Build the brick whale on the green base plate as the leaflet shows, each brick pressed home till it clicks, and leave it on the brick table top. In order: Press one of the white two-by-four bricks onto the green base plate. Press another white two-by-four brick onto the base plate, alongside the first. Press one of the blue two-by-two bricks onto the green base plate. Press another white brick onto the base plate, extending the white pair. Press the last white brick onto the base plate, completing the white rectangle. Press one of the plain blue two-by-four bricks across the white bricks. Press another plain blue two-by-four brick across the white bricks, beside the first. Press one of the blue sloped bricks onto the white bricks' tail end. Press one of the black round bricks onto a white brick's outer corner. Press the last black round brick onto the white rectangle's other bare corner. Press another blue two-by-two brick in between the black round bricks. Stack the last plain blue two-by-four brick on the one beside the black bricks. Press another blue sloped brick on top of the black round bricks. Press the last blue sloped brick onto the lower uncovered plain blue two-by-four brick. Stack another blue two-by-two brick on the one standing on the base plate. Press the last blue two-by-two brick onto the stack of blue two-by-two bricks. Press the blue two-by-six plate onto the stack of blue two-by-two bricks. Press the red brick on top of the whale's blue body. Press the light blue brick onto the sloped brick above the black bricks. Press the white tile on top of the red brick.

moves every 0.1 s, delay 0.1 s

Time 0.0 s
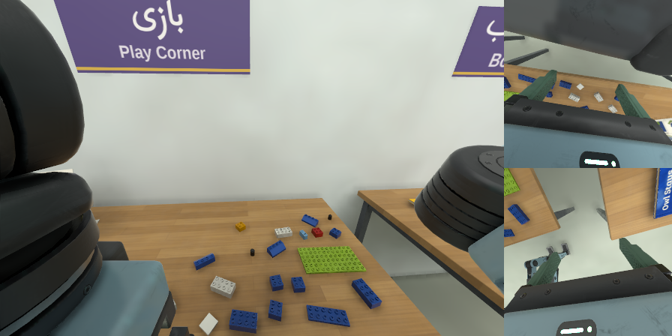C522 R639570303500600500600500502110e565527289 L474556260500600499400500500110e399516273 E500521

hold
B501499500
B503495502
B507490504
B510484506
B513479507
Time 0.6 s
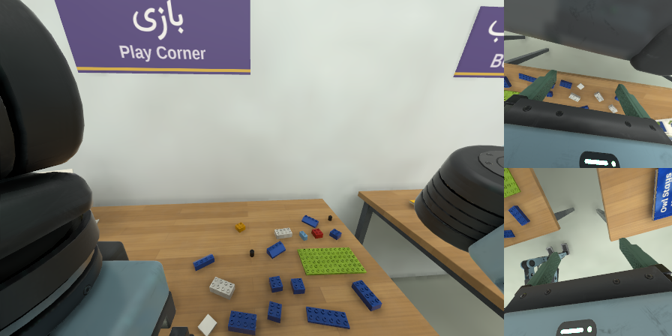C522 R640570303500600500600500502110e565527289 L474556260500600500400500500110e399516273 E500521

B516475508
B519472510
B521469511
B522467512
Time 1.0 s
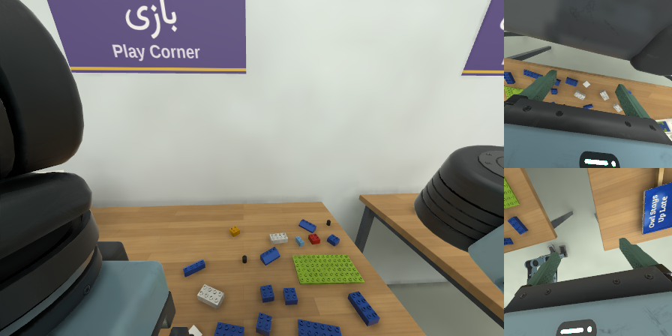C522 R639570303500600500600500502110e565527289 L474556260500600500400500500110e399516273 E500521

B523465512
B524465513
B524464513
B524464513
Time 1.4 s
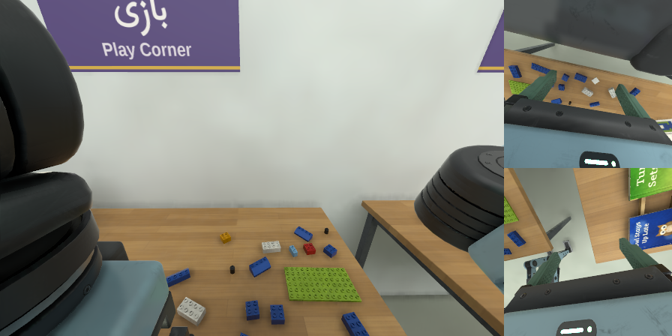C522 R639570303500600500600500502110e565527289 L474556260500600499400500500110e399516273 E500521

B523465512
B521468512
B519471511
B518474509
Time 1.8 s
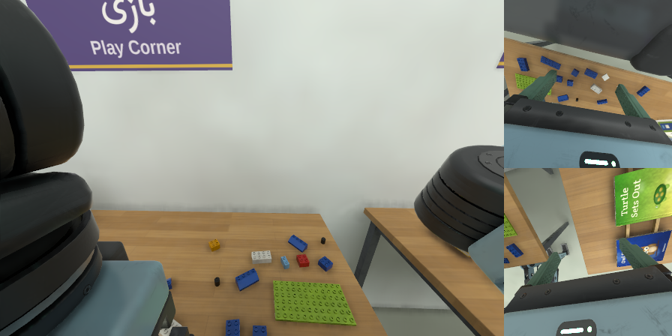C522 R639570303500600500600500502110e564527289 L474556260500600499400500500110e398515273 E500521

B515477508
B512481507
B509486505
B506491503
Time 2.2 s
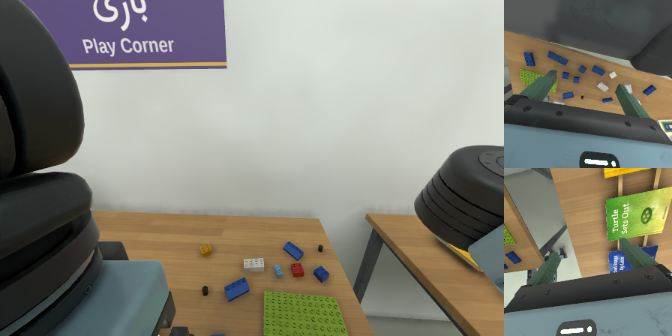C522 R639570303500600500600500502110e565527289 L474556260500600499400500500110e398515273 E500521

hold
hold
hold
hold
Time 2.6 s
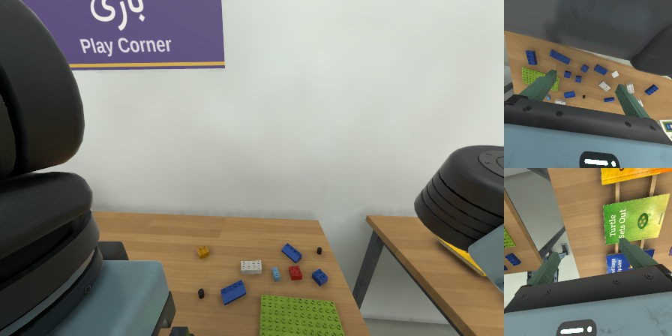C522 R639570303500600500600500502110e565527289 L474556260500600499400500500110e399515273 E500521

hold
R513502517502496490500 L492497505500494500500
R525503534503491480500 L480495511500486500469
R529501548505486473500 L466501520500476500500
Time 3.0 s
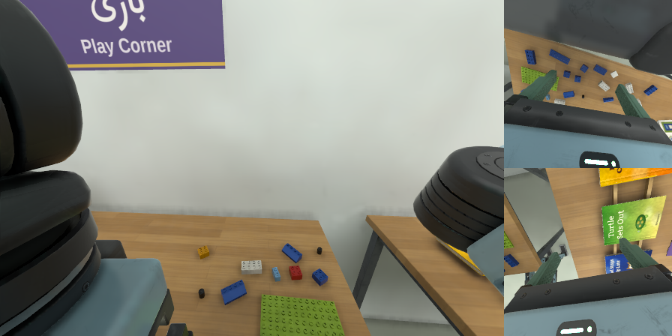C522 R642570306506600502600494504110e564528289 L472555261500600499400500496110e397516272 E500521

R529497557507484470500 L455510526500469500500e456518475
R525492561508483470500 L450517528500465500500e453523470
R520488562508481470500 L448520529500464500500e458526469
R514483560508481469500 L449522529501464500500e463527469
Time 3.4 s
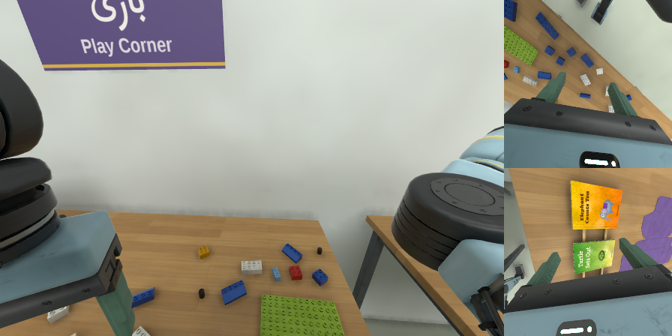C522 R653569329543589516586454522110e560538292 L454559271501600499411500454079e380523262 E500521

R507478559509481469500 L449523529501463500500e468527469
R502473554508482469500 L449524529500464500500e475524471
R499469549507483468500 L449525530500464500500e480521473
R497466543505485467500 L450525530501464501500
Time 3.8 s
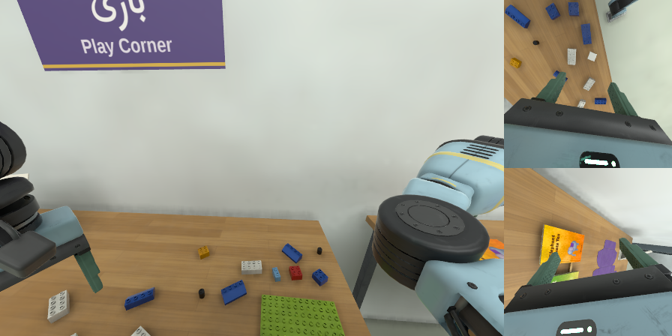C522 R657561353569559541549420534110e555547293 L432569283501600499448500414079e366535249 E500521

R495466537504488465500 L450525530501464501500
R495469530502491464500 L450526530500464500500
R497474526501493463500 L450527530500464500500
R501482524500495463500 L450528529501465500500
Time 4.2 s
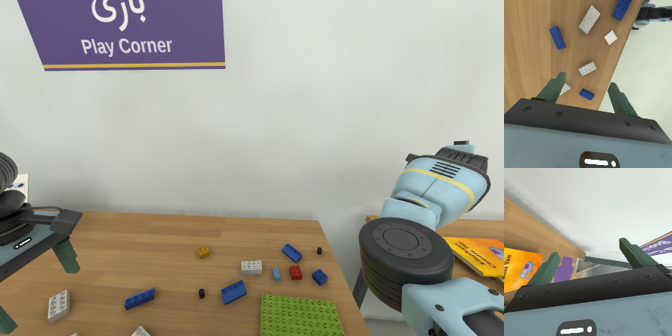C522 R655547370580518557497406534110e553557293 L410581296501600499500499400079e360543239 E500521

R504489522500495464500 L453528529501466501500
R505492519500493467500 L458529526500470501500
R504493517499491470500 L463529523500474500500
R500492514497490473500e535527488 L470528520501478500500e501503503
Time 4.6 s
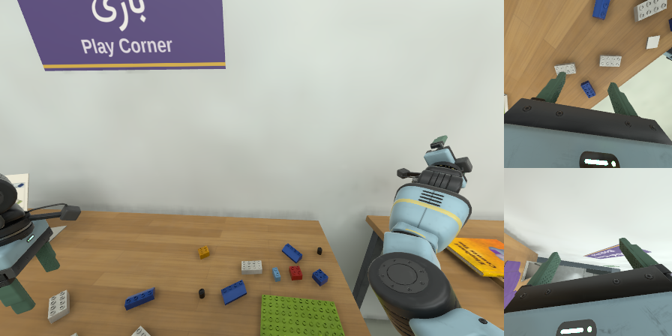C522 R656541379574477564448420531110e565575290 L389593307500600499549499413079e358548237 E500521

R494489511496489475500e533514490 L478528515501484501500
R486480515493485471500e574524470 L484527511501489501500
R481481517489483467500e591522461 L490525508501492500500
R473493518485483466500e592515456 L496520504
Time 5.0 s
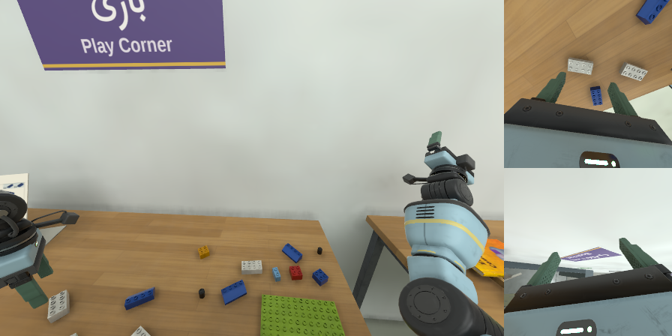C522 R657534381559458569426438526110e581583286 L378606313500600499570500428079e359549239 E500521

R466493516484484466500e581497459 L499515502
R459492511484485466500e570483462 L499509501
R455495507484486466500e559475465 L499505500
R453499502486488467500e547470470 L500500500500499500500
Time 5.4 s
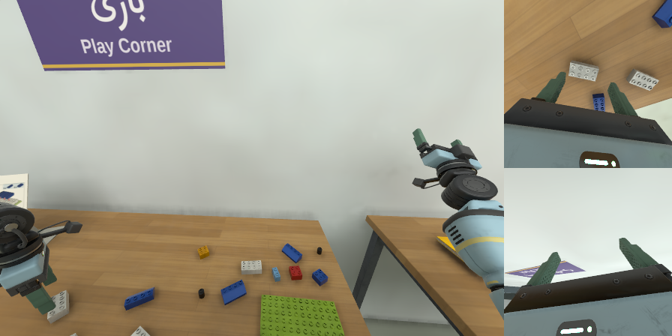C522 R645528386524453585403480516110e610584272 L376613314500600500572500431079e359550239 E500521

R450506499487488467500e537469474
R446516497486487466500e529470478 L500500500500500500500
R443525494487486467500e522472482
R440531492488484468500e514478487
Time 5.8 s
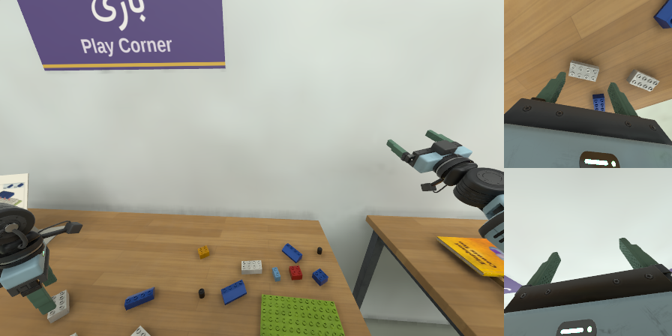C522 R623531386487469594405531498110e627571261 L376613314500600500573500431079e359551239 E500521

R437536492489483468500e506485496
R434538491490482469469
R431539490491480469500
R431540489493479469500
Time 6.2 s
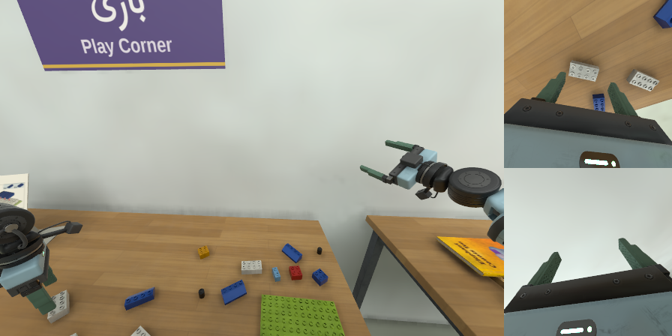C522 R596546382456498590433568469100e630564258 L376613314500600500573500431079e359551239 E500521

R432540489494478470500
R434540488495478471500e482493522
R436539486496477471500e479491524
R439540485496476471500e474490527
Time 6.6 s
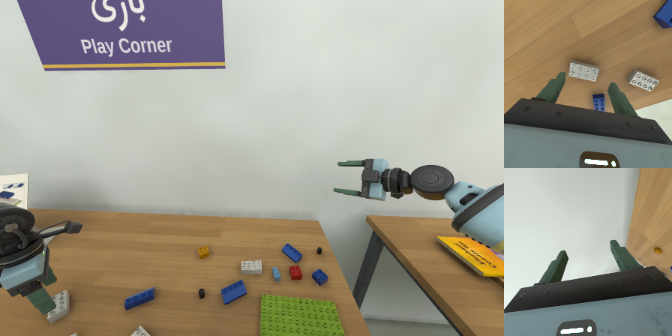C522 R566563377436530571483584449079e624562266 L376613314500600500573500431079e359551239 E500521

R442541484496476471500
R446539483496477471500
R448539482496476471500
R451538481496476472500
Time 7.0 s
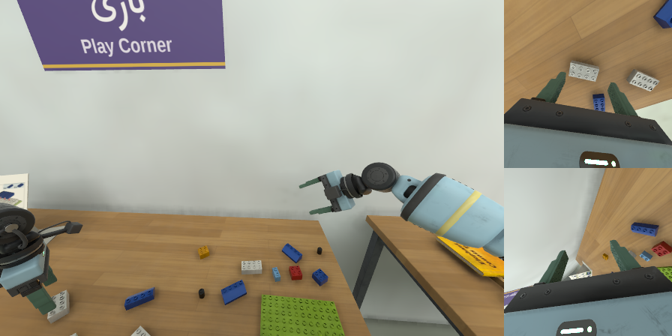C522 R541581370436563544539576448079e611558278 L376613314500600500573500431079e359551239 E500521

R453538480496476472500
R455536478496476472500e447489523
R456534475495476472500e443488519
R458531474495477473500
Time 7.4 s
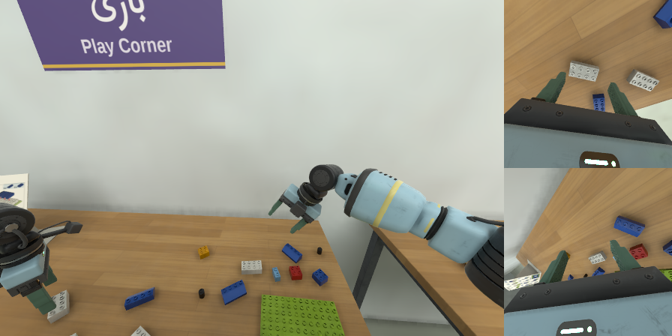C522 R520598361457588519582548468079e590554288 L376613314500600500573500431079e359551239 E500521

R462526474495480476500
R466521475495483480500
R470518476496485482500
R478513482497489487500
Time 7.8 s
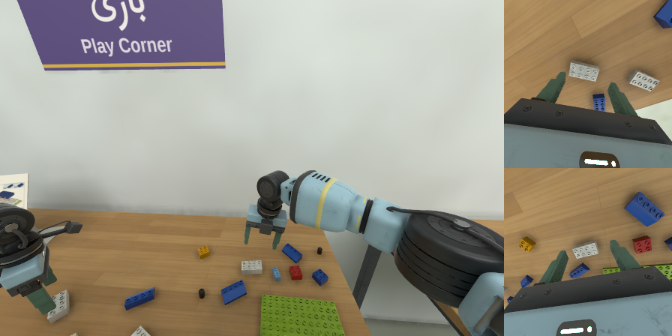C522 R503609349488599503599512495079e565552293 L376613314500600500573500431079e359550239 E500521

R489506491498494494500
R498501498
hold
hold
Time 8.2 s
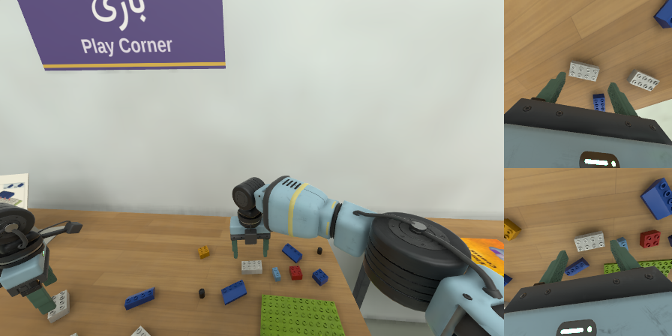C522 R497613344500600500600500506079e555553293 L376613314500600500573500431079e359550239 E500521

hold
hold
R499500500
hold
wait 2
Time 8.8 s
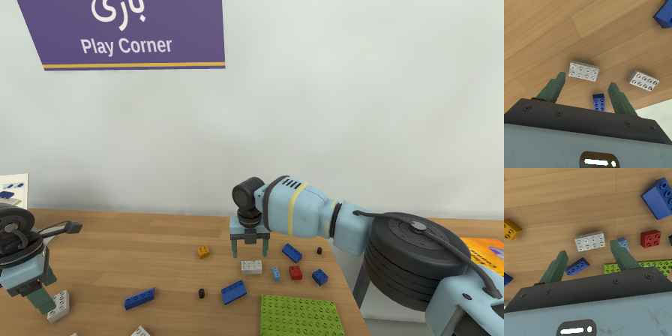C522 R497613345499600500600501506079e555553293 L376613314500600500573500431079e359551239 E500521

E500507
E500530
E500560
E500585
E500590
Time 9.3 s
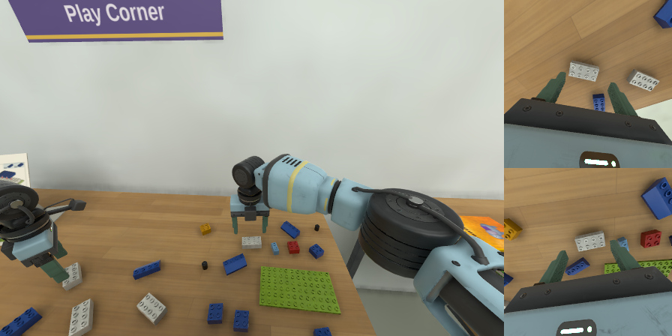C530 R497609345499600500600501506079e555549293 L376609315500600500573500431079e359547240 E500530

E500572
hold
hold
hold
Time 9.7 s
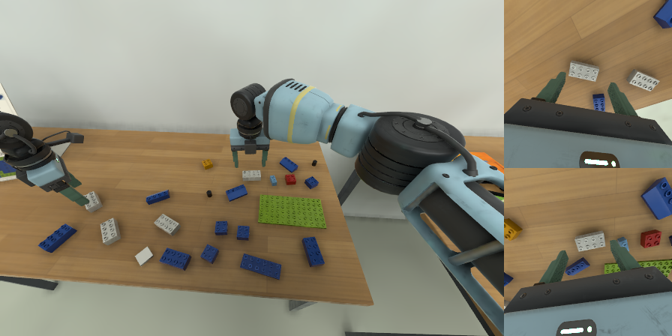C547 R497602347499600500600501506079e555543295 L376602317500600500573500431079e359540242 E500547

hold
hold
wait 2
R502503498
R504508496500501500500
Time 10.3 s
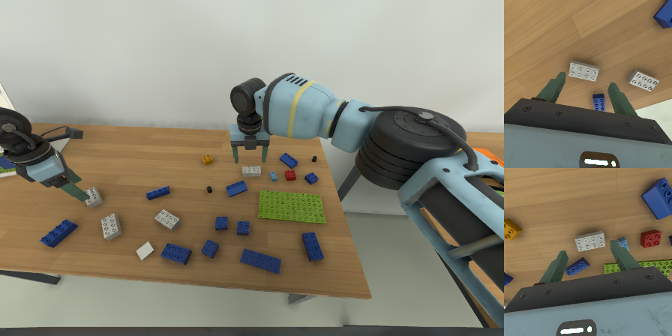C548 R497602347499600500600501506079e555542296 L376602317500600500573500431079e359540242 E500547

R503521497
R501531499e500513499
R500527500
R500514501500500500460
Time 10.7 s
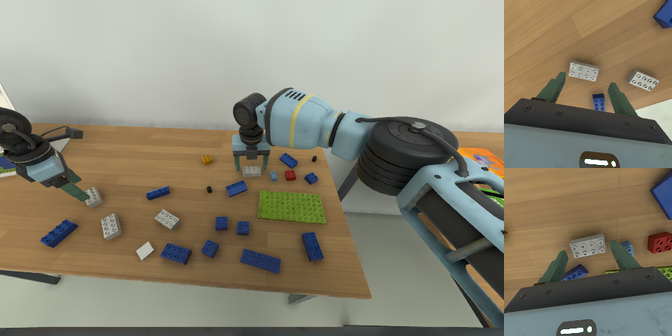C548 R498611346499600500600501505079e556546296 L376602317500600500573500431079e359540242 E500547

R500506500500500500460
R500502500500500500460
R500500500500500500460
R501498500500500500490
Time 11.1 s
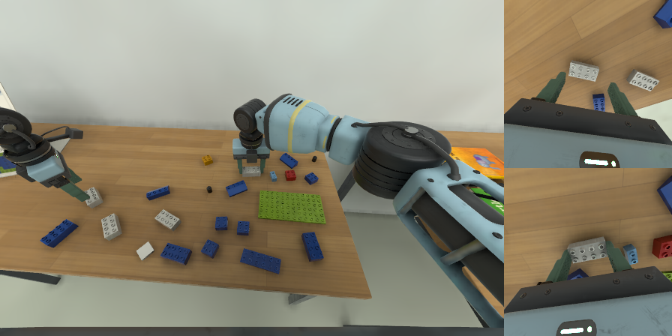C548 R498614346499600500600501505062e555548296 L376602317500600500573500431079e359540242 E500547

R502485499500500500490
R505472495500500500490
R517468484500502500500
R530472473500504500500e549478499
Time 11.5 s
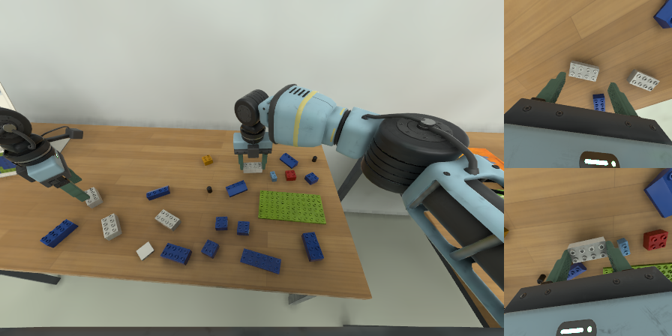C548 R500606344499600500600501505062e558545296 L376602317500600500573500431079e359540242 E500547

R540478466500505500500
R546485460499505500500
R548493457499505500500
R547501457499505500500
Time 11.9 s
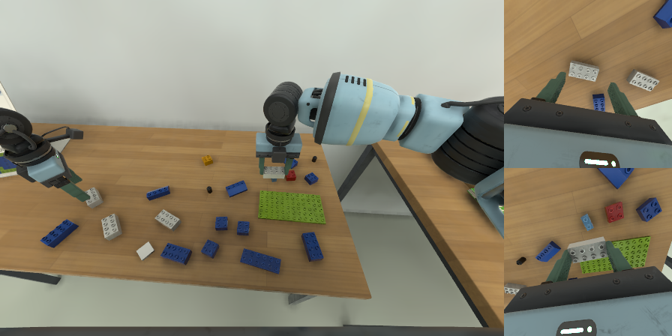C548 R518598329499600501600501497062e583538293 L376602317500600500573500431079e359540242 E500547

R539509465499505500500e545501481
R524516479
R510516491
R503511497
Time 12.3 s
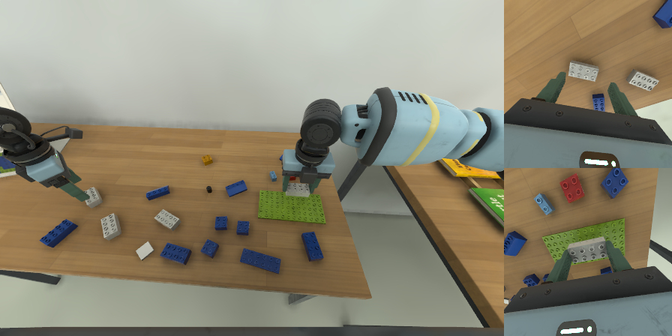C548 R531601317499600500600501492062e602538286 L376602317500600500573500431079e359540242 E500547

R501505499
R500503500
hold
hold
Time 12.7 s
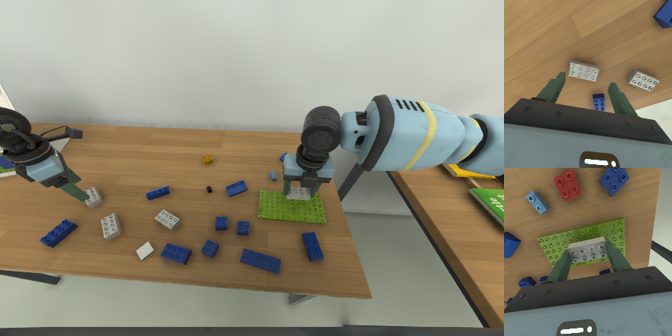C548 R532604317499600500600501492062e603539286 L376602317500600500573500431079e359540242 E500547

hold
hold
R501508499499501500500 L497503503
R501514499 L494508505499501500500
R501515500499501500500 L495522504
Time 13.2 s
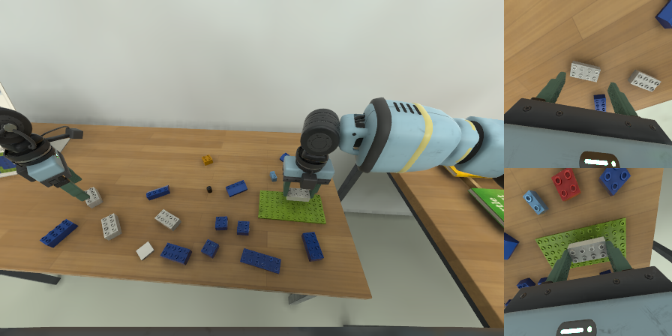C548 R532606316500600499600500491062e603540286 L375603318500600500572500431079e359540242 E500547

R501511500 L498532502
R500508499 L499527500
R500504500 L500515500501500500460
R500503500 L500506500501500500460
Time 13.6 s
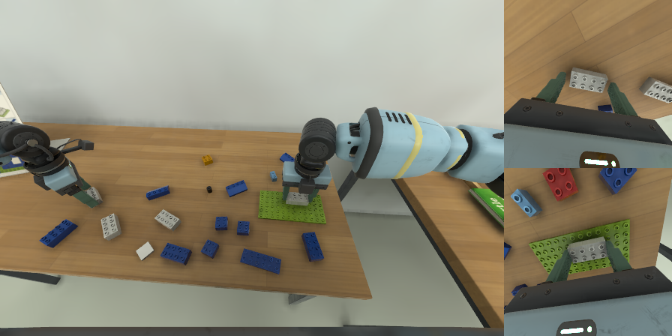C548 R532610316500600499600500491062e603543286 L374614318500600499572499431078e360542244 E500547

R500505500 L500501500500500501460
R500510500 L500496500500500501490
R500514500 L500491500500500500490
R500516500 L500484501500500500490
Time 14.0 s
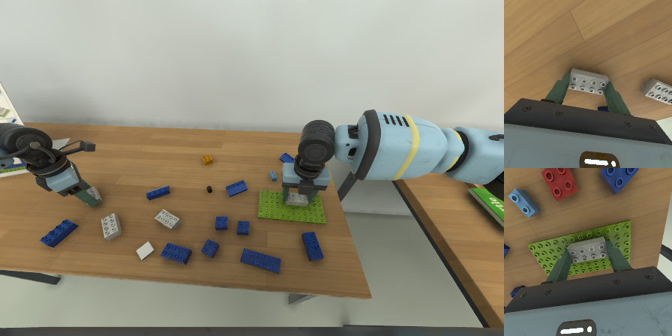C548 R532612317500600499600500491062e603544286 L374613318499600499572500431062e360543245 E500547

L500480501
R500509500 L500482501
R500504500e500498500 L500488502
R500502500 L500494501
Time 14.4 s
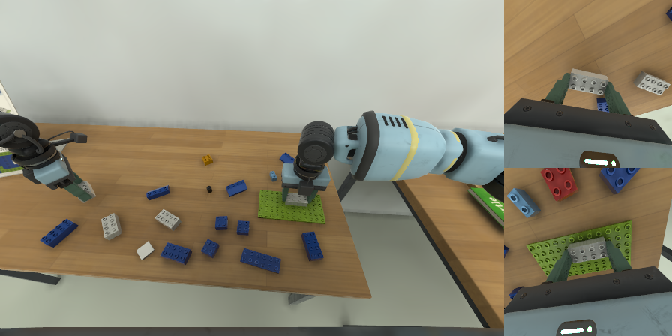C548 R532612317500600499600500491062e602544286 L374606318499600500572500431062e360541244 E500547

hold
hold
hold
R500500500500500500500
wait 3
R500500500500500500510 L512493499500498500500
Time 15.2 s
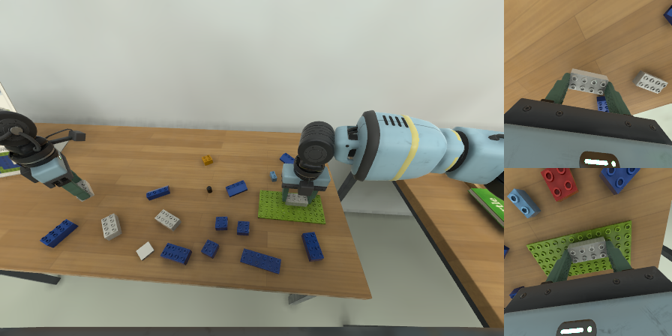C548 R532612316500600499600500491062e602543286 L374605318499600499572500431062e360541243 E500547

R500498500500500500508 L527488498500496500500
R501490499 L546488497500495500500
R503480500500499500477 L560493496500493499500
R516471504500498500500 L567496495499492500500e510495521
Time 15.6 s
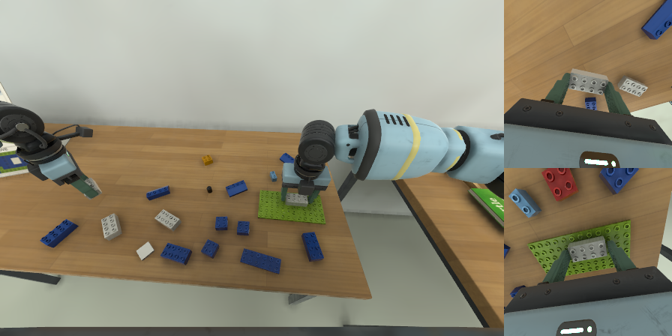C548 R532610316500600499600500491070e603543286 L386601318499600500575500434062e360540245 E500547

R533467509500496500500 L568498495499492500500e515494528
R546470512500494500500 L569498495500491500500e518495530
R553477513500493500500 L568498495500491499500e522497533
R552485514500494500500 L568499496500491499500e527496536
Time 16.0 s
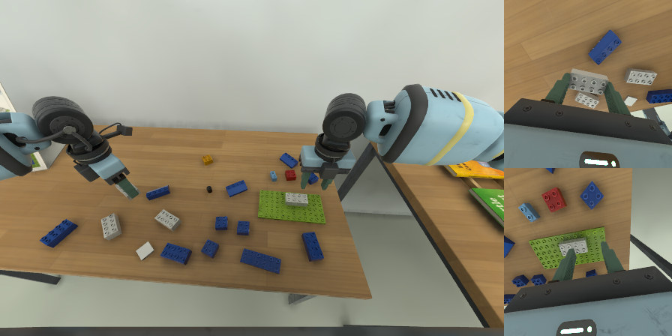C548 R545598320499600499600501497047e611537280 L415600316499600500583501444062e367538257 E500547

R545494512500495499500 L568500495499491500500e534496539
R531502509500496499500 L569498496500492500500e537496538
R517510504 L568501496500492500500e542496537
R507509501500499500500 L567501495500491500500e547496535
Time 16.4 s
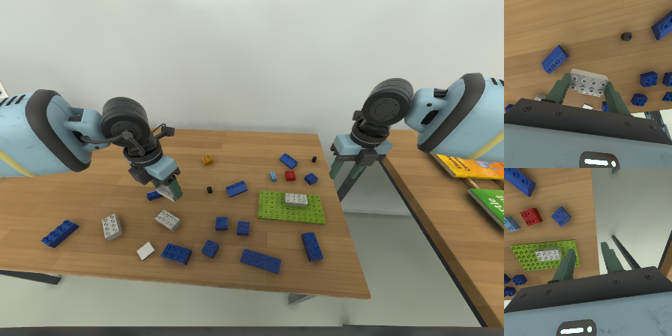C548 R564594325500600500600500505047e621536272 L446599314499600499589501455062e381536273 E500547

L568499496500491499500
L568500495500492499500
L569500496500492500500
L569501496501491500500
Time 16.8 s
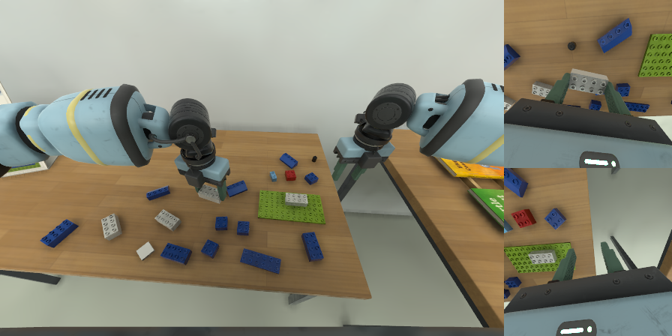C548 R566596325499600500600501506047e622537272 L475599312499600499594500467062e403536288 E500547

L568502496501491500500e561498514
L568502495501492499500
L568502496500492499500
L563505496500492500500
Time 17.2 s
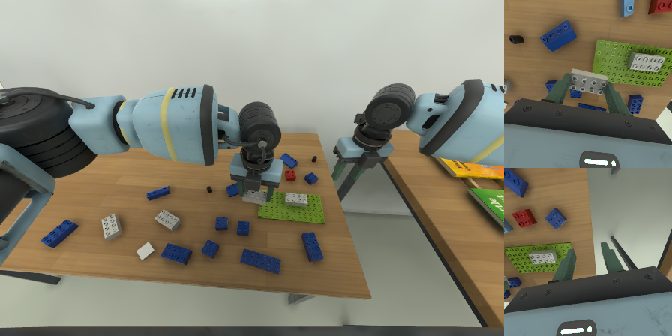C548 R566596325500600500600500506047e622537272 L506600310499600500598501480062e431536295 E500547

L556506497501493500500
L538509498501496499500
L520512499501498499500
L507510501
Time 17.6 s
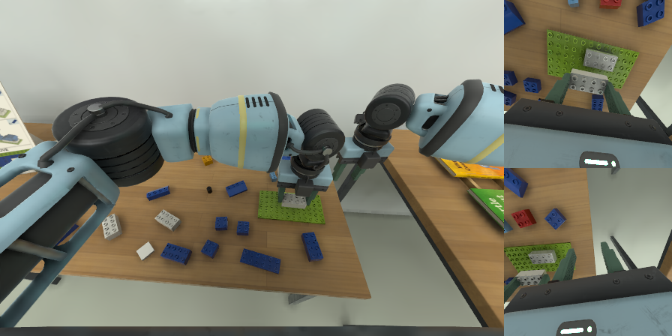C548 R565596325499600500600501505047e621537272 L529603309499600499599501490062e454539293 E500547

L502506501
L500503500
L500502500
hold
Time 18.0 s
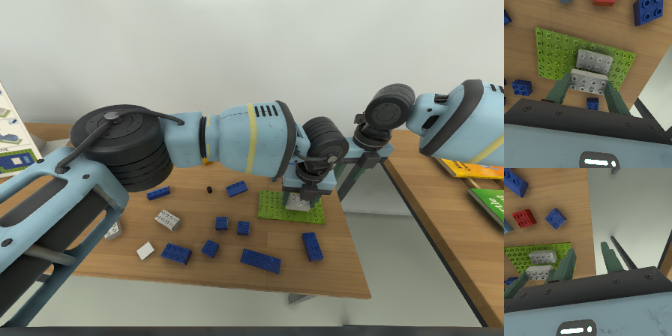C548 R565596325500600500600500506047e622537272 L531606309500600500600500490062e456541293 E500547

hold
hold
L501500498
L503501497499500499500
L503503498
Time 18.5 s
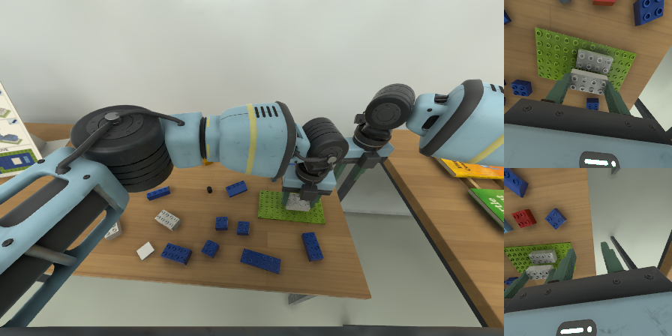C548 R566596325500600500600501506047e622537272 L532606308500600500600500490062e456541293 E500547

L501505499500500500500
L500508500
L500510500
L500509501
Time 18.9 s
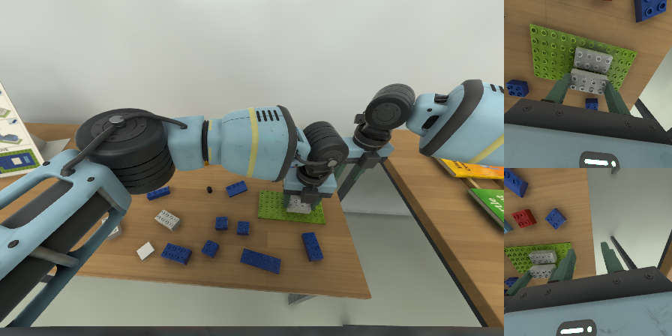C548 R566596325500600500600500505047e622537272 L532608308500600499600500490062e457542293 E500547

L500508502
L500506502
L500503501
L500503500
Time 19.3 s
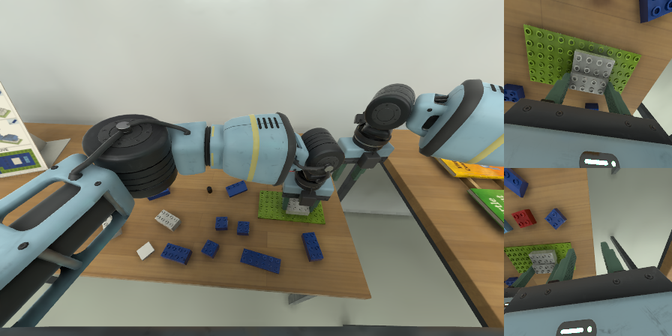C548 R566596325500600500600500505047e622537272 L532612308500600499600500490062e457544293 E500547

L500504500
L500509500
L500514500
L500516500
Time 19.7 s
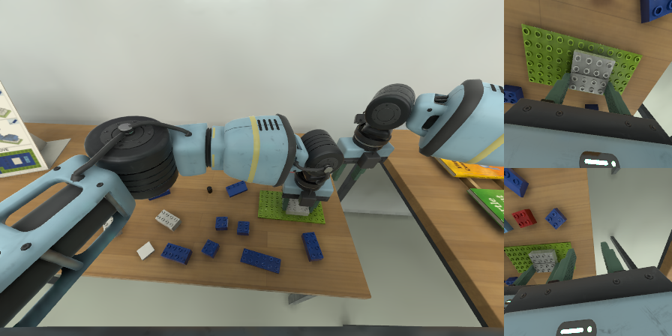C548 R566596326500600500600500505047e622537272 L533613309500600500600500490062e458545293 E500547

hold
L499509500
L499504500
L500503500
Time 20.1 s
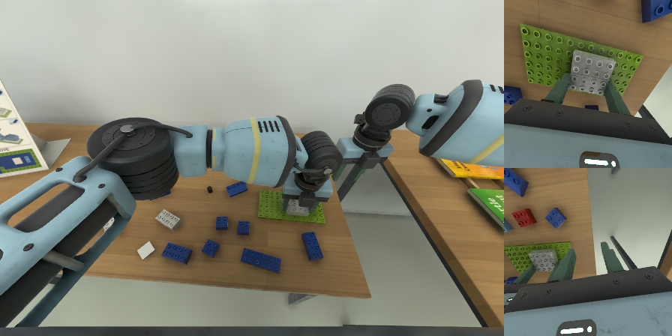C548 R566596326500600500600500505047e622537272 L533613309500600500600500490062e458545293 E500547

L500502500
hold
hold
L500500500500500500500
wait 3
L500500500500500500510
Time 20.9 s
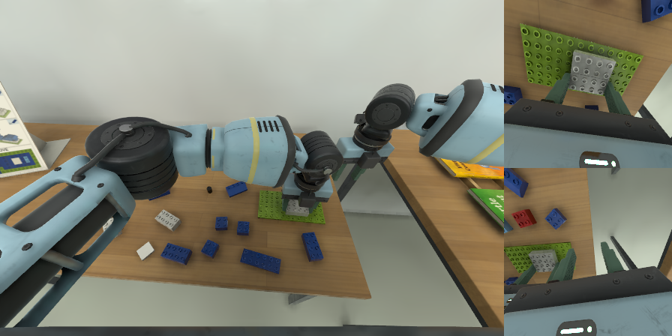C548 R566596325500600500600501506047e622537272 L532613308500600500600500490062e457545293 E500547

L500500500500500500508
hold
hold
L500496500
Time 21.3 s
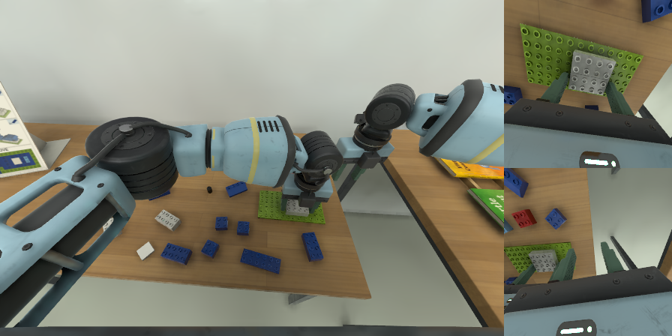C548 R566596325500600500600501505047e622537272 L532613308500600500600500490070e457545293 E500547

L499485500
L489477499500505500500
L467477496500517500500
R495498499500498500500 L448481494499527500477
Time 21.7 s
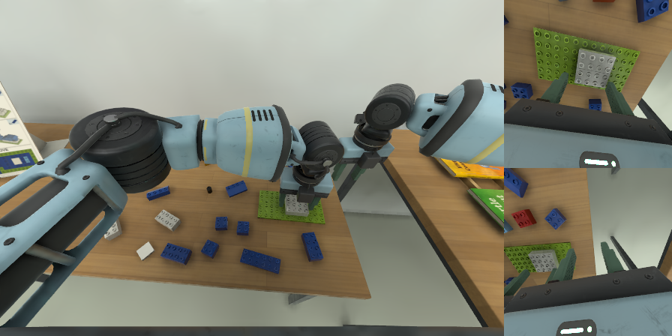C548 R565596325499600500600501505047e621537272 L529607308500600500599500484070e455542293 E500547

R485492496500493499500 L438487494499533501500
R471489492500486499500 L434493493500535501500
R455493486500477500500 L433496492500536500500
R442499482500470500500e472498523 L432497493499536500500
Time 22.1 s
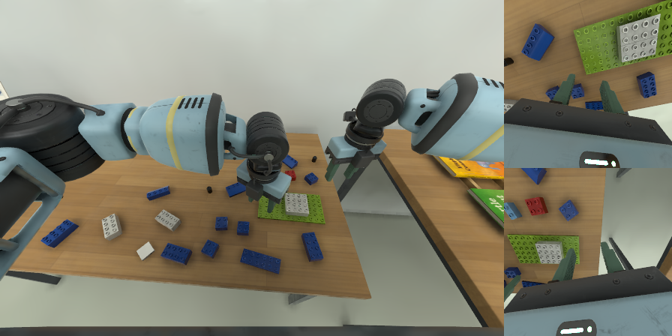C548 R557593323500600500598500521047e619536274 L502601305500600500579500439047e429538295 E500547

R437502481500467500500e465497526 L432498493499536500500e435497481
R436503481500467500500e460497526 L432499492499536501500e436496475
R437504481500467501500 L434499493500535501500e439498470
R437507480499467500500 L434500493500535501500e442502465
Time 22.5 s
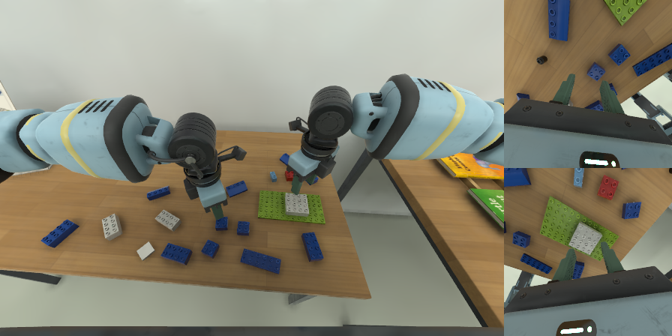C548 R529594314500600500576500565047e604535285 L473600302500600500537500407047e401537287 E500547

R437507481500467500500 L434500493499536500500e444503459
R437507481500468501500 L434500493499536500500e450502455
R437508480500468501500 L434500493500536500500e454503450
R439510481500469500500 L434501493500536501500e458504447
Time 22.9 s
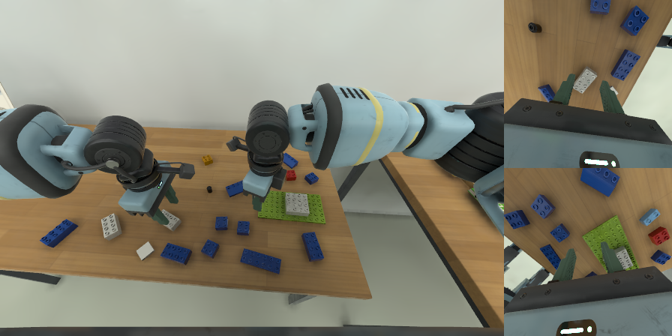C548 R502597305500600500535501593047e582536294 L443600299501600499484500401047e376537269 E500547

R447513484500473500500 L435503493500535501500e467506448
R457515487500478500500 L439504494500533500500e472505449
R473516492500486501500 L443507495500531500500
R488516496500493500500 L451511495500527501500
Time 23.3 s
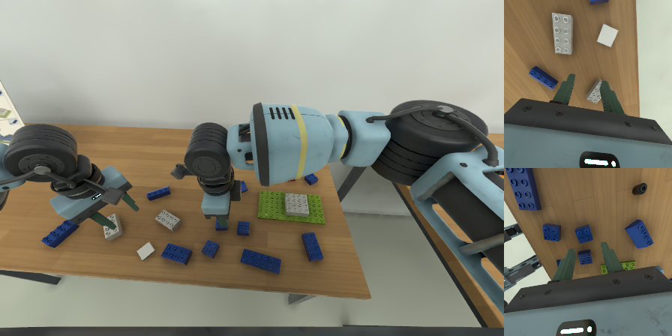C548 R480603298500600499498501600047e559540296 L416602296501600499438500422047e361539245 E500547

R497508500 L469513497500518501500
R500503500 L486514499500509500500
L495508500
hold
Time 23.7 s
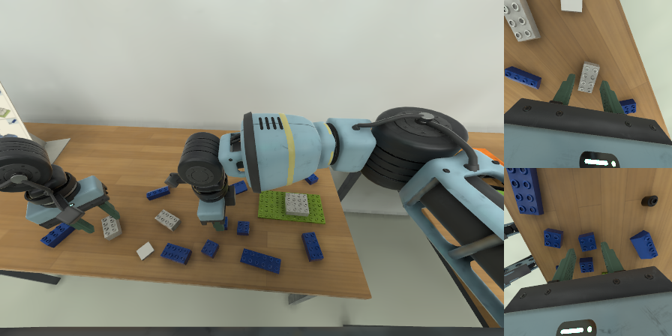C548 R478606298500600500495500600047e555542296 L404607294500600499422500438047e356542234 E500547

hold
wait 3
R501500500 L501500501
hold
hold
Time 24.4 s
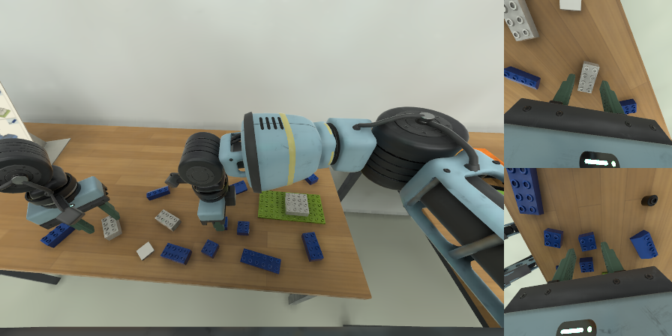C548 R479606298500600500495500600047e556542296 L404607294500600499422500438047e356542234 E500547

hold
R498506500
R497512500499499501500
R497516500
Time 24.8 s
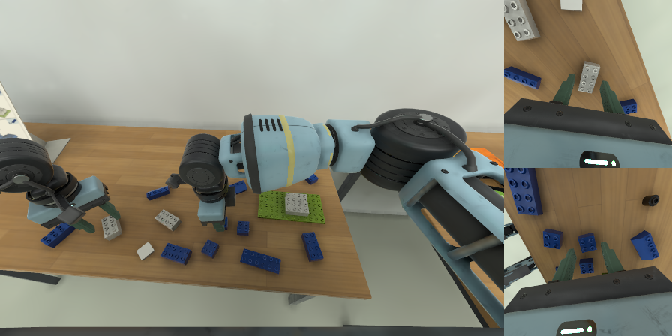C548 R478608298500600499495501600047e555543296 L404607295500600499422500438047e356542234 E500547

R499516501
R500512500
R500507499500500500460
R500503500500500500460
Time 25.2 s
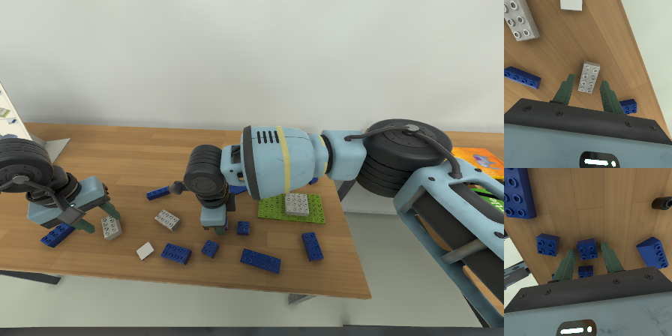C548 R478614298499600499494501600047e555547296 L404607295500600499422500438047e356542234 E500547

R500501500500500500460
R500500500500500500468
R500498500
R501487501
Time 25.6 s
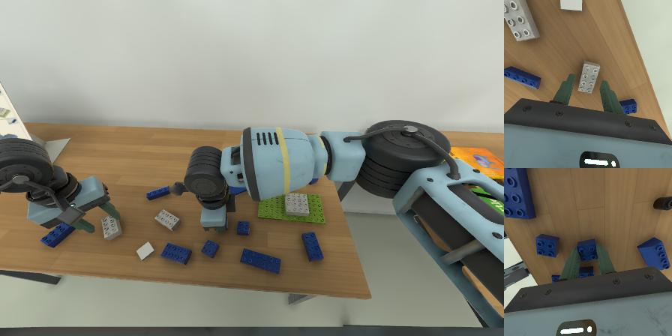C548 R478614298499600499494501600030e555548295 L404607295500600499422500438047e356542234 E500547

R506475502501501500500
R525470505500502500500e526479501
R544472508500503500500e544480500
R557479511500504500500e555487497
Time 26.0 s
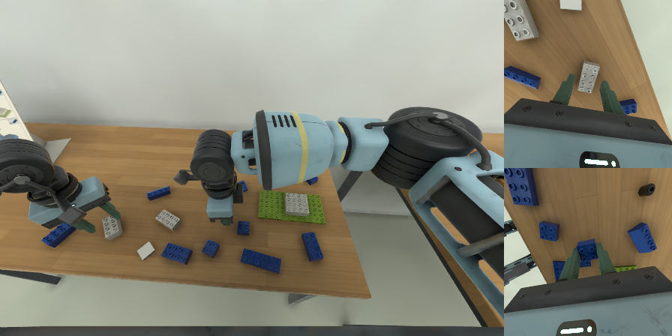C548 R485604300499600499496501600030e560543296 L404608295500600499422500438047e357543235 E500547

R562488512499504499500e560492492
R564492513499504499500e560494487
R563495512500504499500e557498483
R564498512500504500500e557499478
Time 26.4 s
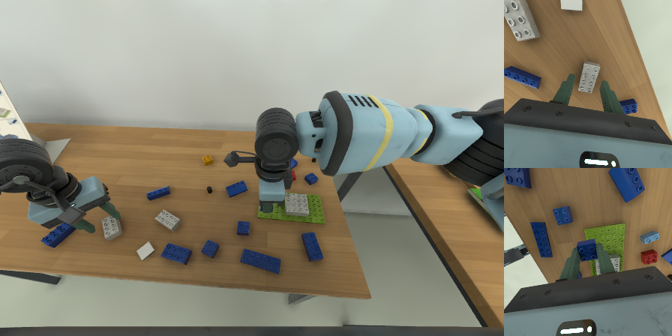C548 R512599305499600499502501600030e585538293 L404607295500600499422500438047e356542234 E500547

R563499513500504500500e552498475
R557504511500504499500
R549509509500503499500 L500500500
R532514506500502499500
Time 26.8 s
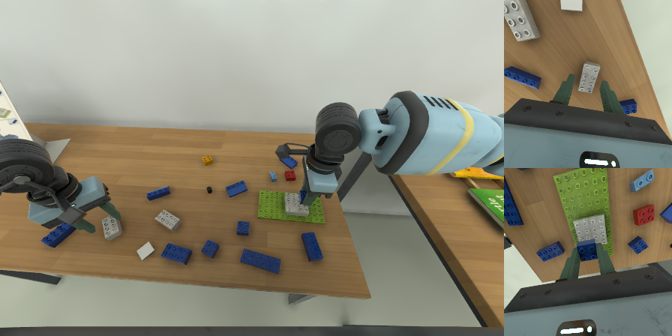C548 R538599310499600499508501600030e608538283 L404607295500600499422500438047e356542234 E500547

R516515504
R504511502
R500506501
R500503500
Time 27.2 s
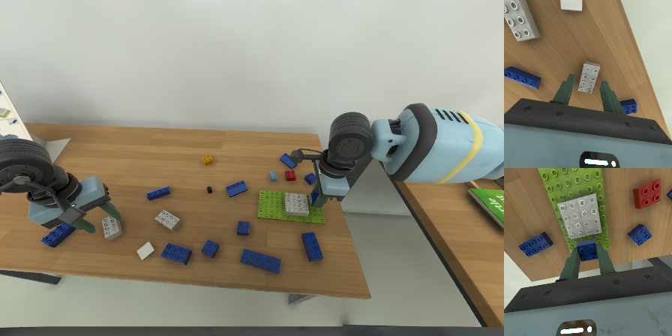C548 R544605312500600499509501600030e614541279 L404607295500600499422500438047e357542234 E500547

R500502500
hold
hold
hold
R500503499 L497503502500501501500
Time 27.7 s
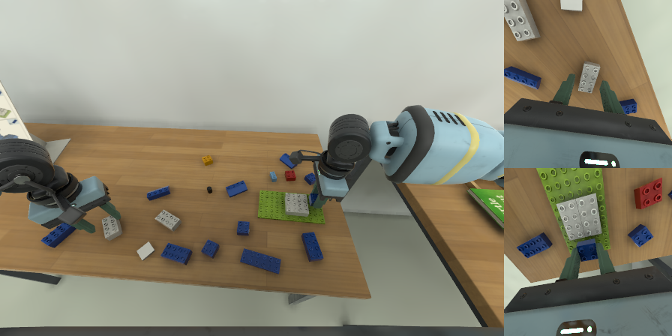C548 R544605312500600500509500600030e614542279 L404607295500600499422500438047e357542234 E500547

R500506499499500501500 L495507503
R500509499 L496514502
R500510500 L498519501
R499510500 L500516500
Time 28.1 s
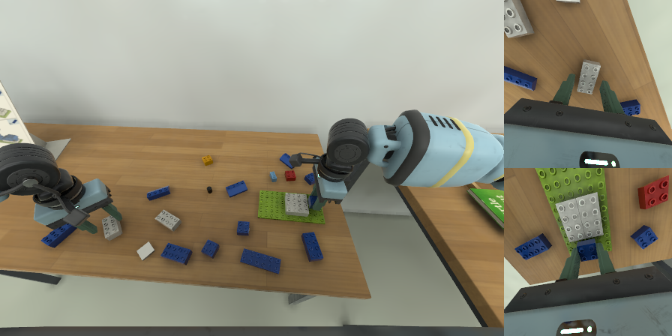C548 R544608312499600499509501600030e614543279 L402612295499600499421499439047e357543235 E500547

R498508500 L500509499500500500460
R499505500 L500503500501500500460
R500503500 L500500500501500500460
R500503500 L500496500500500500469
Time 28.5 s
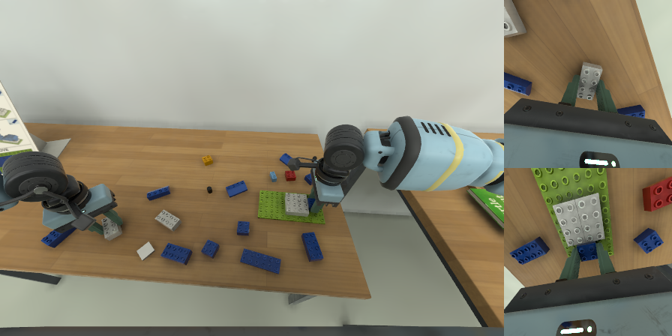C548 R544611312499600499509501600030e614545279 L402615295499600500421499439031e357544235 E500547

R500504500 L500491500
R500507500 L500484500
R500511500 L500479500
R500512500 L500481500
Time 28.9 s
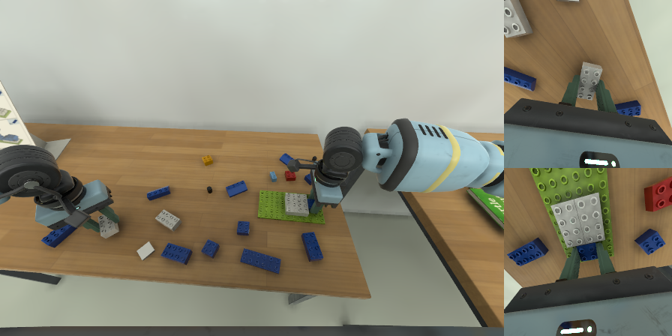C548 R544613312499600499509501600030e614546279 L402610295499600500421499439030e357543235 E500547

Re499500501 L500487501
R500506500 L501494501
R500502500
R500501500 L500500501
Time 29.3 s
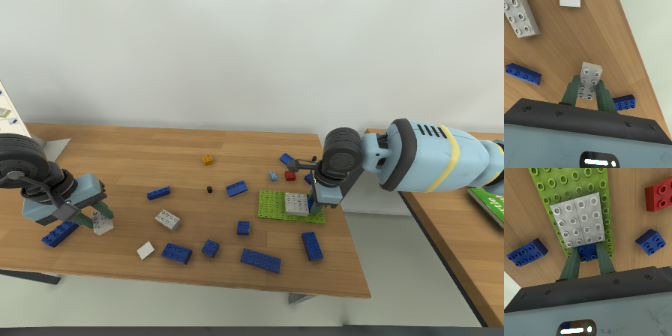C548 R544613312499600499509501600030e613545279 L403605295499600500421499438030e356542234 E500547

hold
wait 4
L499501500
hold
hold
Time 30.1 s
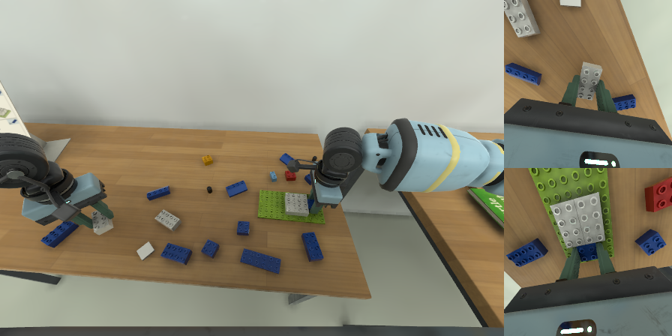C548 R544613312499600499509501600030e613545279 L402605295499600500421499438030e356542234 E500547

hold
R500501499500500500510 L513493502500498500500
R500499499500500500508 L528487503500495500500
R501487500 L546488506500491500500e513491536
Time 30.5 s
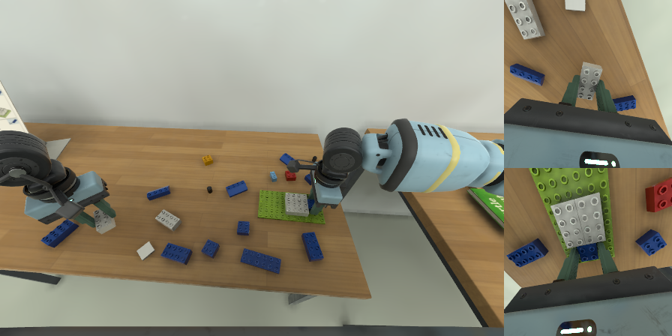C548 R544613311499600499509501600039e614545279 L406603296499600500423499437030e357542235 E500547

R505472497500499500540 L561492508500487500500e521489549
R519464483500495500540 L568495508500486500500e529492556
R534463469500490499531 L570497508499486499500e537493557
R543472461500488499500 L570498508500485499500
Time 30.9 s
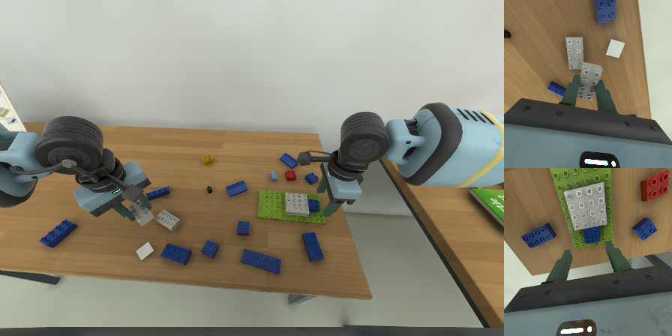C548 R550600306499600499504501600070e618540275 L432600299499600499436499424030e366538255 E500547

R542481462501488500500 L570499509501485499500
R531497471500491500500 L569501509500486500500
R518506483500495500500 L569499509500486500500e557497542
R508508493 L569501509500485500500e561496536
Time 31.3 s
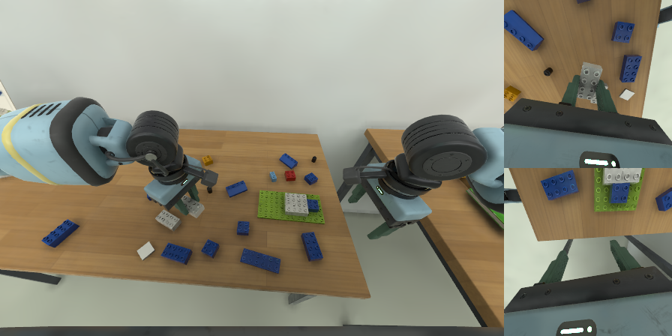C548 R565595293499600500489500599079e633538258 L463600304499600499454499411030e387538279 E500547

L569501509500485499500e565497530
R500500500 L569501509501486499500e564500523
L568502509501486499500
L564505509501487500500
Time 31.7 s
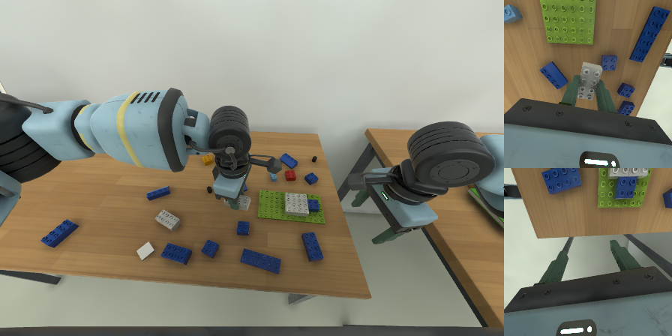C548 R566596292499600500488500599079e635539255 L494600307500600499474499403030e415536292 E500547

L558507508501488500500
L540510506500492499500
L521512504500496499500
L507510503501498499500
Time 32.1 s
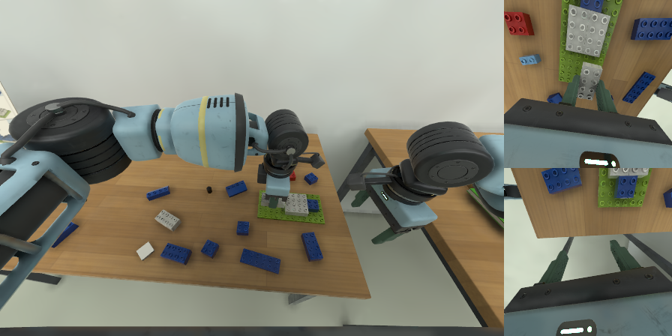C548 R566596292499600500488500599079e634539255 L515604310500600499489499401030e438539295 E500547

L502506501
L500503500
L499502500
hold
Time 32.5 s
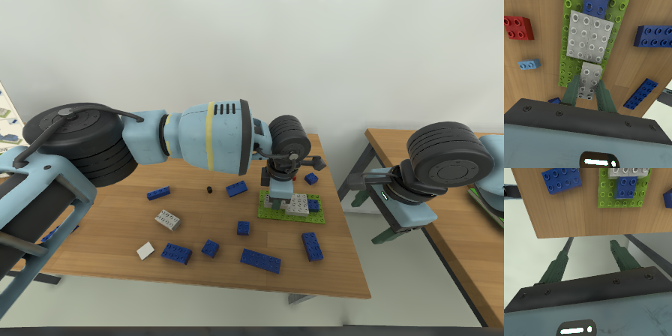C548 R566596292499600500488500599079e635539255 L516606310500600500490500400030e441541295 E500547

hold
hold
L499503500
L499505500499500500500
L499508500
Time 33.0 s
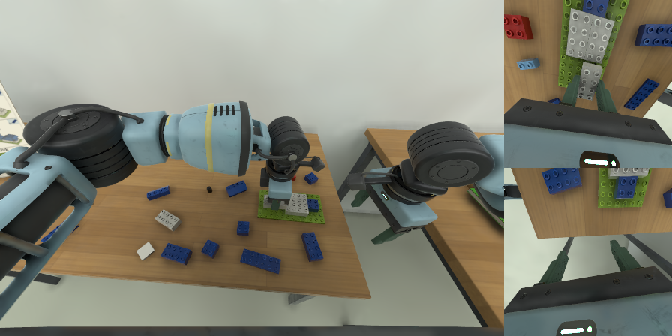C548 R566596292499600500488500599079e635539255 L516607310500600500490500400030e440541295 E500547

L500510500
L501510500
L502508500
L502505500
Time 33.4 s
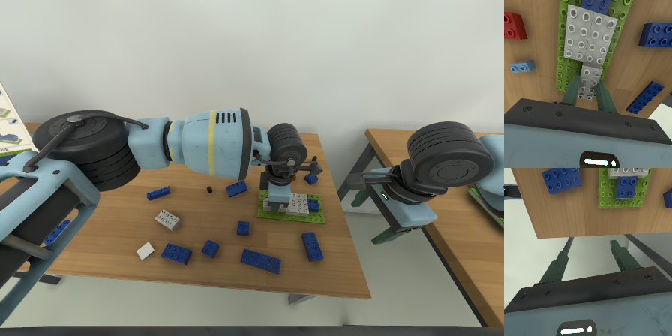C548 R566596292499600500488500599079e635539255 L516611310500600499490499400030e441544295 E500547

L501503500
L500503500
L500505500
L500509500
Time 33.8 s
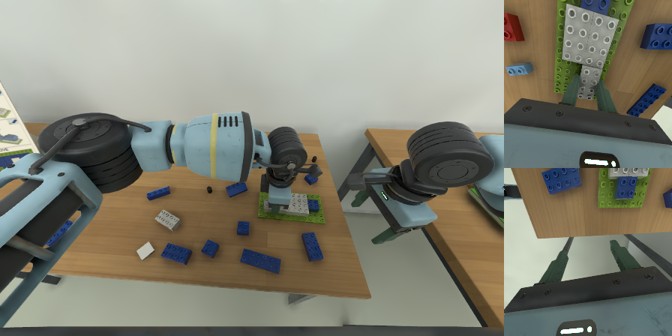C548 R566596292499600500488500599079e635539255 L516613310500600499490499400030e441545295 E500547

L500514500
L500516500
hold
L499509500
L499504500
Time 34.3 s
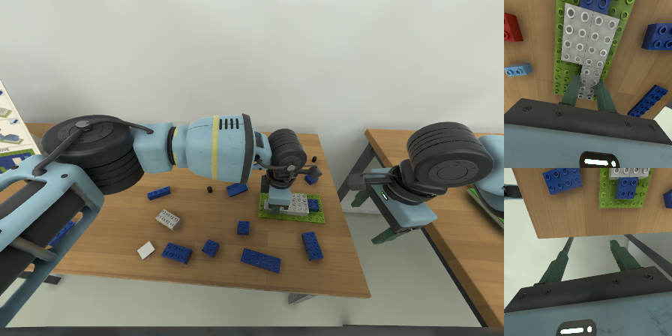C548 R566596292499600500488500599079e635539256 L517614311500600499490499400030e442546296 E500547

L499502500
hold
hold
L500502500500500501510
L500502500500500501508
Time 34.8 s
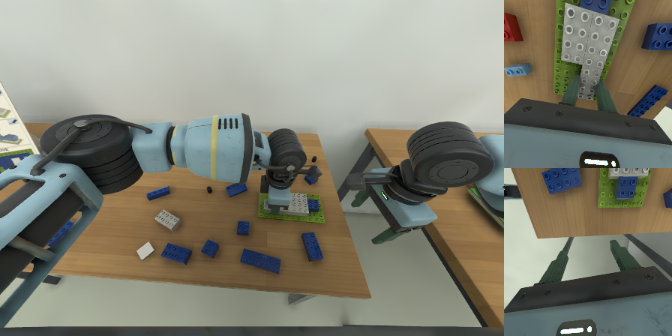C548 R566596292499600500488500599079e635539255 L516614310500600499490499400030e441545295 E500547

hold
hold
R495497498 L498493499
R485491496 L497481499
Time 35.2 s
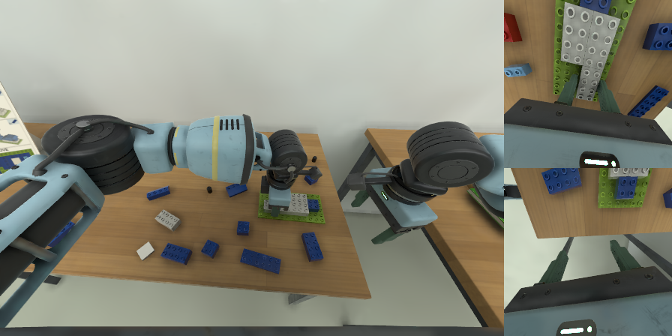C548 R566596292499600500488500599079e635539255 L516614310500600499490499400038e442546295 E500547

R469493492 L482475498500503499500
R453504487e471495538 L458479495499507499500
R446515485499499500500e463500544 L438486493499509500500e440486495
R449521486e461506541 L431492492500509500500
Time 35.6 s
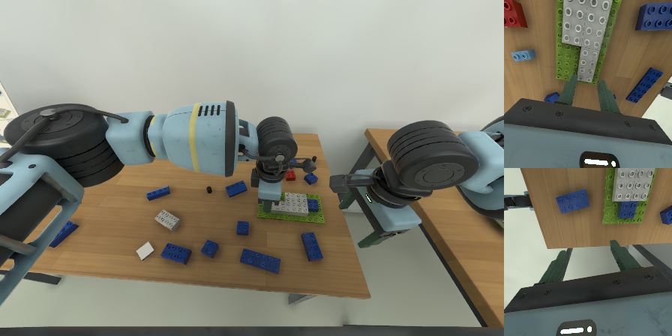C548 R553595288500600500488500599079e627537265 L507606309500600499485499401038e431541295 E500547

R463523489 L431495491500510500500
R481522494 L430497491500510500500
R493516498 L430499491499510501500
L430500491499510501500
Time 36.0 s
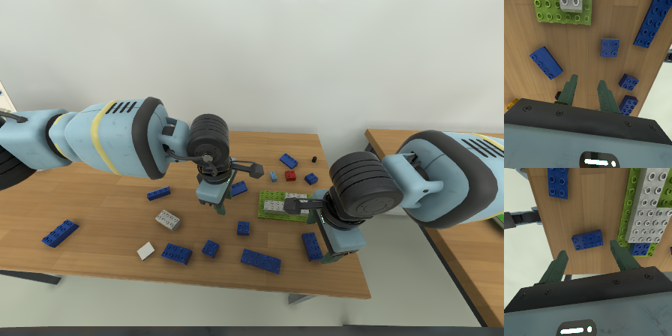C548 R537605283500600499487501599079e614541278 L478603305501600500471500404038e402538288 E500547

R500501500 L433501492500510500500e444500460
L438504492500509500500e452500459
L451508494500507501500
L470513497500505501500
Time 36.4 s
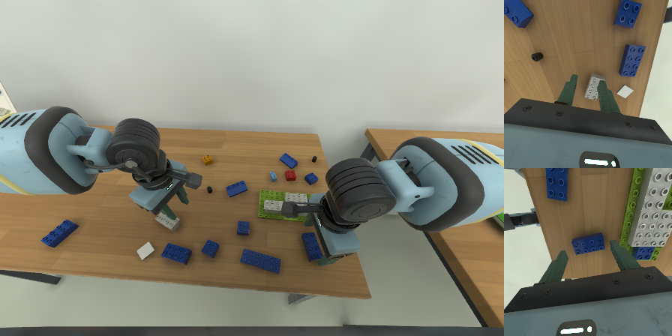C548 R537606283500600499487501599079e614542279 L448603302501600500457500410038e378538270 E500547

L486512498
L496506499
hold
hold
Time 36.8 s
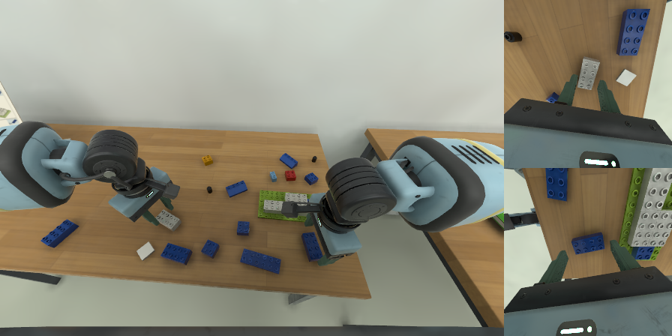C548 R537606283500600499487501599079e614542279 L440607300500600500453500412038e372540264 E500547

L501505501
L502511501
L502511500
L501507500
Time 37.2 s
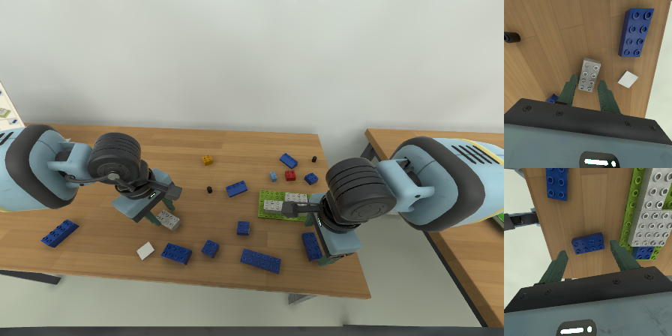C548 R537606283500600499487501599079e614542279 L440610301500600500453500412038e373541265 E500547

L500504500500501499500
L500503500500501499462
L500501500500500500500
hold
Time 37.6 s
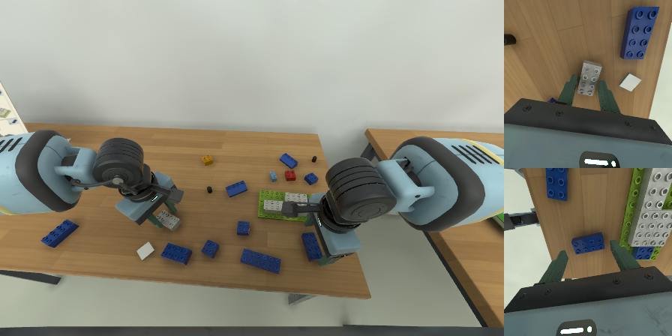C548 R537606283500600499487501599079e614542279 L440612301501600500453500412037e373542265 E500547

hold
L501498500
L505487500500499500500
L512476502500498500500
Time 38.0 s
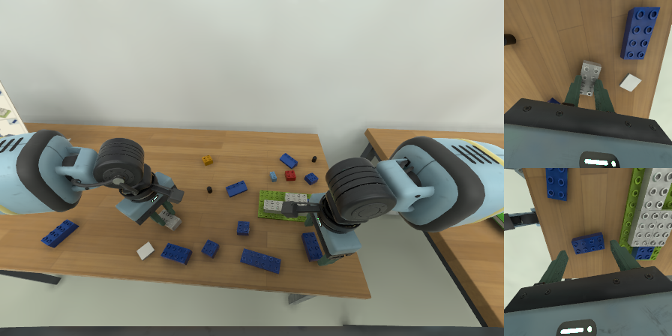C548 R537606283500600499487501599079e614542279 L440612301500600500453500412024e373542265 E500547

L533476508500495500500e525486525
L555482513500492500500
L566487516500491500500
L567490516500490500500
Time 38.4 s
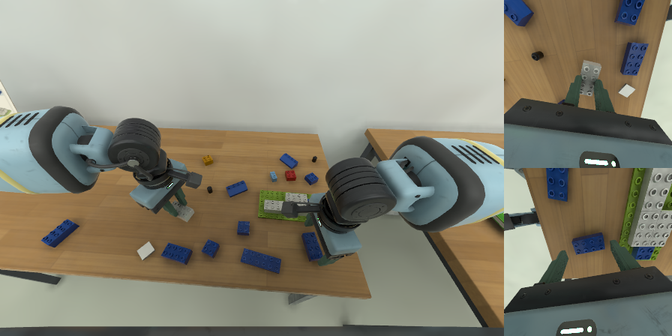C548 R537606283500600499487501599079e614542279 L454602304500600500460500409024e383537275 E500547

L568493516500490500500e563495534
L567494515500490500500e563496527
L568495516501490500500e565499521
L567497516501490499500e566500515
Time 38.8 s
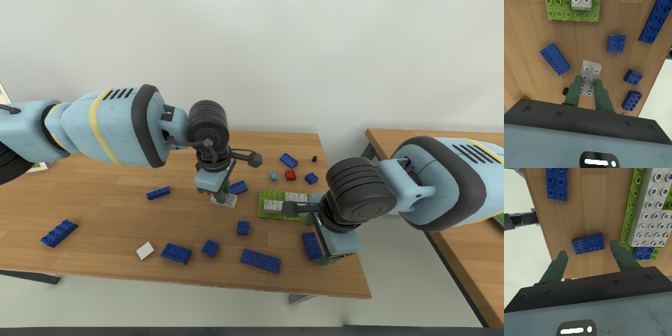C548 R537606283500600499487501599079e614542279 L484599311500600499474499404024e410535290 E500547

L563501515501491499500e564500509
L556503514501492499500e558504504
L539509510501494499500e541509501
L521512506e523508500
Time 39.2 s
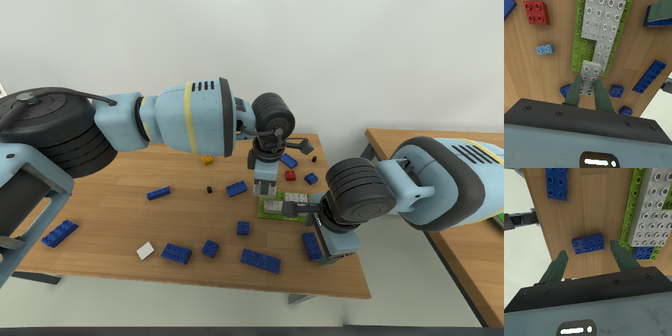C548 R537606283500600499487501599079e614542279 L511599317500600499487499401024e437536295 E500547

L507510503500499500500
L501506501
L500503501
L499502500
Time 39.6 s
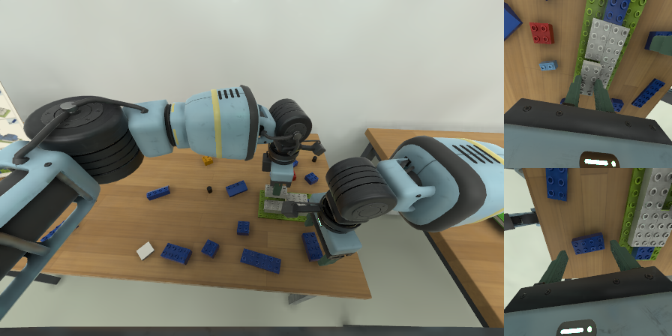C548 R537606283500600499487501599079e614542279 L517603318500600499490499400024e444539295 E500547

L499502500
hold
hold
hold
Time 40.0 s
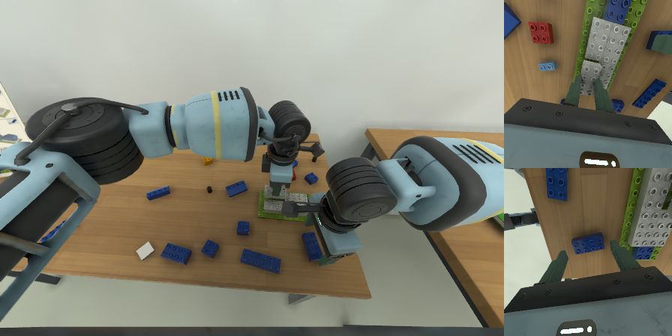C548 R537606283500600499487501599079e614542279 L517603319500600499490499400024e444539295 E500547

R500506500 L500502500500500499500
R501512501 L499504500
R501516501 L499508500
R500516500 L500510500
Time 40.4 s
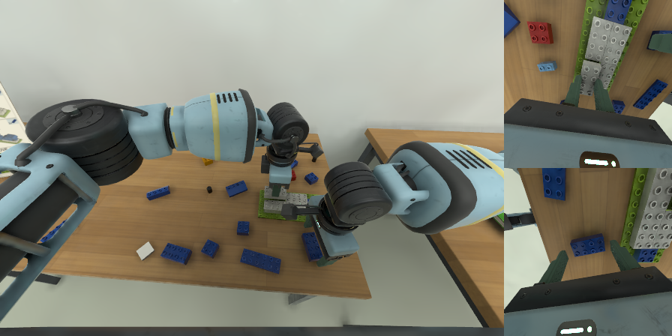C548 R537609283500600499487501599079e614544279 L517605319501600499490499400024e443540295 E500547

R500512499 L501510499
R500507500500501500460 L502508498
R500503500500501500460 L501505498
R500500500500500500460 L500503499
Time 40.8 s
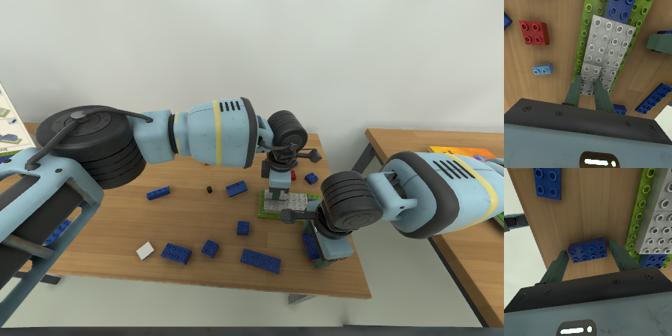C548 R537614283500600499488501599069e614547279 L517609318501600499490499400024e444542295 E500547

R500496500500499500460 L500502500
R500491500500500500490e501491500 L500503500
R500484500500500500490
R500479500500500500490 L500502500
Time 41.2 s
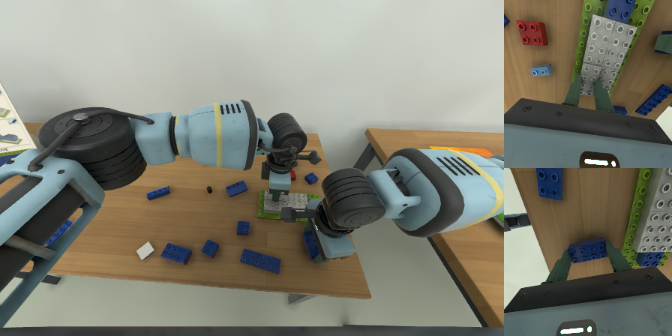C548 R537611283499600499488501599062e614546279 L517610318501600499490499400024e444543295 E500547

R500481500
R500487500
R500493500
hold
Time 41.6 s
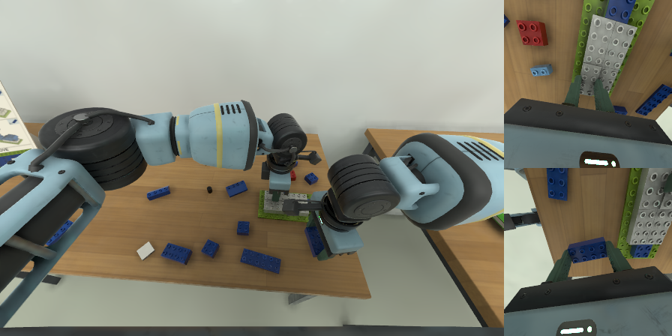C548 R537604283499600499488501599062e614541278 L517610318501600499490499400024e444543295 E500547

hold
hold
L500500500
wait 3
L500500500500500500510
L500500500500500500505
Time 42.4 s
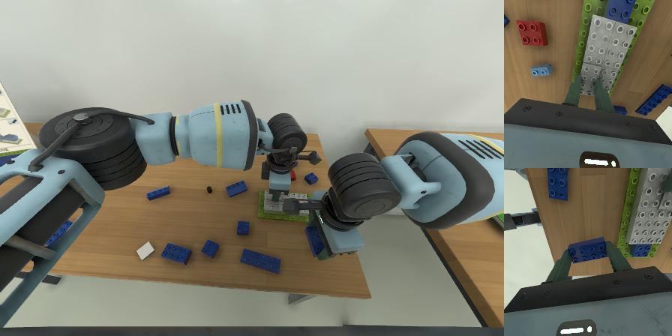C548 R537604283499600499488501599062e614541278 L517610318501600499490499400024e444543295 E500547

hold
hold
L500499500
L500496500
L500494500500500500480
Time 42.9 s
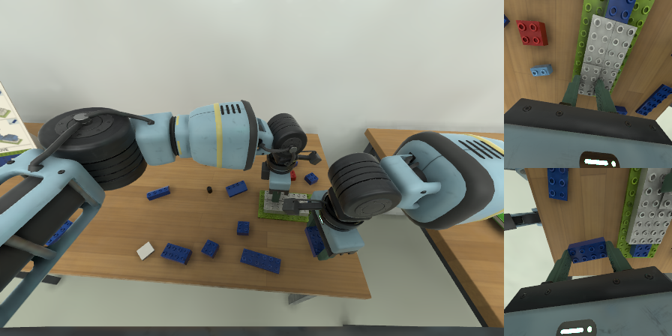C548 R537604283499600499488501599062e614541278 L517610318501600499490499400029e444543295 E500547

hold
hold
hold
hold
L500503500
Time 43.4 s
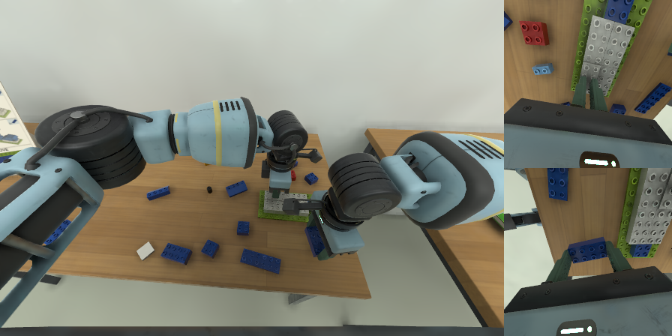C548 R537604283499600499488501599062e614541278 L517608318501600499490499400009e444542295 E500547

L501506500
L501507500
L500508500
L500511500
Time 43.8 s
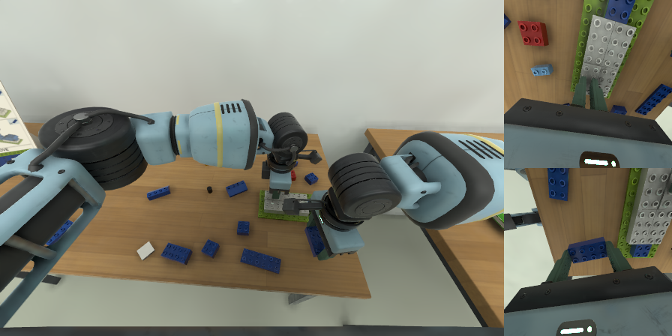C548 R537604283500600499488501599062e614541279 L517609318501600499490499400009e444543295 E500547

L500513500
L500513500
L500511500
L500502500
L500496500
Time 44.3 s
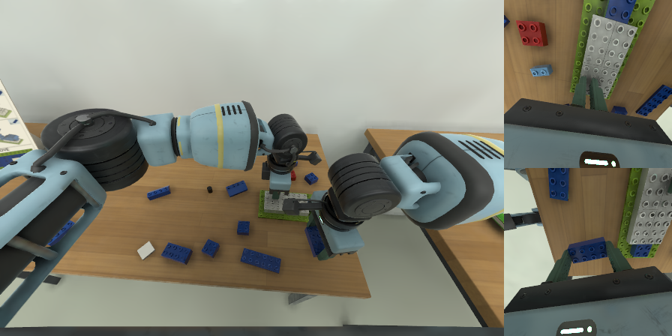C548 R537604283500600499488501599062e614541279 L517610318501600500490500400009e444543295 E500547

L500495500
hold
hold
hold
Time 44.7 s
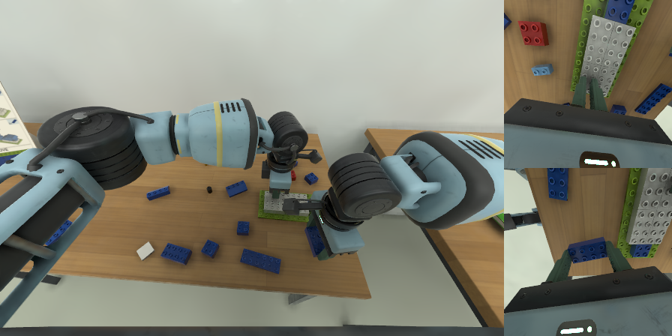C548 R537604283499600499488501599062e614541278 L517609318501600499490499400009e444542295 E500547

L493491496500495500500
R500499502 L483483489500489500540
R497492508500502500500 L466484480500479500540
R494485519500504500500 L452491471500470501540
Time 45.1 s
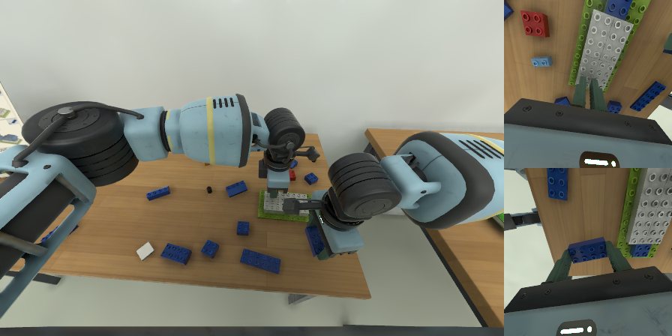C548 R537604284499600499488501599062e614541278 L514605316501600500498500400014e439540295 E500547

R489486537500507499500 L444495467500466501540
R485491552500511499500 L443498465499465500536
R484498554500511500500e476498516 L443499465499464500500e442493483
R486505548501510501500e478500513 L443500465499464500500e444494479
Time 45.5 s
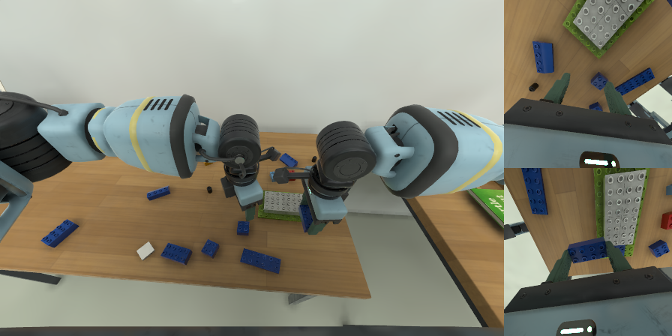C548 R533599299500600499499501600062e608539283 L492602302501600500545500411072e415536292 E500547

R491511532501507500500 L443501465499464500500e445498474
R495514516 L444503466499465500500e445501469
R498511506501501500500 L448505468499467500500e450502466
R500505502 L455508472498472501500
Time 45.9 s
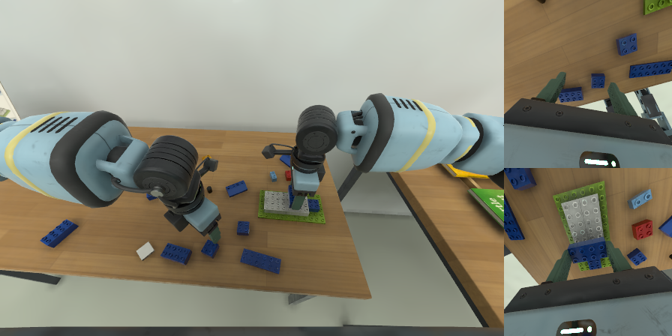C548 R528602313500600499509501600062e601540287 L467602287501600501584499446079e390535281 E500547

R500503500 L470511481499481501500
R500503499 L484513490499490501500
L493509497499496500500
hold
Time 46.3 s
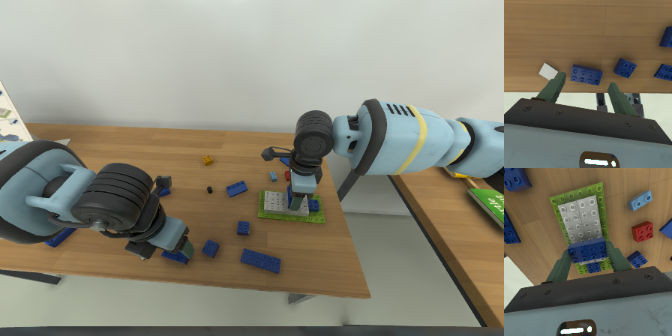C548 R528605314500600500509500600062e601541287 L454607279501600500596499474079e378538270 E500547

R500500500
hold
hold
R500503500 L501506499500500501500
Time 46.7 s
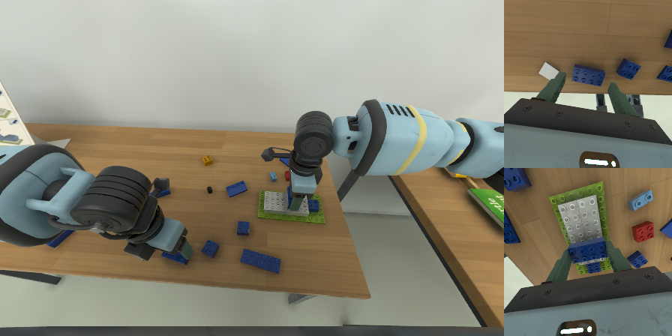C548 R528605313500600500509500600062e601541287 L453607279501600499597499474079e377539270 E500547

R500505499499501500500 L501512499501500501500
R500505500 L501516500
R500504500 L500515500
R500504500 L500512500
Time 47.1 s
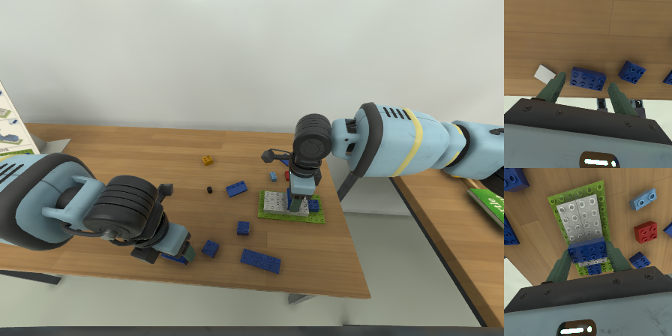C548 R528607313500600499510501599062e600542287 L453613279500600500597500474079e378541271 E500547

R500504500 L500507500500500500460
R500509500 L500503500500500500460
R500514500 L500500500500500500460
R500516500 L500496501500500500490
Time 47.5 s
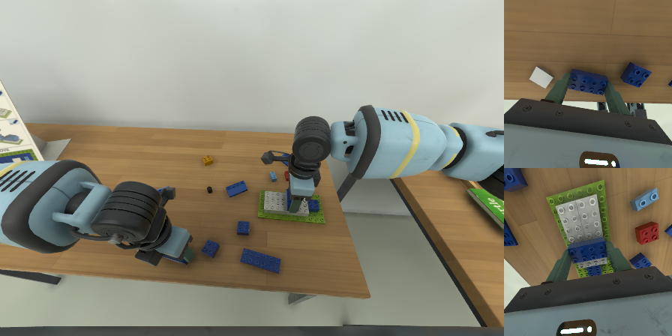C548 R528608314500600499510501599062e600543288 L453615279500600500597500474062e378543271 E500547

L500491501500500500490
R500508500 L500484501500500500490
R500503500 L500480501e500486499
R500502500 L500481501
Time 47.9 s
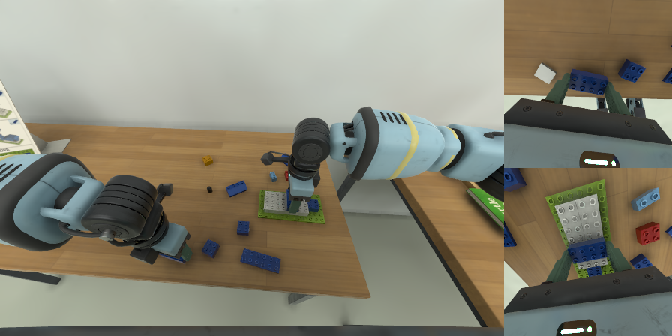C548 R528608314500600499510501599062e600544287 L453610279500600500597500474062e378541271 E500547

L500486500
L500493500
hold
hold
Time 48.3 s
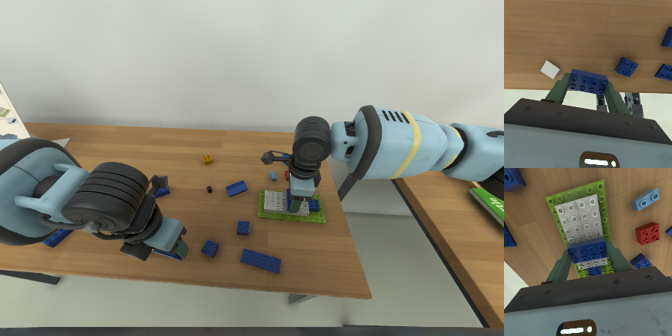C548 R528607313500600499510501599062e600543287 L453604278500600500597500474062e377536270 E500547

R500500500500500500500
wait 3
R500500500500500500510
R500500500500500500508
hold
hold
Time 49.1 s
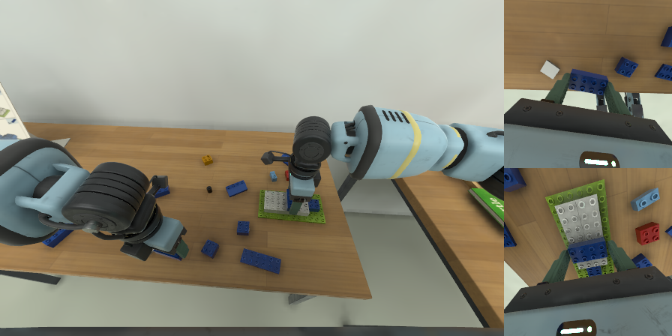C548 R528607313500600499510501599070e600543287 L453604278500600500597500474062e377536270 E500547

L500499500
R500492500 L506493504500504500500
R500482498499501500509 L516485509500509500500
R498475485500510500500 L532484517500519500500
R495474467500521500500 L547487524500528500500
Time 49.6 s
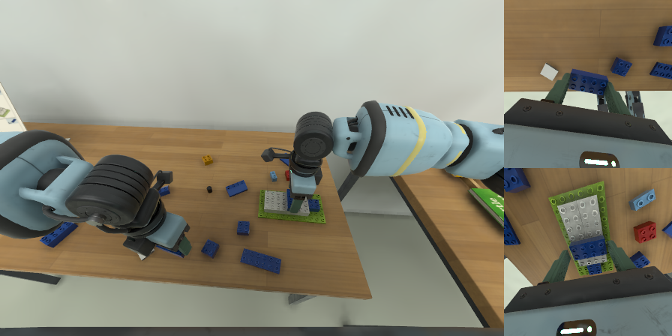C548 R528604313500600499511501599071e601541287 L456601280500600500595500468062e380535273 E500547

R493479455500529500500e505486497 L556491529500533500500e555493534
R492485449500533500500e502487498 L558493530500535500500e557494531
R492490447500534500500e498489500 L558495530500535500500e557498525
R491493446500535500500e494492502 L558496530501535499500e558502521
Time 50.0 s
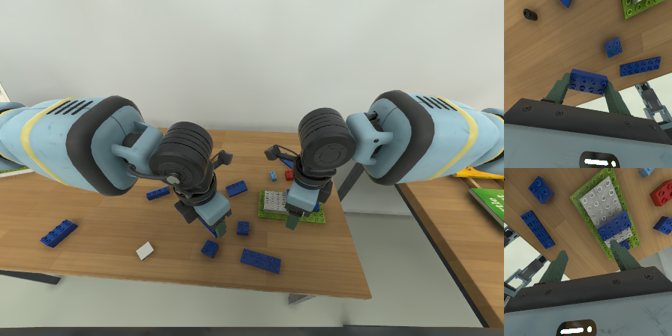C548 R525594295500600500548500588079e602536286 L479597292500600499570500428062e403532287 E500547

R492497450500533500500e490492504 L558497531501535499500e556503515
R493502456500528501500 L558498531501535499500
R495507469499520501500 L555502529500533499500
R497511482499512500500 L549506526500529500500
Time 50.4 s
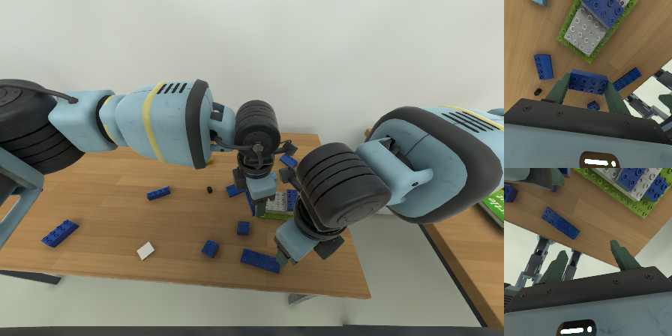C548 R522593274500600501583500555079e598533288 L505596305500600499524499403062e428534294 E500547

R498508492499506500500 L534509520501521500500
L518512512501512499500
L507511506501505499500
L501507502
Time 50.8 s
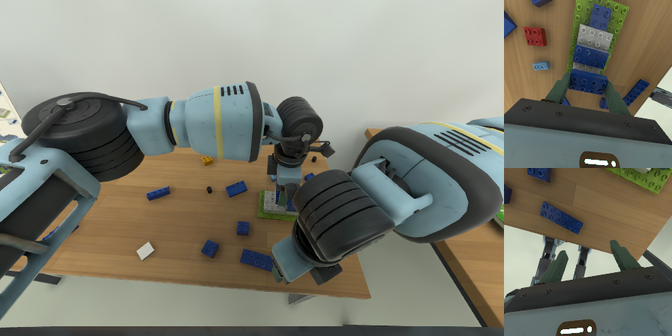C548 R521596269500600500589500545079e596535289 L520600313500600499491499400062e445538295 E500547

hold
L499502500
L500502500
hold
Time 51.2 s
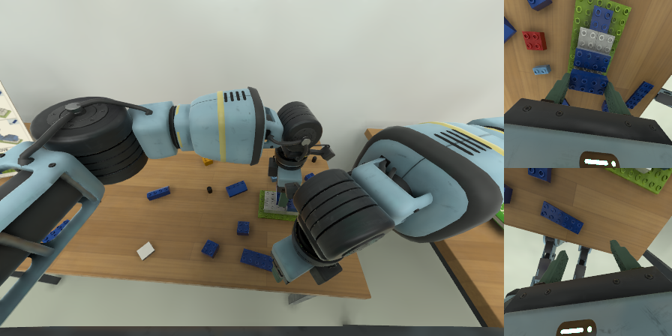C548 R521596269500600500589500545079e596535289 L521602314500600499490499400062e446539295 E500547

hold
L500502501
L500504501
L500507500
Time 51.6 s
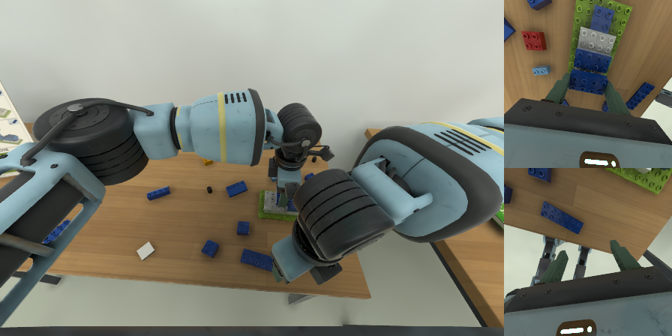C548 R521596269500600500589500545079e596535289 L521603314500600499490499400062e446539295 E500547

L500510499
L501510499
L502508500
L501505501
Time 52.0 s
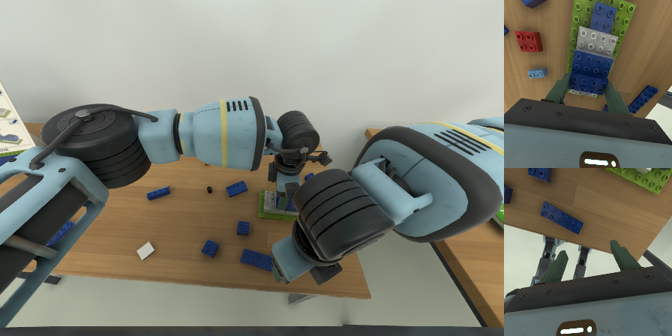C548 R521596269500600500589500545079e596535289 L521606314500600499490499400062e446541295 E500547

L500503500
L500503500
L500505500
L500509500
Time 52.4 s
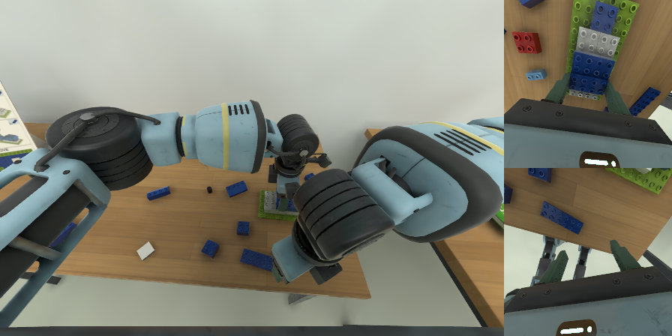C548 R521596269500600500589500545079e596535289 L521608314500600499490499400062e447542295 E500547

L500513500
L500515500
L500514500
L500508500
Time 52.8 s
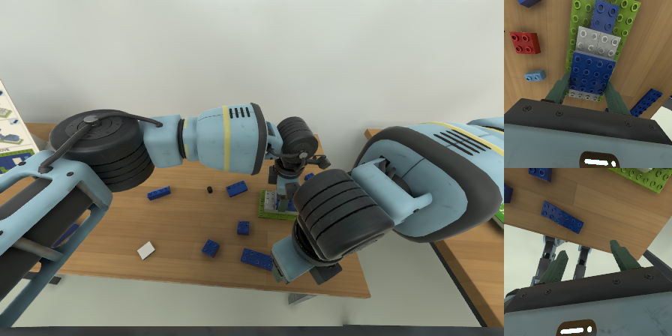C548 R521596269500600500589500545079e596535289 L521609314500600500490500400062e447543295 E500547

L500503500
L500501500
hold
R500500500
hold
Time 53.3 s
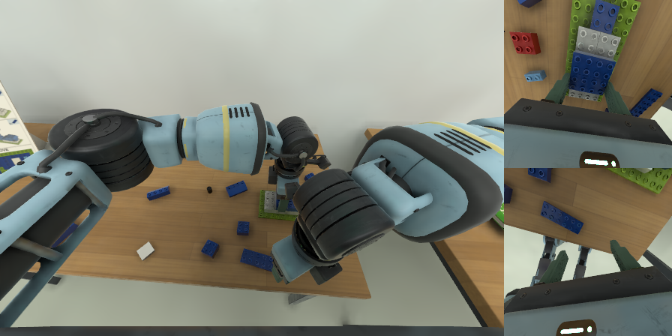C548 R521596269500600500589500545079e596535289 L521609314500600500490500400062e447543295 E500547

L500501500500500500510
L500501500500500500508
hold
hold
L500498500
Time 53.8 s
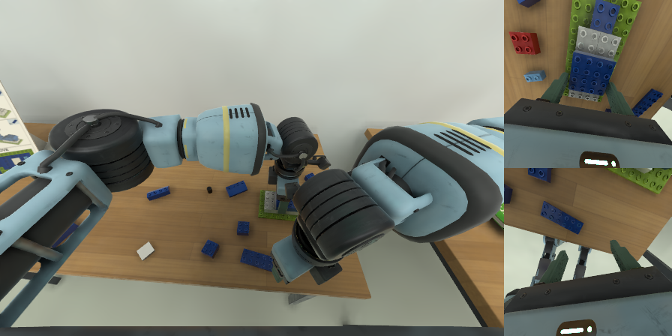C548 R521596269500600500589500545079e596535289 L521609314500600500490500400070e447543295 E500547

L500489499
L496478499500500500461
L478475497
L459477494500501500500
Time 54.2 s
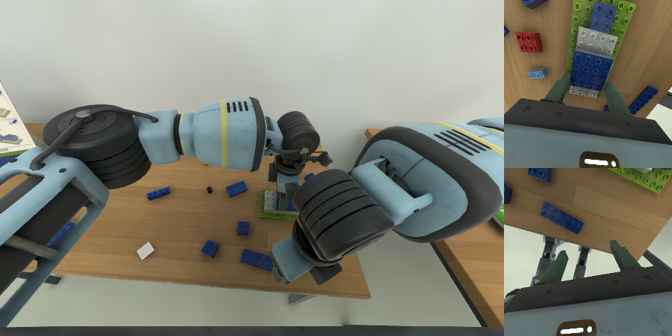C548 R521596269500600500589500545079e596535289 L520605314500600500490500400056e445541295 E500547

L445483492e444484498
R499499501 L439488491
R495494508 L437492490
R490489518 L437493490499501501500
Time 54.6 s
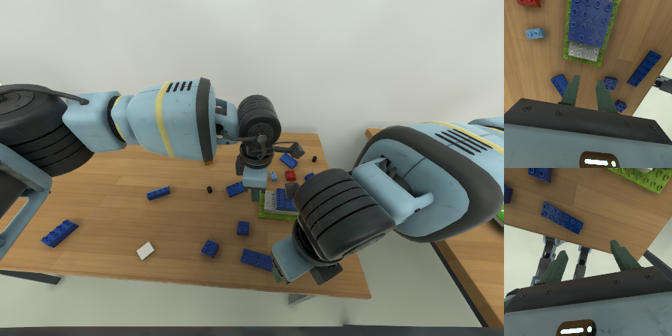C548 R521596269500600500589501545079e596535289 L499596311501600500489500401031e423534294 E500547

R481492533 L437494491
R473498546e478497508 L437496491499501500500
R469503551 L437497491
R468504553 L438498490500501501500e449499466
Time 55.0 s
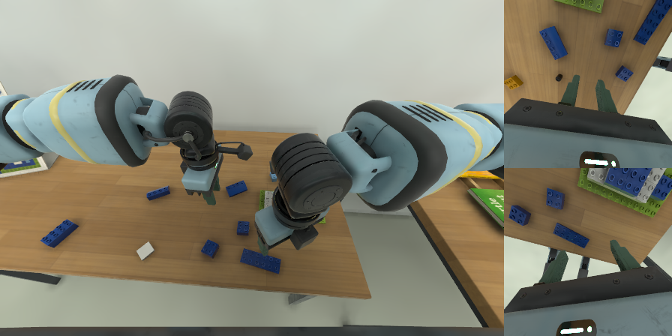C548 R513593282500600499589501545079e590533291 L472593306501600500488500401031e397533285 E500547

R469506553 L444500491e457500466
R470509553 L452504493e464503467
R470511553 L467508495
R470511552 L482510498500501500500
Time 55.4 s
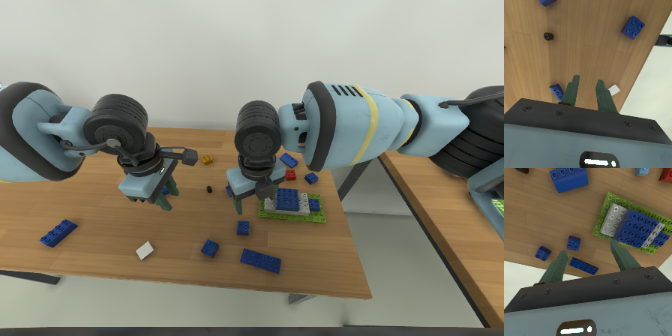C548 R499595305500600499589501545079e576535295 L447593302500600500487500401031e377534270 E500547

R473515546500500500500 L493508499
R477517539
R486518524 L500500500
R493517512
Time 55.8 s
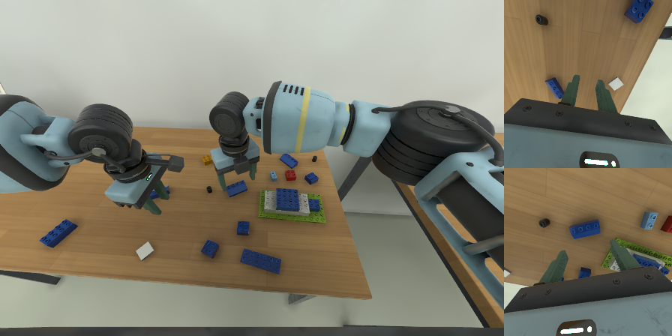C548 R488601325500600498589501545079e559541296 L442596302500600500486500401031e374536266 E500547

R498510504
hold
R500501500
hold
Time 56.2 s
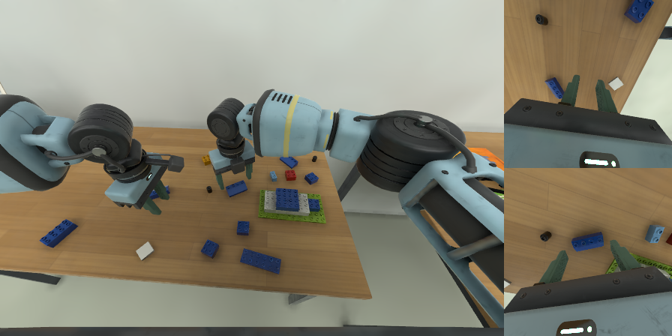C548 R486605328500600499589501545079e556544296 L442596302500600500486500401031e374536266 E500547

R500501500
R500506500e499498500
R500512501e498502500
R500515501500499500500
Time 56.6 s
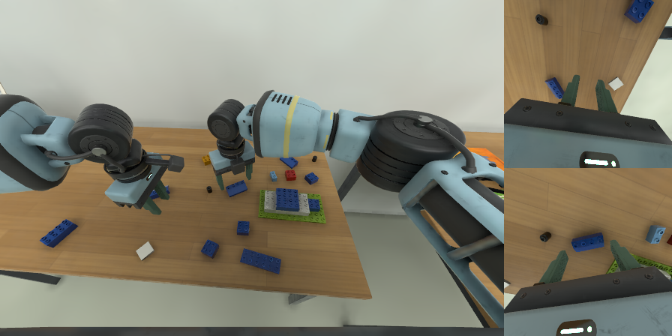C548 R486607328500600499589501545079e556544296 L442596302500600500486500401031e374536266 E500547

R500517500
R500513500
R500507500500500500460
R499503500501500500460
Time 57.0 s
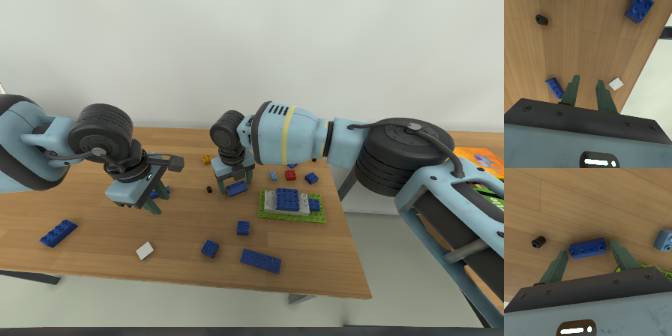C548 R486613328500600499589501546079e555547295 L442596302500600500486500401031e374536266 E500547

R500501500501500500460
R500500500500500500490
R500498500500500500490
R501487500500500500490
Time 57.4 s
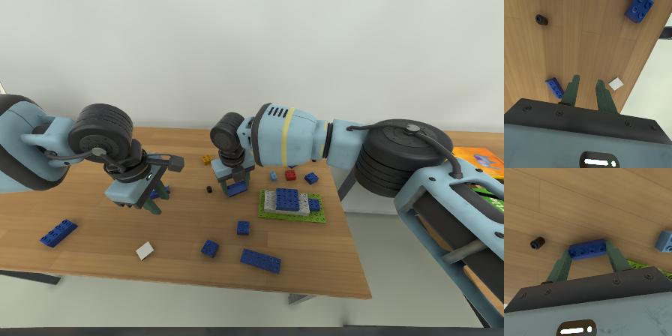C548 R486614328500600500589501546062e555547296 L442596302500600500486500401031e374536266 E500547

R505474499500498500500 L501499501
R520465494500488500500 L507493509
R538462488500478500500e543476500 L516490519
R553470484499471500500e556479496 L529498533
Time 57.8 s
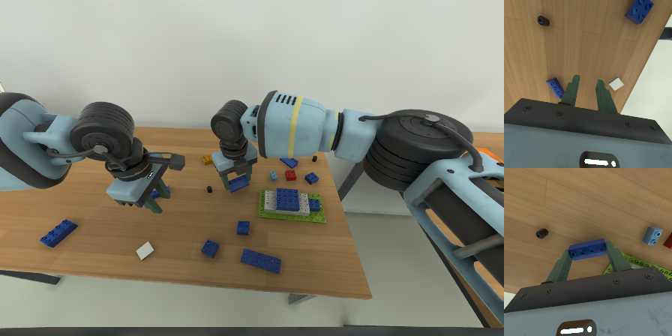C548 R489604327500600500585500553062e561542296 L444595303500600500486500401031e375535267 E500547

R560480482499467500500 L539510544
R563488480499464500500 L539521545
R562492480500464500500 L533525539
R558499481499466499500e554499478 L521525524
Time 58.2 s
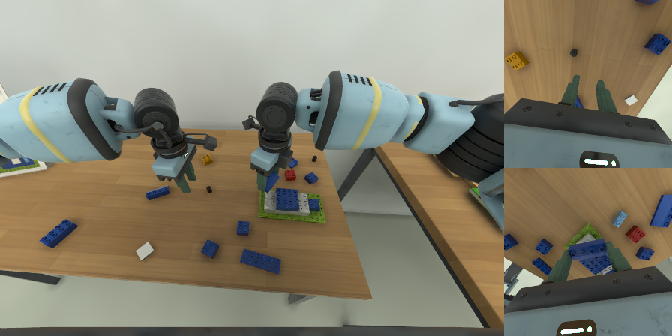C548 R514594320499600500551501586062e587536292 L458598320500600499487499401031e391536281 E500547

R550506483499471499500 L510521511
R532513489499481499500 L502513504
R516516495500491499500
R505512499500497500500
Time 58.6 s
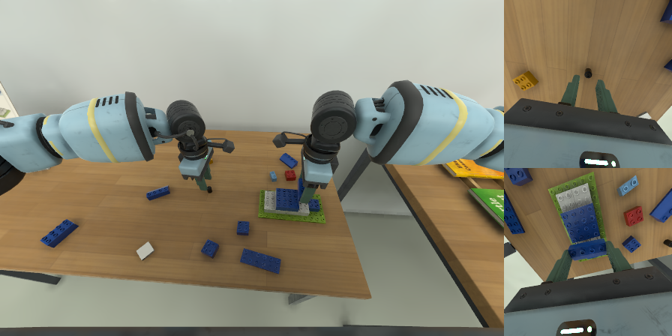C548 R534596313499600499512501599062e606538284 L464607327500600500486500401031e399541286 E500547

R501507499
R500503500500500500500
R500501500
R500501500
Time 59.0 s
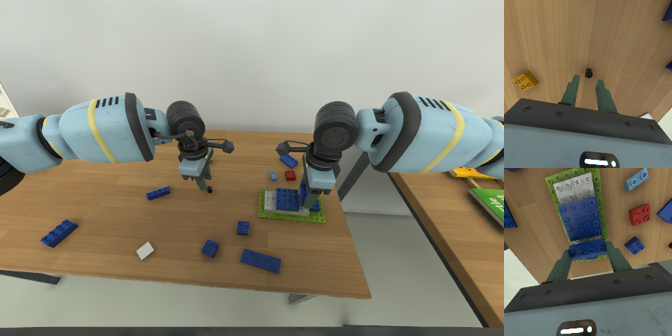C548 R536600313499600499509501600062e608540283 L464607327500600500486500401031e399541286 E500547

hold
hold
hold
R500503500 L501506500499499500500
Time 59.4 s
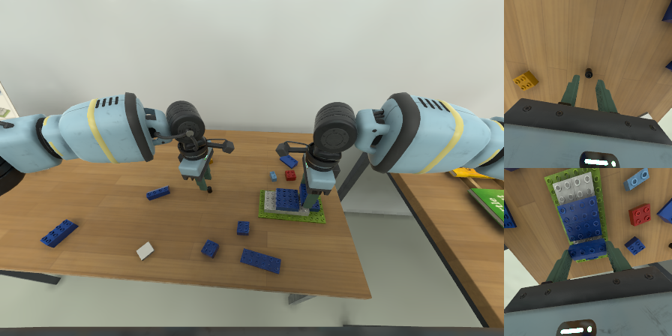C548 R536600313499600499509501600062e608540283 L464607327500600500486500401031e399541286 E500547

R500506499500499500500 L502512499
R500509499 L501516500
R500510500 L500515501
R499510500 L500512500
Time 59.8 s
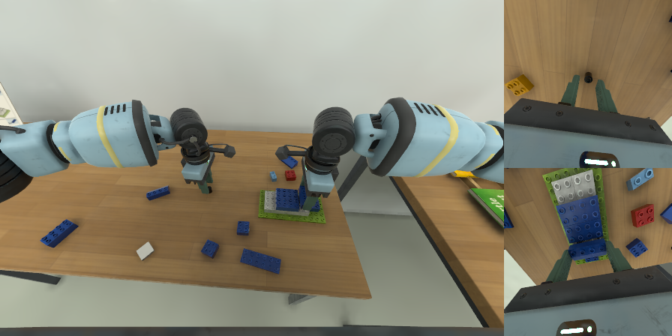C548 R536603313499600499508501600062e608541283 L464612327500600499487499401031e399544286 E500547

R498508500 L500507500500500500469
R498505500
R499503500
R500503500 L500496500
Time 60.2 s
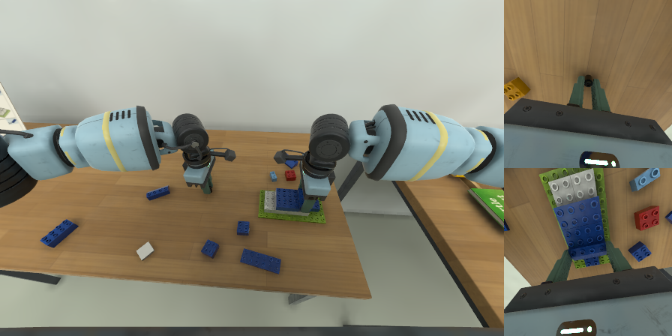C548 R535606313500600499508501600062e607543283 L464615327500600499487499401015e400545286 E500547

R500505500 L500491500
R500509500 L500484500e499489500
R500513500e499504501 L500479500e497486498
R501515500 L500481500
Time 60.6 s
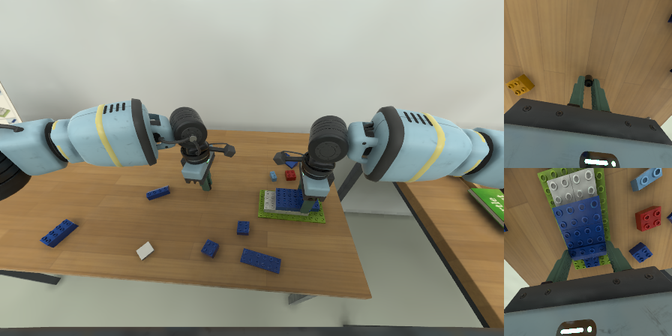C548 R535607313500600500508500600062e607544284 L464610327500600499487499401014e399543287 E500547

R501513500 L500487501
R501508500 L500495501
R501503500 L500499501
R500502500
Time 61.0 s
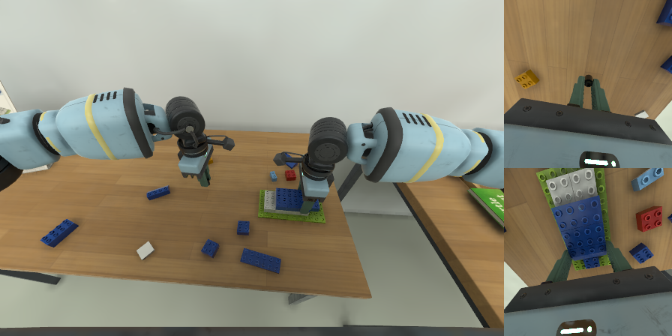C548 R535607313500600500508500600062e607543284 L464605327500600499487499401014e399540286 E500547

hold
hold
hold
R500500500500500500500
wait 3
R500500500500500500510
R500500500500500500508
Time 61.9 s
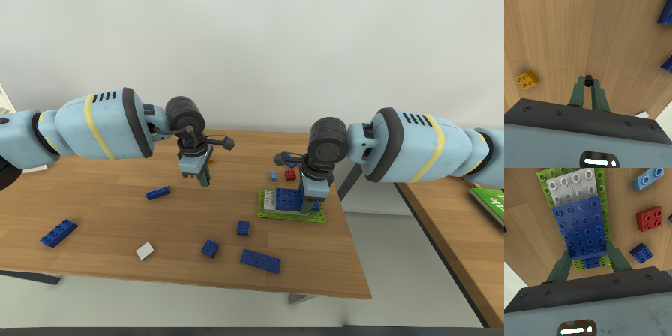C548 R535607313499600500508500600062e607543284 L464605326500600499487499401014e399540286 E500547

hold
hold
L501499500
R501491501 L508492497
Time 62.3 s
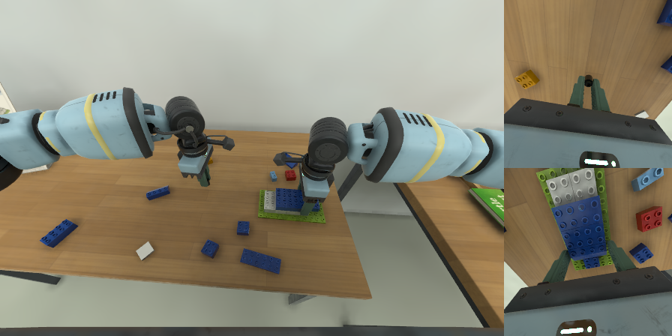C548 R535607313499600500508500600070e607544284 L464605326500600499487499401014e399540286 E500547

R502480502499500500461 L519483493
R509476518 L537481486500499500500
R517478539500501500500 L554485479
R523486553500502500500 L564490477500499500500
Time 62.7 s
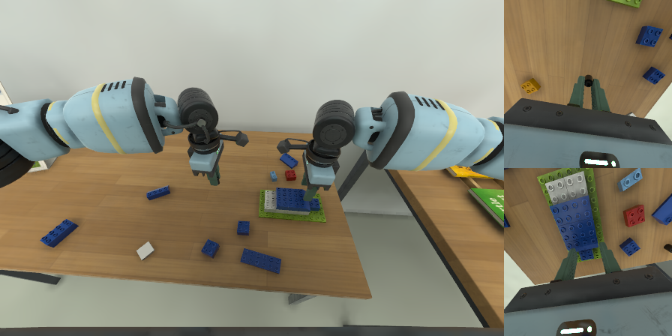C548 R538599319500600499509501600035e607541284 L476598322500600499488499401014e404537289 E500547

R526494558500502500500e489496506 L566493476500498500500e553493514
R527501559e484499509 L562498477
R526503559501502500500e478503512 L556502479
R523509553e474506513 L540507485500499499500
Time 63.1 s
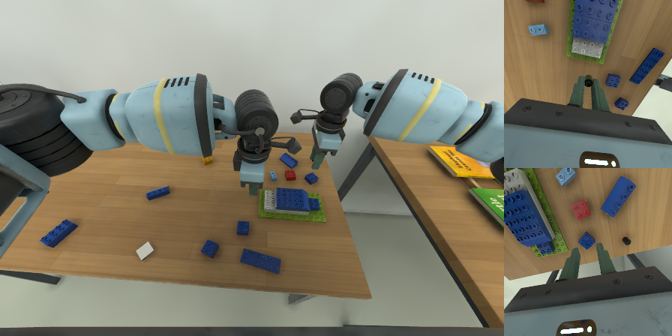C548 R549597344499600498511502599031e602539286 L504596312500600499490499401014e426535294 E500547

R520514546 L523512492
R515517535501501499500 L511512497
R508519519 L504508499
R504515508 L500503500
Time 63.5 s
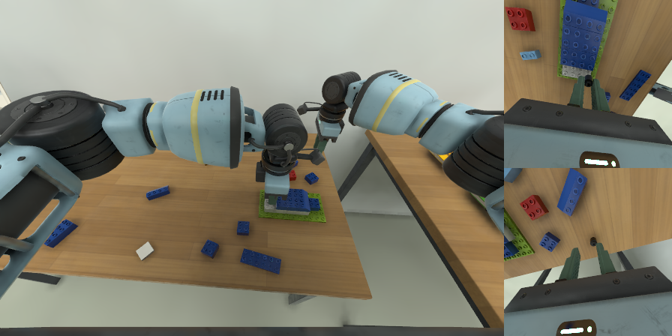C548 R557603361499600499513502599031e591543291 L513600308500600499491499400014e437537295 E500547

R501508502501500500500 L499502500
hold
L500501500
hold
hold
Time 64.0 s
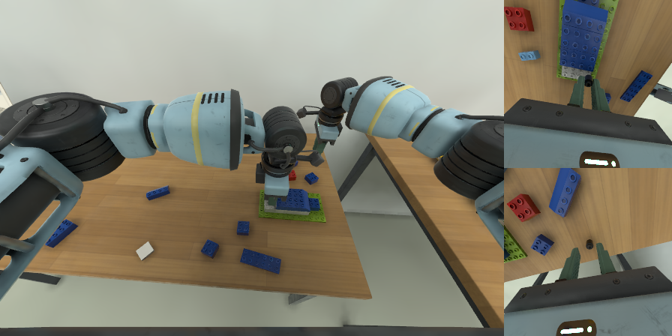C548 R557606362499600499513501599031e589545292 L513601309501600499491499400014e437537295 E500547

hold
R501506502 L500502500
R501512503 L501504501
R500516502 L501507501
R500516500 L501510500
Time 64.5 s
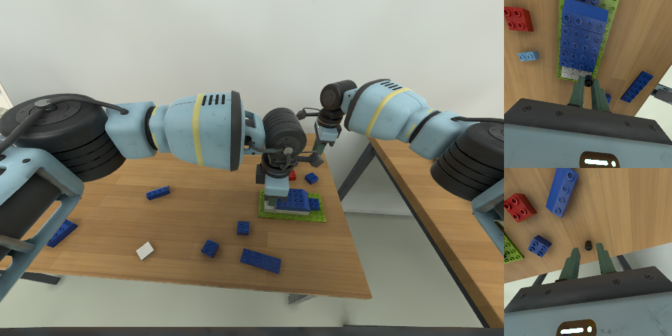C548 R557608363499600499513501599031e588547292 L513602309501600499491499400014e437538295 E500547

R500512500 L501510500
R500507500500500500469 L501508500
L501505500
L500503500
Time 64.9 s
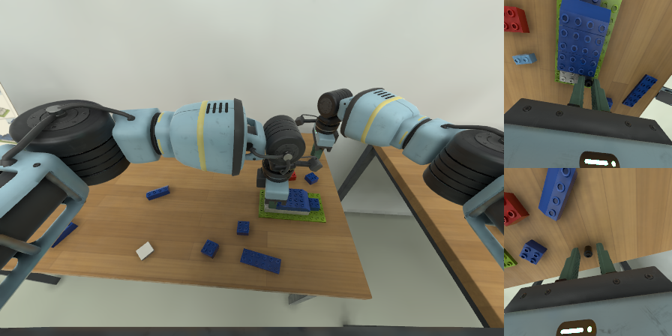C548 R557614363499600499513501599031e587549292 L514606309501600499491499400014e438540295 E500547

R500496500 L500503500
R500491500 L500504500
R501484500 L500506500
R501479500 L500508500
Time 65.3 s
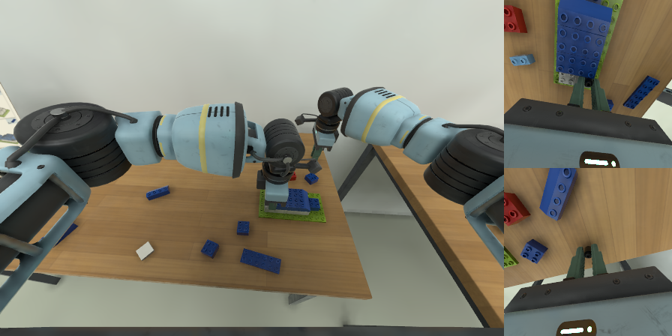C548 R557612363499600499513501599014e587549292 L514607309501600499491499400014e438541295 E500547

R500481500e501487501 L500507500
R499487500 L500506500
R500494501 L500504500500500501500
R500498501 L500501500
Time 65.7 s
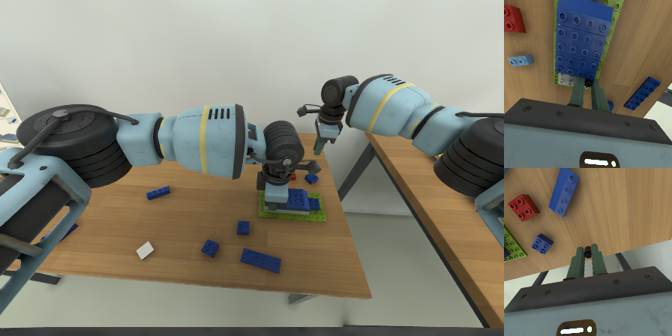C548 R557604363499600500513501599014e588544292 L514608309501600499491500400014e438542295 E500547

L500501500500500500500
hold
R500500500
hold
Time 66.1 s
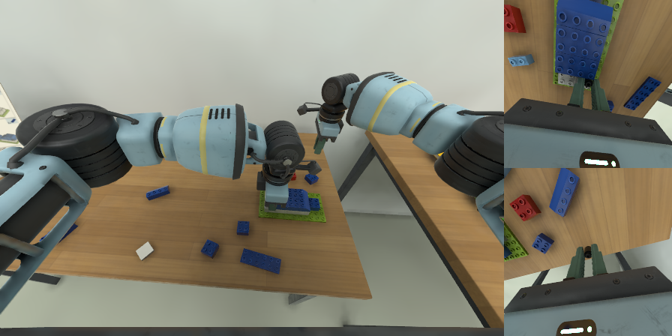C548 R557603363499600499513501599014e588544292 L514608309500600500491500400014e438541295 E500547

L500501500500500500510
L500501500500500500508
hold
hold
R499499499 L500497500
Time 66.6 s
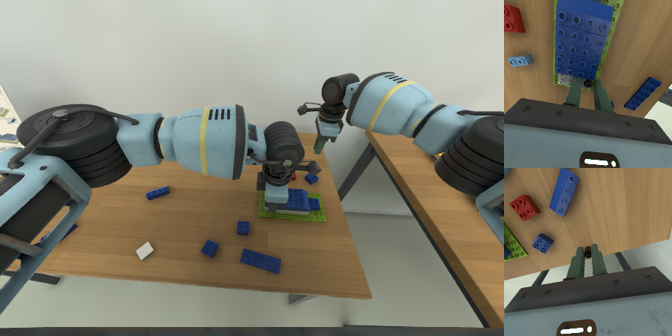C548 R557604363499600499513501599014e588544292 L514608309500600500491500400022e438541295 E500547

R494491494 L499488500
R486483487 L493479499500498500500
R472482474500499500500 L473480496500493500500
R460486462 L451486494500487500525
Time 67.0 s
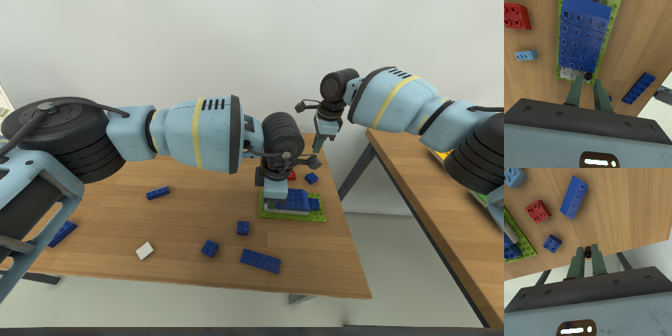C548 R552599359499600500513500599014e590542291 L511602308500600500493500400022e437539295 E500547

R454490457500498500500e506492498 L439492493500484500500
R453493456e500492500 L435496492500484500500
R452495455499498500500e495494501 L434499492499484500500
R452498455e487497505 L434500492499483501500
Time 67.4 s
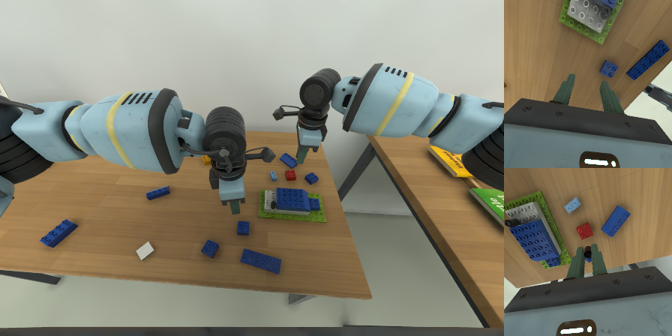C548 R533595340499600500510500599014e593538290 L485599305501600500516500401047e413536291 E500547

R456500459499499500500 L435500492500483501500e442498470
R462505464499499500500 L435501491500483500500e444499464
R475508476 L435500492500483500500e447500459
R487513487500499500500 L435501492499483501500e450504455
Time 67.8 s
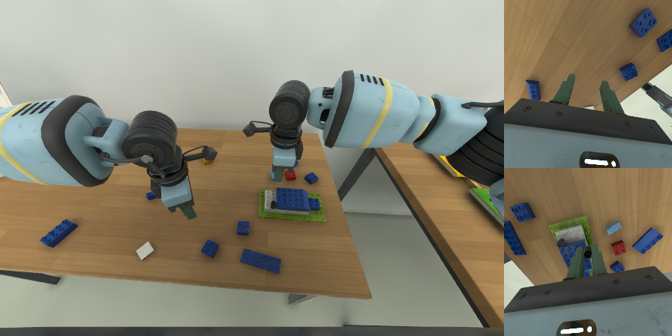C548 R516596323500600499508501600014e588537292 L456599302501600501541500409047e386535278 E500547

R495511495 L435501492499483501500e456505452
R498505499 L436501493500484500500e460504448
R500503500 L435502492500484500500
L435502492500483500500
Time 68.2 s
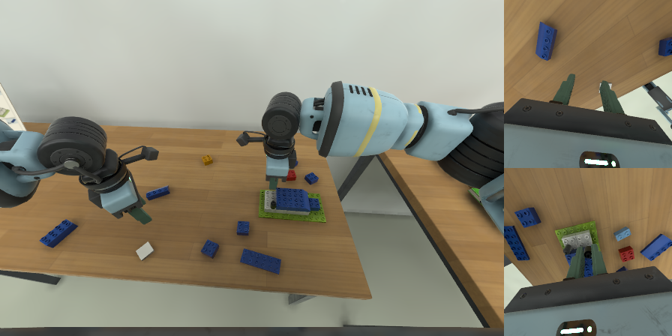C548 R514599321500600499508501600014e586539293 L428600298500600500563500422047e366537256 E500547

R500501501 L435502493500483501500
L436502493499484501500
L436503492499484500500
L437504493500483500500
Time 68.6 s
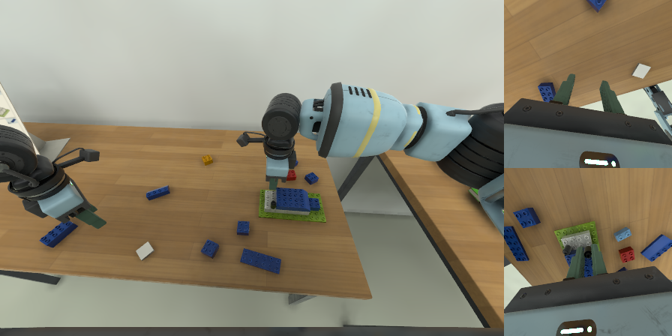C548 R514600321500600499508501600014e586539293 L399600294500600499580500440047e356541233 E500547

L441506493500484501500
L449508494500487501500
L465511497500492501500
L482512499500496500500
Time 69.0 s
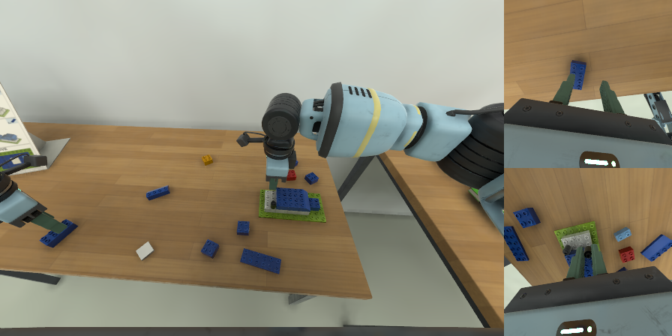C548 R514600321500600499508501600014e586539293 L375603291500600499591500459047e354543218 E500547

L493508500500498500500
hold
hold
hold
hold
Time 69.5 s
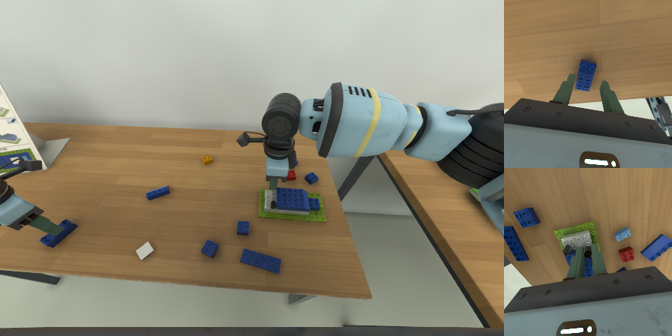C548 R514600321500600499508501600014e586539293 L372606291500600499592500461047e353543217 E500547

R500503500 L500500500
R500506499
R500509499
R500510500
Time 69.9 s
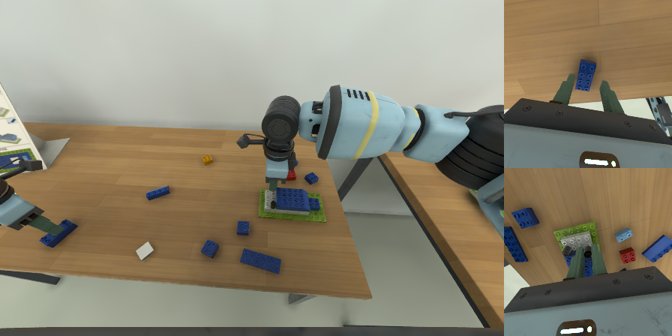C548 R514601321500600499508501600014e586540293 L372606291500600499592500461047e354543217 E500547

R501510500
R501509500
R501506500
R500503500
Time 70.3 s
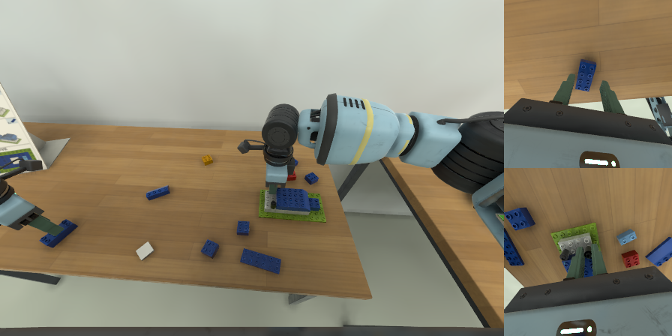C548 R514605321500600499508501600014e586542293 L372606291500600499592500461047e353543217 E500547

R500502500
R500504500
R500506500
R500508500
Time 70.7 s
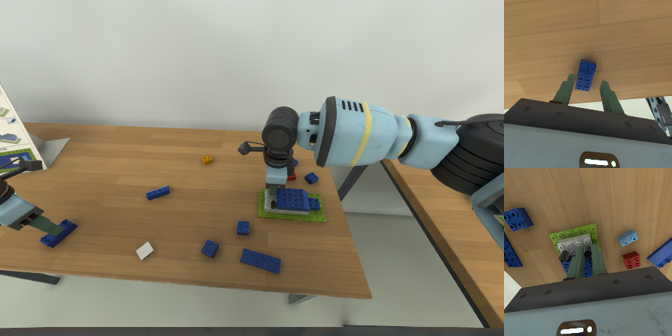C548 R514607321500600499508501600014e586543293 L372606291500600499592500461047e354543217 E500547

R500507500
hold
R500504500499500500500
R500501500
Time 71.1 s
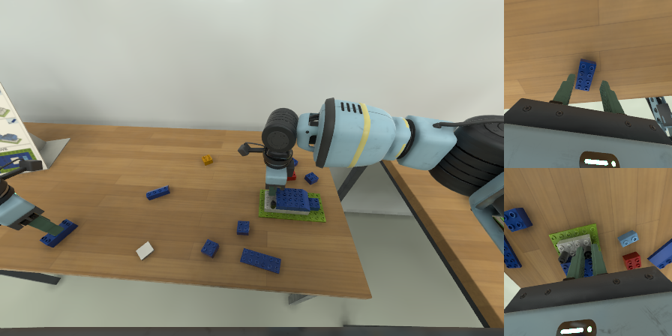C548 R514607321500600500508500600014e586544293 L372606291500600499592500461047e353543217 E500547

hold
hold
R500501500500500500510
R500501500500500500508
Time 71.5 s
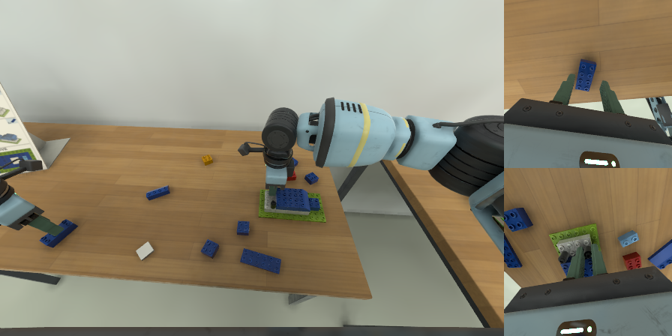C548 R514607321500600499508501600014e585544293 L372606291500600499592500461047e353543217 E500547

R500500500
hold
R500498500
R500489499
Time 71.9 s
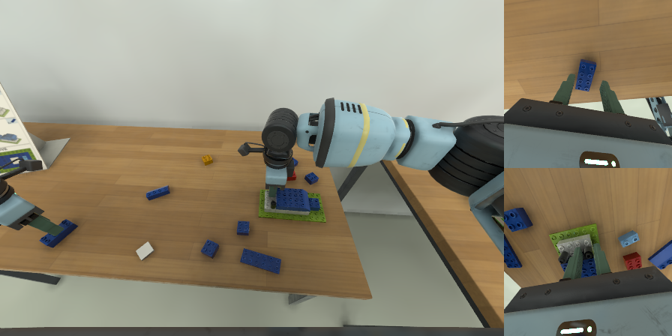C548 R514607321500600499508501600022e585544293 L372606291500600499592500461047e354543217 E500547

R498480497500500500525
R485479485
R471483470500499500500e483487504
R463492461
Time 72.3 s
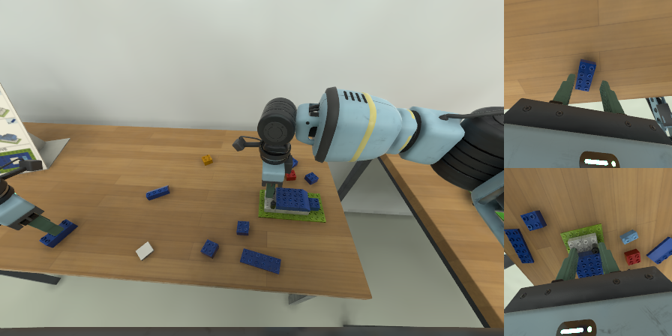C548 R509600316500600499508501600046e584541293 L372606291499600499592500461047e353543217 E500547

R461501458500499500500
R464508461
R470512468500499500500
R481514479
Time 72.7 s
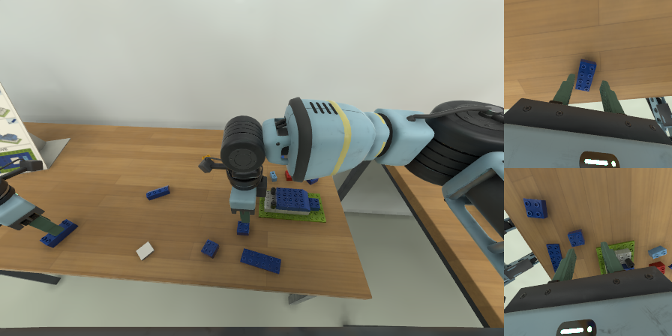C548 R494601299500600499506501600047e573540295 L372606291500600499592500461047e354543217 E500547

R491514490
R497509497
hold
hold
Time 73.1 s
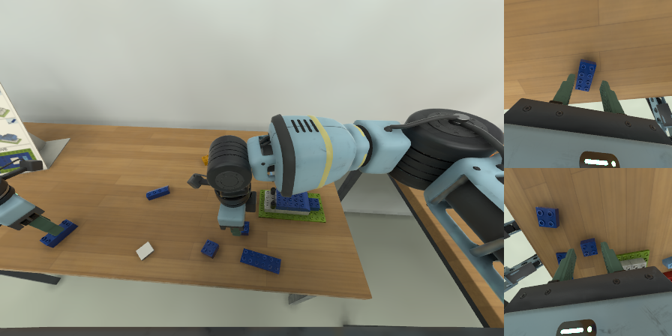C548 R490606295500600499506501600047e567543296 L372606291500600499592500461047e353543217 E500547

R500500500
R500501500
R500506500500500501500
R500512500
R501516499e500506500
R500517500e499505500
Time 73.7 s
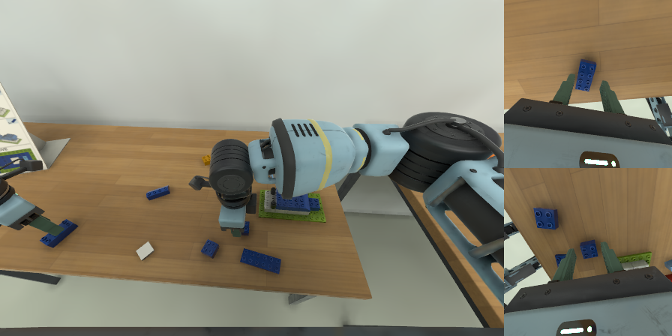C548 R490608295499600499506501600047e567545296 L372606291500600499592500461047e354543217 E500547

R500512500
R500507500500500500460
R500503500500500500460
R500501500500500500463
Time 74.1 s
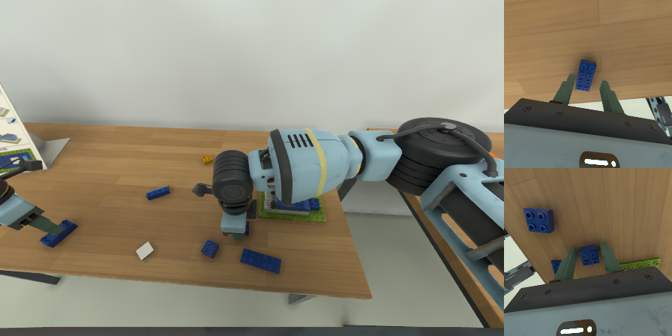C548 R490613295499600499506501600037e567547296 L372606291500600499592500461047e354543217 E500547

R500500500
R500498500
R501487502
R505474506
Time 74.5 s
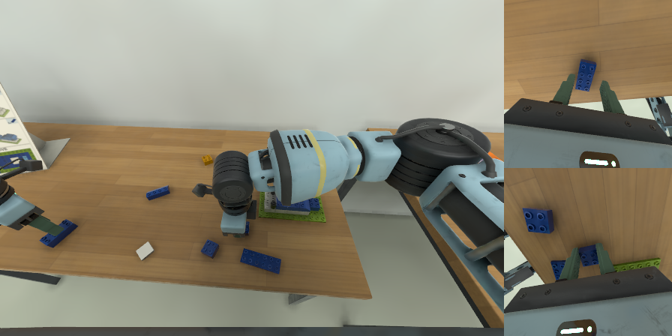C548 R490613294499600499506501600030e567547296 L372606291500600499592500461047e354543217 E500547

R516466520
R527466534500501500500
R533472540
R531482538500501499500
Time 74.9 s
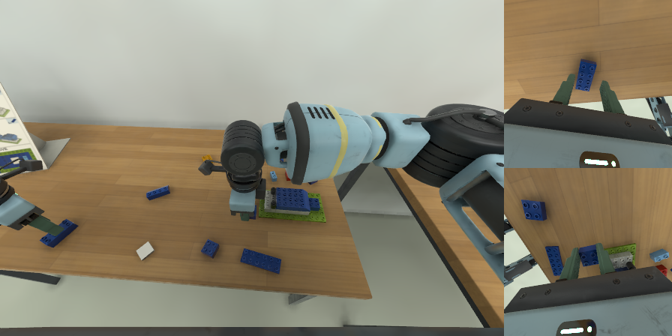C548 R497600303499600499506501600030e574540295 L372606291500600499592500461047e354543217 E500547

R521497527e513495497
R511508515
R505509506
R501507502
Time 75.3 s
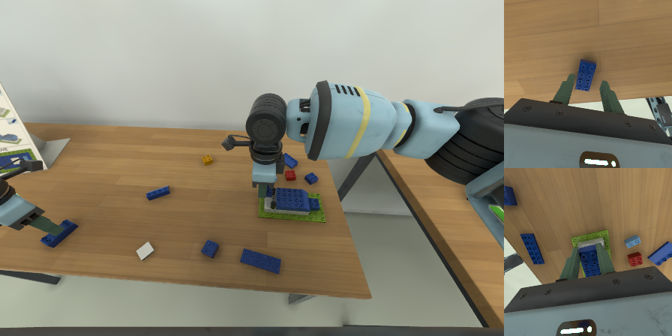C548 R506598315500600499507501600030e581539294 L372607291500600499592500461047e354543217 E500547

R500503500
R500502499
hold
R499501500
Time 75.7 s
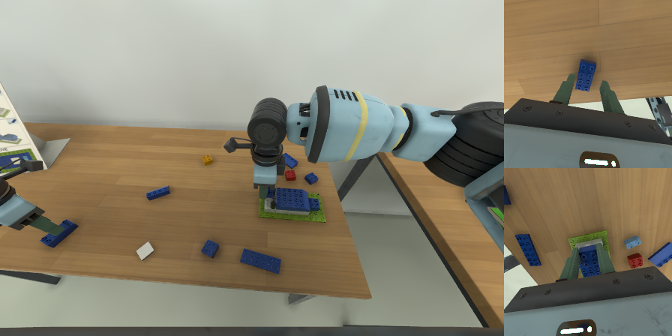C548 R507600316500600499507501600030e581540294 L372607291500600499592500461047e354543217 E500547

hold
R500500500
hold
hold
R500503500500501500500 L497503499
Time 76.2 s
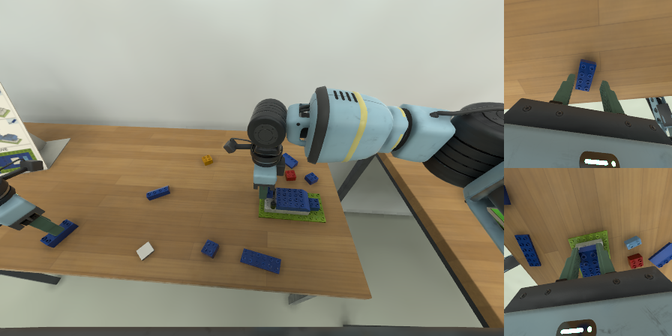C548 R506600316500600499507501600030e581540294 L372607291500600499592500461047e353543217 E500547

R500506500 L494507498
R500509499 L496514499501499500500
R500510499 L499519500
R504509500 L500516500
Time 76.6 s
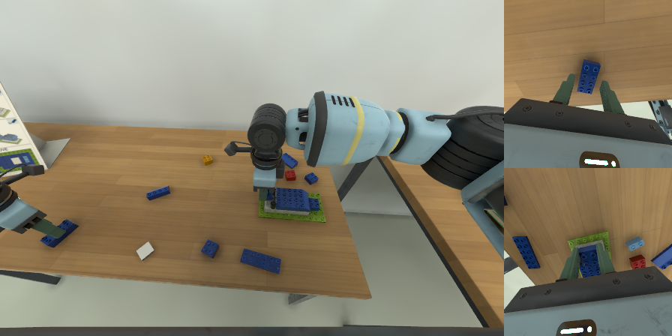C548 R507603315500600499508501600030e581541294 L370611290500600500593500462047e353544216 E500547

R507506500 L500509500500500500460
R507504499500500501500 L500504500500500500460
R506503499 L500500500500500500460
R503502500 L500496500
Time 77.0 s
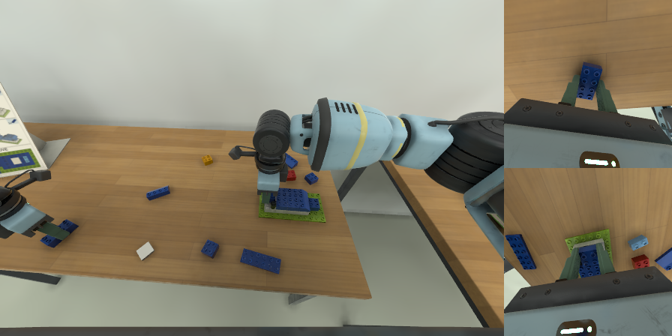C548 R509605315499600499508501600030e583543294 L370615290500600500593500462031e353544217 E500547

R501503500 L500491500
R500503500 L500484500
R500504500 L500479500
R500507500500500501500 L500481500
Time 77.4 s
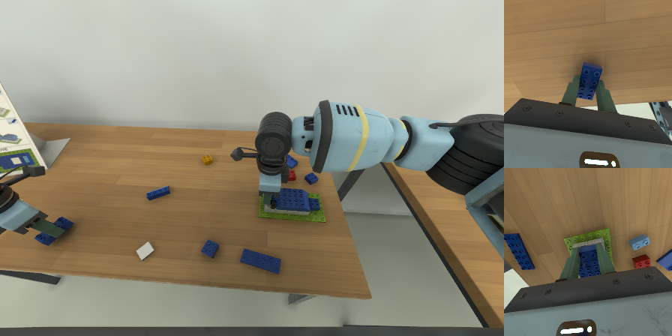C548 R509607315499600499508501600030e584544293 L370609291500600500593500462030e353544216 E500547

R500510500500500502500 L500486500
R500511500500500503500
R501509500500500503500 L500498500
R501506500 L500500501
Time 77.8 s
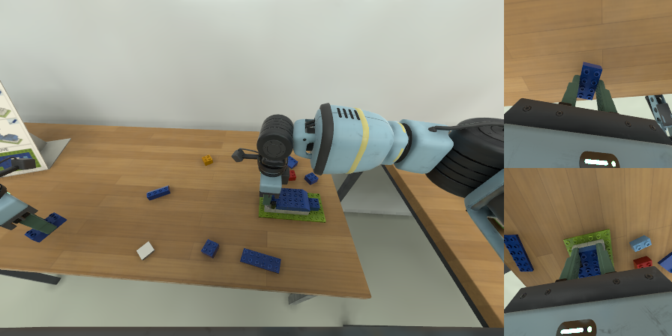C548 R509608316497600500508501600030e585545293 L370605291500600500593500462030e353543216 E500547

R501502500
R501501500
hold
R500501499
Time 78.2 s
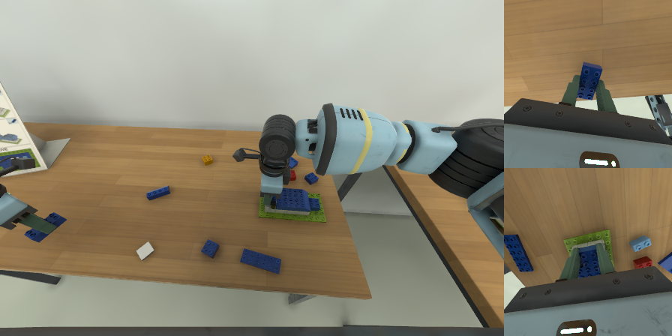C548 R510608315496600500508501600030e586545293 L370604291500600500593500462030e353543215 E500547

hold
R500501499500500501510 L502499500
R500501499500500501508 L510493501
R500498500 L523486503500499500500
R500487501 L542486506499498500500
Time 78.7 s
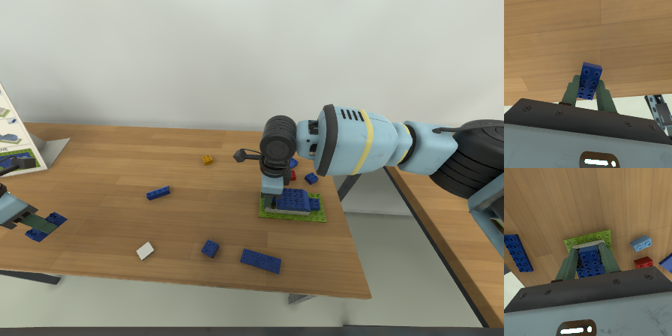C548 R510608315495600500508501600040e586545293 L372603291500600500593500462030e354543216 E500547

R504477503500498500539 L557489509499497500500
R520474514500491499500 L564493510499496500500
R537476526500483498500 L566495510500496500500
R547481534500477499500 L567496510500496500500e514496549
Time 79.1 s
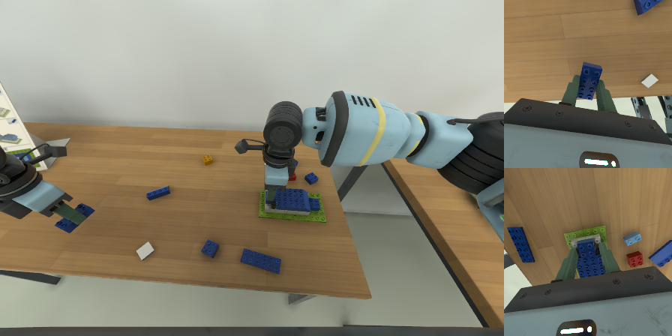C548 R513600318496600500502500600044e589542292 L395598295499600499594500466030e355542229 E500547

R551487537500475499500 L567496510500496500500e519493552
R553492538500474498500 L566496510500496499500e525494553
R552494538501474498500 L566497510500496499500e532495555
R549498535501476498500 L566498510500496500500e538496555
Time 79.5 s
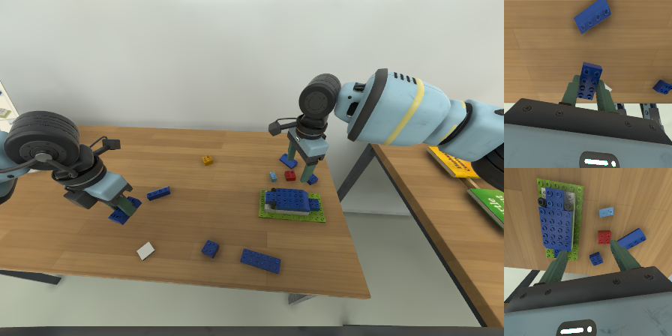C548 R535594334498600498467501594079e598539288 L424597299499600500596501472030e363541252 E500547

R543502530501478499500 L566497510500496500500e543496552
R529507521501485499500 L566497510500496499500e547495547
R516511512501491499500 L566498511500496499500
R506508505 L565499511500496499500
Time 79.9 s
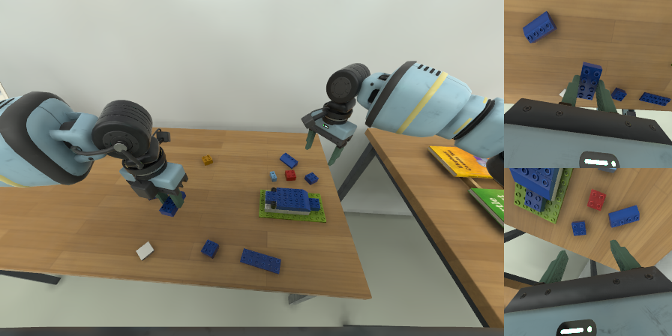C548 R553594347499600499440500580079e601540286 L453595304499600499597500478030e382538275 E500547

L566499510500496499500
L567499510501496500500
L567499510501496500500e564498523
L567499511500496499500e565498517
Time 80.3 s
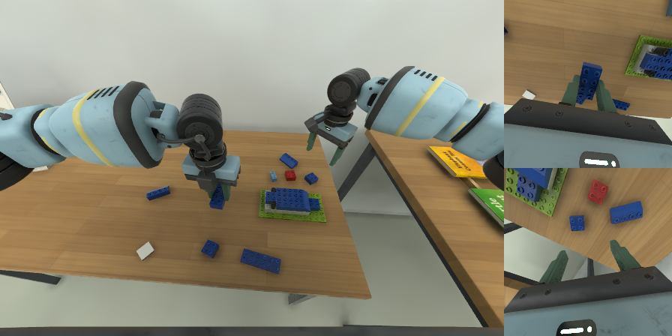C548 R554596348500600500437500578079e601541287 L482595308500600499599500484030e408538290 E500547

L565500511500496499500e564500511
L560503510501497499500e559501505
L553506509501497499500
L537509507
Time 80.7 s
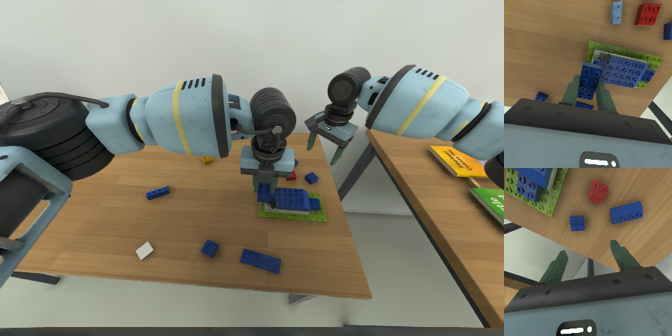C548 R554596348500600500437500578079e601540286 L511595312500600499599500490030e435538295 E500547

L520512504501499500500
L507509503
L501505501
L499503500
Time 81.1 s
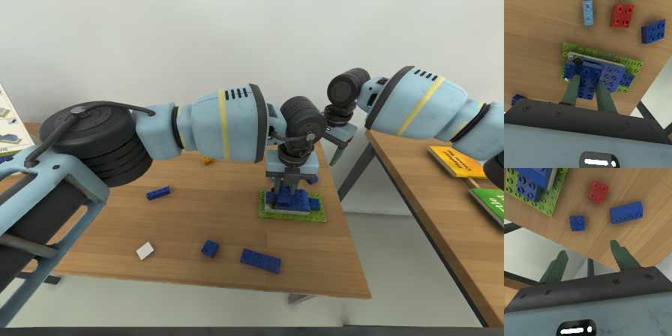C548 R554596348500600500437500578079e601541287 L522599314500600500600500492030e447540295 E500547

L499502500
hold
L500501501
hold
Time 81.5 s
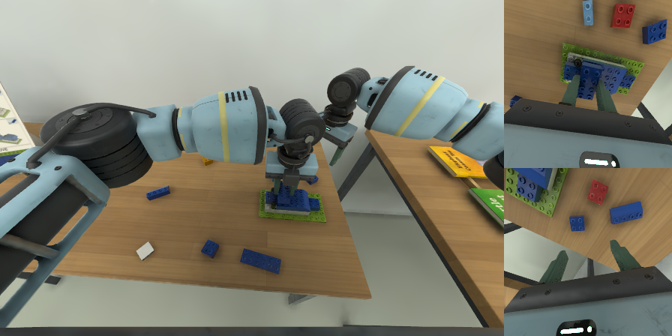C548 R554596348500600500437500578079e601541287 L522600314500600500600500492030e447541295 E500547

L500500500
hold
hold
L499502499
L499504499
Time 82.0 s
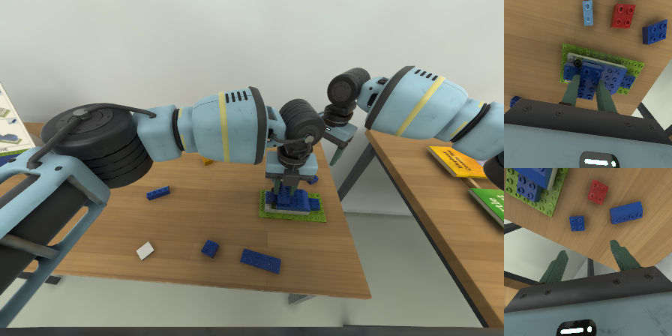C548 R554596348500600500437500578079e601541287 L522600314500600500600500492030e447541295 E500547

L499504499
L500503499
L500504500
L500505500
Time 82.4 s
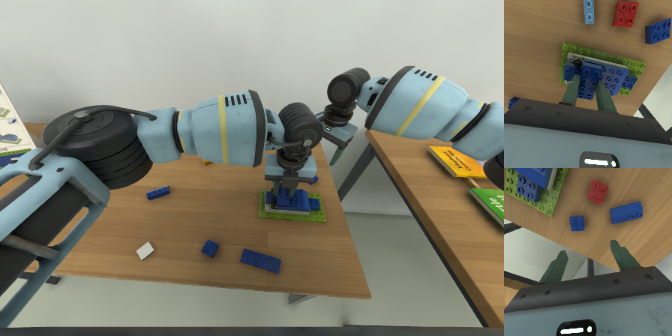C548 R554596348500600500437500578079e602541287 L521602314500600500600500492030e446542295 E500547

L500509500
L500513500
L500515500
L500515500
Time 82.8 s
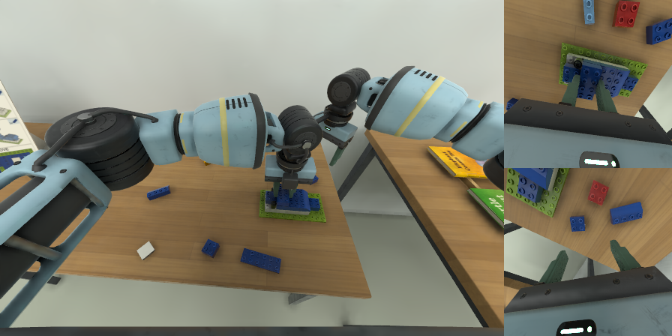C548 R554596348500600500437500578079e602541287 L522604315501600500600499492030e447542295 E500547

L500508500
L500503500
L500502500
L500501500
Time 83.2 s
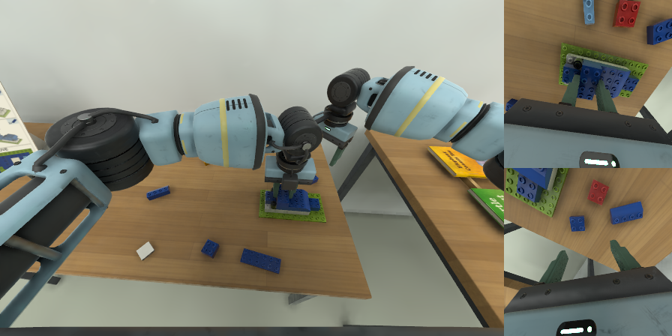C548 R554596348500600500437500578079e602541287 L521604314500600500600500492030e446543295 E500547

hold
hold
R493495505 L500501500499500500510
R484492511 L500499500499500500508
R470500519 L499489500
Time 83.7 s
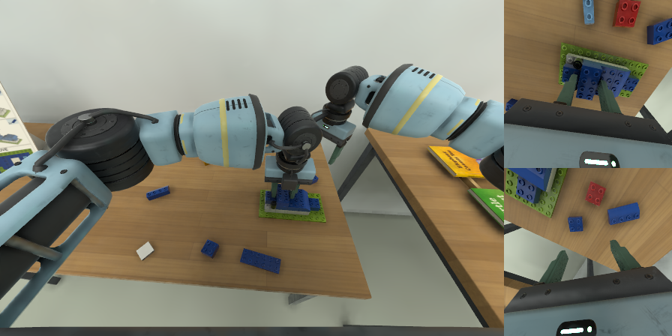C548 R552595349500600500437500578079e600540287 L521604314500600500600500492039e446543295 E500547

R461511525 L494478500500499500540
R462520524 L474477502500496500540
R469523520500500501500 L453482504500493500540
R481521512e473508505 L440489506500490500500
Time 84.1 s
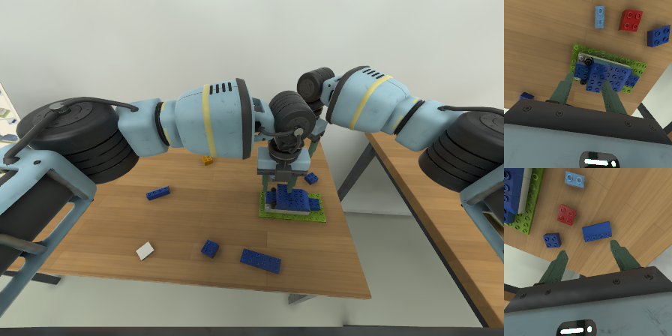C548 R537600359499600499437500578079e582543294 L514596315500600500600500496061e441539295 E500547

R492517505 L436495506500489500500
R499509502 L435499505499490500500
L435501506499490501500e444499485
L435503506500490501500e447497481
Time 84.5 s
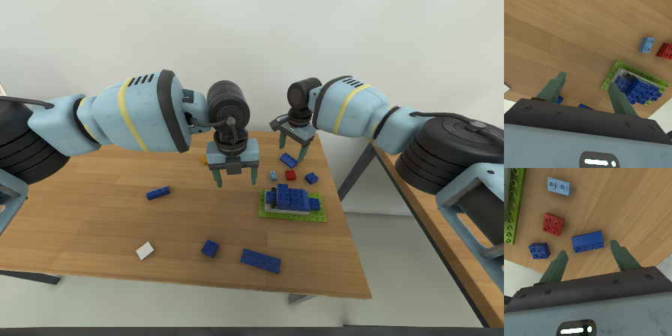C548 R533606361499600499437500578079e574546295 L486594317501600500599499511079e415537292 E500547

L435503506500490500500
L434504506500490500500
L434505506499489500500
L435507506499489500500
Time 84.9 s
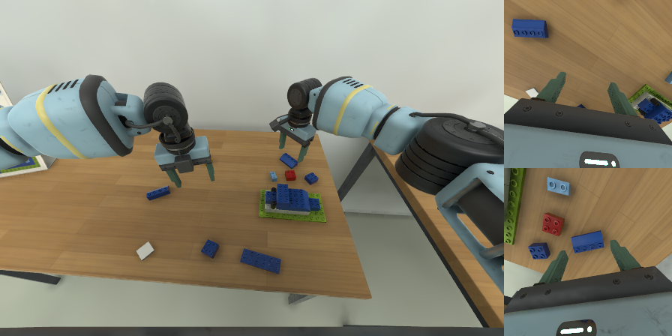C548 R533606361499600499437500578079e574546295 L457595320500600500596500527079e392538282 E500547

L437509506500490501500
L443515506500491501500e471505473
L453519505500493500500e478505477
L471521503500496500500
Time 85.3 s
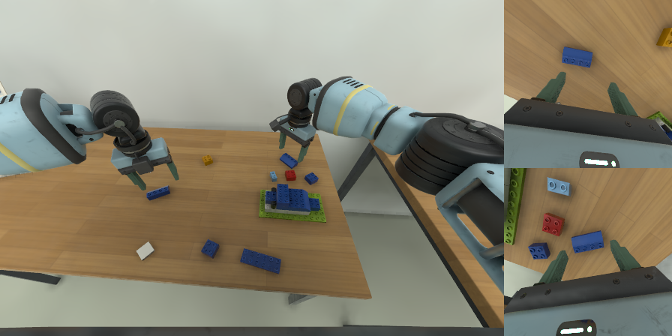C548 R533606361499600499437500578079e574546295 L431601322500600499591500541079e376541269 E500547

L488519501
L498512501
L500503501
hold
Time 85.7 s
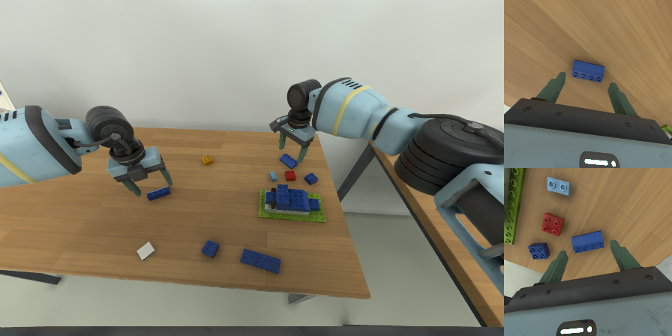C548 R533607361499600499437500578079e574546295 L425608323500600499590500543079e373544266 E500547

hold
L500500500
R500501500
R500506500500500499500
R500512500
R500516500
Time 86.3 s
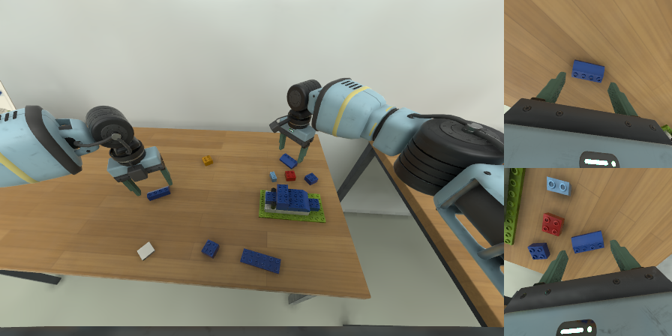C548 R533608361499600499437500578079e574547295 L425608323500600500590500543079e373544266 E500547

R500516500
R500512500
R500506500500500500460
R500502500500500500460
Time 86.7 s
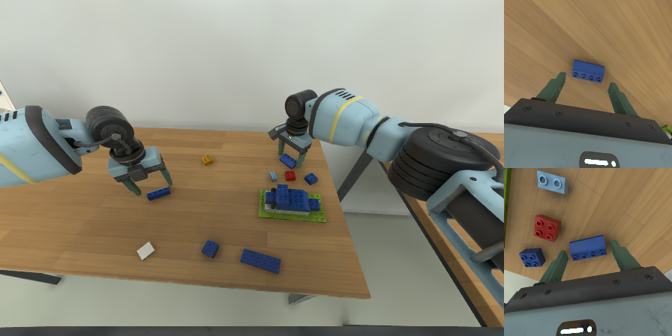C548 R533614361500600499437500578079e573550295 L425608323500600499590500543079e373544266 E500547

R500501500500500500460
R500500500500500500460
R500498500500500500490
R500487500500500500490
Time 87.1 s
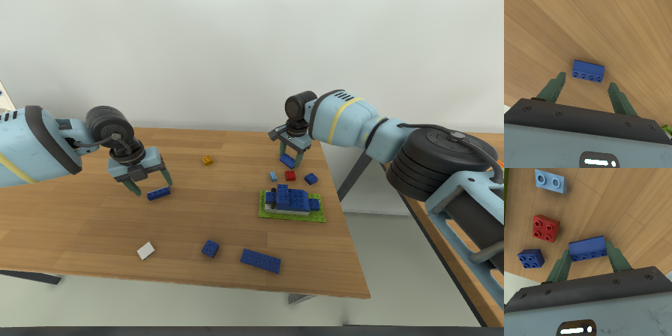C548 R533615361500600499437500578062e572550295 L425608323500600499590500543079e373544266 E500547

R499473497500502500490
R492461484501508500500
R485457468500515500500
R480463455500521500500e526478495
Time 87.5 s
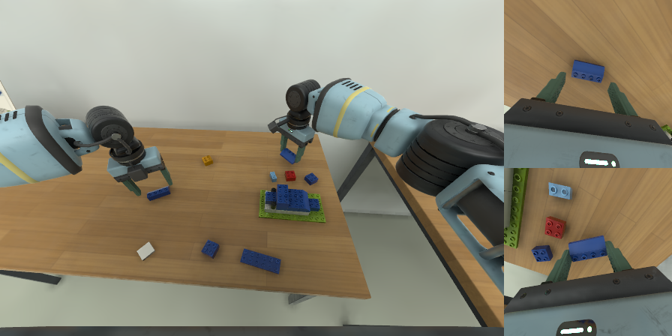C548 R532604358500600500441500581062e577545295 L425608323500600499590500543079e373544266 E500547

R476473447499525500500e521482495
R474482442499528500500e516486495
R473487441499528500500
R474496445499526501500
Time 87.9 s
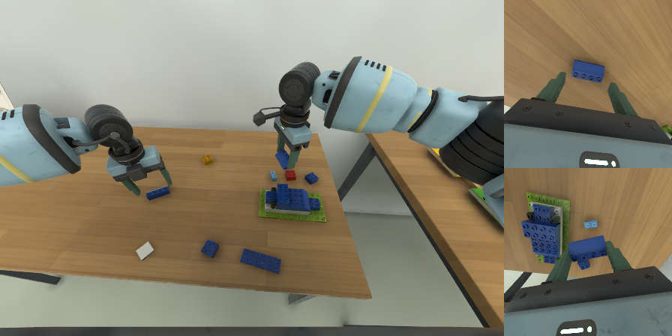C548 R522591336500600500474500596062e586537292 L425607323500600499590500543079e373544266 E500547

R478504452499523501500
R485511469499516500500
R492515485499508500500
R497513494e498503501
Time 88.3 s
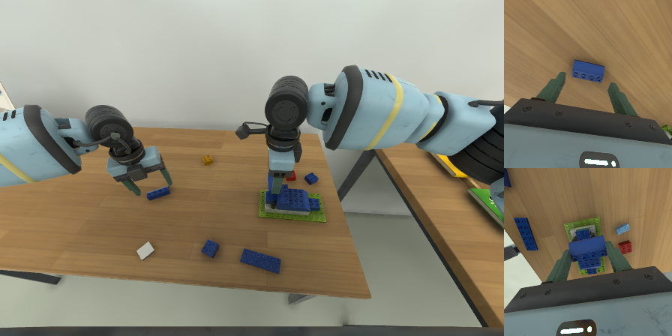C548 R514591317500600500506500600062e587537292 L425607323500600499590500543079e373544266 E500547

R499507498
R500503500
hold
hold
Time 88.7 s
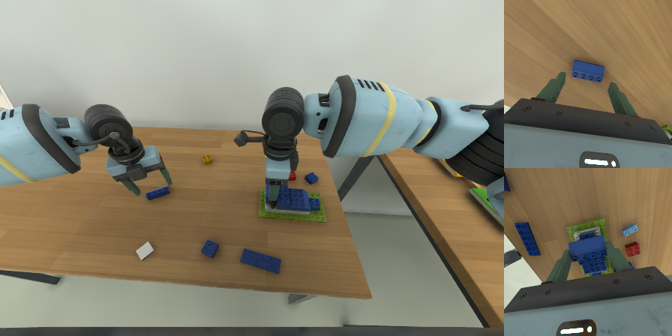C548 R513595315500600499508501600062e587537292 L425607323500600500590500543079e373544266 E500547

R500501500
R500501500
hold
hold
R500502500 L498506502500499500500
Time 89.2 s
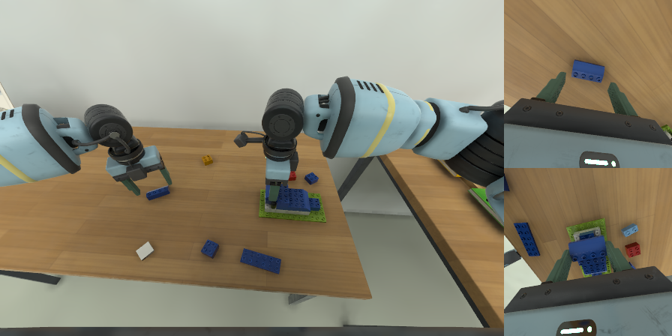C548 R513595315500600499508501600062e587538292 L425607323500600500590500543079e373544266 E500547

R500505500500501501500 L497512504
R500508500 L498515503
R501510500 L499516501500500501500
R501510500 L500512500
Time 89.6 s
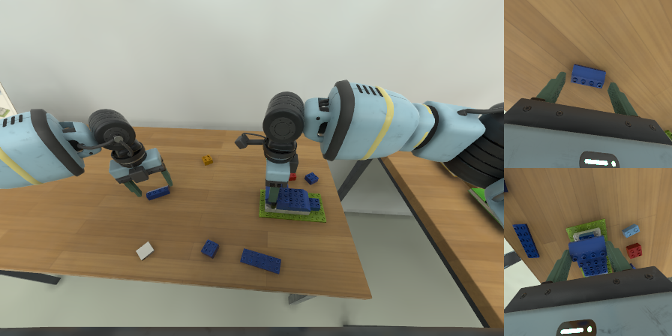C548 R513597315499600499509501600062e587539292 L424611324500600499590500544079e374546266 E500547

R501508500 L500506500500500500460e501499501
R501505500 L500503500500500500460
R501504500 L500500500500500500460
R501504500 L500496500500500500460
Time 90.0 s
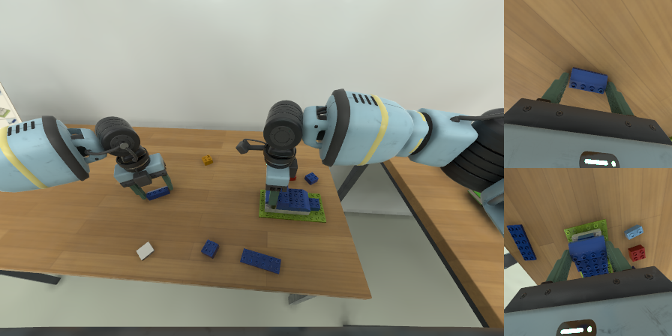C548 R513601315499600499509501600062e588541292 L424615324499600499590501544063e374546267 E500547

R500504500 L500491500500500500490
R500508500 L500484500500500500490
R500512500 L500479500500500500490
R500513500 L500481500
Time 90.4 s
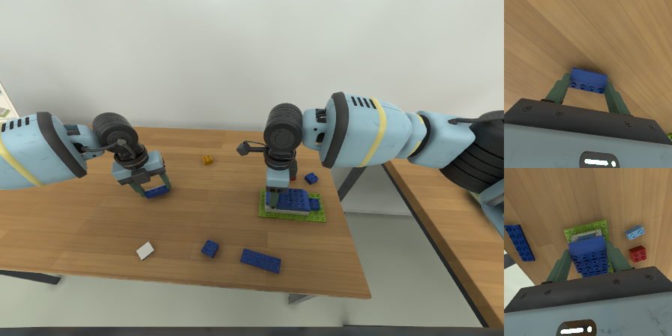C548 R513602315499600500508500600062e588542292 L424611324499600499590501544062e374545267 E500547

L500487500
R500507500 L500494501
R500502499
R500501499
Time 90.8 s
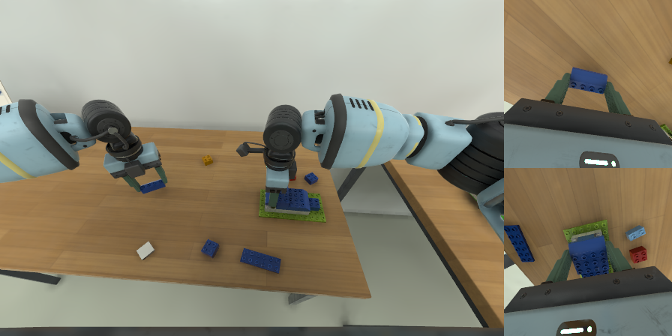C548 R513603315499600499508501600062e587542293 L424605324499600499590501544062e373543266 E500547

hold
R500501500
hold
R500501500500500500510 L502498500
R500501500500500500508 L509491499500505500500
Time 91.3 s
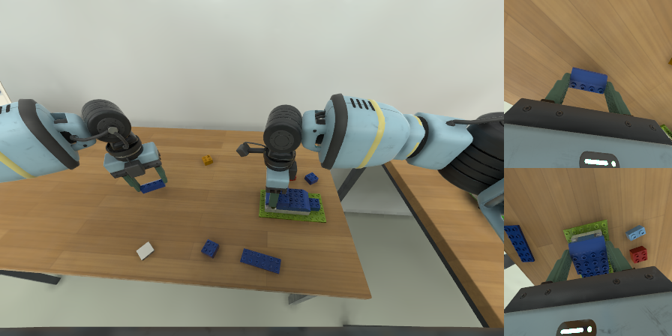C548 R513603315499600499509501600062e588542292 L424605324499600499590501544062e373543266 E500547

R500499500 L520483498500512500500
R502487501500499500500 L539482496500522500500
R507476504500498500477 L555485495500532500500e526490525
R525476516500492500500 L563489494500537500500e533492529
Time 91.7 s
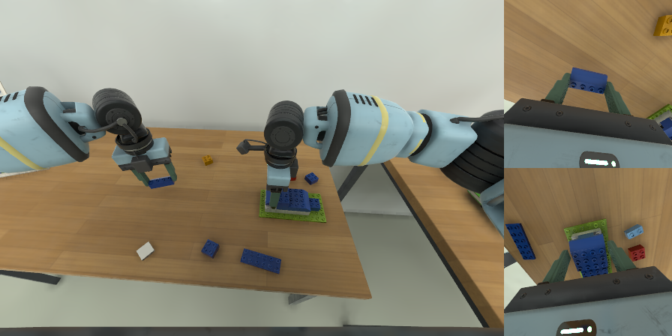C548 R514599315499600499507501600063e588541292 L437598322500600499598501520062e377541270 E500547

R544482527500485500500e528490489 L566491494500538500500e539495530
R556489534500482500500e531494486 L566493493500537500500e543495529
R559494536500481500500e529498486 L566493494500537499500
R559498536500480499500e523502488 L565495494500538499500
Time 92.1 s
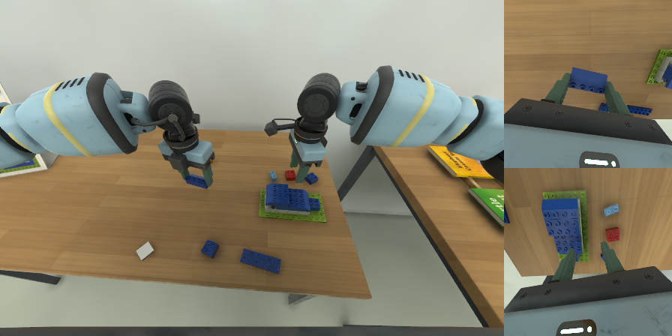C548 R533592328499600499486501599047e598537288 L465594320499600500593501464062e394538283 E500547

R559499536500480499500e518502490 L565495494500538500500
R555502535501481500500e513503493 L566494494501538500500
R550506530501483500500e510504494 L566496493500538499500
R535510521501488499500 L565497493500538499500
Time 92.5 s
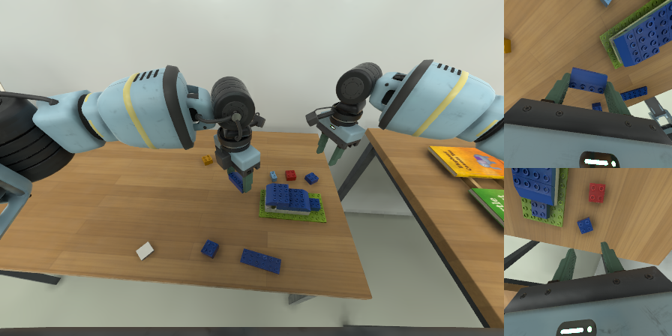C548 R558592343499600499458500591047e606538283 L494592317500600500558500418062e418536293 E500547

R519511512501493499500 L564498494500537499500
R507509505 L560501494500535500500
L553503495501531500500
L536508497501521499500
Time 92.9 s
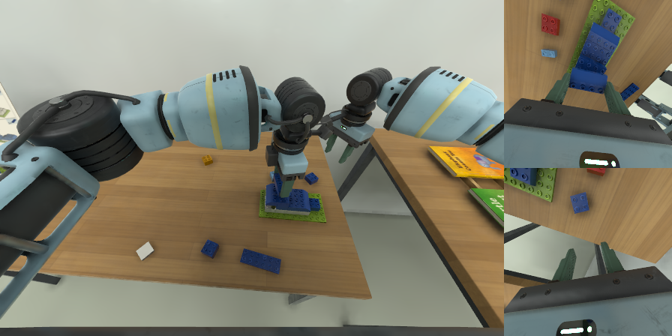C548 R566596348500600500450500587047e608540283 L521592314500600499507499400062e444537295 E500547

L519512499500511499500
L506510501500504500500
L501506501
L500503500
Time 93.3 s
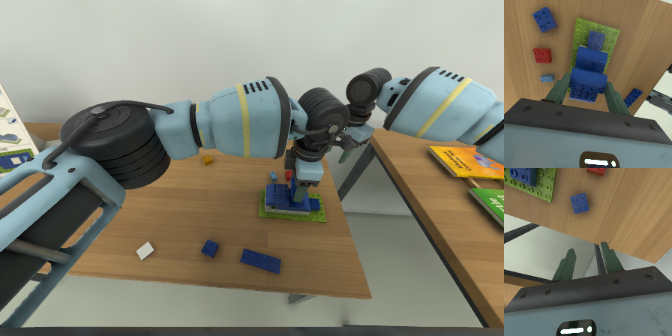C548 R566596348500600500450500587047e608540283 L529595314500600499492499400062e455539293 E500547

hold
L499501500
hold
L500501500
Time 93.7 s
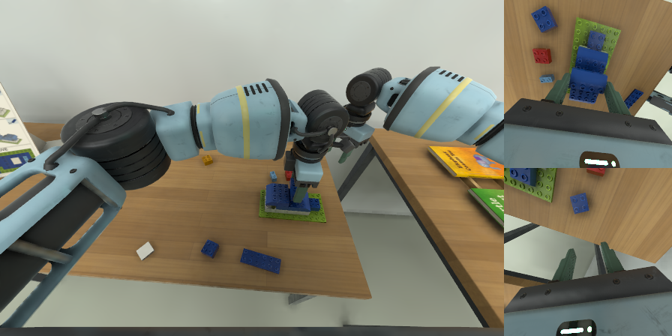C548 R565596348500600500450500587047e608540283 L529596314500600499492499400062e455540293 E500547

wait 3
L500501499
L500504499
L499508499
L499510500
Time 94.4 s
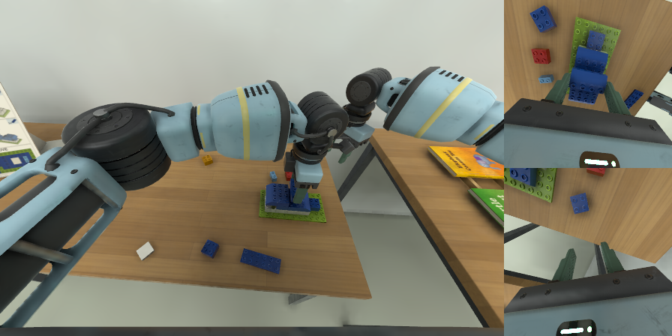C548 R565596348500600500450500587047e608540283 L529597314500600499492499400062e455540293 E500547

L499509500
L499508500
L499506500
hold
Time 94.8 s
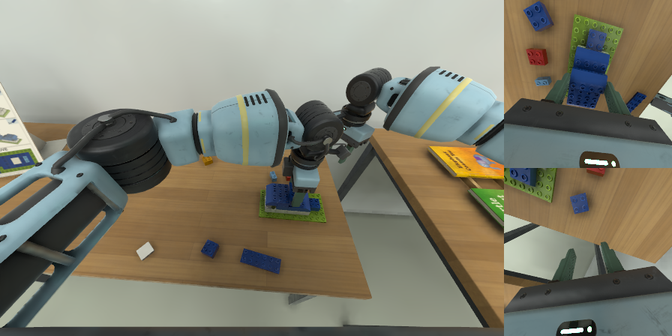C548 R565596348500600500450500587047e608540283 L529601313500600499492499400062e454542293 E500547

L500503500
L500505500
L500509500
L500513500
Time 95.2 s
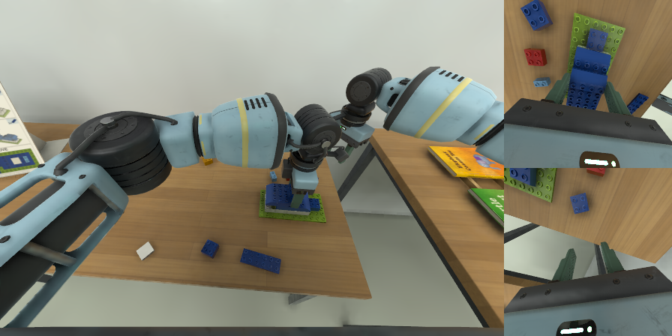C548 R565596348500600500450500587047e608540283 L529603313500600499492499400062e454543293 E500547

L500516500
L500514500499500500500
L500508500
L500503500
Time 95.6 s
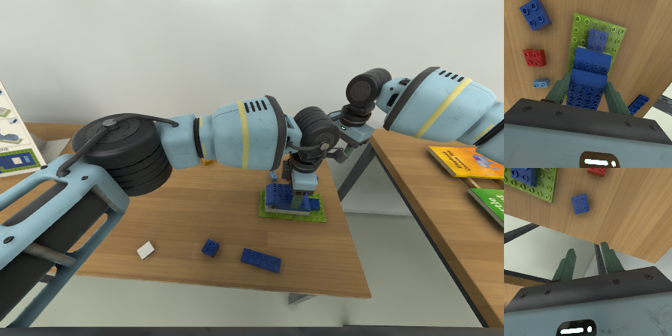C548 R566596348500600500450500587047e608540283 L529604314500600500492500400062e454544294 E500547

L500502500
L500501500
hold
hold
L500501500499500500510
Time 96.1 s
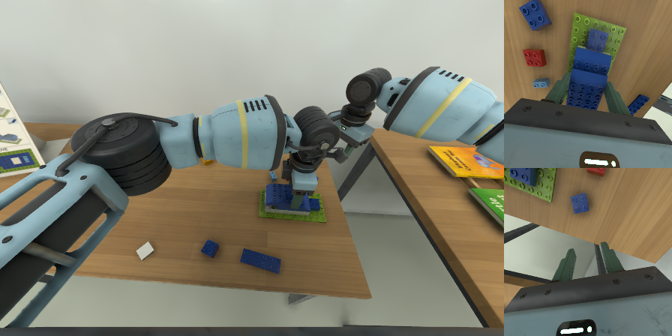C548 R565596348500600500450500587047e608540283 L529603314500600500492500400062e454544294 E500547

L500501500499500500508
hold
hold
R494499497 L500494500
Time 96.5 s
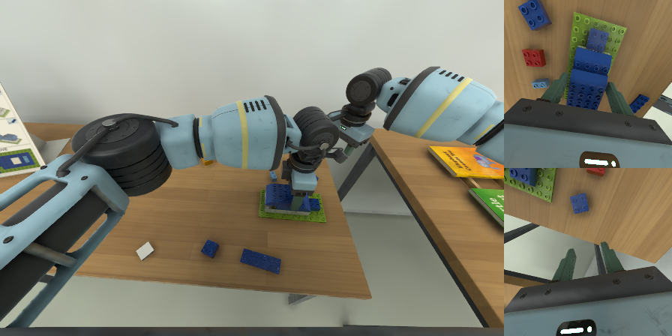C548 R565596348500600500450500587047e608540283 L529604313500600499492499400070e454544293 E500547

R482496492 L499482499
R470502487 L489476494500502498477
R461516483499500501500 L471479484500505495500
R464525484e489509507 L456486476499507492500
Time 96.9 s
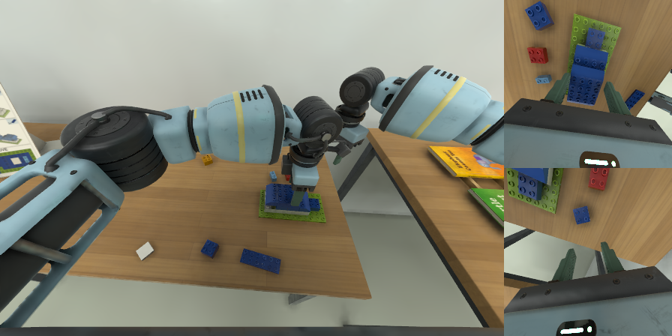C548 R558596345500600500450500587047e606540284 L527598312501600499491499400056e451541294 E500547

R477525490 L447494472498508491500
R490518496 L444500469497509490500e424507492
L444503468497509490500
L444505468497509491500
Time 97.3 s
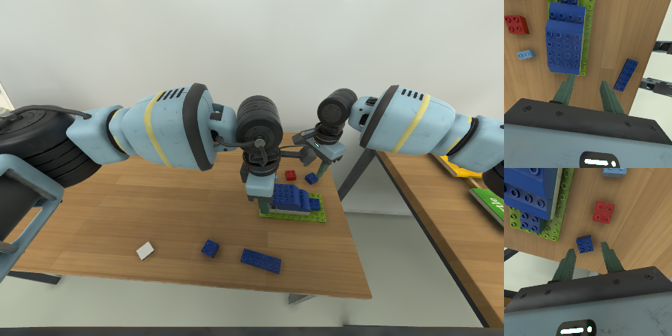C548 R548606340499600499451500587047e603544286 L506594301515599497479500402047e421542294 E500547

R500501500 L444509468497509491500
L448513470496508491500
L454519474496507492500
L466523480497506495500
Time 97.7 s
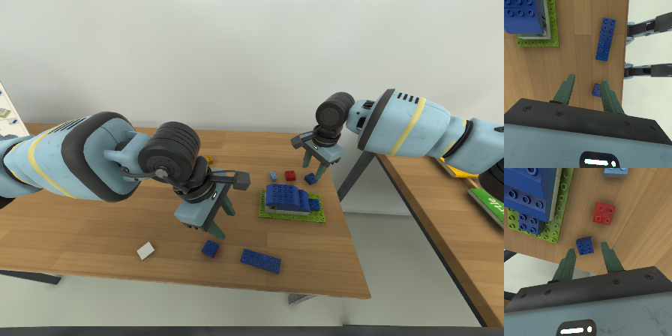C548 R548607340499600499451500587047e603545286 L482597288528596491467500406047e391549281 E500547

L482522489
L494517496499501499500
hold
L499502501500500500500
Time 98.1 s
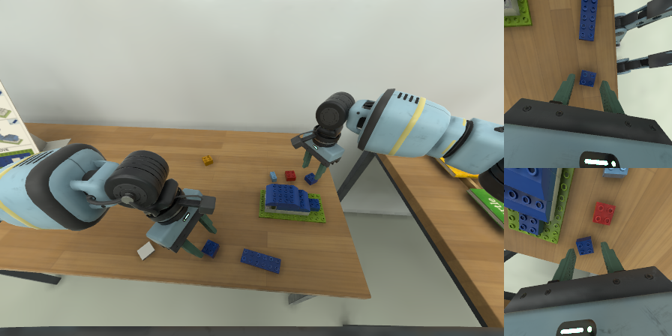C548 R548607340499600499451500587047e603545286 L473606282532594486462500408047e380555272 E500547

hold
hold
R504503498
R506507496
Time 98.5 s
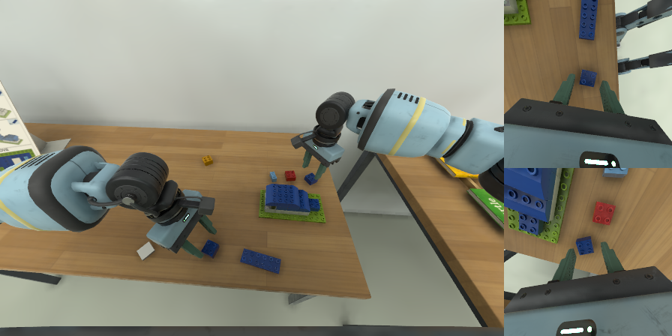C548 R548607340499600499450500587047e603545286 L473607282532594486462500408047e380555271 E500547

R505514497500501499500
R502519499
R500515500500500500500
R500508500500500500460
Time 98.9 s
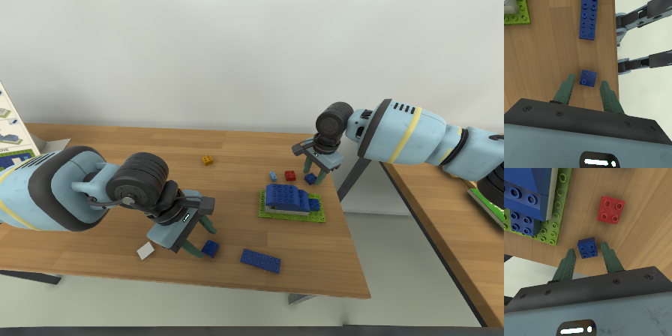C548 R549613339500600499451501587047e604547285 L473607282532594486462500408047e380555271 E500547

R500503500501500500460
R500501500500500500460
hold
R500498500
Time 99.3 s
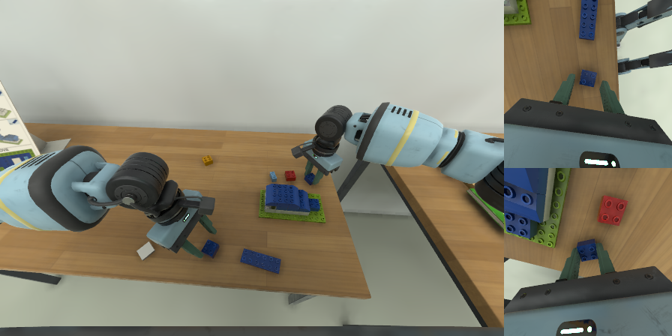C548 R549614339500600499451501587030e604549285 L473607282532594486462500408047e380555271 E500547

R500485498
R499470494501504500500
R495462476500516500500
R491464456499528500500e518481489
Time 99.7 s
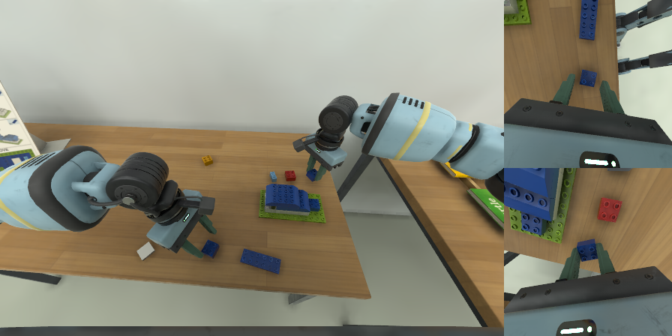C548 R549606337500600500456500590030e605546284 L473607282532594486462500408047e380555271 E500547

R490477447500534500500e520486486 Le499497501
R491494448499533500500e517496488
R494507464499524501500e509502493
R497515482499513500500
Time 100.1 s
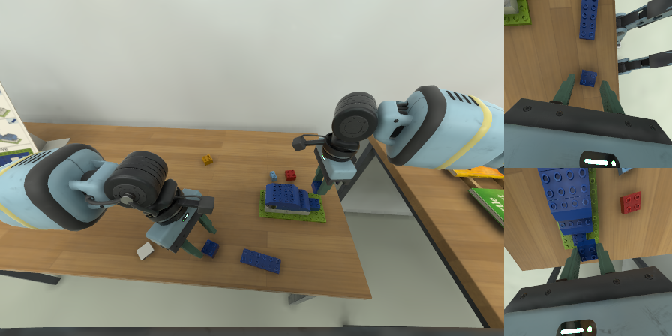C548 R545597315500600500501500600030e613540279 L473606282532594486462500408047e380554272 E500547

R498513493
R499508498
R500504500
R500502500
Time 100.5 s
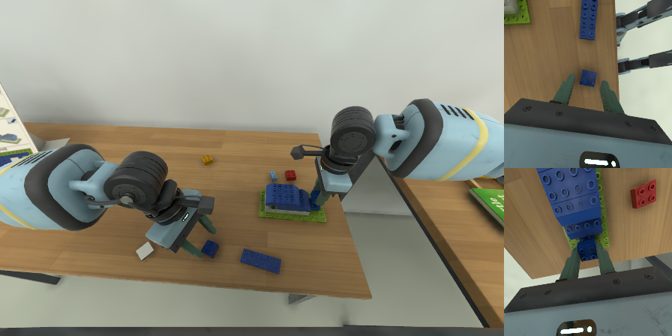C548 R545602312500600499508501600030e614542278 L473606282532594486462500408047e380554271 E500547

R500501500
R500501500
hold
hold
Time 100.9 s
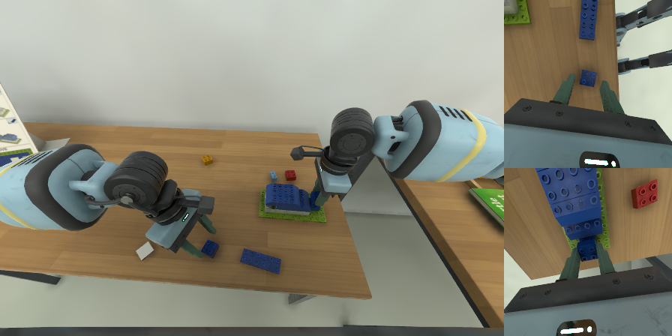C548 R545602312500600499508501600030e614542278 L473606282532594486462500408047e380554271 E500547

hold
R500502500 L500506499
R500504501500501500500 L500512498
R500506501 L500515499
R500506500 L500515501
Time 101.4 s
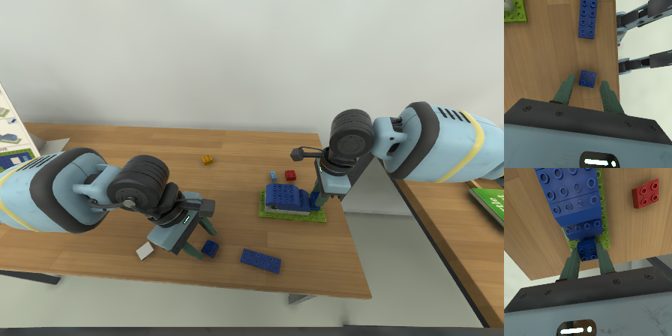C548 R545603312500600499509501600030e614543278 L473608281532594486462499408047e380555271 E500547

R499504500 L500512501
R498502500 L500507500500500500460
R498502500 L500503499500500501460
R500503500 L500500500500500500461
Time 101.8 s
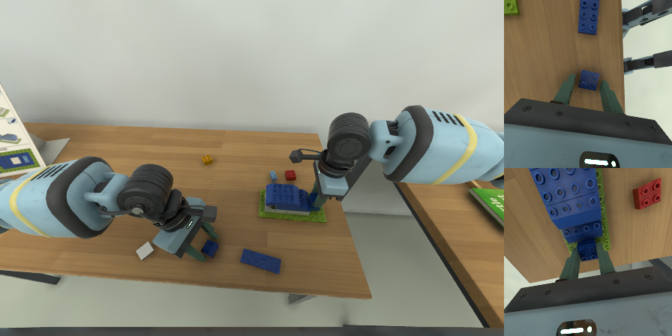C548 R544605313500600499509501600030e614543279 L473613282532594486462500408039e380558271 E500547

R500504500 L500496500
R500505500 L500491500500500500500
R500507500 L500484500
R500511500 L500479500
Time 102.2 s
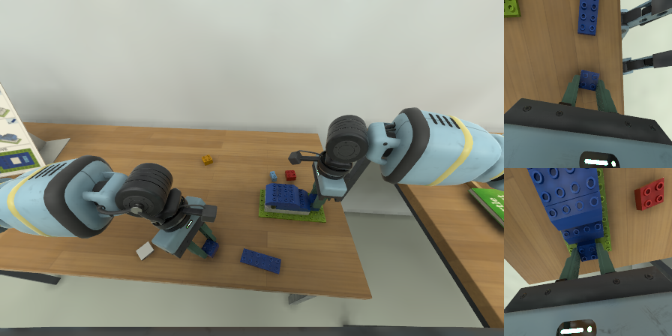C548 R544606313500600499509501600030e614544279 L473612282532594486462500408030e380557271 E500547

R500511500 L500481500
L500487500e501489502
R500506500 Le500493501
R500502499 L501498501
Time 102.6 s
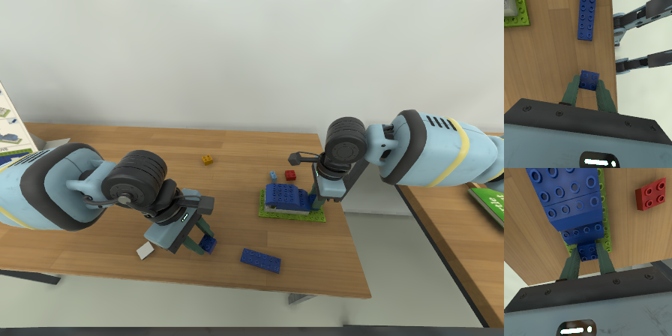C548 R544607313500600499509501600030e613545279 L473604282532594486462500408030e380553272 E500547

L500500501
R500501500
hold
hold
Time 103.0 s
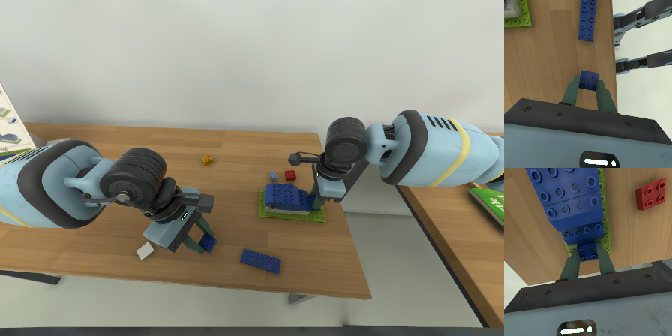C548 R544607313500600499509501600030e614545279 L473604282532594486462499408030e380553272 E500547

R500501500500500500510
R500501500500500500508
hold
hold
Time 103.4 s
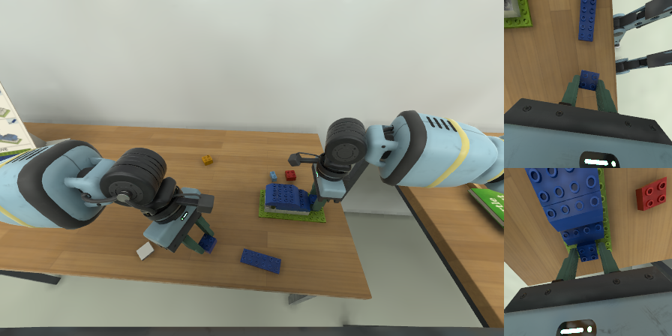C548 R544608312500600499509501600038e613545279 L473604282532594486462499408030e380553272 E500547

R500493500
R500480499
R496465492500501500509 L503494501
R489454479500502500500e499477500 L508484502500499500500
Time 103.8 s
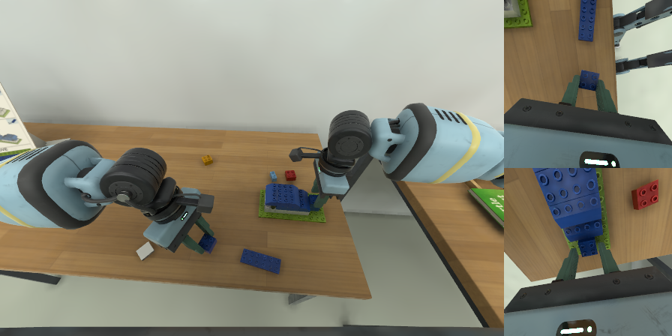C548 R544602312500600499509501600038e614543279 L473604282532594486462499408030e380553272 E500547

R482450467500504500500e497473501 L520479508500497500500
R477453457500505500500e492473504 L538480515500496500500
R474458451500506500500e487472505 L551485520500495500500
R473461449500506500500e482471507 L557490523501494500500
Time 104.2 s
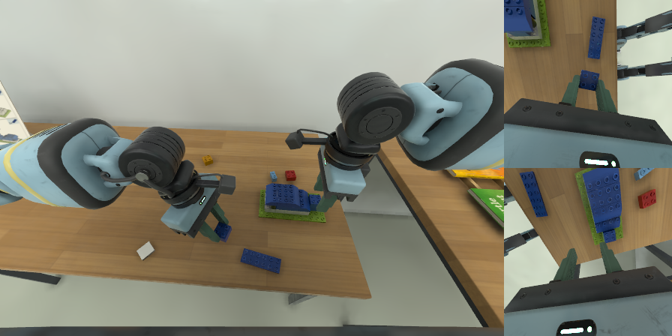C548 R536581296500600500515500599047e612533279 L485596287532594487466499406030e388549279 E500547

R472466448499506500500e476470508 L557493523501493500500
R472472449499506500500 L558494523500493500500
R477484458499505500500 L558496524500493499500
R485499472499503501500 L559498524501493499500
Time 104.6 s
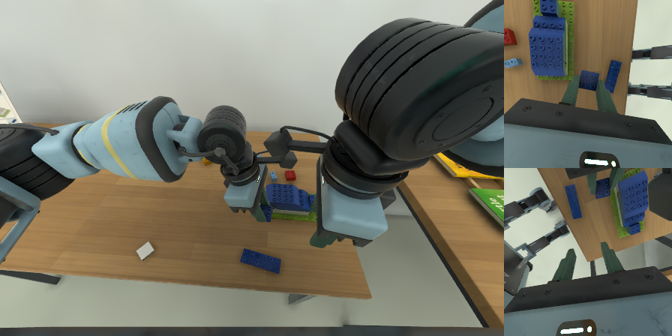C548 R524567274500600500524499597047e602519282 L510592297533594490475498403030e412547292 E500547

R492506485499502501500 L559500524501493499500
L559501524501493499500
R499501499 L554503523501493500500
L548508521501494500500
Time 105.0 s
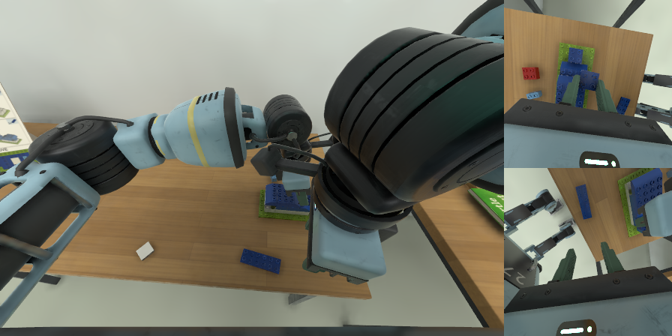C548 R521568269500600500527500596047e597517284 L535592307534594494485499401030e438546295 E500547

L536512516501495499500
L519515509
L507514504
L502509502
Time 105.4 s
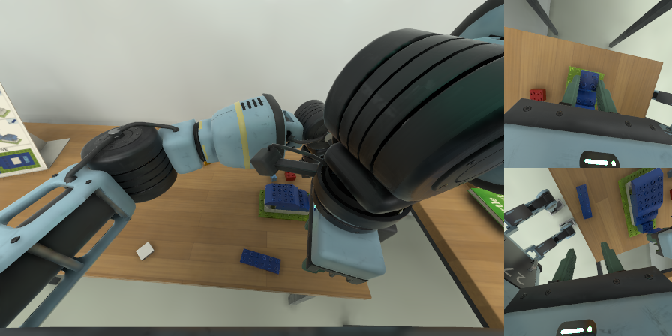C548 R521568269500600500526500596047e597517284 L548598312534594496491499400030e454548293 E500547

L500504501
L500502500
L499502500
hold
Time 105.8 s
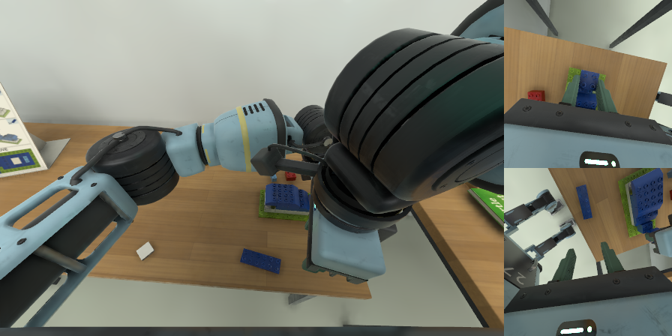C548 R521568269500600500526500596047e597517284 L549599312535594496491500400030e455549293 E500547

hold
hold
L500503499
L500505499
L500505499
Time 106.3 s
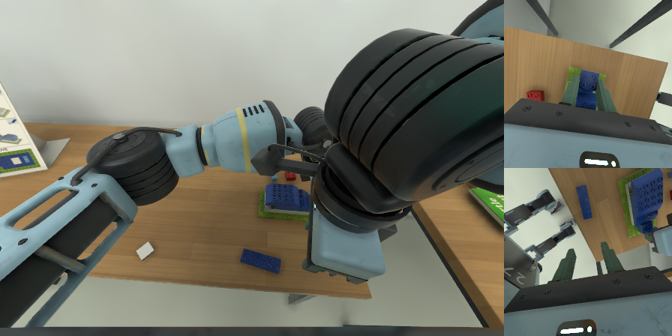C548 R521568269500600500526500596047e597517284 L548600312535594496491499400030e455550293 E500547

L500504500
L500504500
L500504500
L500506500
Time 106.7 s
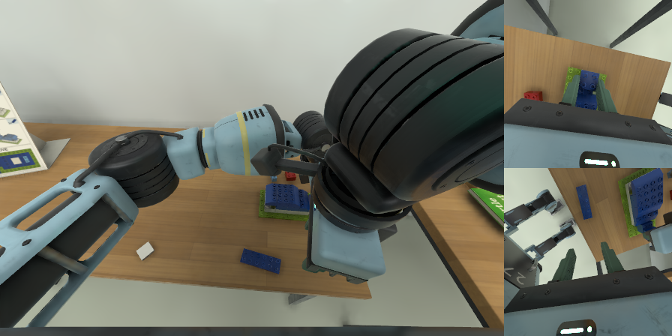C548 R521568269500600500526500596047e597517284 L548602312535594496491499400030e455551293 E500547

L500509500
L500508500
hold
L500505500
L500502500
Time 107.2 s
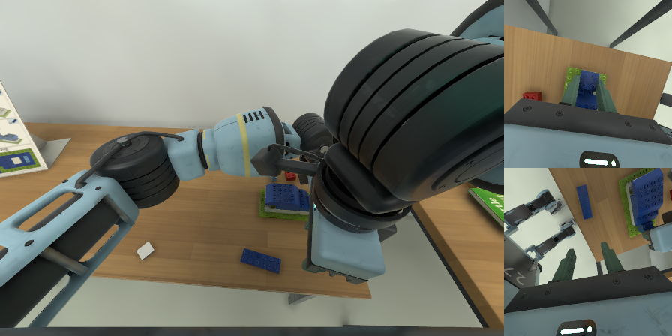C548 R521568269500600500526500596047e597517284 L548603312535594496491500400030e455552293 E500547

L500501500
hold
hold
L500501500500499500510
L500501500500499500508
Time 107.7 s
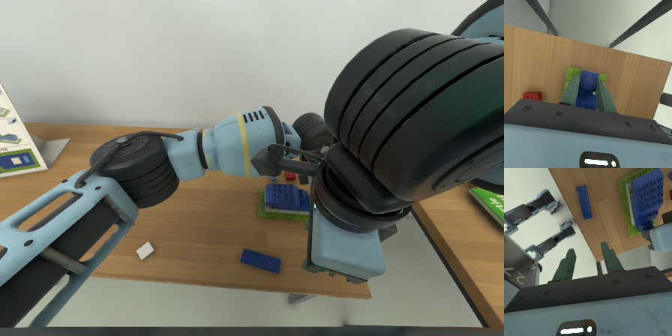C548 R521568269500600500526500596047e597517284 L548603312535594496491499400031e455551293 E500547

hold
hold
L499493499
L498481499500501501500
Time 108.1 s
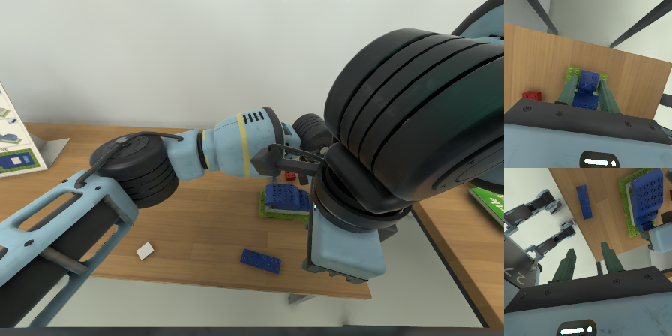C548 R521568269500600500526500596047e597517284 L548603312535594497492499400038e455552293 E500547

L483476496500503502509
L460480488500507503500e463485507
L441487484500509505500
L433494482501510506500
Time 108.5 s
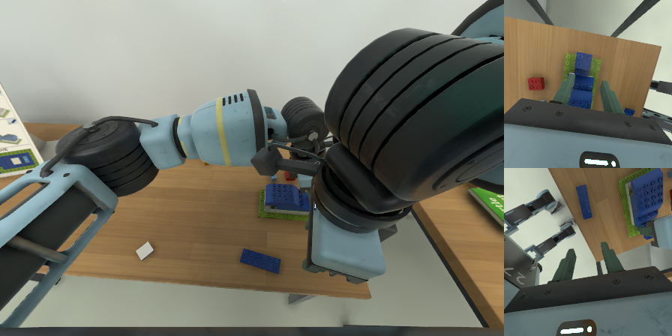C548 R521568269500600500526501596047e597517284 L536594309531595495485500401047e447546295 E500547

L432499481501511506500
L431501481501512506500
R496501502 L431502481501511506500
R489504504 L430503481501511507500e445495485
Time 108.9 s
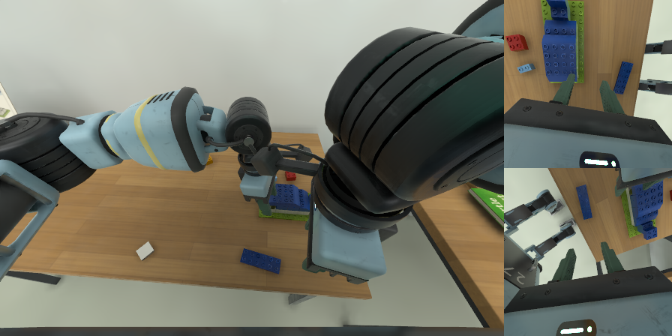C548 R521568269500600500526500596047e597517284 L507593301522597493469500405047e422544294 E500547

R482516507 L430503481502511507500e444494480
R478534509 L431504482502511506500e445496475
R476548509 L431505482502511506500
R476553508 L432505482502511506500
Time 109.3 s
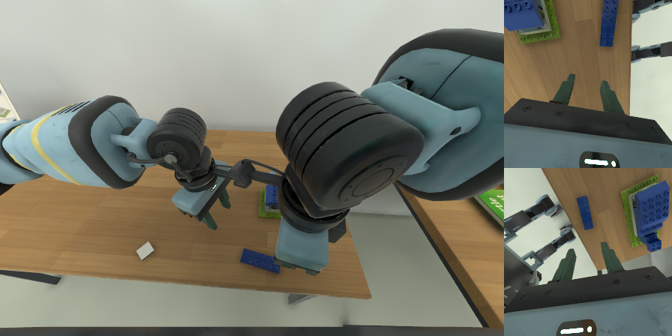C548 R513579272500600499526501596047e590521288 L477595293513599494454500411047e397542285 E500547

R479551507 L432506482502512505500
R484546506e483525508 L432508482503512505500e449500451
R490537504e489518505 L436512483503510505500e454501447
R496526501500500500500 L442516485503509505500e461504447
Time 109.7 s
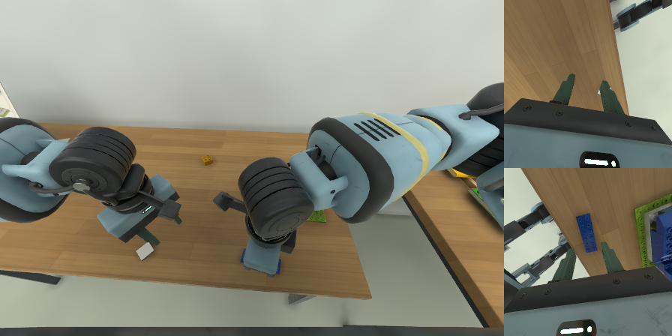C548 R505600275500600499526501596047e580533294 L448597285505600497440501420047e374542266 E500547

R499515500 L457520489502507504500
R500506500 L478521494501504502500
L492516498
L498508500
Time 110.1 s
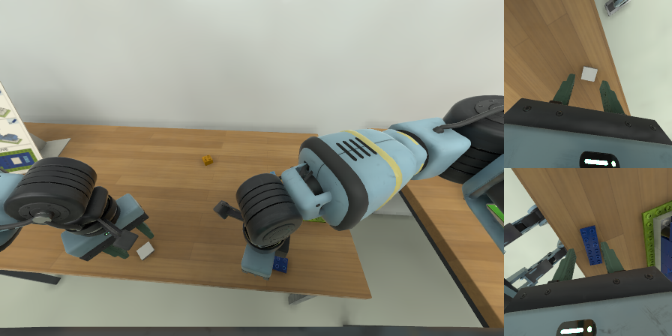C548 R504606275500600499526501596047e578538295 L433606281501600500433500426047e362545249 E500547

hold
hold
R509494500500499500500
R519488500500498500500
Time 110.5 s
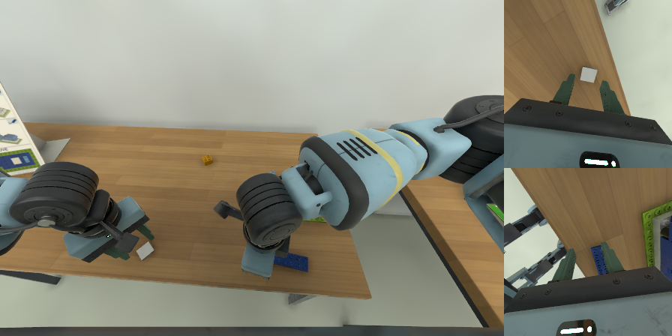C548 R505606275500600499526501596047e578538294 L432607281500600500433500426047e362546249 E500547

R531491501500497500500
R537499501500497500500
R529507501500497500500
R516511500
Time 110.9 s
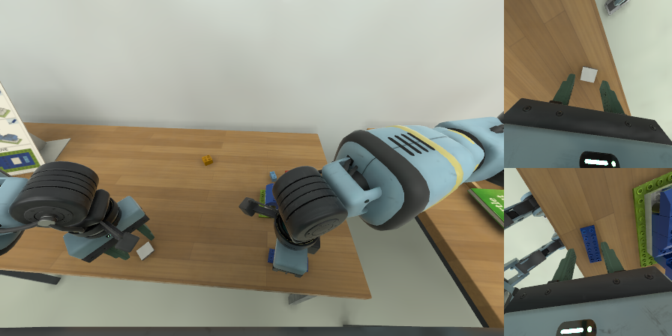C548 R518603276500600500522500597047e591536291 L432607281500600500433500426047e362546249 E500547

R505508500 L499500500
hold
R500500500
hold
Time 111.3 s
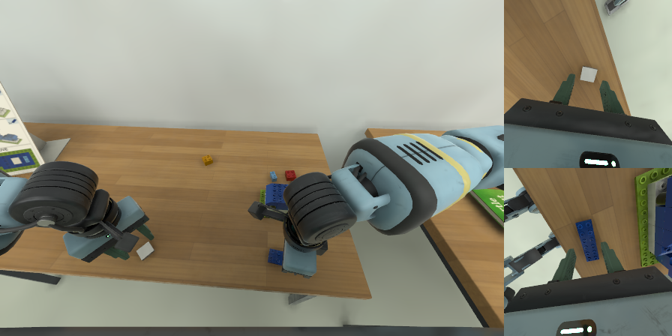C548 R520606276500600499521500598047e596538289 L432607281500600500433500426047e362546249 E500547

R500501500
R501506500499500500500
R503512500e502505499
R503519500e501508500
R501522500
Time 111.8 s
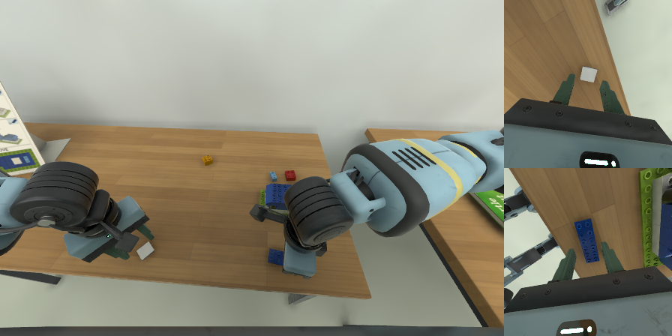C548 R521610276500600499521501598047e596540289 L432607281500600500433500426047e362546249 E500547

R500517500
R500508500500500500460
R500504500500500500460
R500501500500500500460
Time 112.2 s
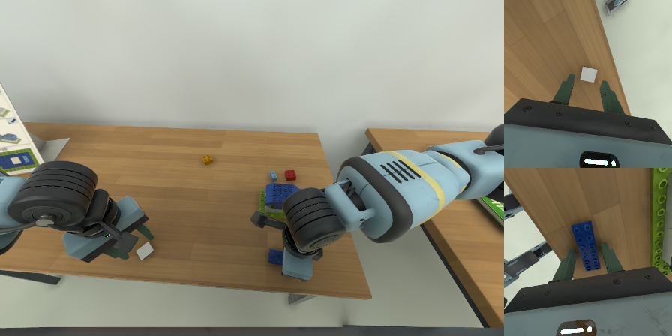C548 R521615275500600498521502598039e596543289 L432606281500600500433500426047e362546248 E500547

R500500500500500500468
R500497500
R500486501500501500500
R502472504500504500500
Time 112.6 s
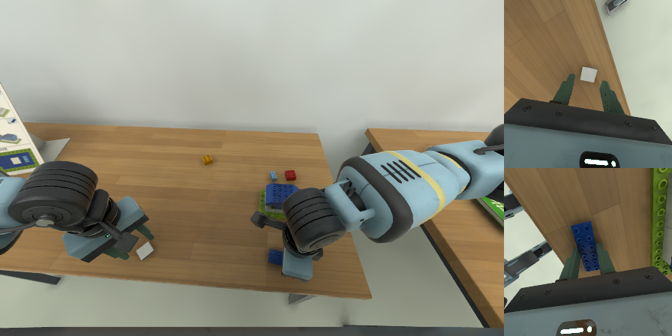C548 R521614275500600498521502598031e596543289 L432606280500600500433500426047e362546248 E500547

R510462513500514500500
R518458523500526500500e523474486
R523466530500534500500e527477483
R525476533500538500500
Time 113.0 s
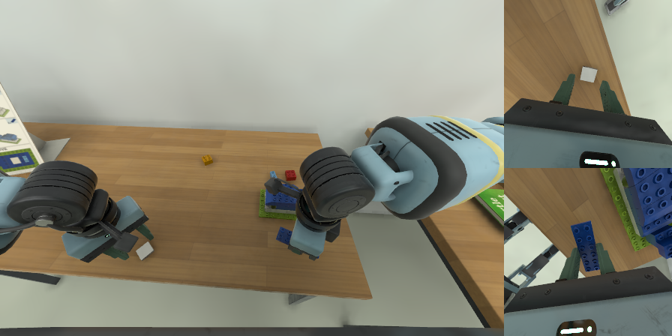C548 R527598283499600499547501588031e602534286 L432606280500600500433500426047e362546248 E500547

R526483534500539499500
R525487534500539499500
R525490534501538499500
R525494534501538500500e511495490
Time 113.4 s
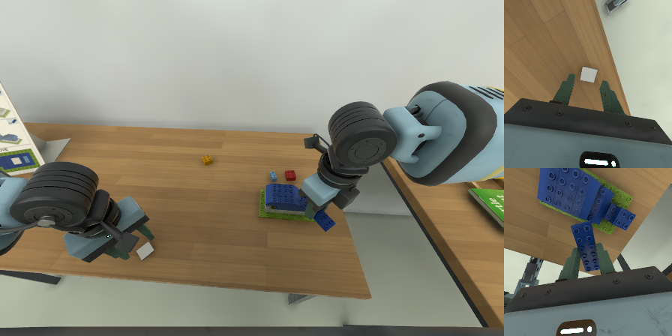C548 R538591298500600499588501547031e612531279 L432607281500600500433500426047e362546249 E500547

R524500531500535500500
R521504527500531500500
R514511519500521500500
R507515510500511500500
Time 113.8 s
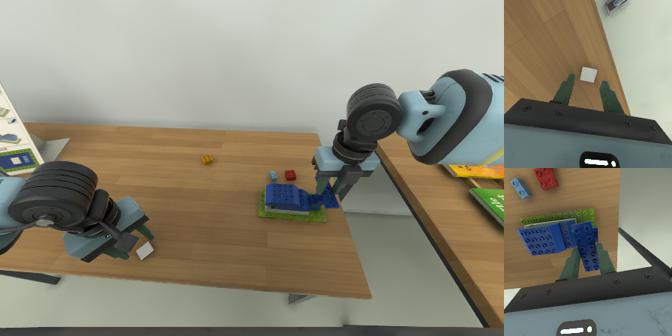C548 R547591311499600499600501498031e616530276 L432606280500600500433500426047e362546248 E500547

R503512504501505499500
R501506501
R499503499500500500500
R499502499
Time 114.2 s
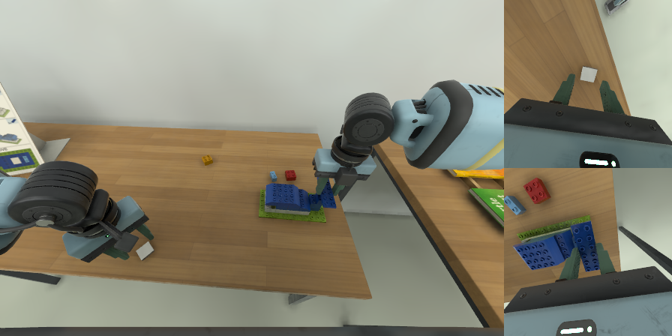C548 R548596312500600500600500491031e616532276 L432606281500600500433500426047e362546249 E500547

R500502500
hold
hold
hold
R500502500
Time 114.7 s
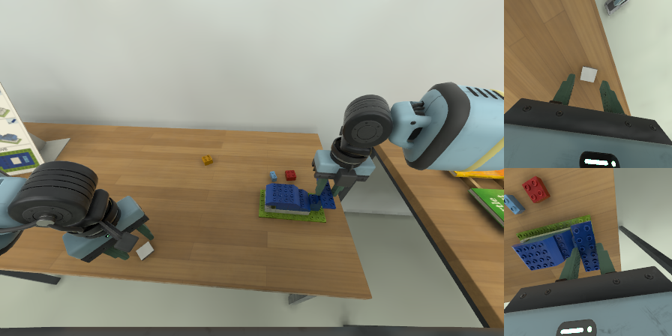C548 R548596312500600499600500492031e616533276 L432606281500600500433500426047e362546249 E500547

R500504500
R500504500
R500503500
R500503500
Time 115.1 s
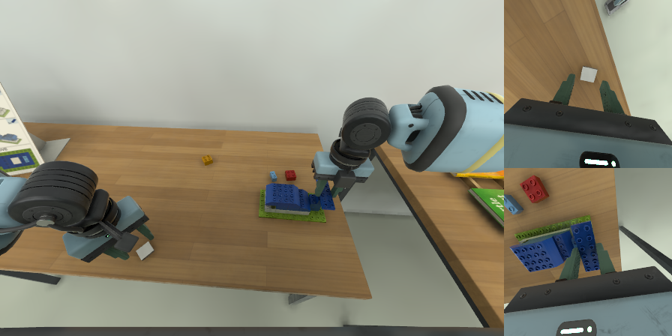C548 R548598312500600499600500492031e616534276 L432606280500600500433500426047e362546248 E500547

R500505500
R500508500
R500510500
R500511500
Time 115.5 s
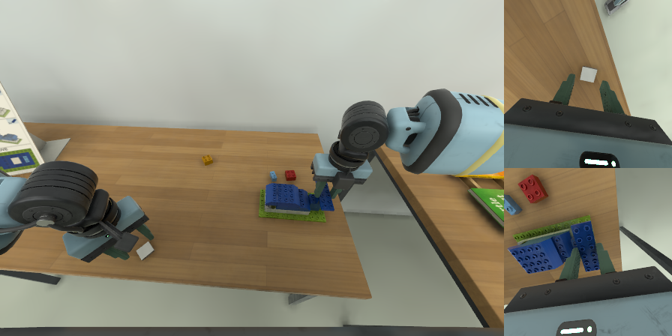C548 R548599312500600500600500492031e616534276 L432606281500600500433500426047e362546249 E500547

hold
R500505500
R500501500
R500500500
hold
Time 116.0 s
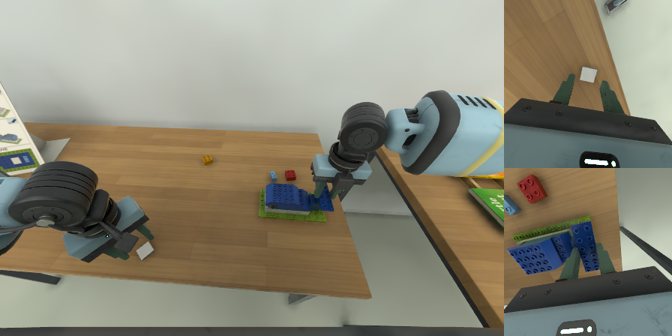C548 R548600312500600499600500492031e616535276 L432607280500600500433500426047e362546249 E500547

hold
R500500499500500500510
R500500499500500500508
R500500500
hold
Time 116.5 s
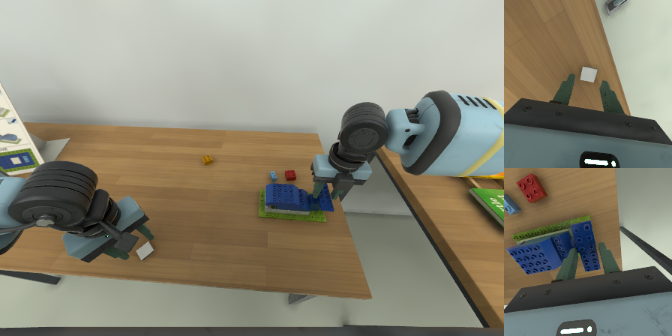C548 R548600312500600499600500492039e616535276 L432606281500600500433500426047e362546249 E500547

R499494501
R499483502500499500500e498490501
R492478514500497500509e490486506
R482483533500495500500e475491518
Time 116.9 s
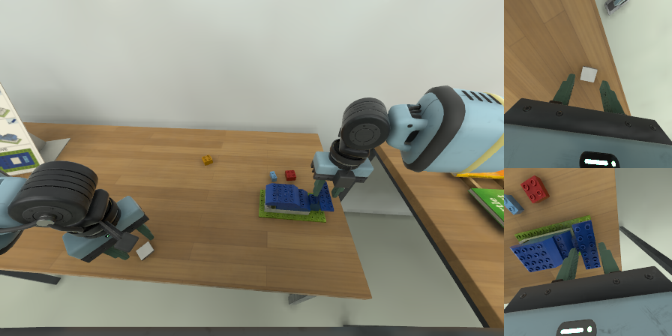C548 R548596312500600499600500492039e616533276 L432607281500600500433500426047e362546248 E500547

R474494547500492500500e462499527
R471506553500491500500e455506528
R474517548500492500500e457512524
R479527538501494500500e464516518
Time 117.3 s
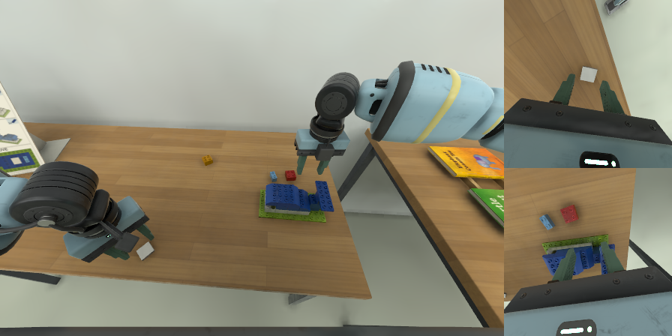C548 R538593330500600499600500503048e601532286 L432607281500600500433500426047e362546249 E500547

R486529525501496500500e474517512
R494525512e487515506
R498516504e497508501
R500508500
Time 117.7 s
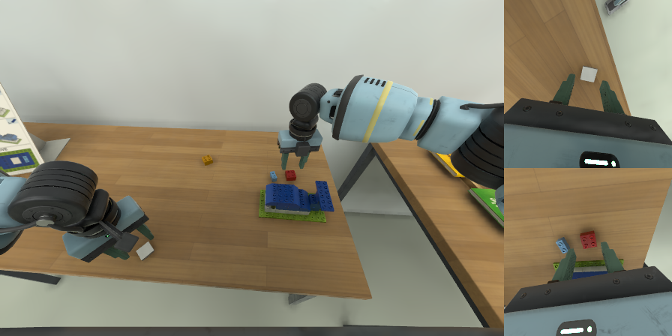C548 R531604342500600499600500509048e589539292 L432606281500600500433500426047e362546248 E500547

hold
hold
hold
R502506500
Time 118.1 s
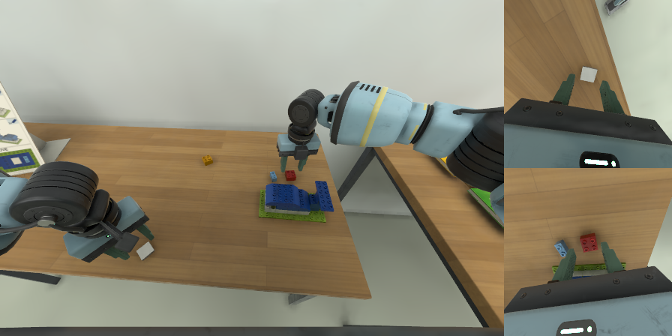C548 R531606342500600499600500509048e589540292 L432607281500600500433500426047e362546249 E500547

R502512500
R502516500
R501516501
R500513500
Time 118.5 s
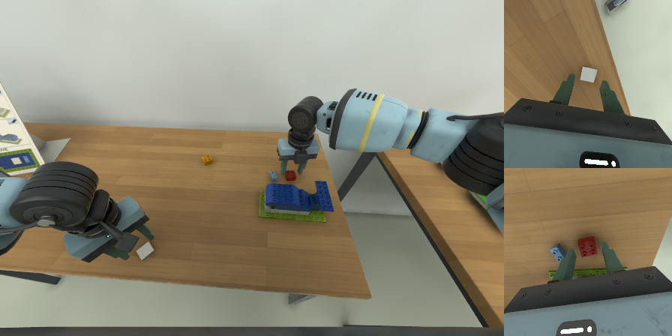C548 R532611342500600499600500509048e589542292 L432607281500600500433500426047e362546249 E500547

R499507500500500500460
R500502500500500500460
R500501500500500500460
R500500500500500500468
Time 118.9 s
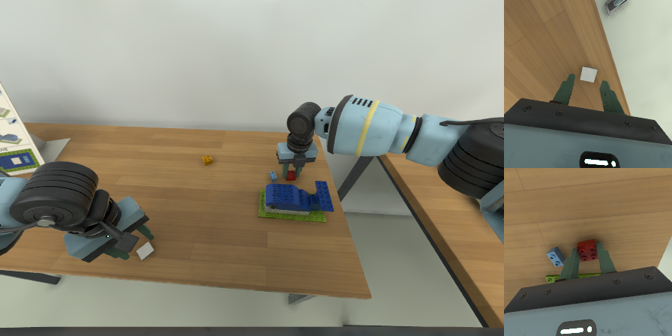C548 R532614342500600499600500509031e589544292 L432607281500600500433500426047e362546249 E500547

R500498500
R500488500
R499475498500501500500
R497462489500502500500e507478497
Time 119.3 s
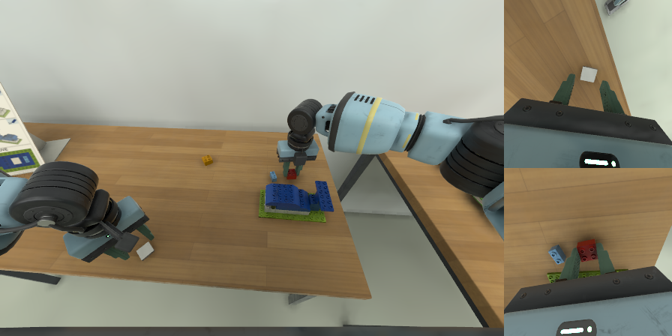C548 R532611342500600499600500509030e589543292 L432607281500600500433500426047e362546248 E500547

R494454478500504500500e511470494
R490457465500506500500
R487468454499508500500
R487482452499508500500
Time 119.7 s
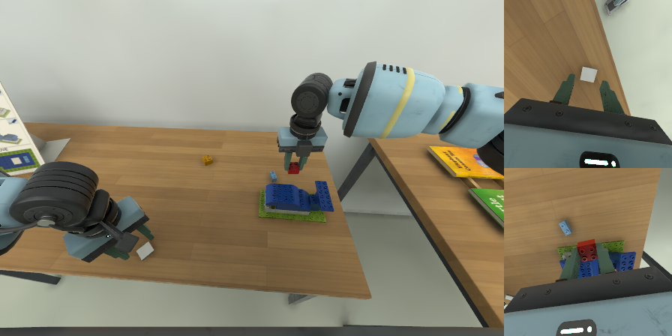C548 R529593330500600500600500502030e593532290 L432607281500600500433500426047e362546249 E500547

R488495458499508500500
R492506472e504499498
R496513487499502500500e501502500
R499512497
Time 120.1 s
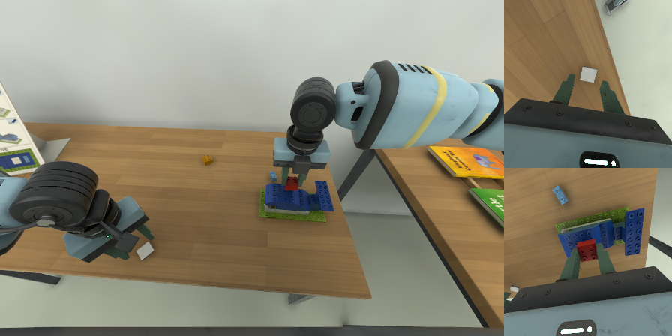C548 R525591315500600499600500493030e597529288 L432607281500600500433500426047e362546249 E500547

R500507500
R500503500
R500502500
hold
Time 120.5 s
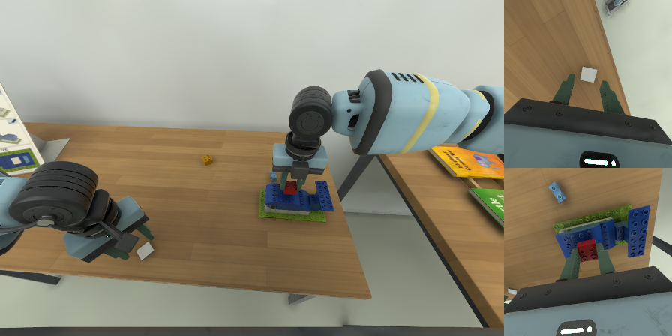C548 R524594315500600499600500492030e597531288 L432607281500600500433500426047e362546249 E500547

R500501500
hold
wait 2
R500502500
R500504499501500501500
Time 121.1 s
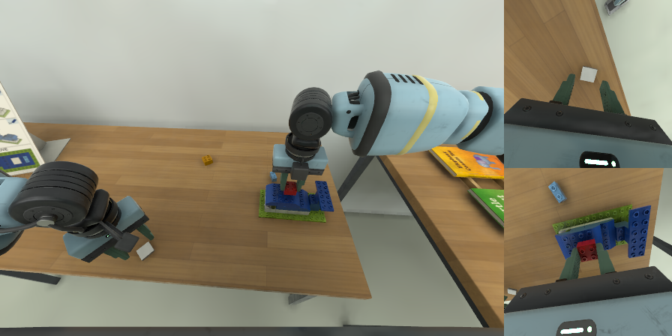C548 R524595315500600499600500492030e597531288 L432607281500600500433500426047e362546249 E500547

R500505499
R500504500
R500504500
R500505500
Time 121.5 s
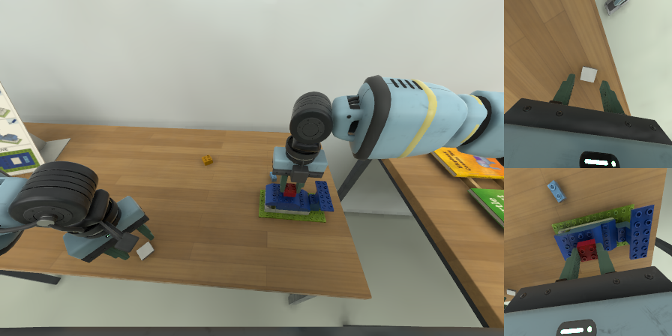C548 R524596314499600500600501492030e597532288 L432607281500600500433500426047e362546249 E500547

R500508500
R500510500
R500511500
hold
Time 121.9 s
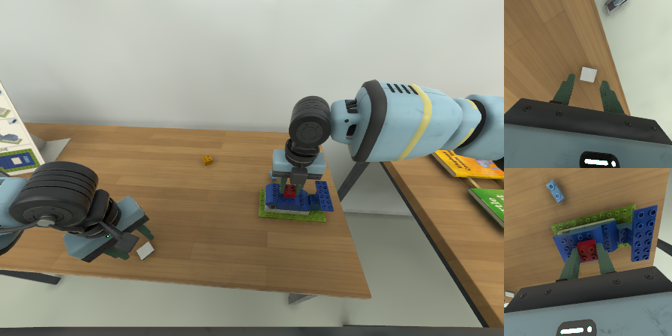C548 R524598315499600500600501492030e597533288 L432607281500600500433500426047e362546249 E500547

R500506500
R500502500
R500501500
R500501500500500500500
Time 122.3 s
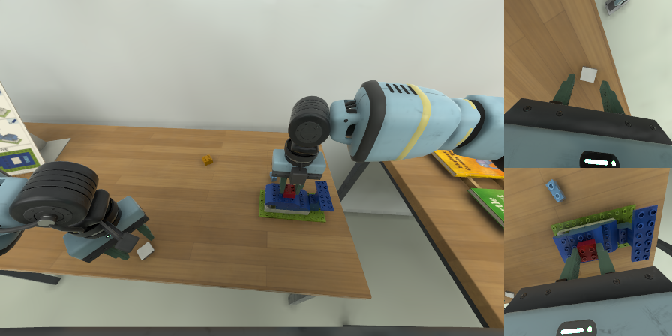C548 R524598314499600500600501492030e597533288 L432607281500600500433500426047e362546249 E500547

hold
hold
R500501500500500500510
R500501500500500500508
hold
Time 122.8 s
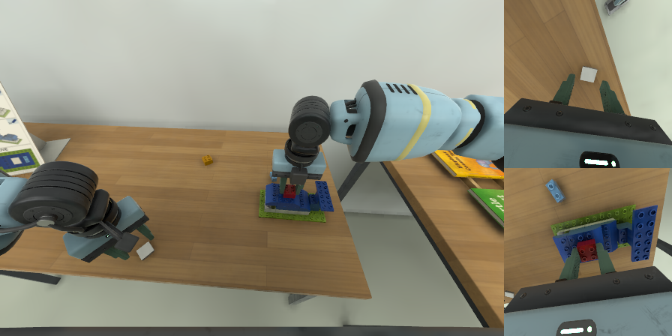C548 R524598314499600500600501492037e597533288 L432607281500600500433500426047e362546249 E500547

hold
R500494500
R500484500
R497478510500496500493
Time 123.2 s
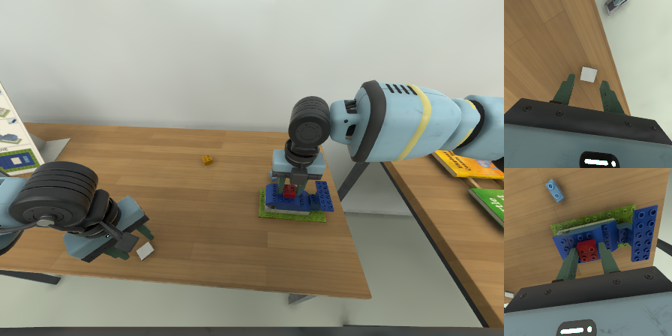C548 R524597314499600500600501492038e597533288 L432607281500600500433500426047e362546249 E500547

R492481528500490500500e482490506
R488493542500486500500
R486509550500484500500
R487523546500485500500
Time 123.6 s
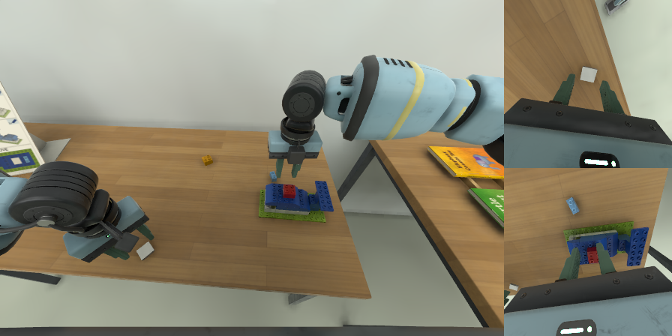C548 R521590325499600500600501505031e591530290 L432607281500600500433500426047e362546249 E500547

R490532534500488500500
R494532520501493500500
R497526509501497500500e490511503
R500516503
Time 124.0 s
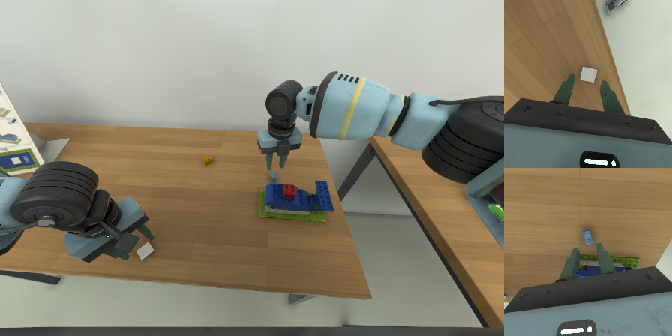C548 R517602340499600499597501522031e579539294 L432607281500600500433500426047e362546249 E500547

hold
R500502500
hold
hold
hold
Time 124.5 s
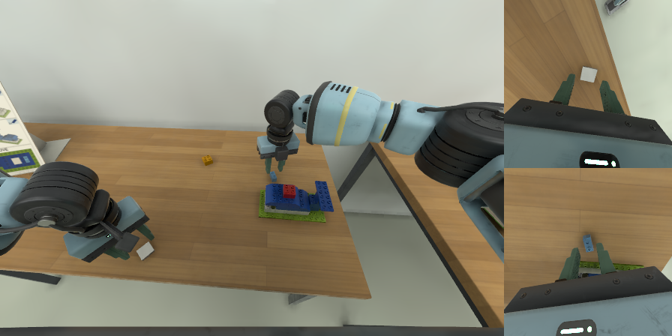C548 R517606341499600499597501523031e578540295 L432607281500600500433500426047e362546249 E500547

R500506499500499500500
R500512499
R501516500
R501516500
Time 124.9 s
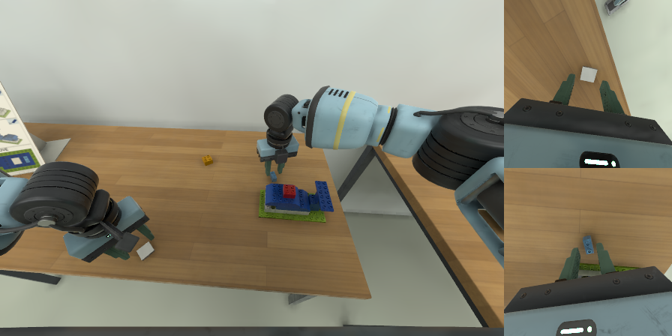C548 R517609341499600499597501524031e578541295 L432607281500600500433500426047e362546249 E500547

R500512500
R499507500500500499469
hold
R500501500500500500500
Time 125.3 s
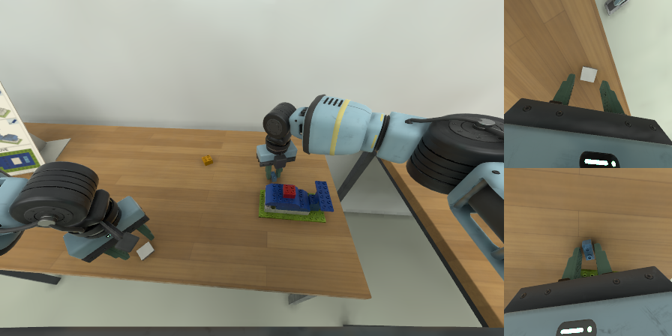C548 R516614341500600499597500524017e577544295 L432607281500600500433500426047e362546249 E500547

R501500500
R501498500
R500487500
R500473499
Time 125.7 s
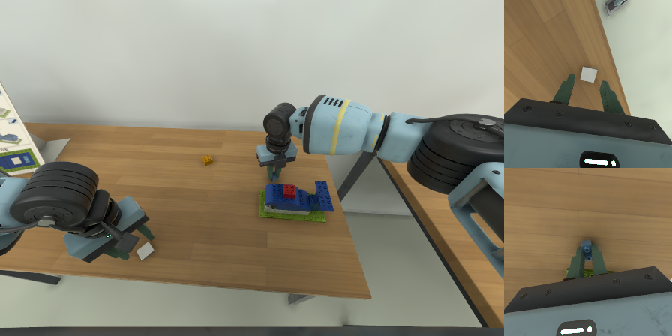C548 R517613341500600499597500524014e577544295 L432607281500600500433500426047e362546249 E500547

R499457493500502500500e506474498
R498448485500506500500
R497452470500511500500
R496464456499516500500
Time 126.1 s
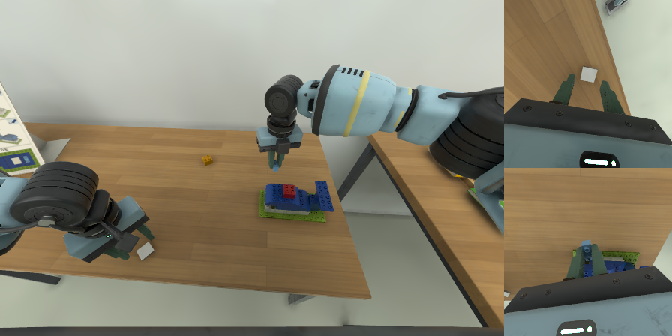C548 R516594336500600500598500518014e580535294 L432607281500600500433500426047e362546249 E500547

R495484452499517500500e516485493
R495503456499516500500e512492495
R497515471499511500500
R499517488
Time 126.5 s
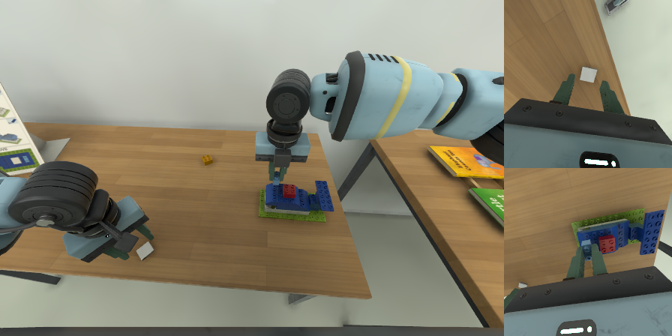C548 R514589317500600500600500494014e587528291 L432606281500600500433500426047e362546249 E500547

R500514497
R500508500
hold
R500502500
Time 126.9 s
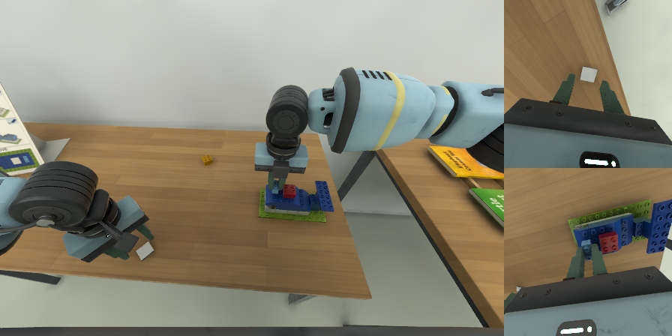C548 R514594315500600499600500492014e588530291 L432607281500600500433500426047e362546248 E500547

hold
R500501500
hold
hold
R500502500 L500506500
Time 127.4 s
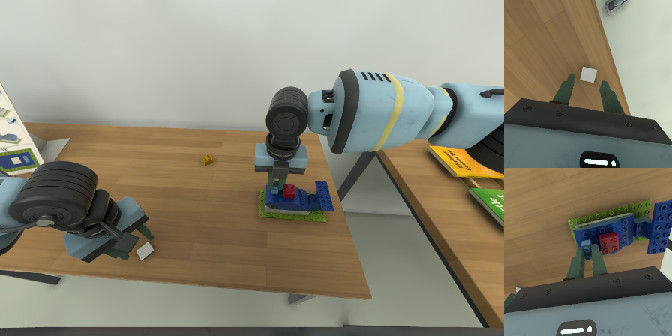C548 R514594315500600499600500493014e588531291 L432607281500600500433500426047e362546249 E500547

R500505499501500500500 L499512500500500501500
R500505499 L499518500
R500504500 L500521500
R500503500 L500517500
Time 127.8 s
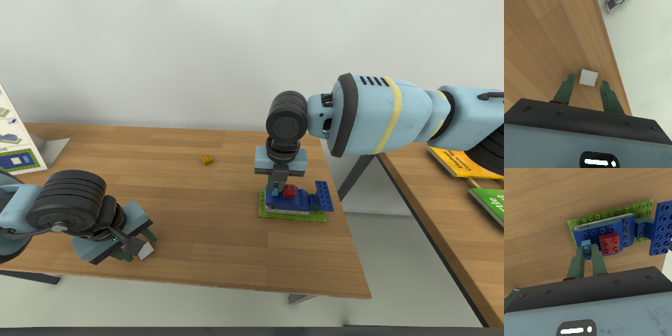C548 R514596315500600500600500493014e588531291 L432613281499600500433499426047e362548249 E500547

R500504500 L500509500500500500460
R500507500 L500503500500500500460
R500509500 L500500500500500500460
R500508500 L500496500500500500469
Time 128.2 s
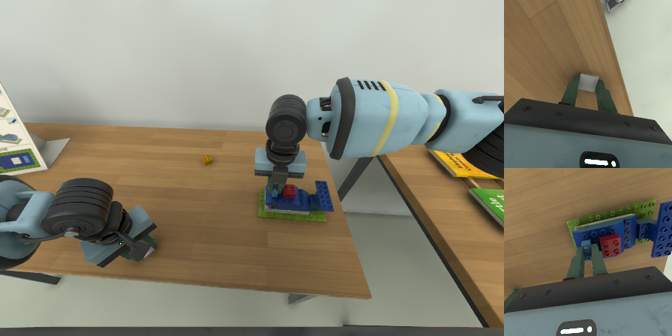C548 R514598315500600500600500493014e588532292 L432616281499600499433499426031e363550250 E500547

L500492500
R500505500 L500485501
R500502500 L500479501
R500501500 L500481500
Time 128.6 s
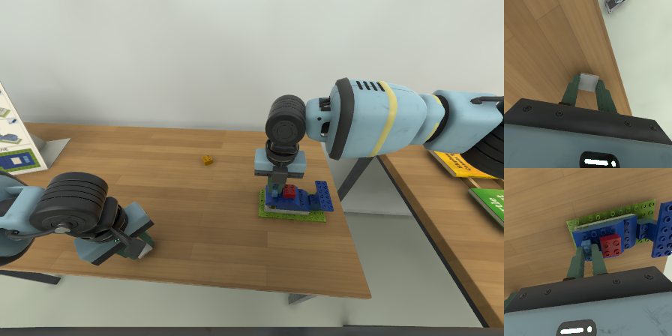C548 R514598315500600500600500493014e588532292 L432611281499600500433499426031e362549249 E500547

L500487499
L500493500
hold
hold
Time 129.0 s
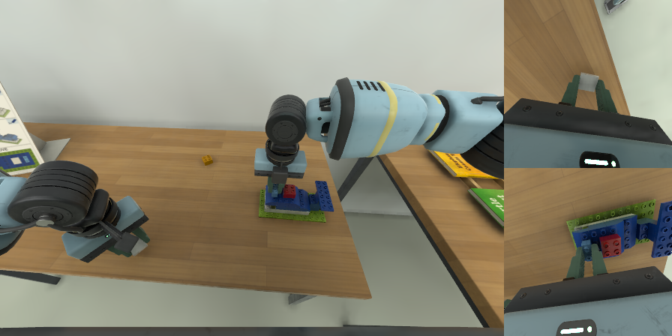C548 R514598315500600500600500493014e588532292 L432606280499600499433499426031e362546249 E500547

hold
R500501500500500500510 L506490502500499500500e503493507
R500499500500500500508 L515481505500497500500e508488517
R500490500 L532478512500493500500
R502479498500500501540 L548481517500490500500
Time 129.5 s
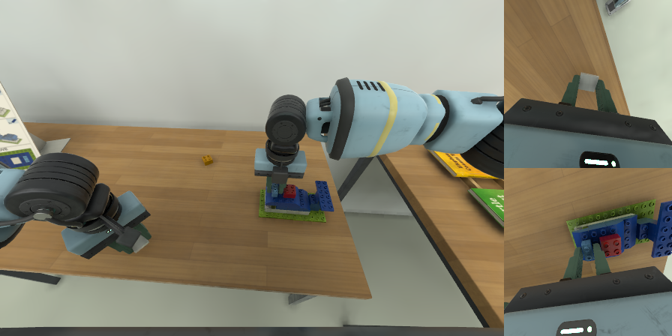C548 R514598315500600500600500493022e588532292 L435602282500600500435499424031e364544252 E500547

R510471488500500501540e514482492 L557485520500489500500
R520467476500500500540 L560487521500488500500
R529470465500500500540 L560488521500488499500
R534476459500500500535 L559490521500488499500
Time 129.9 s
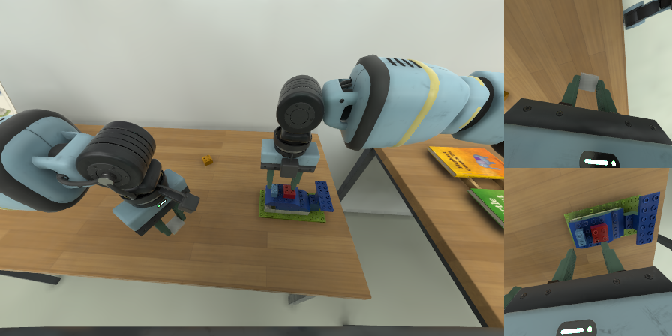C548 R519587310499600500600501493055e594526288 L458595290499600499448499415031e383541275 E500547

R536480457 L559491521501488500500e555491531
R537484456 L560492521501489500500e557489526
R534490459e535494471 L560492521501489499500
R529497464499500499500 L560493521500488499500
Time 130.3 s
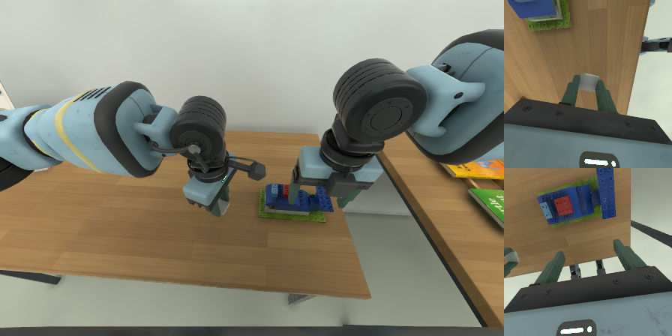C548 R534577292499600501600501493090e611522278 L484591299500600499464499407031e408538290 E500547

R519504476 L559494522500488499500
R511509487 L558495522501488500500
R505507495 L554498521501489500500
L547502518501491499500
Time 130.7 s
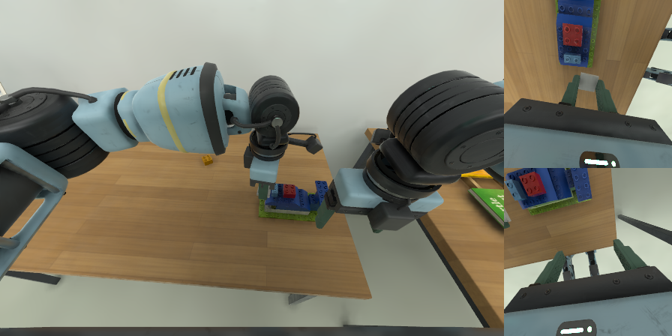C548 R543578281500600500600500493090e620522270 L510588308500600498482498402031e435536295 E500547

L531507513501494499500
R499500500 L516511507501497499500
L505510504
L501506502
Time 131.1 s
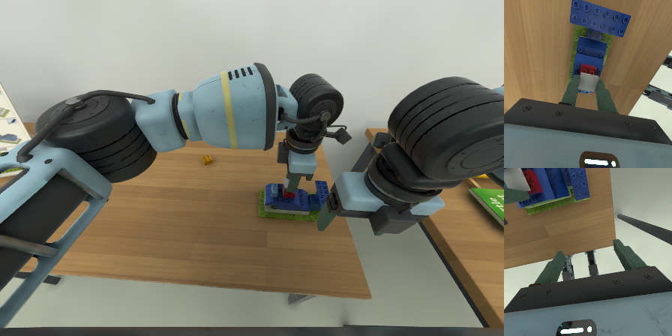C548 R544578280500600500600500493090e620522269 L525590314500600499492499400031e450537294 E500547

L500503501
L500502500
hold
L499501500
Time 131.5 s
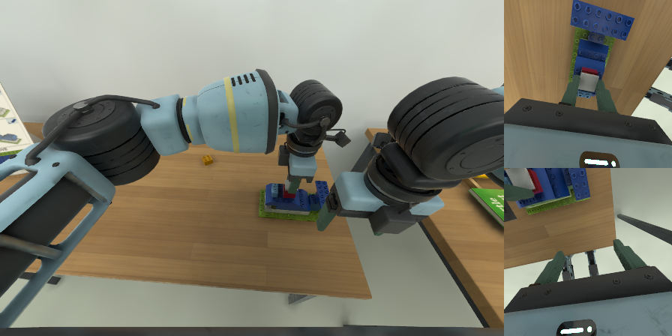C548 R544578280500600500600500493090e620522270 L526592314501600499492499400031e451538294 E500547

hold
hold
hold
L500502500
L500503500500500501500
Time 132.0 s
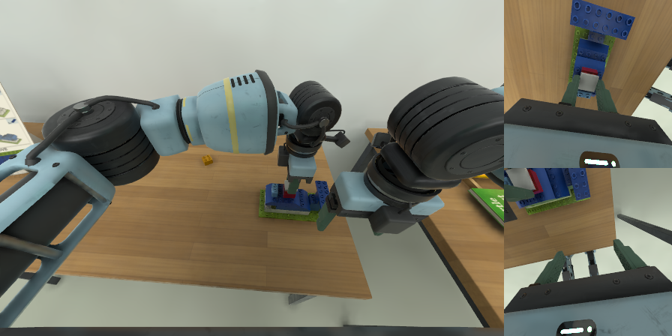C548 R544578280500600500600500493090e620522270 L525593314501600499492499400031e450538294 E500547

L500504500
L500503500
L500504500
L500505500
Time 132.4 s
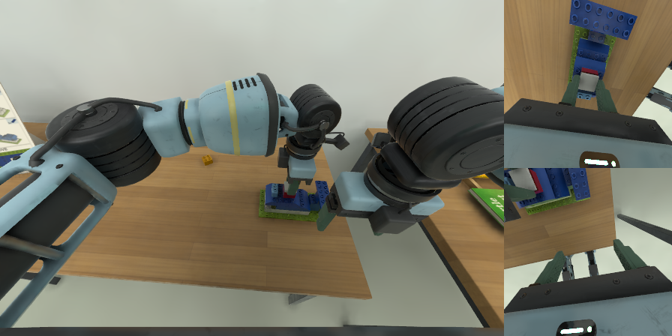C548 R544578280500600500600500493090e620522270 L525594314500600499492499400031e451539294 E500547

L500508500
L500511500
L500511500
hold
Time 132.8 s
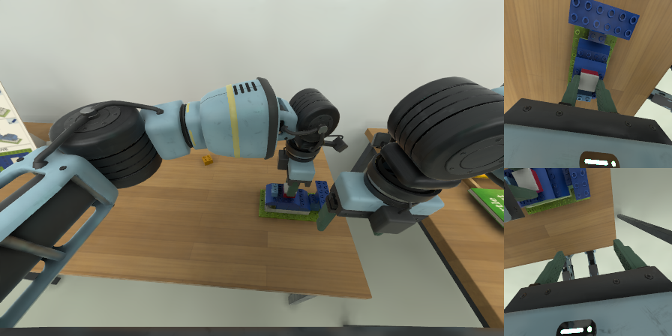C548 R544578280500600500600500493090e621522270 L525596314500600500492500400031e451540294 E500547

L500506500
L500502500
L500501500
R500500500
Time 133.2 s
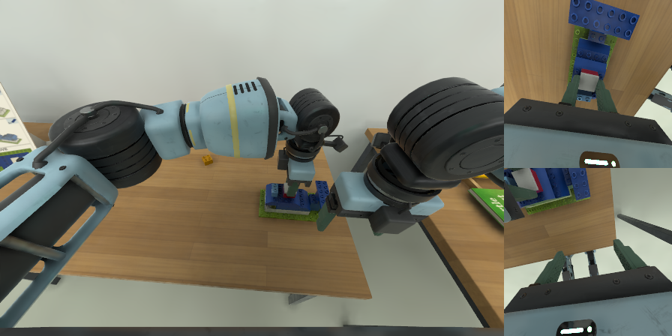C548 R544578280500600500600500493090e620522270 L525596314500600500492499400031e451540294 E500547

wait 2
L500501500499500500510
L500501500499500500508
L500501500500500500500
hold
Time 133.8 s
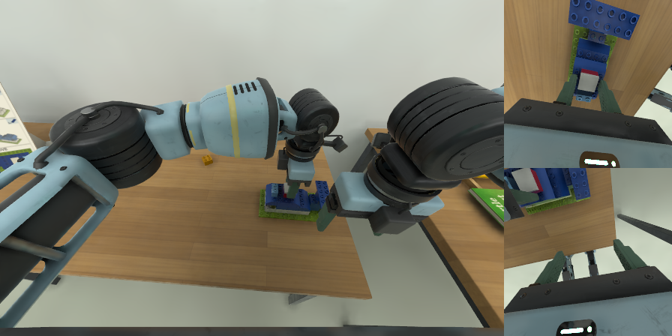C548 R544578280500600500600500493090e620522270 L525596314500600499492499400039e451540294 E500547

L499497500
L498486499
L493475498500500500540
L475469496500500500540
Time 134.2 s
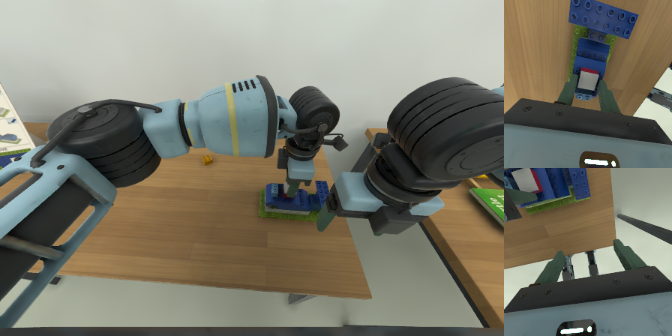C548 R544578280500600500600500493090e620522269 L525593314500600499492499400039e450539294 E500547

L455469492500500500540
L442473490500500500534
L437479489
L437482489e437490490
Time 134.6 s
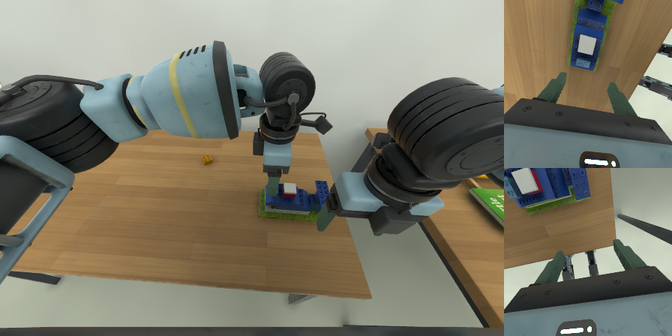C548 R544578280500600500600500493090e621522270 L508581311500600500492500400084e433532295 E500547

L437484489
L435486489
L435488488
L440492489500500500500
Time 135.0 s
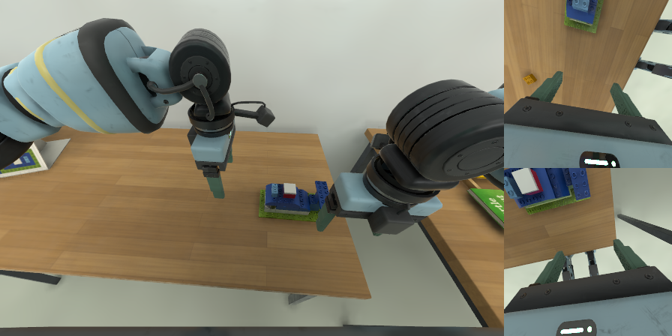C548 R544579280500600500600500493090e620523270 L481574307500600500492500400089e406530288 E500547

L448496491
L463504494
L479509497
L491507499
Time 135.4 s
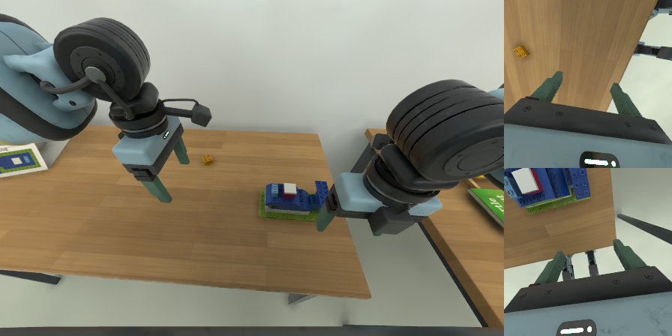C548 R544579280500600500600500493090e621523270 L459572303501600500492500400089e387532278 E500547

hold
hold
hold
hold
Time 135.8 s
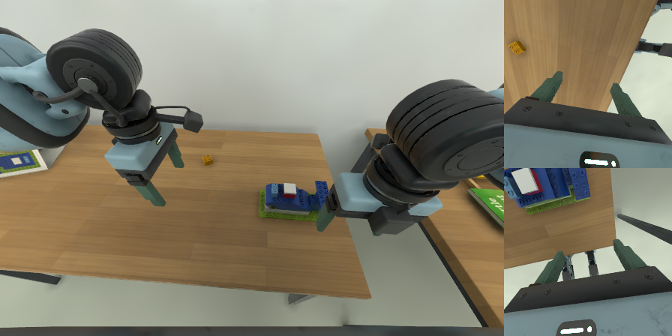C548 R544579280500600500600500493090e620523270 L456574302500600500492500400089e385533276 E500547

hold
hold
hold
hold
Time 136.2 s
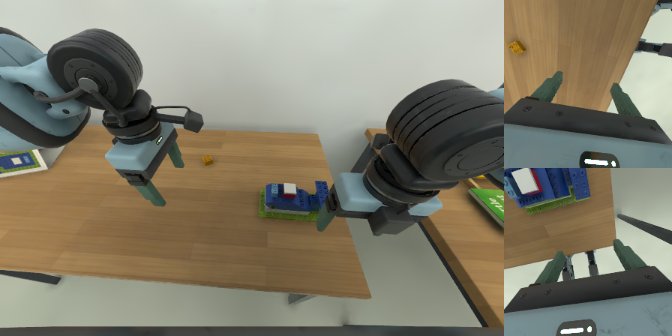C548 R544579280500600500600500493090e620523270 L456574302500600500492500400089e385533276 E500547

hold
hold
hold
hold
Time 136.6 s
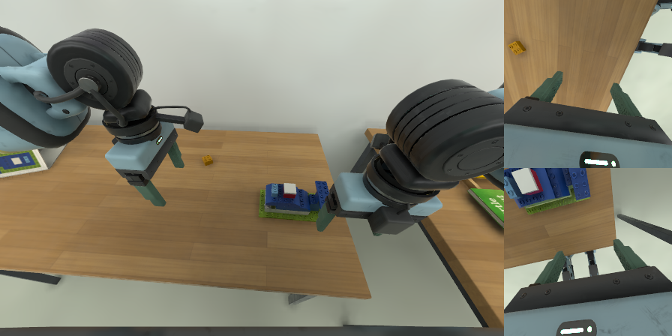C548 R544579280500600500600500493090e620523270 L456574302500600500492500400089e385533276 E500547

done
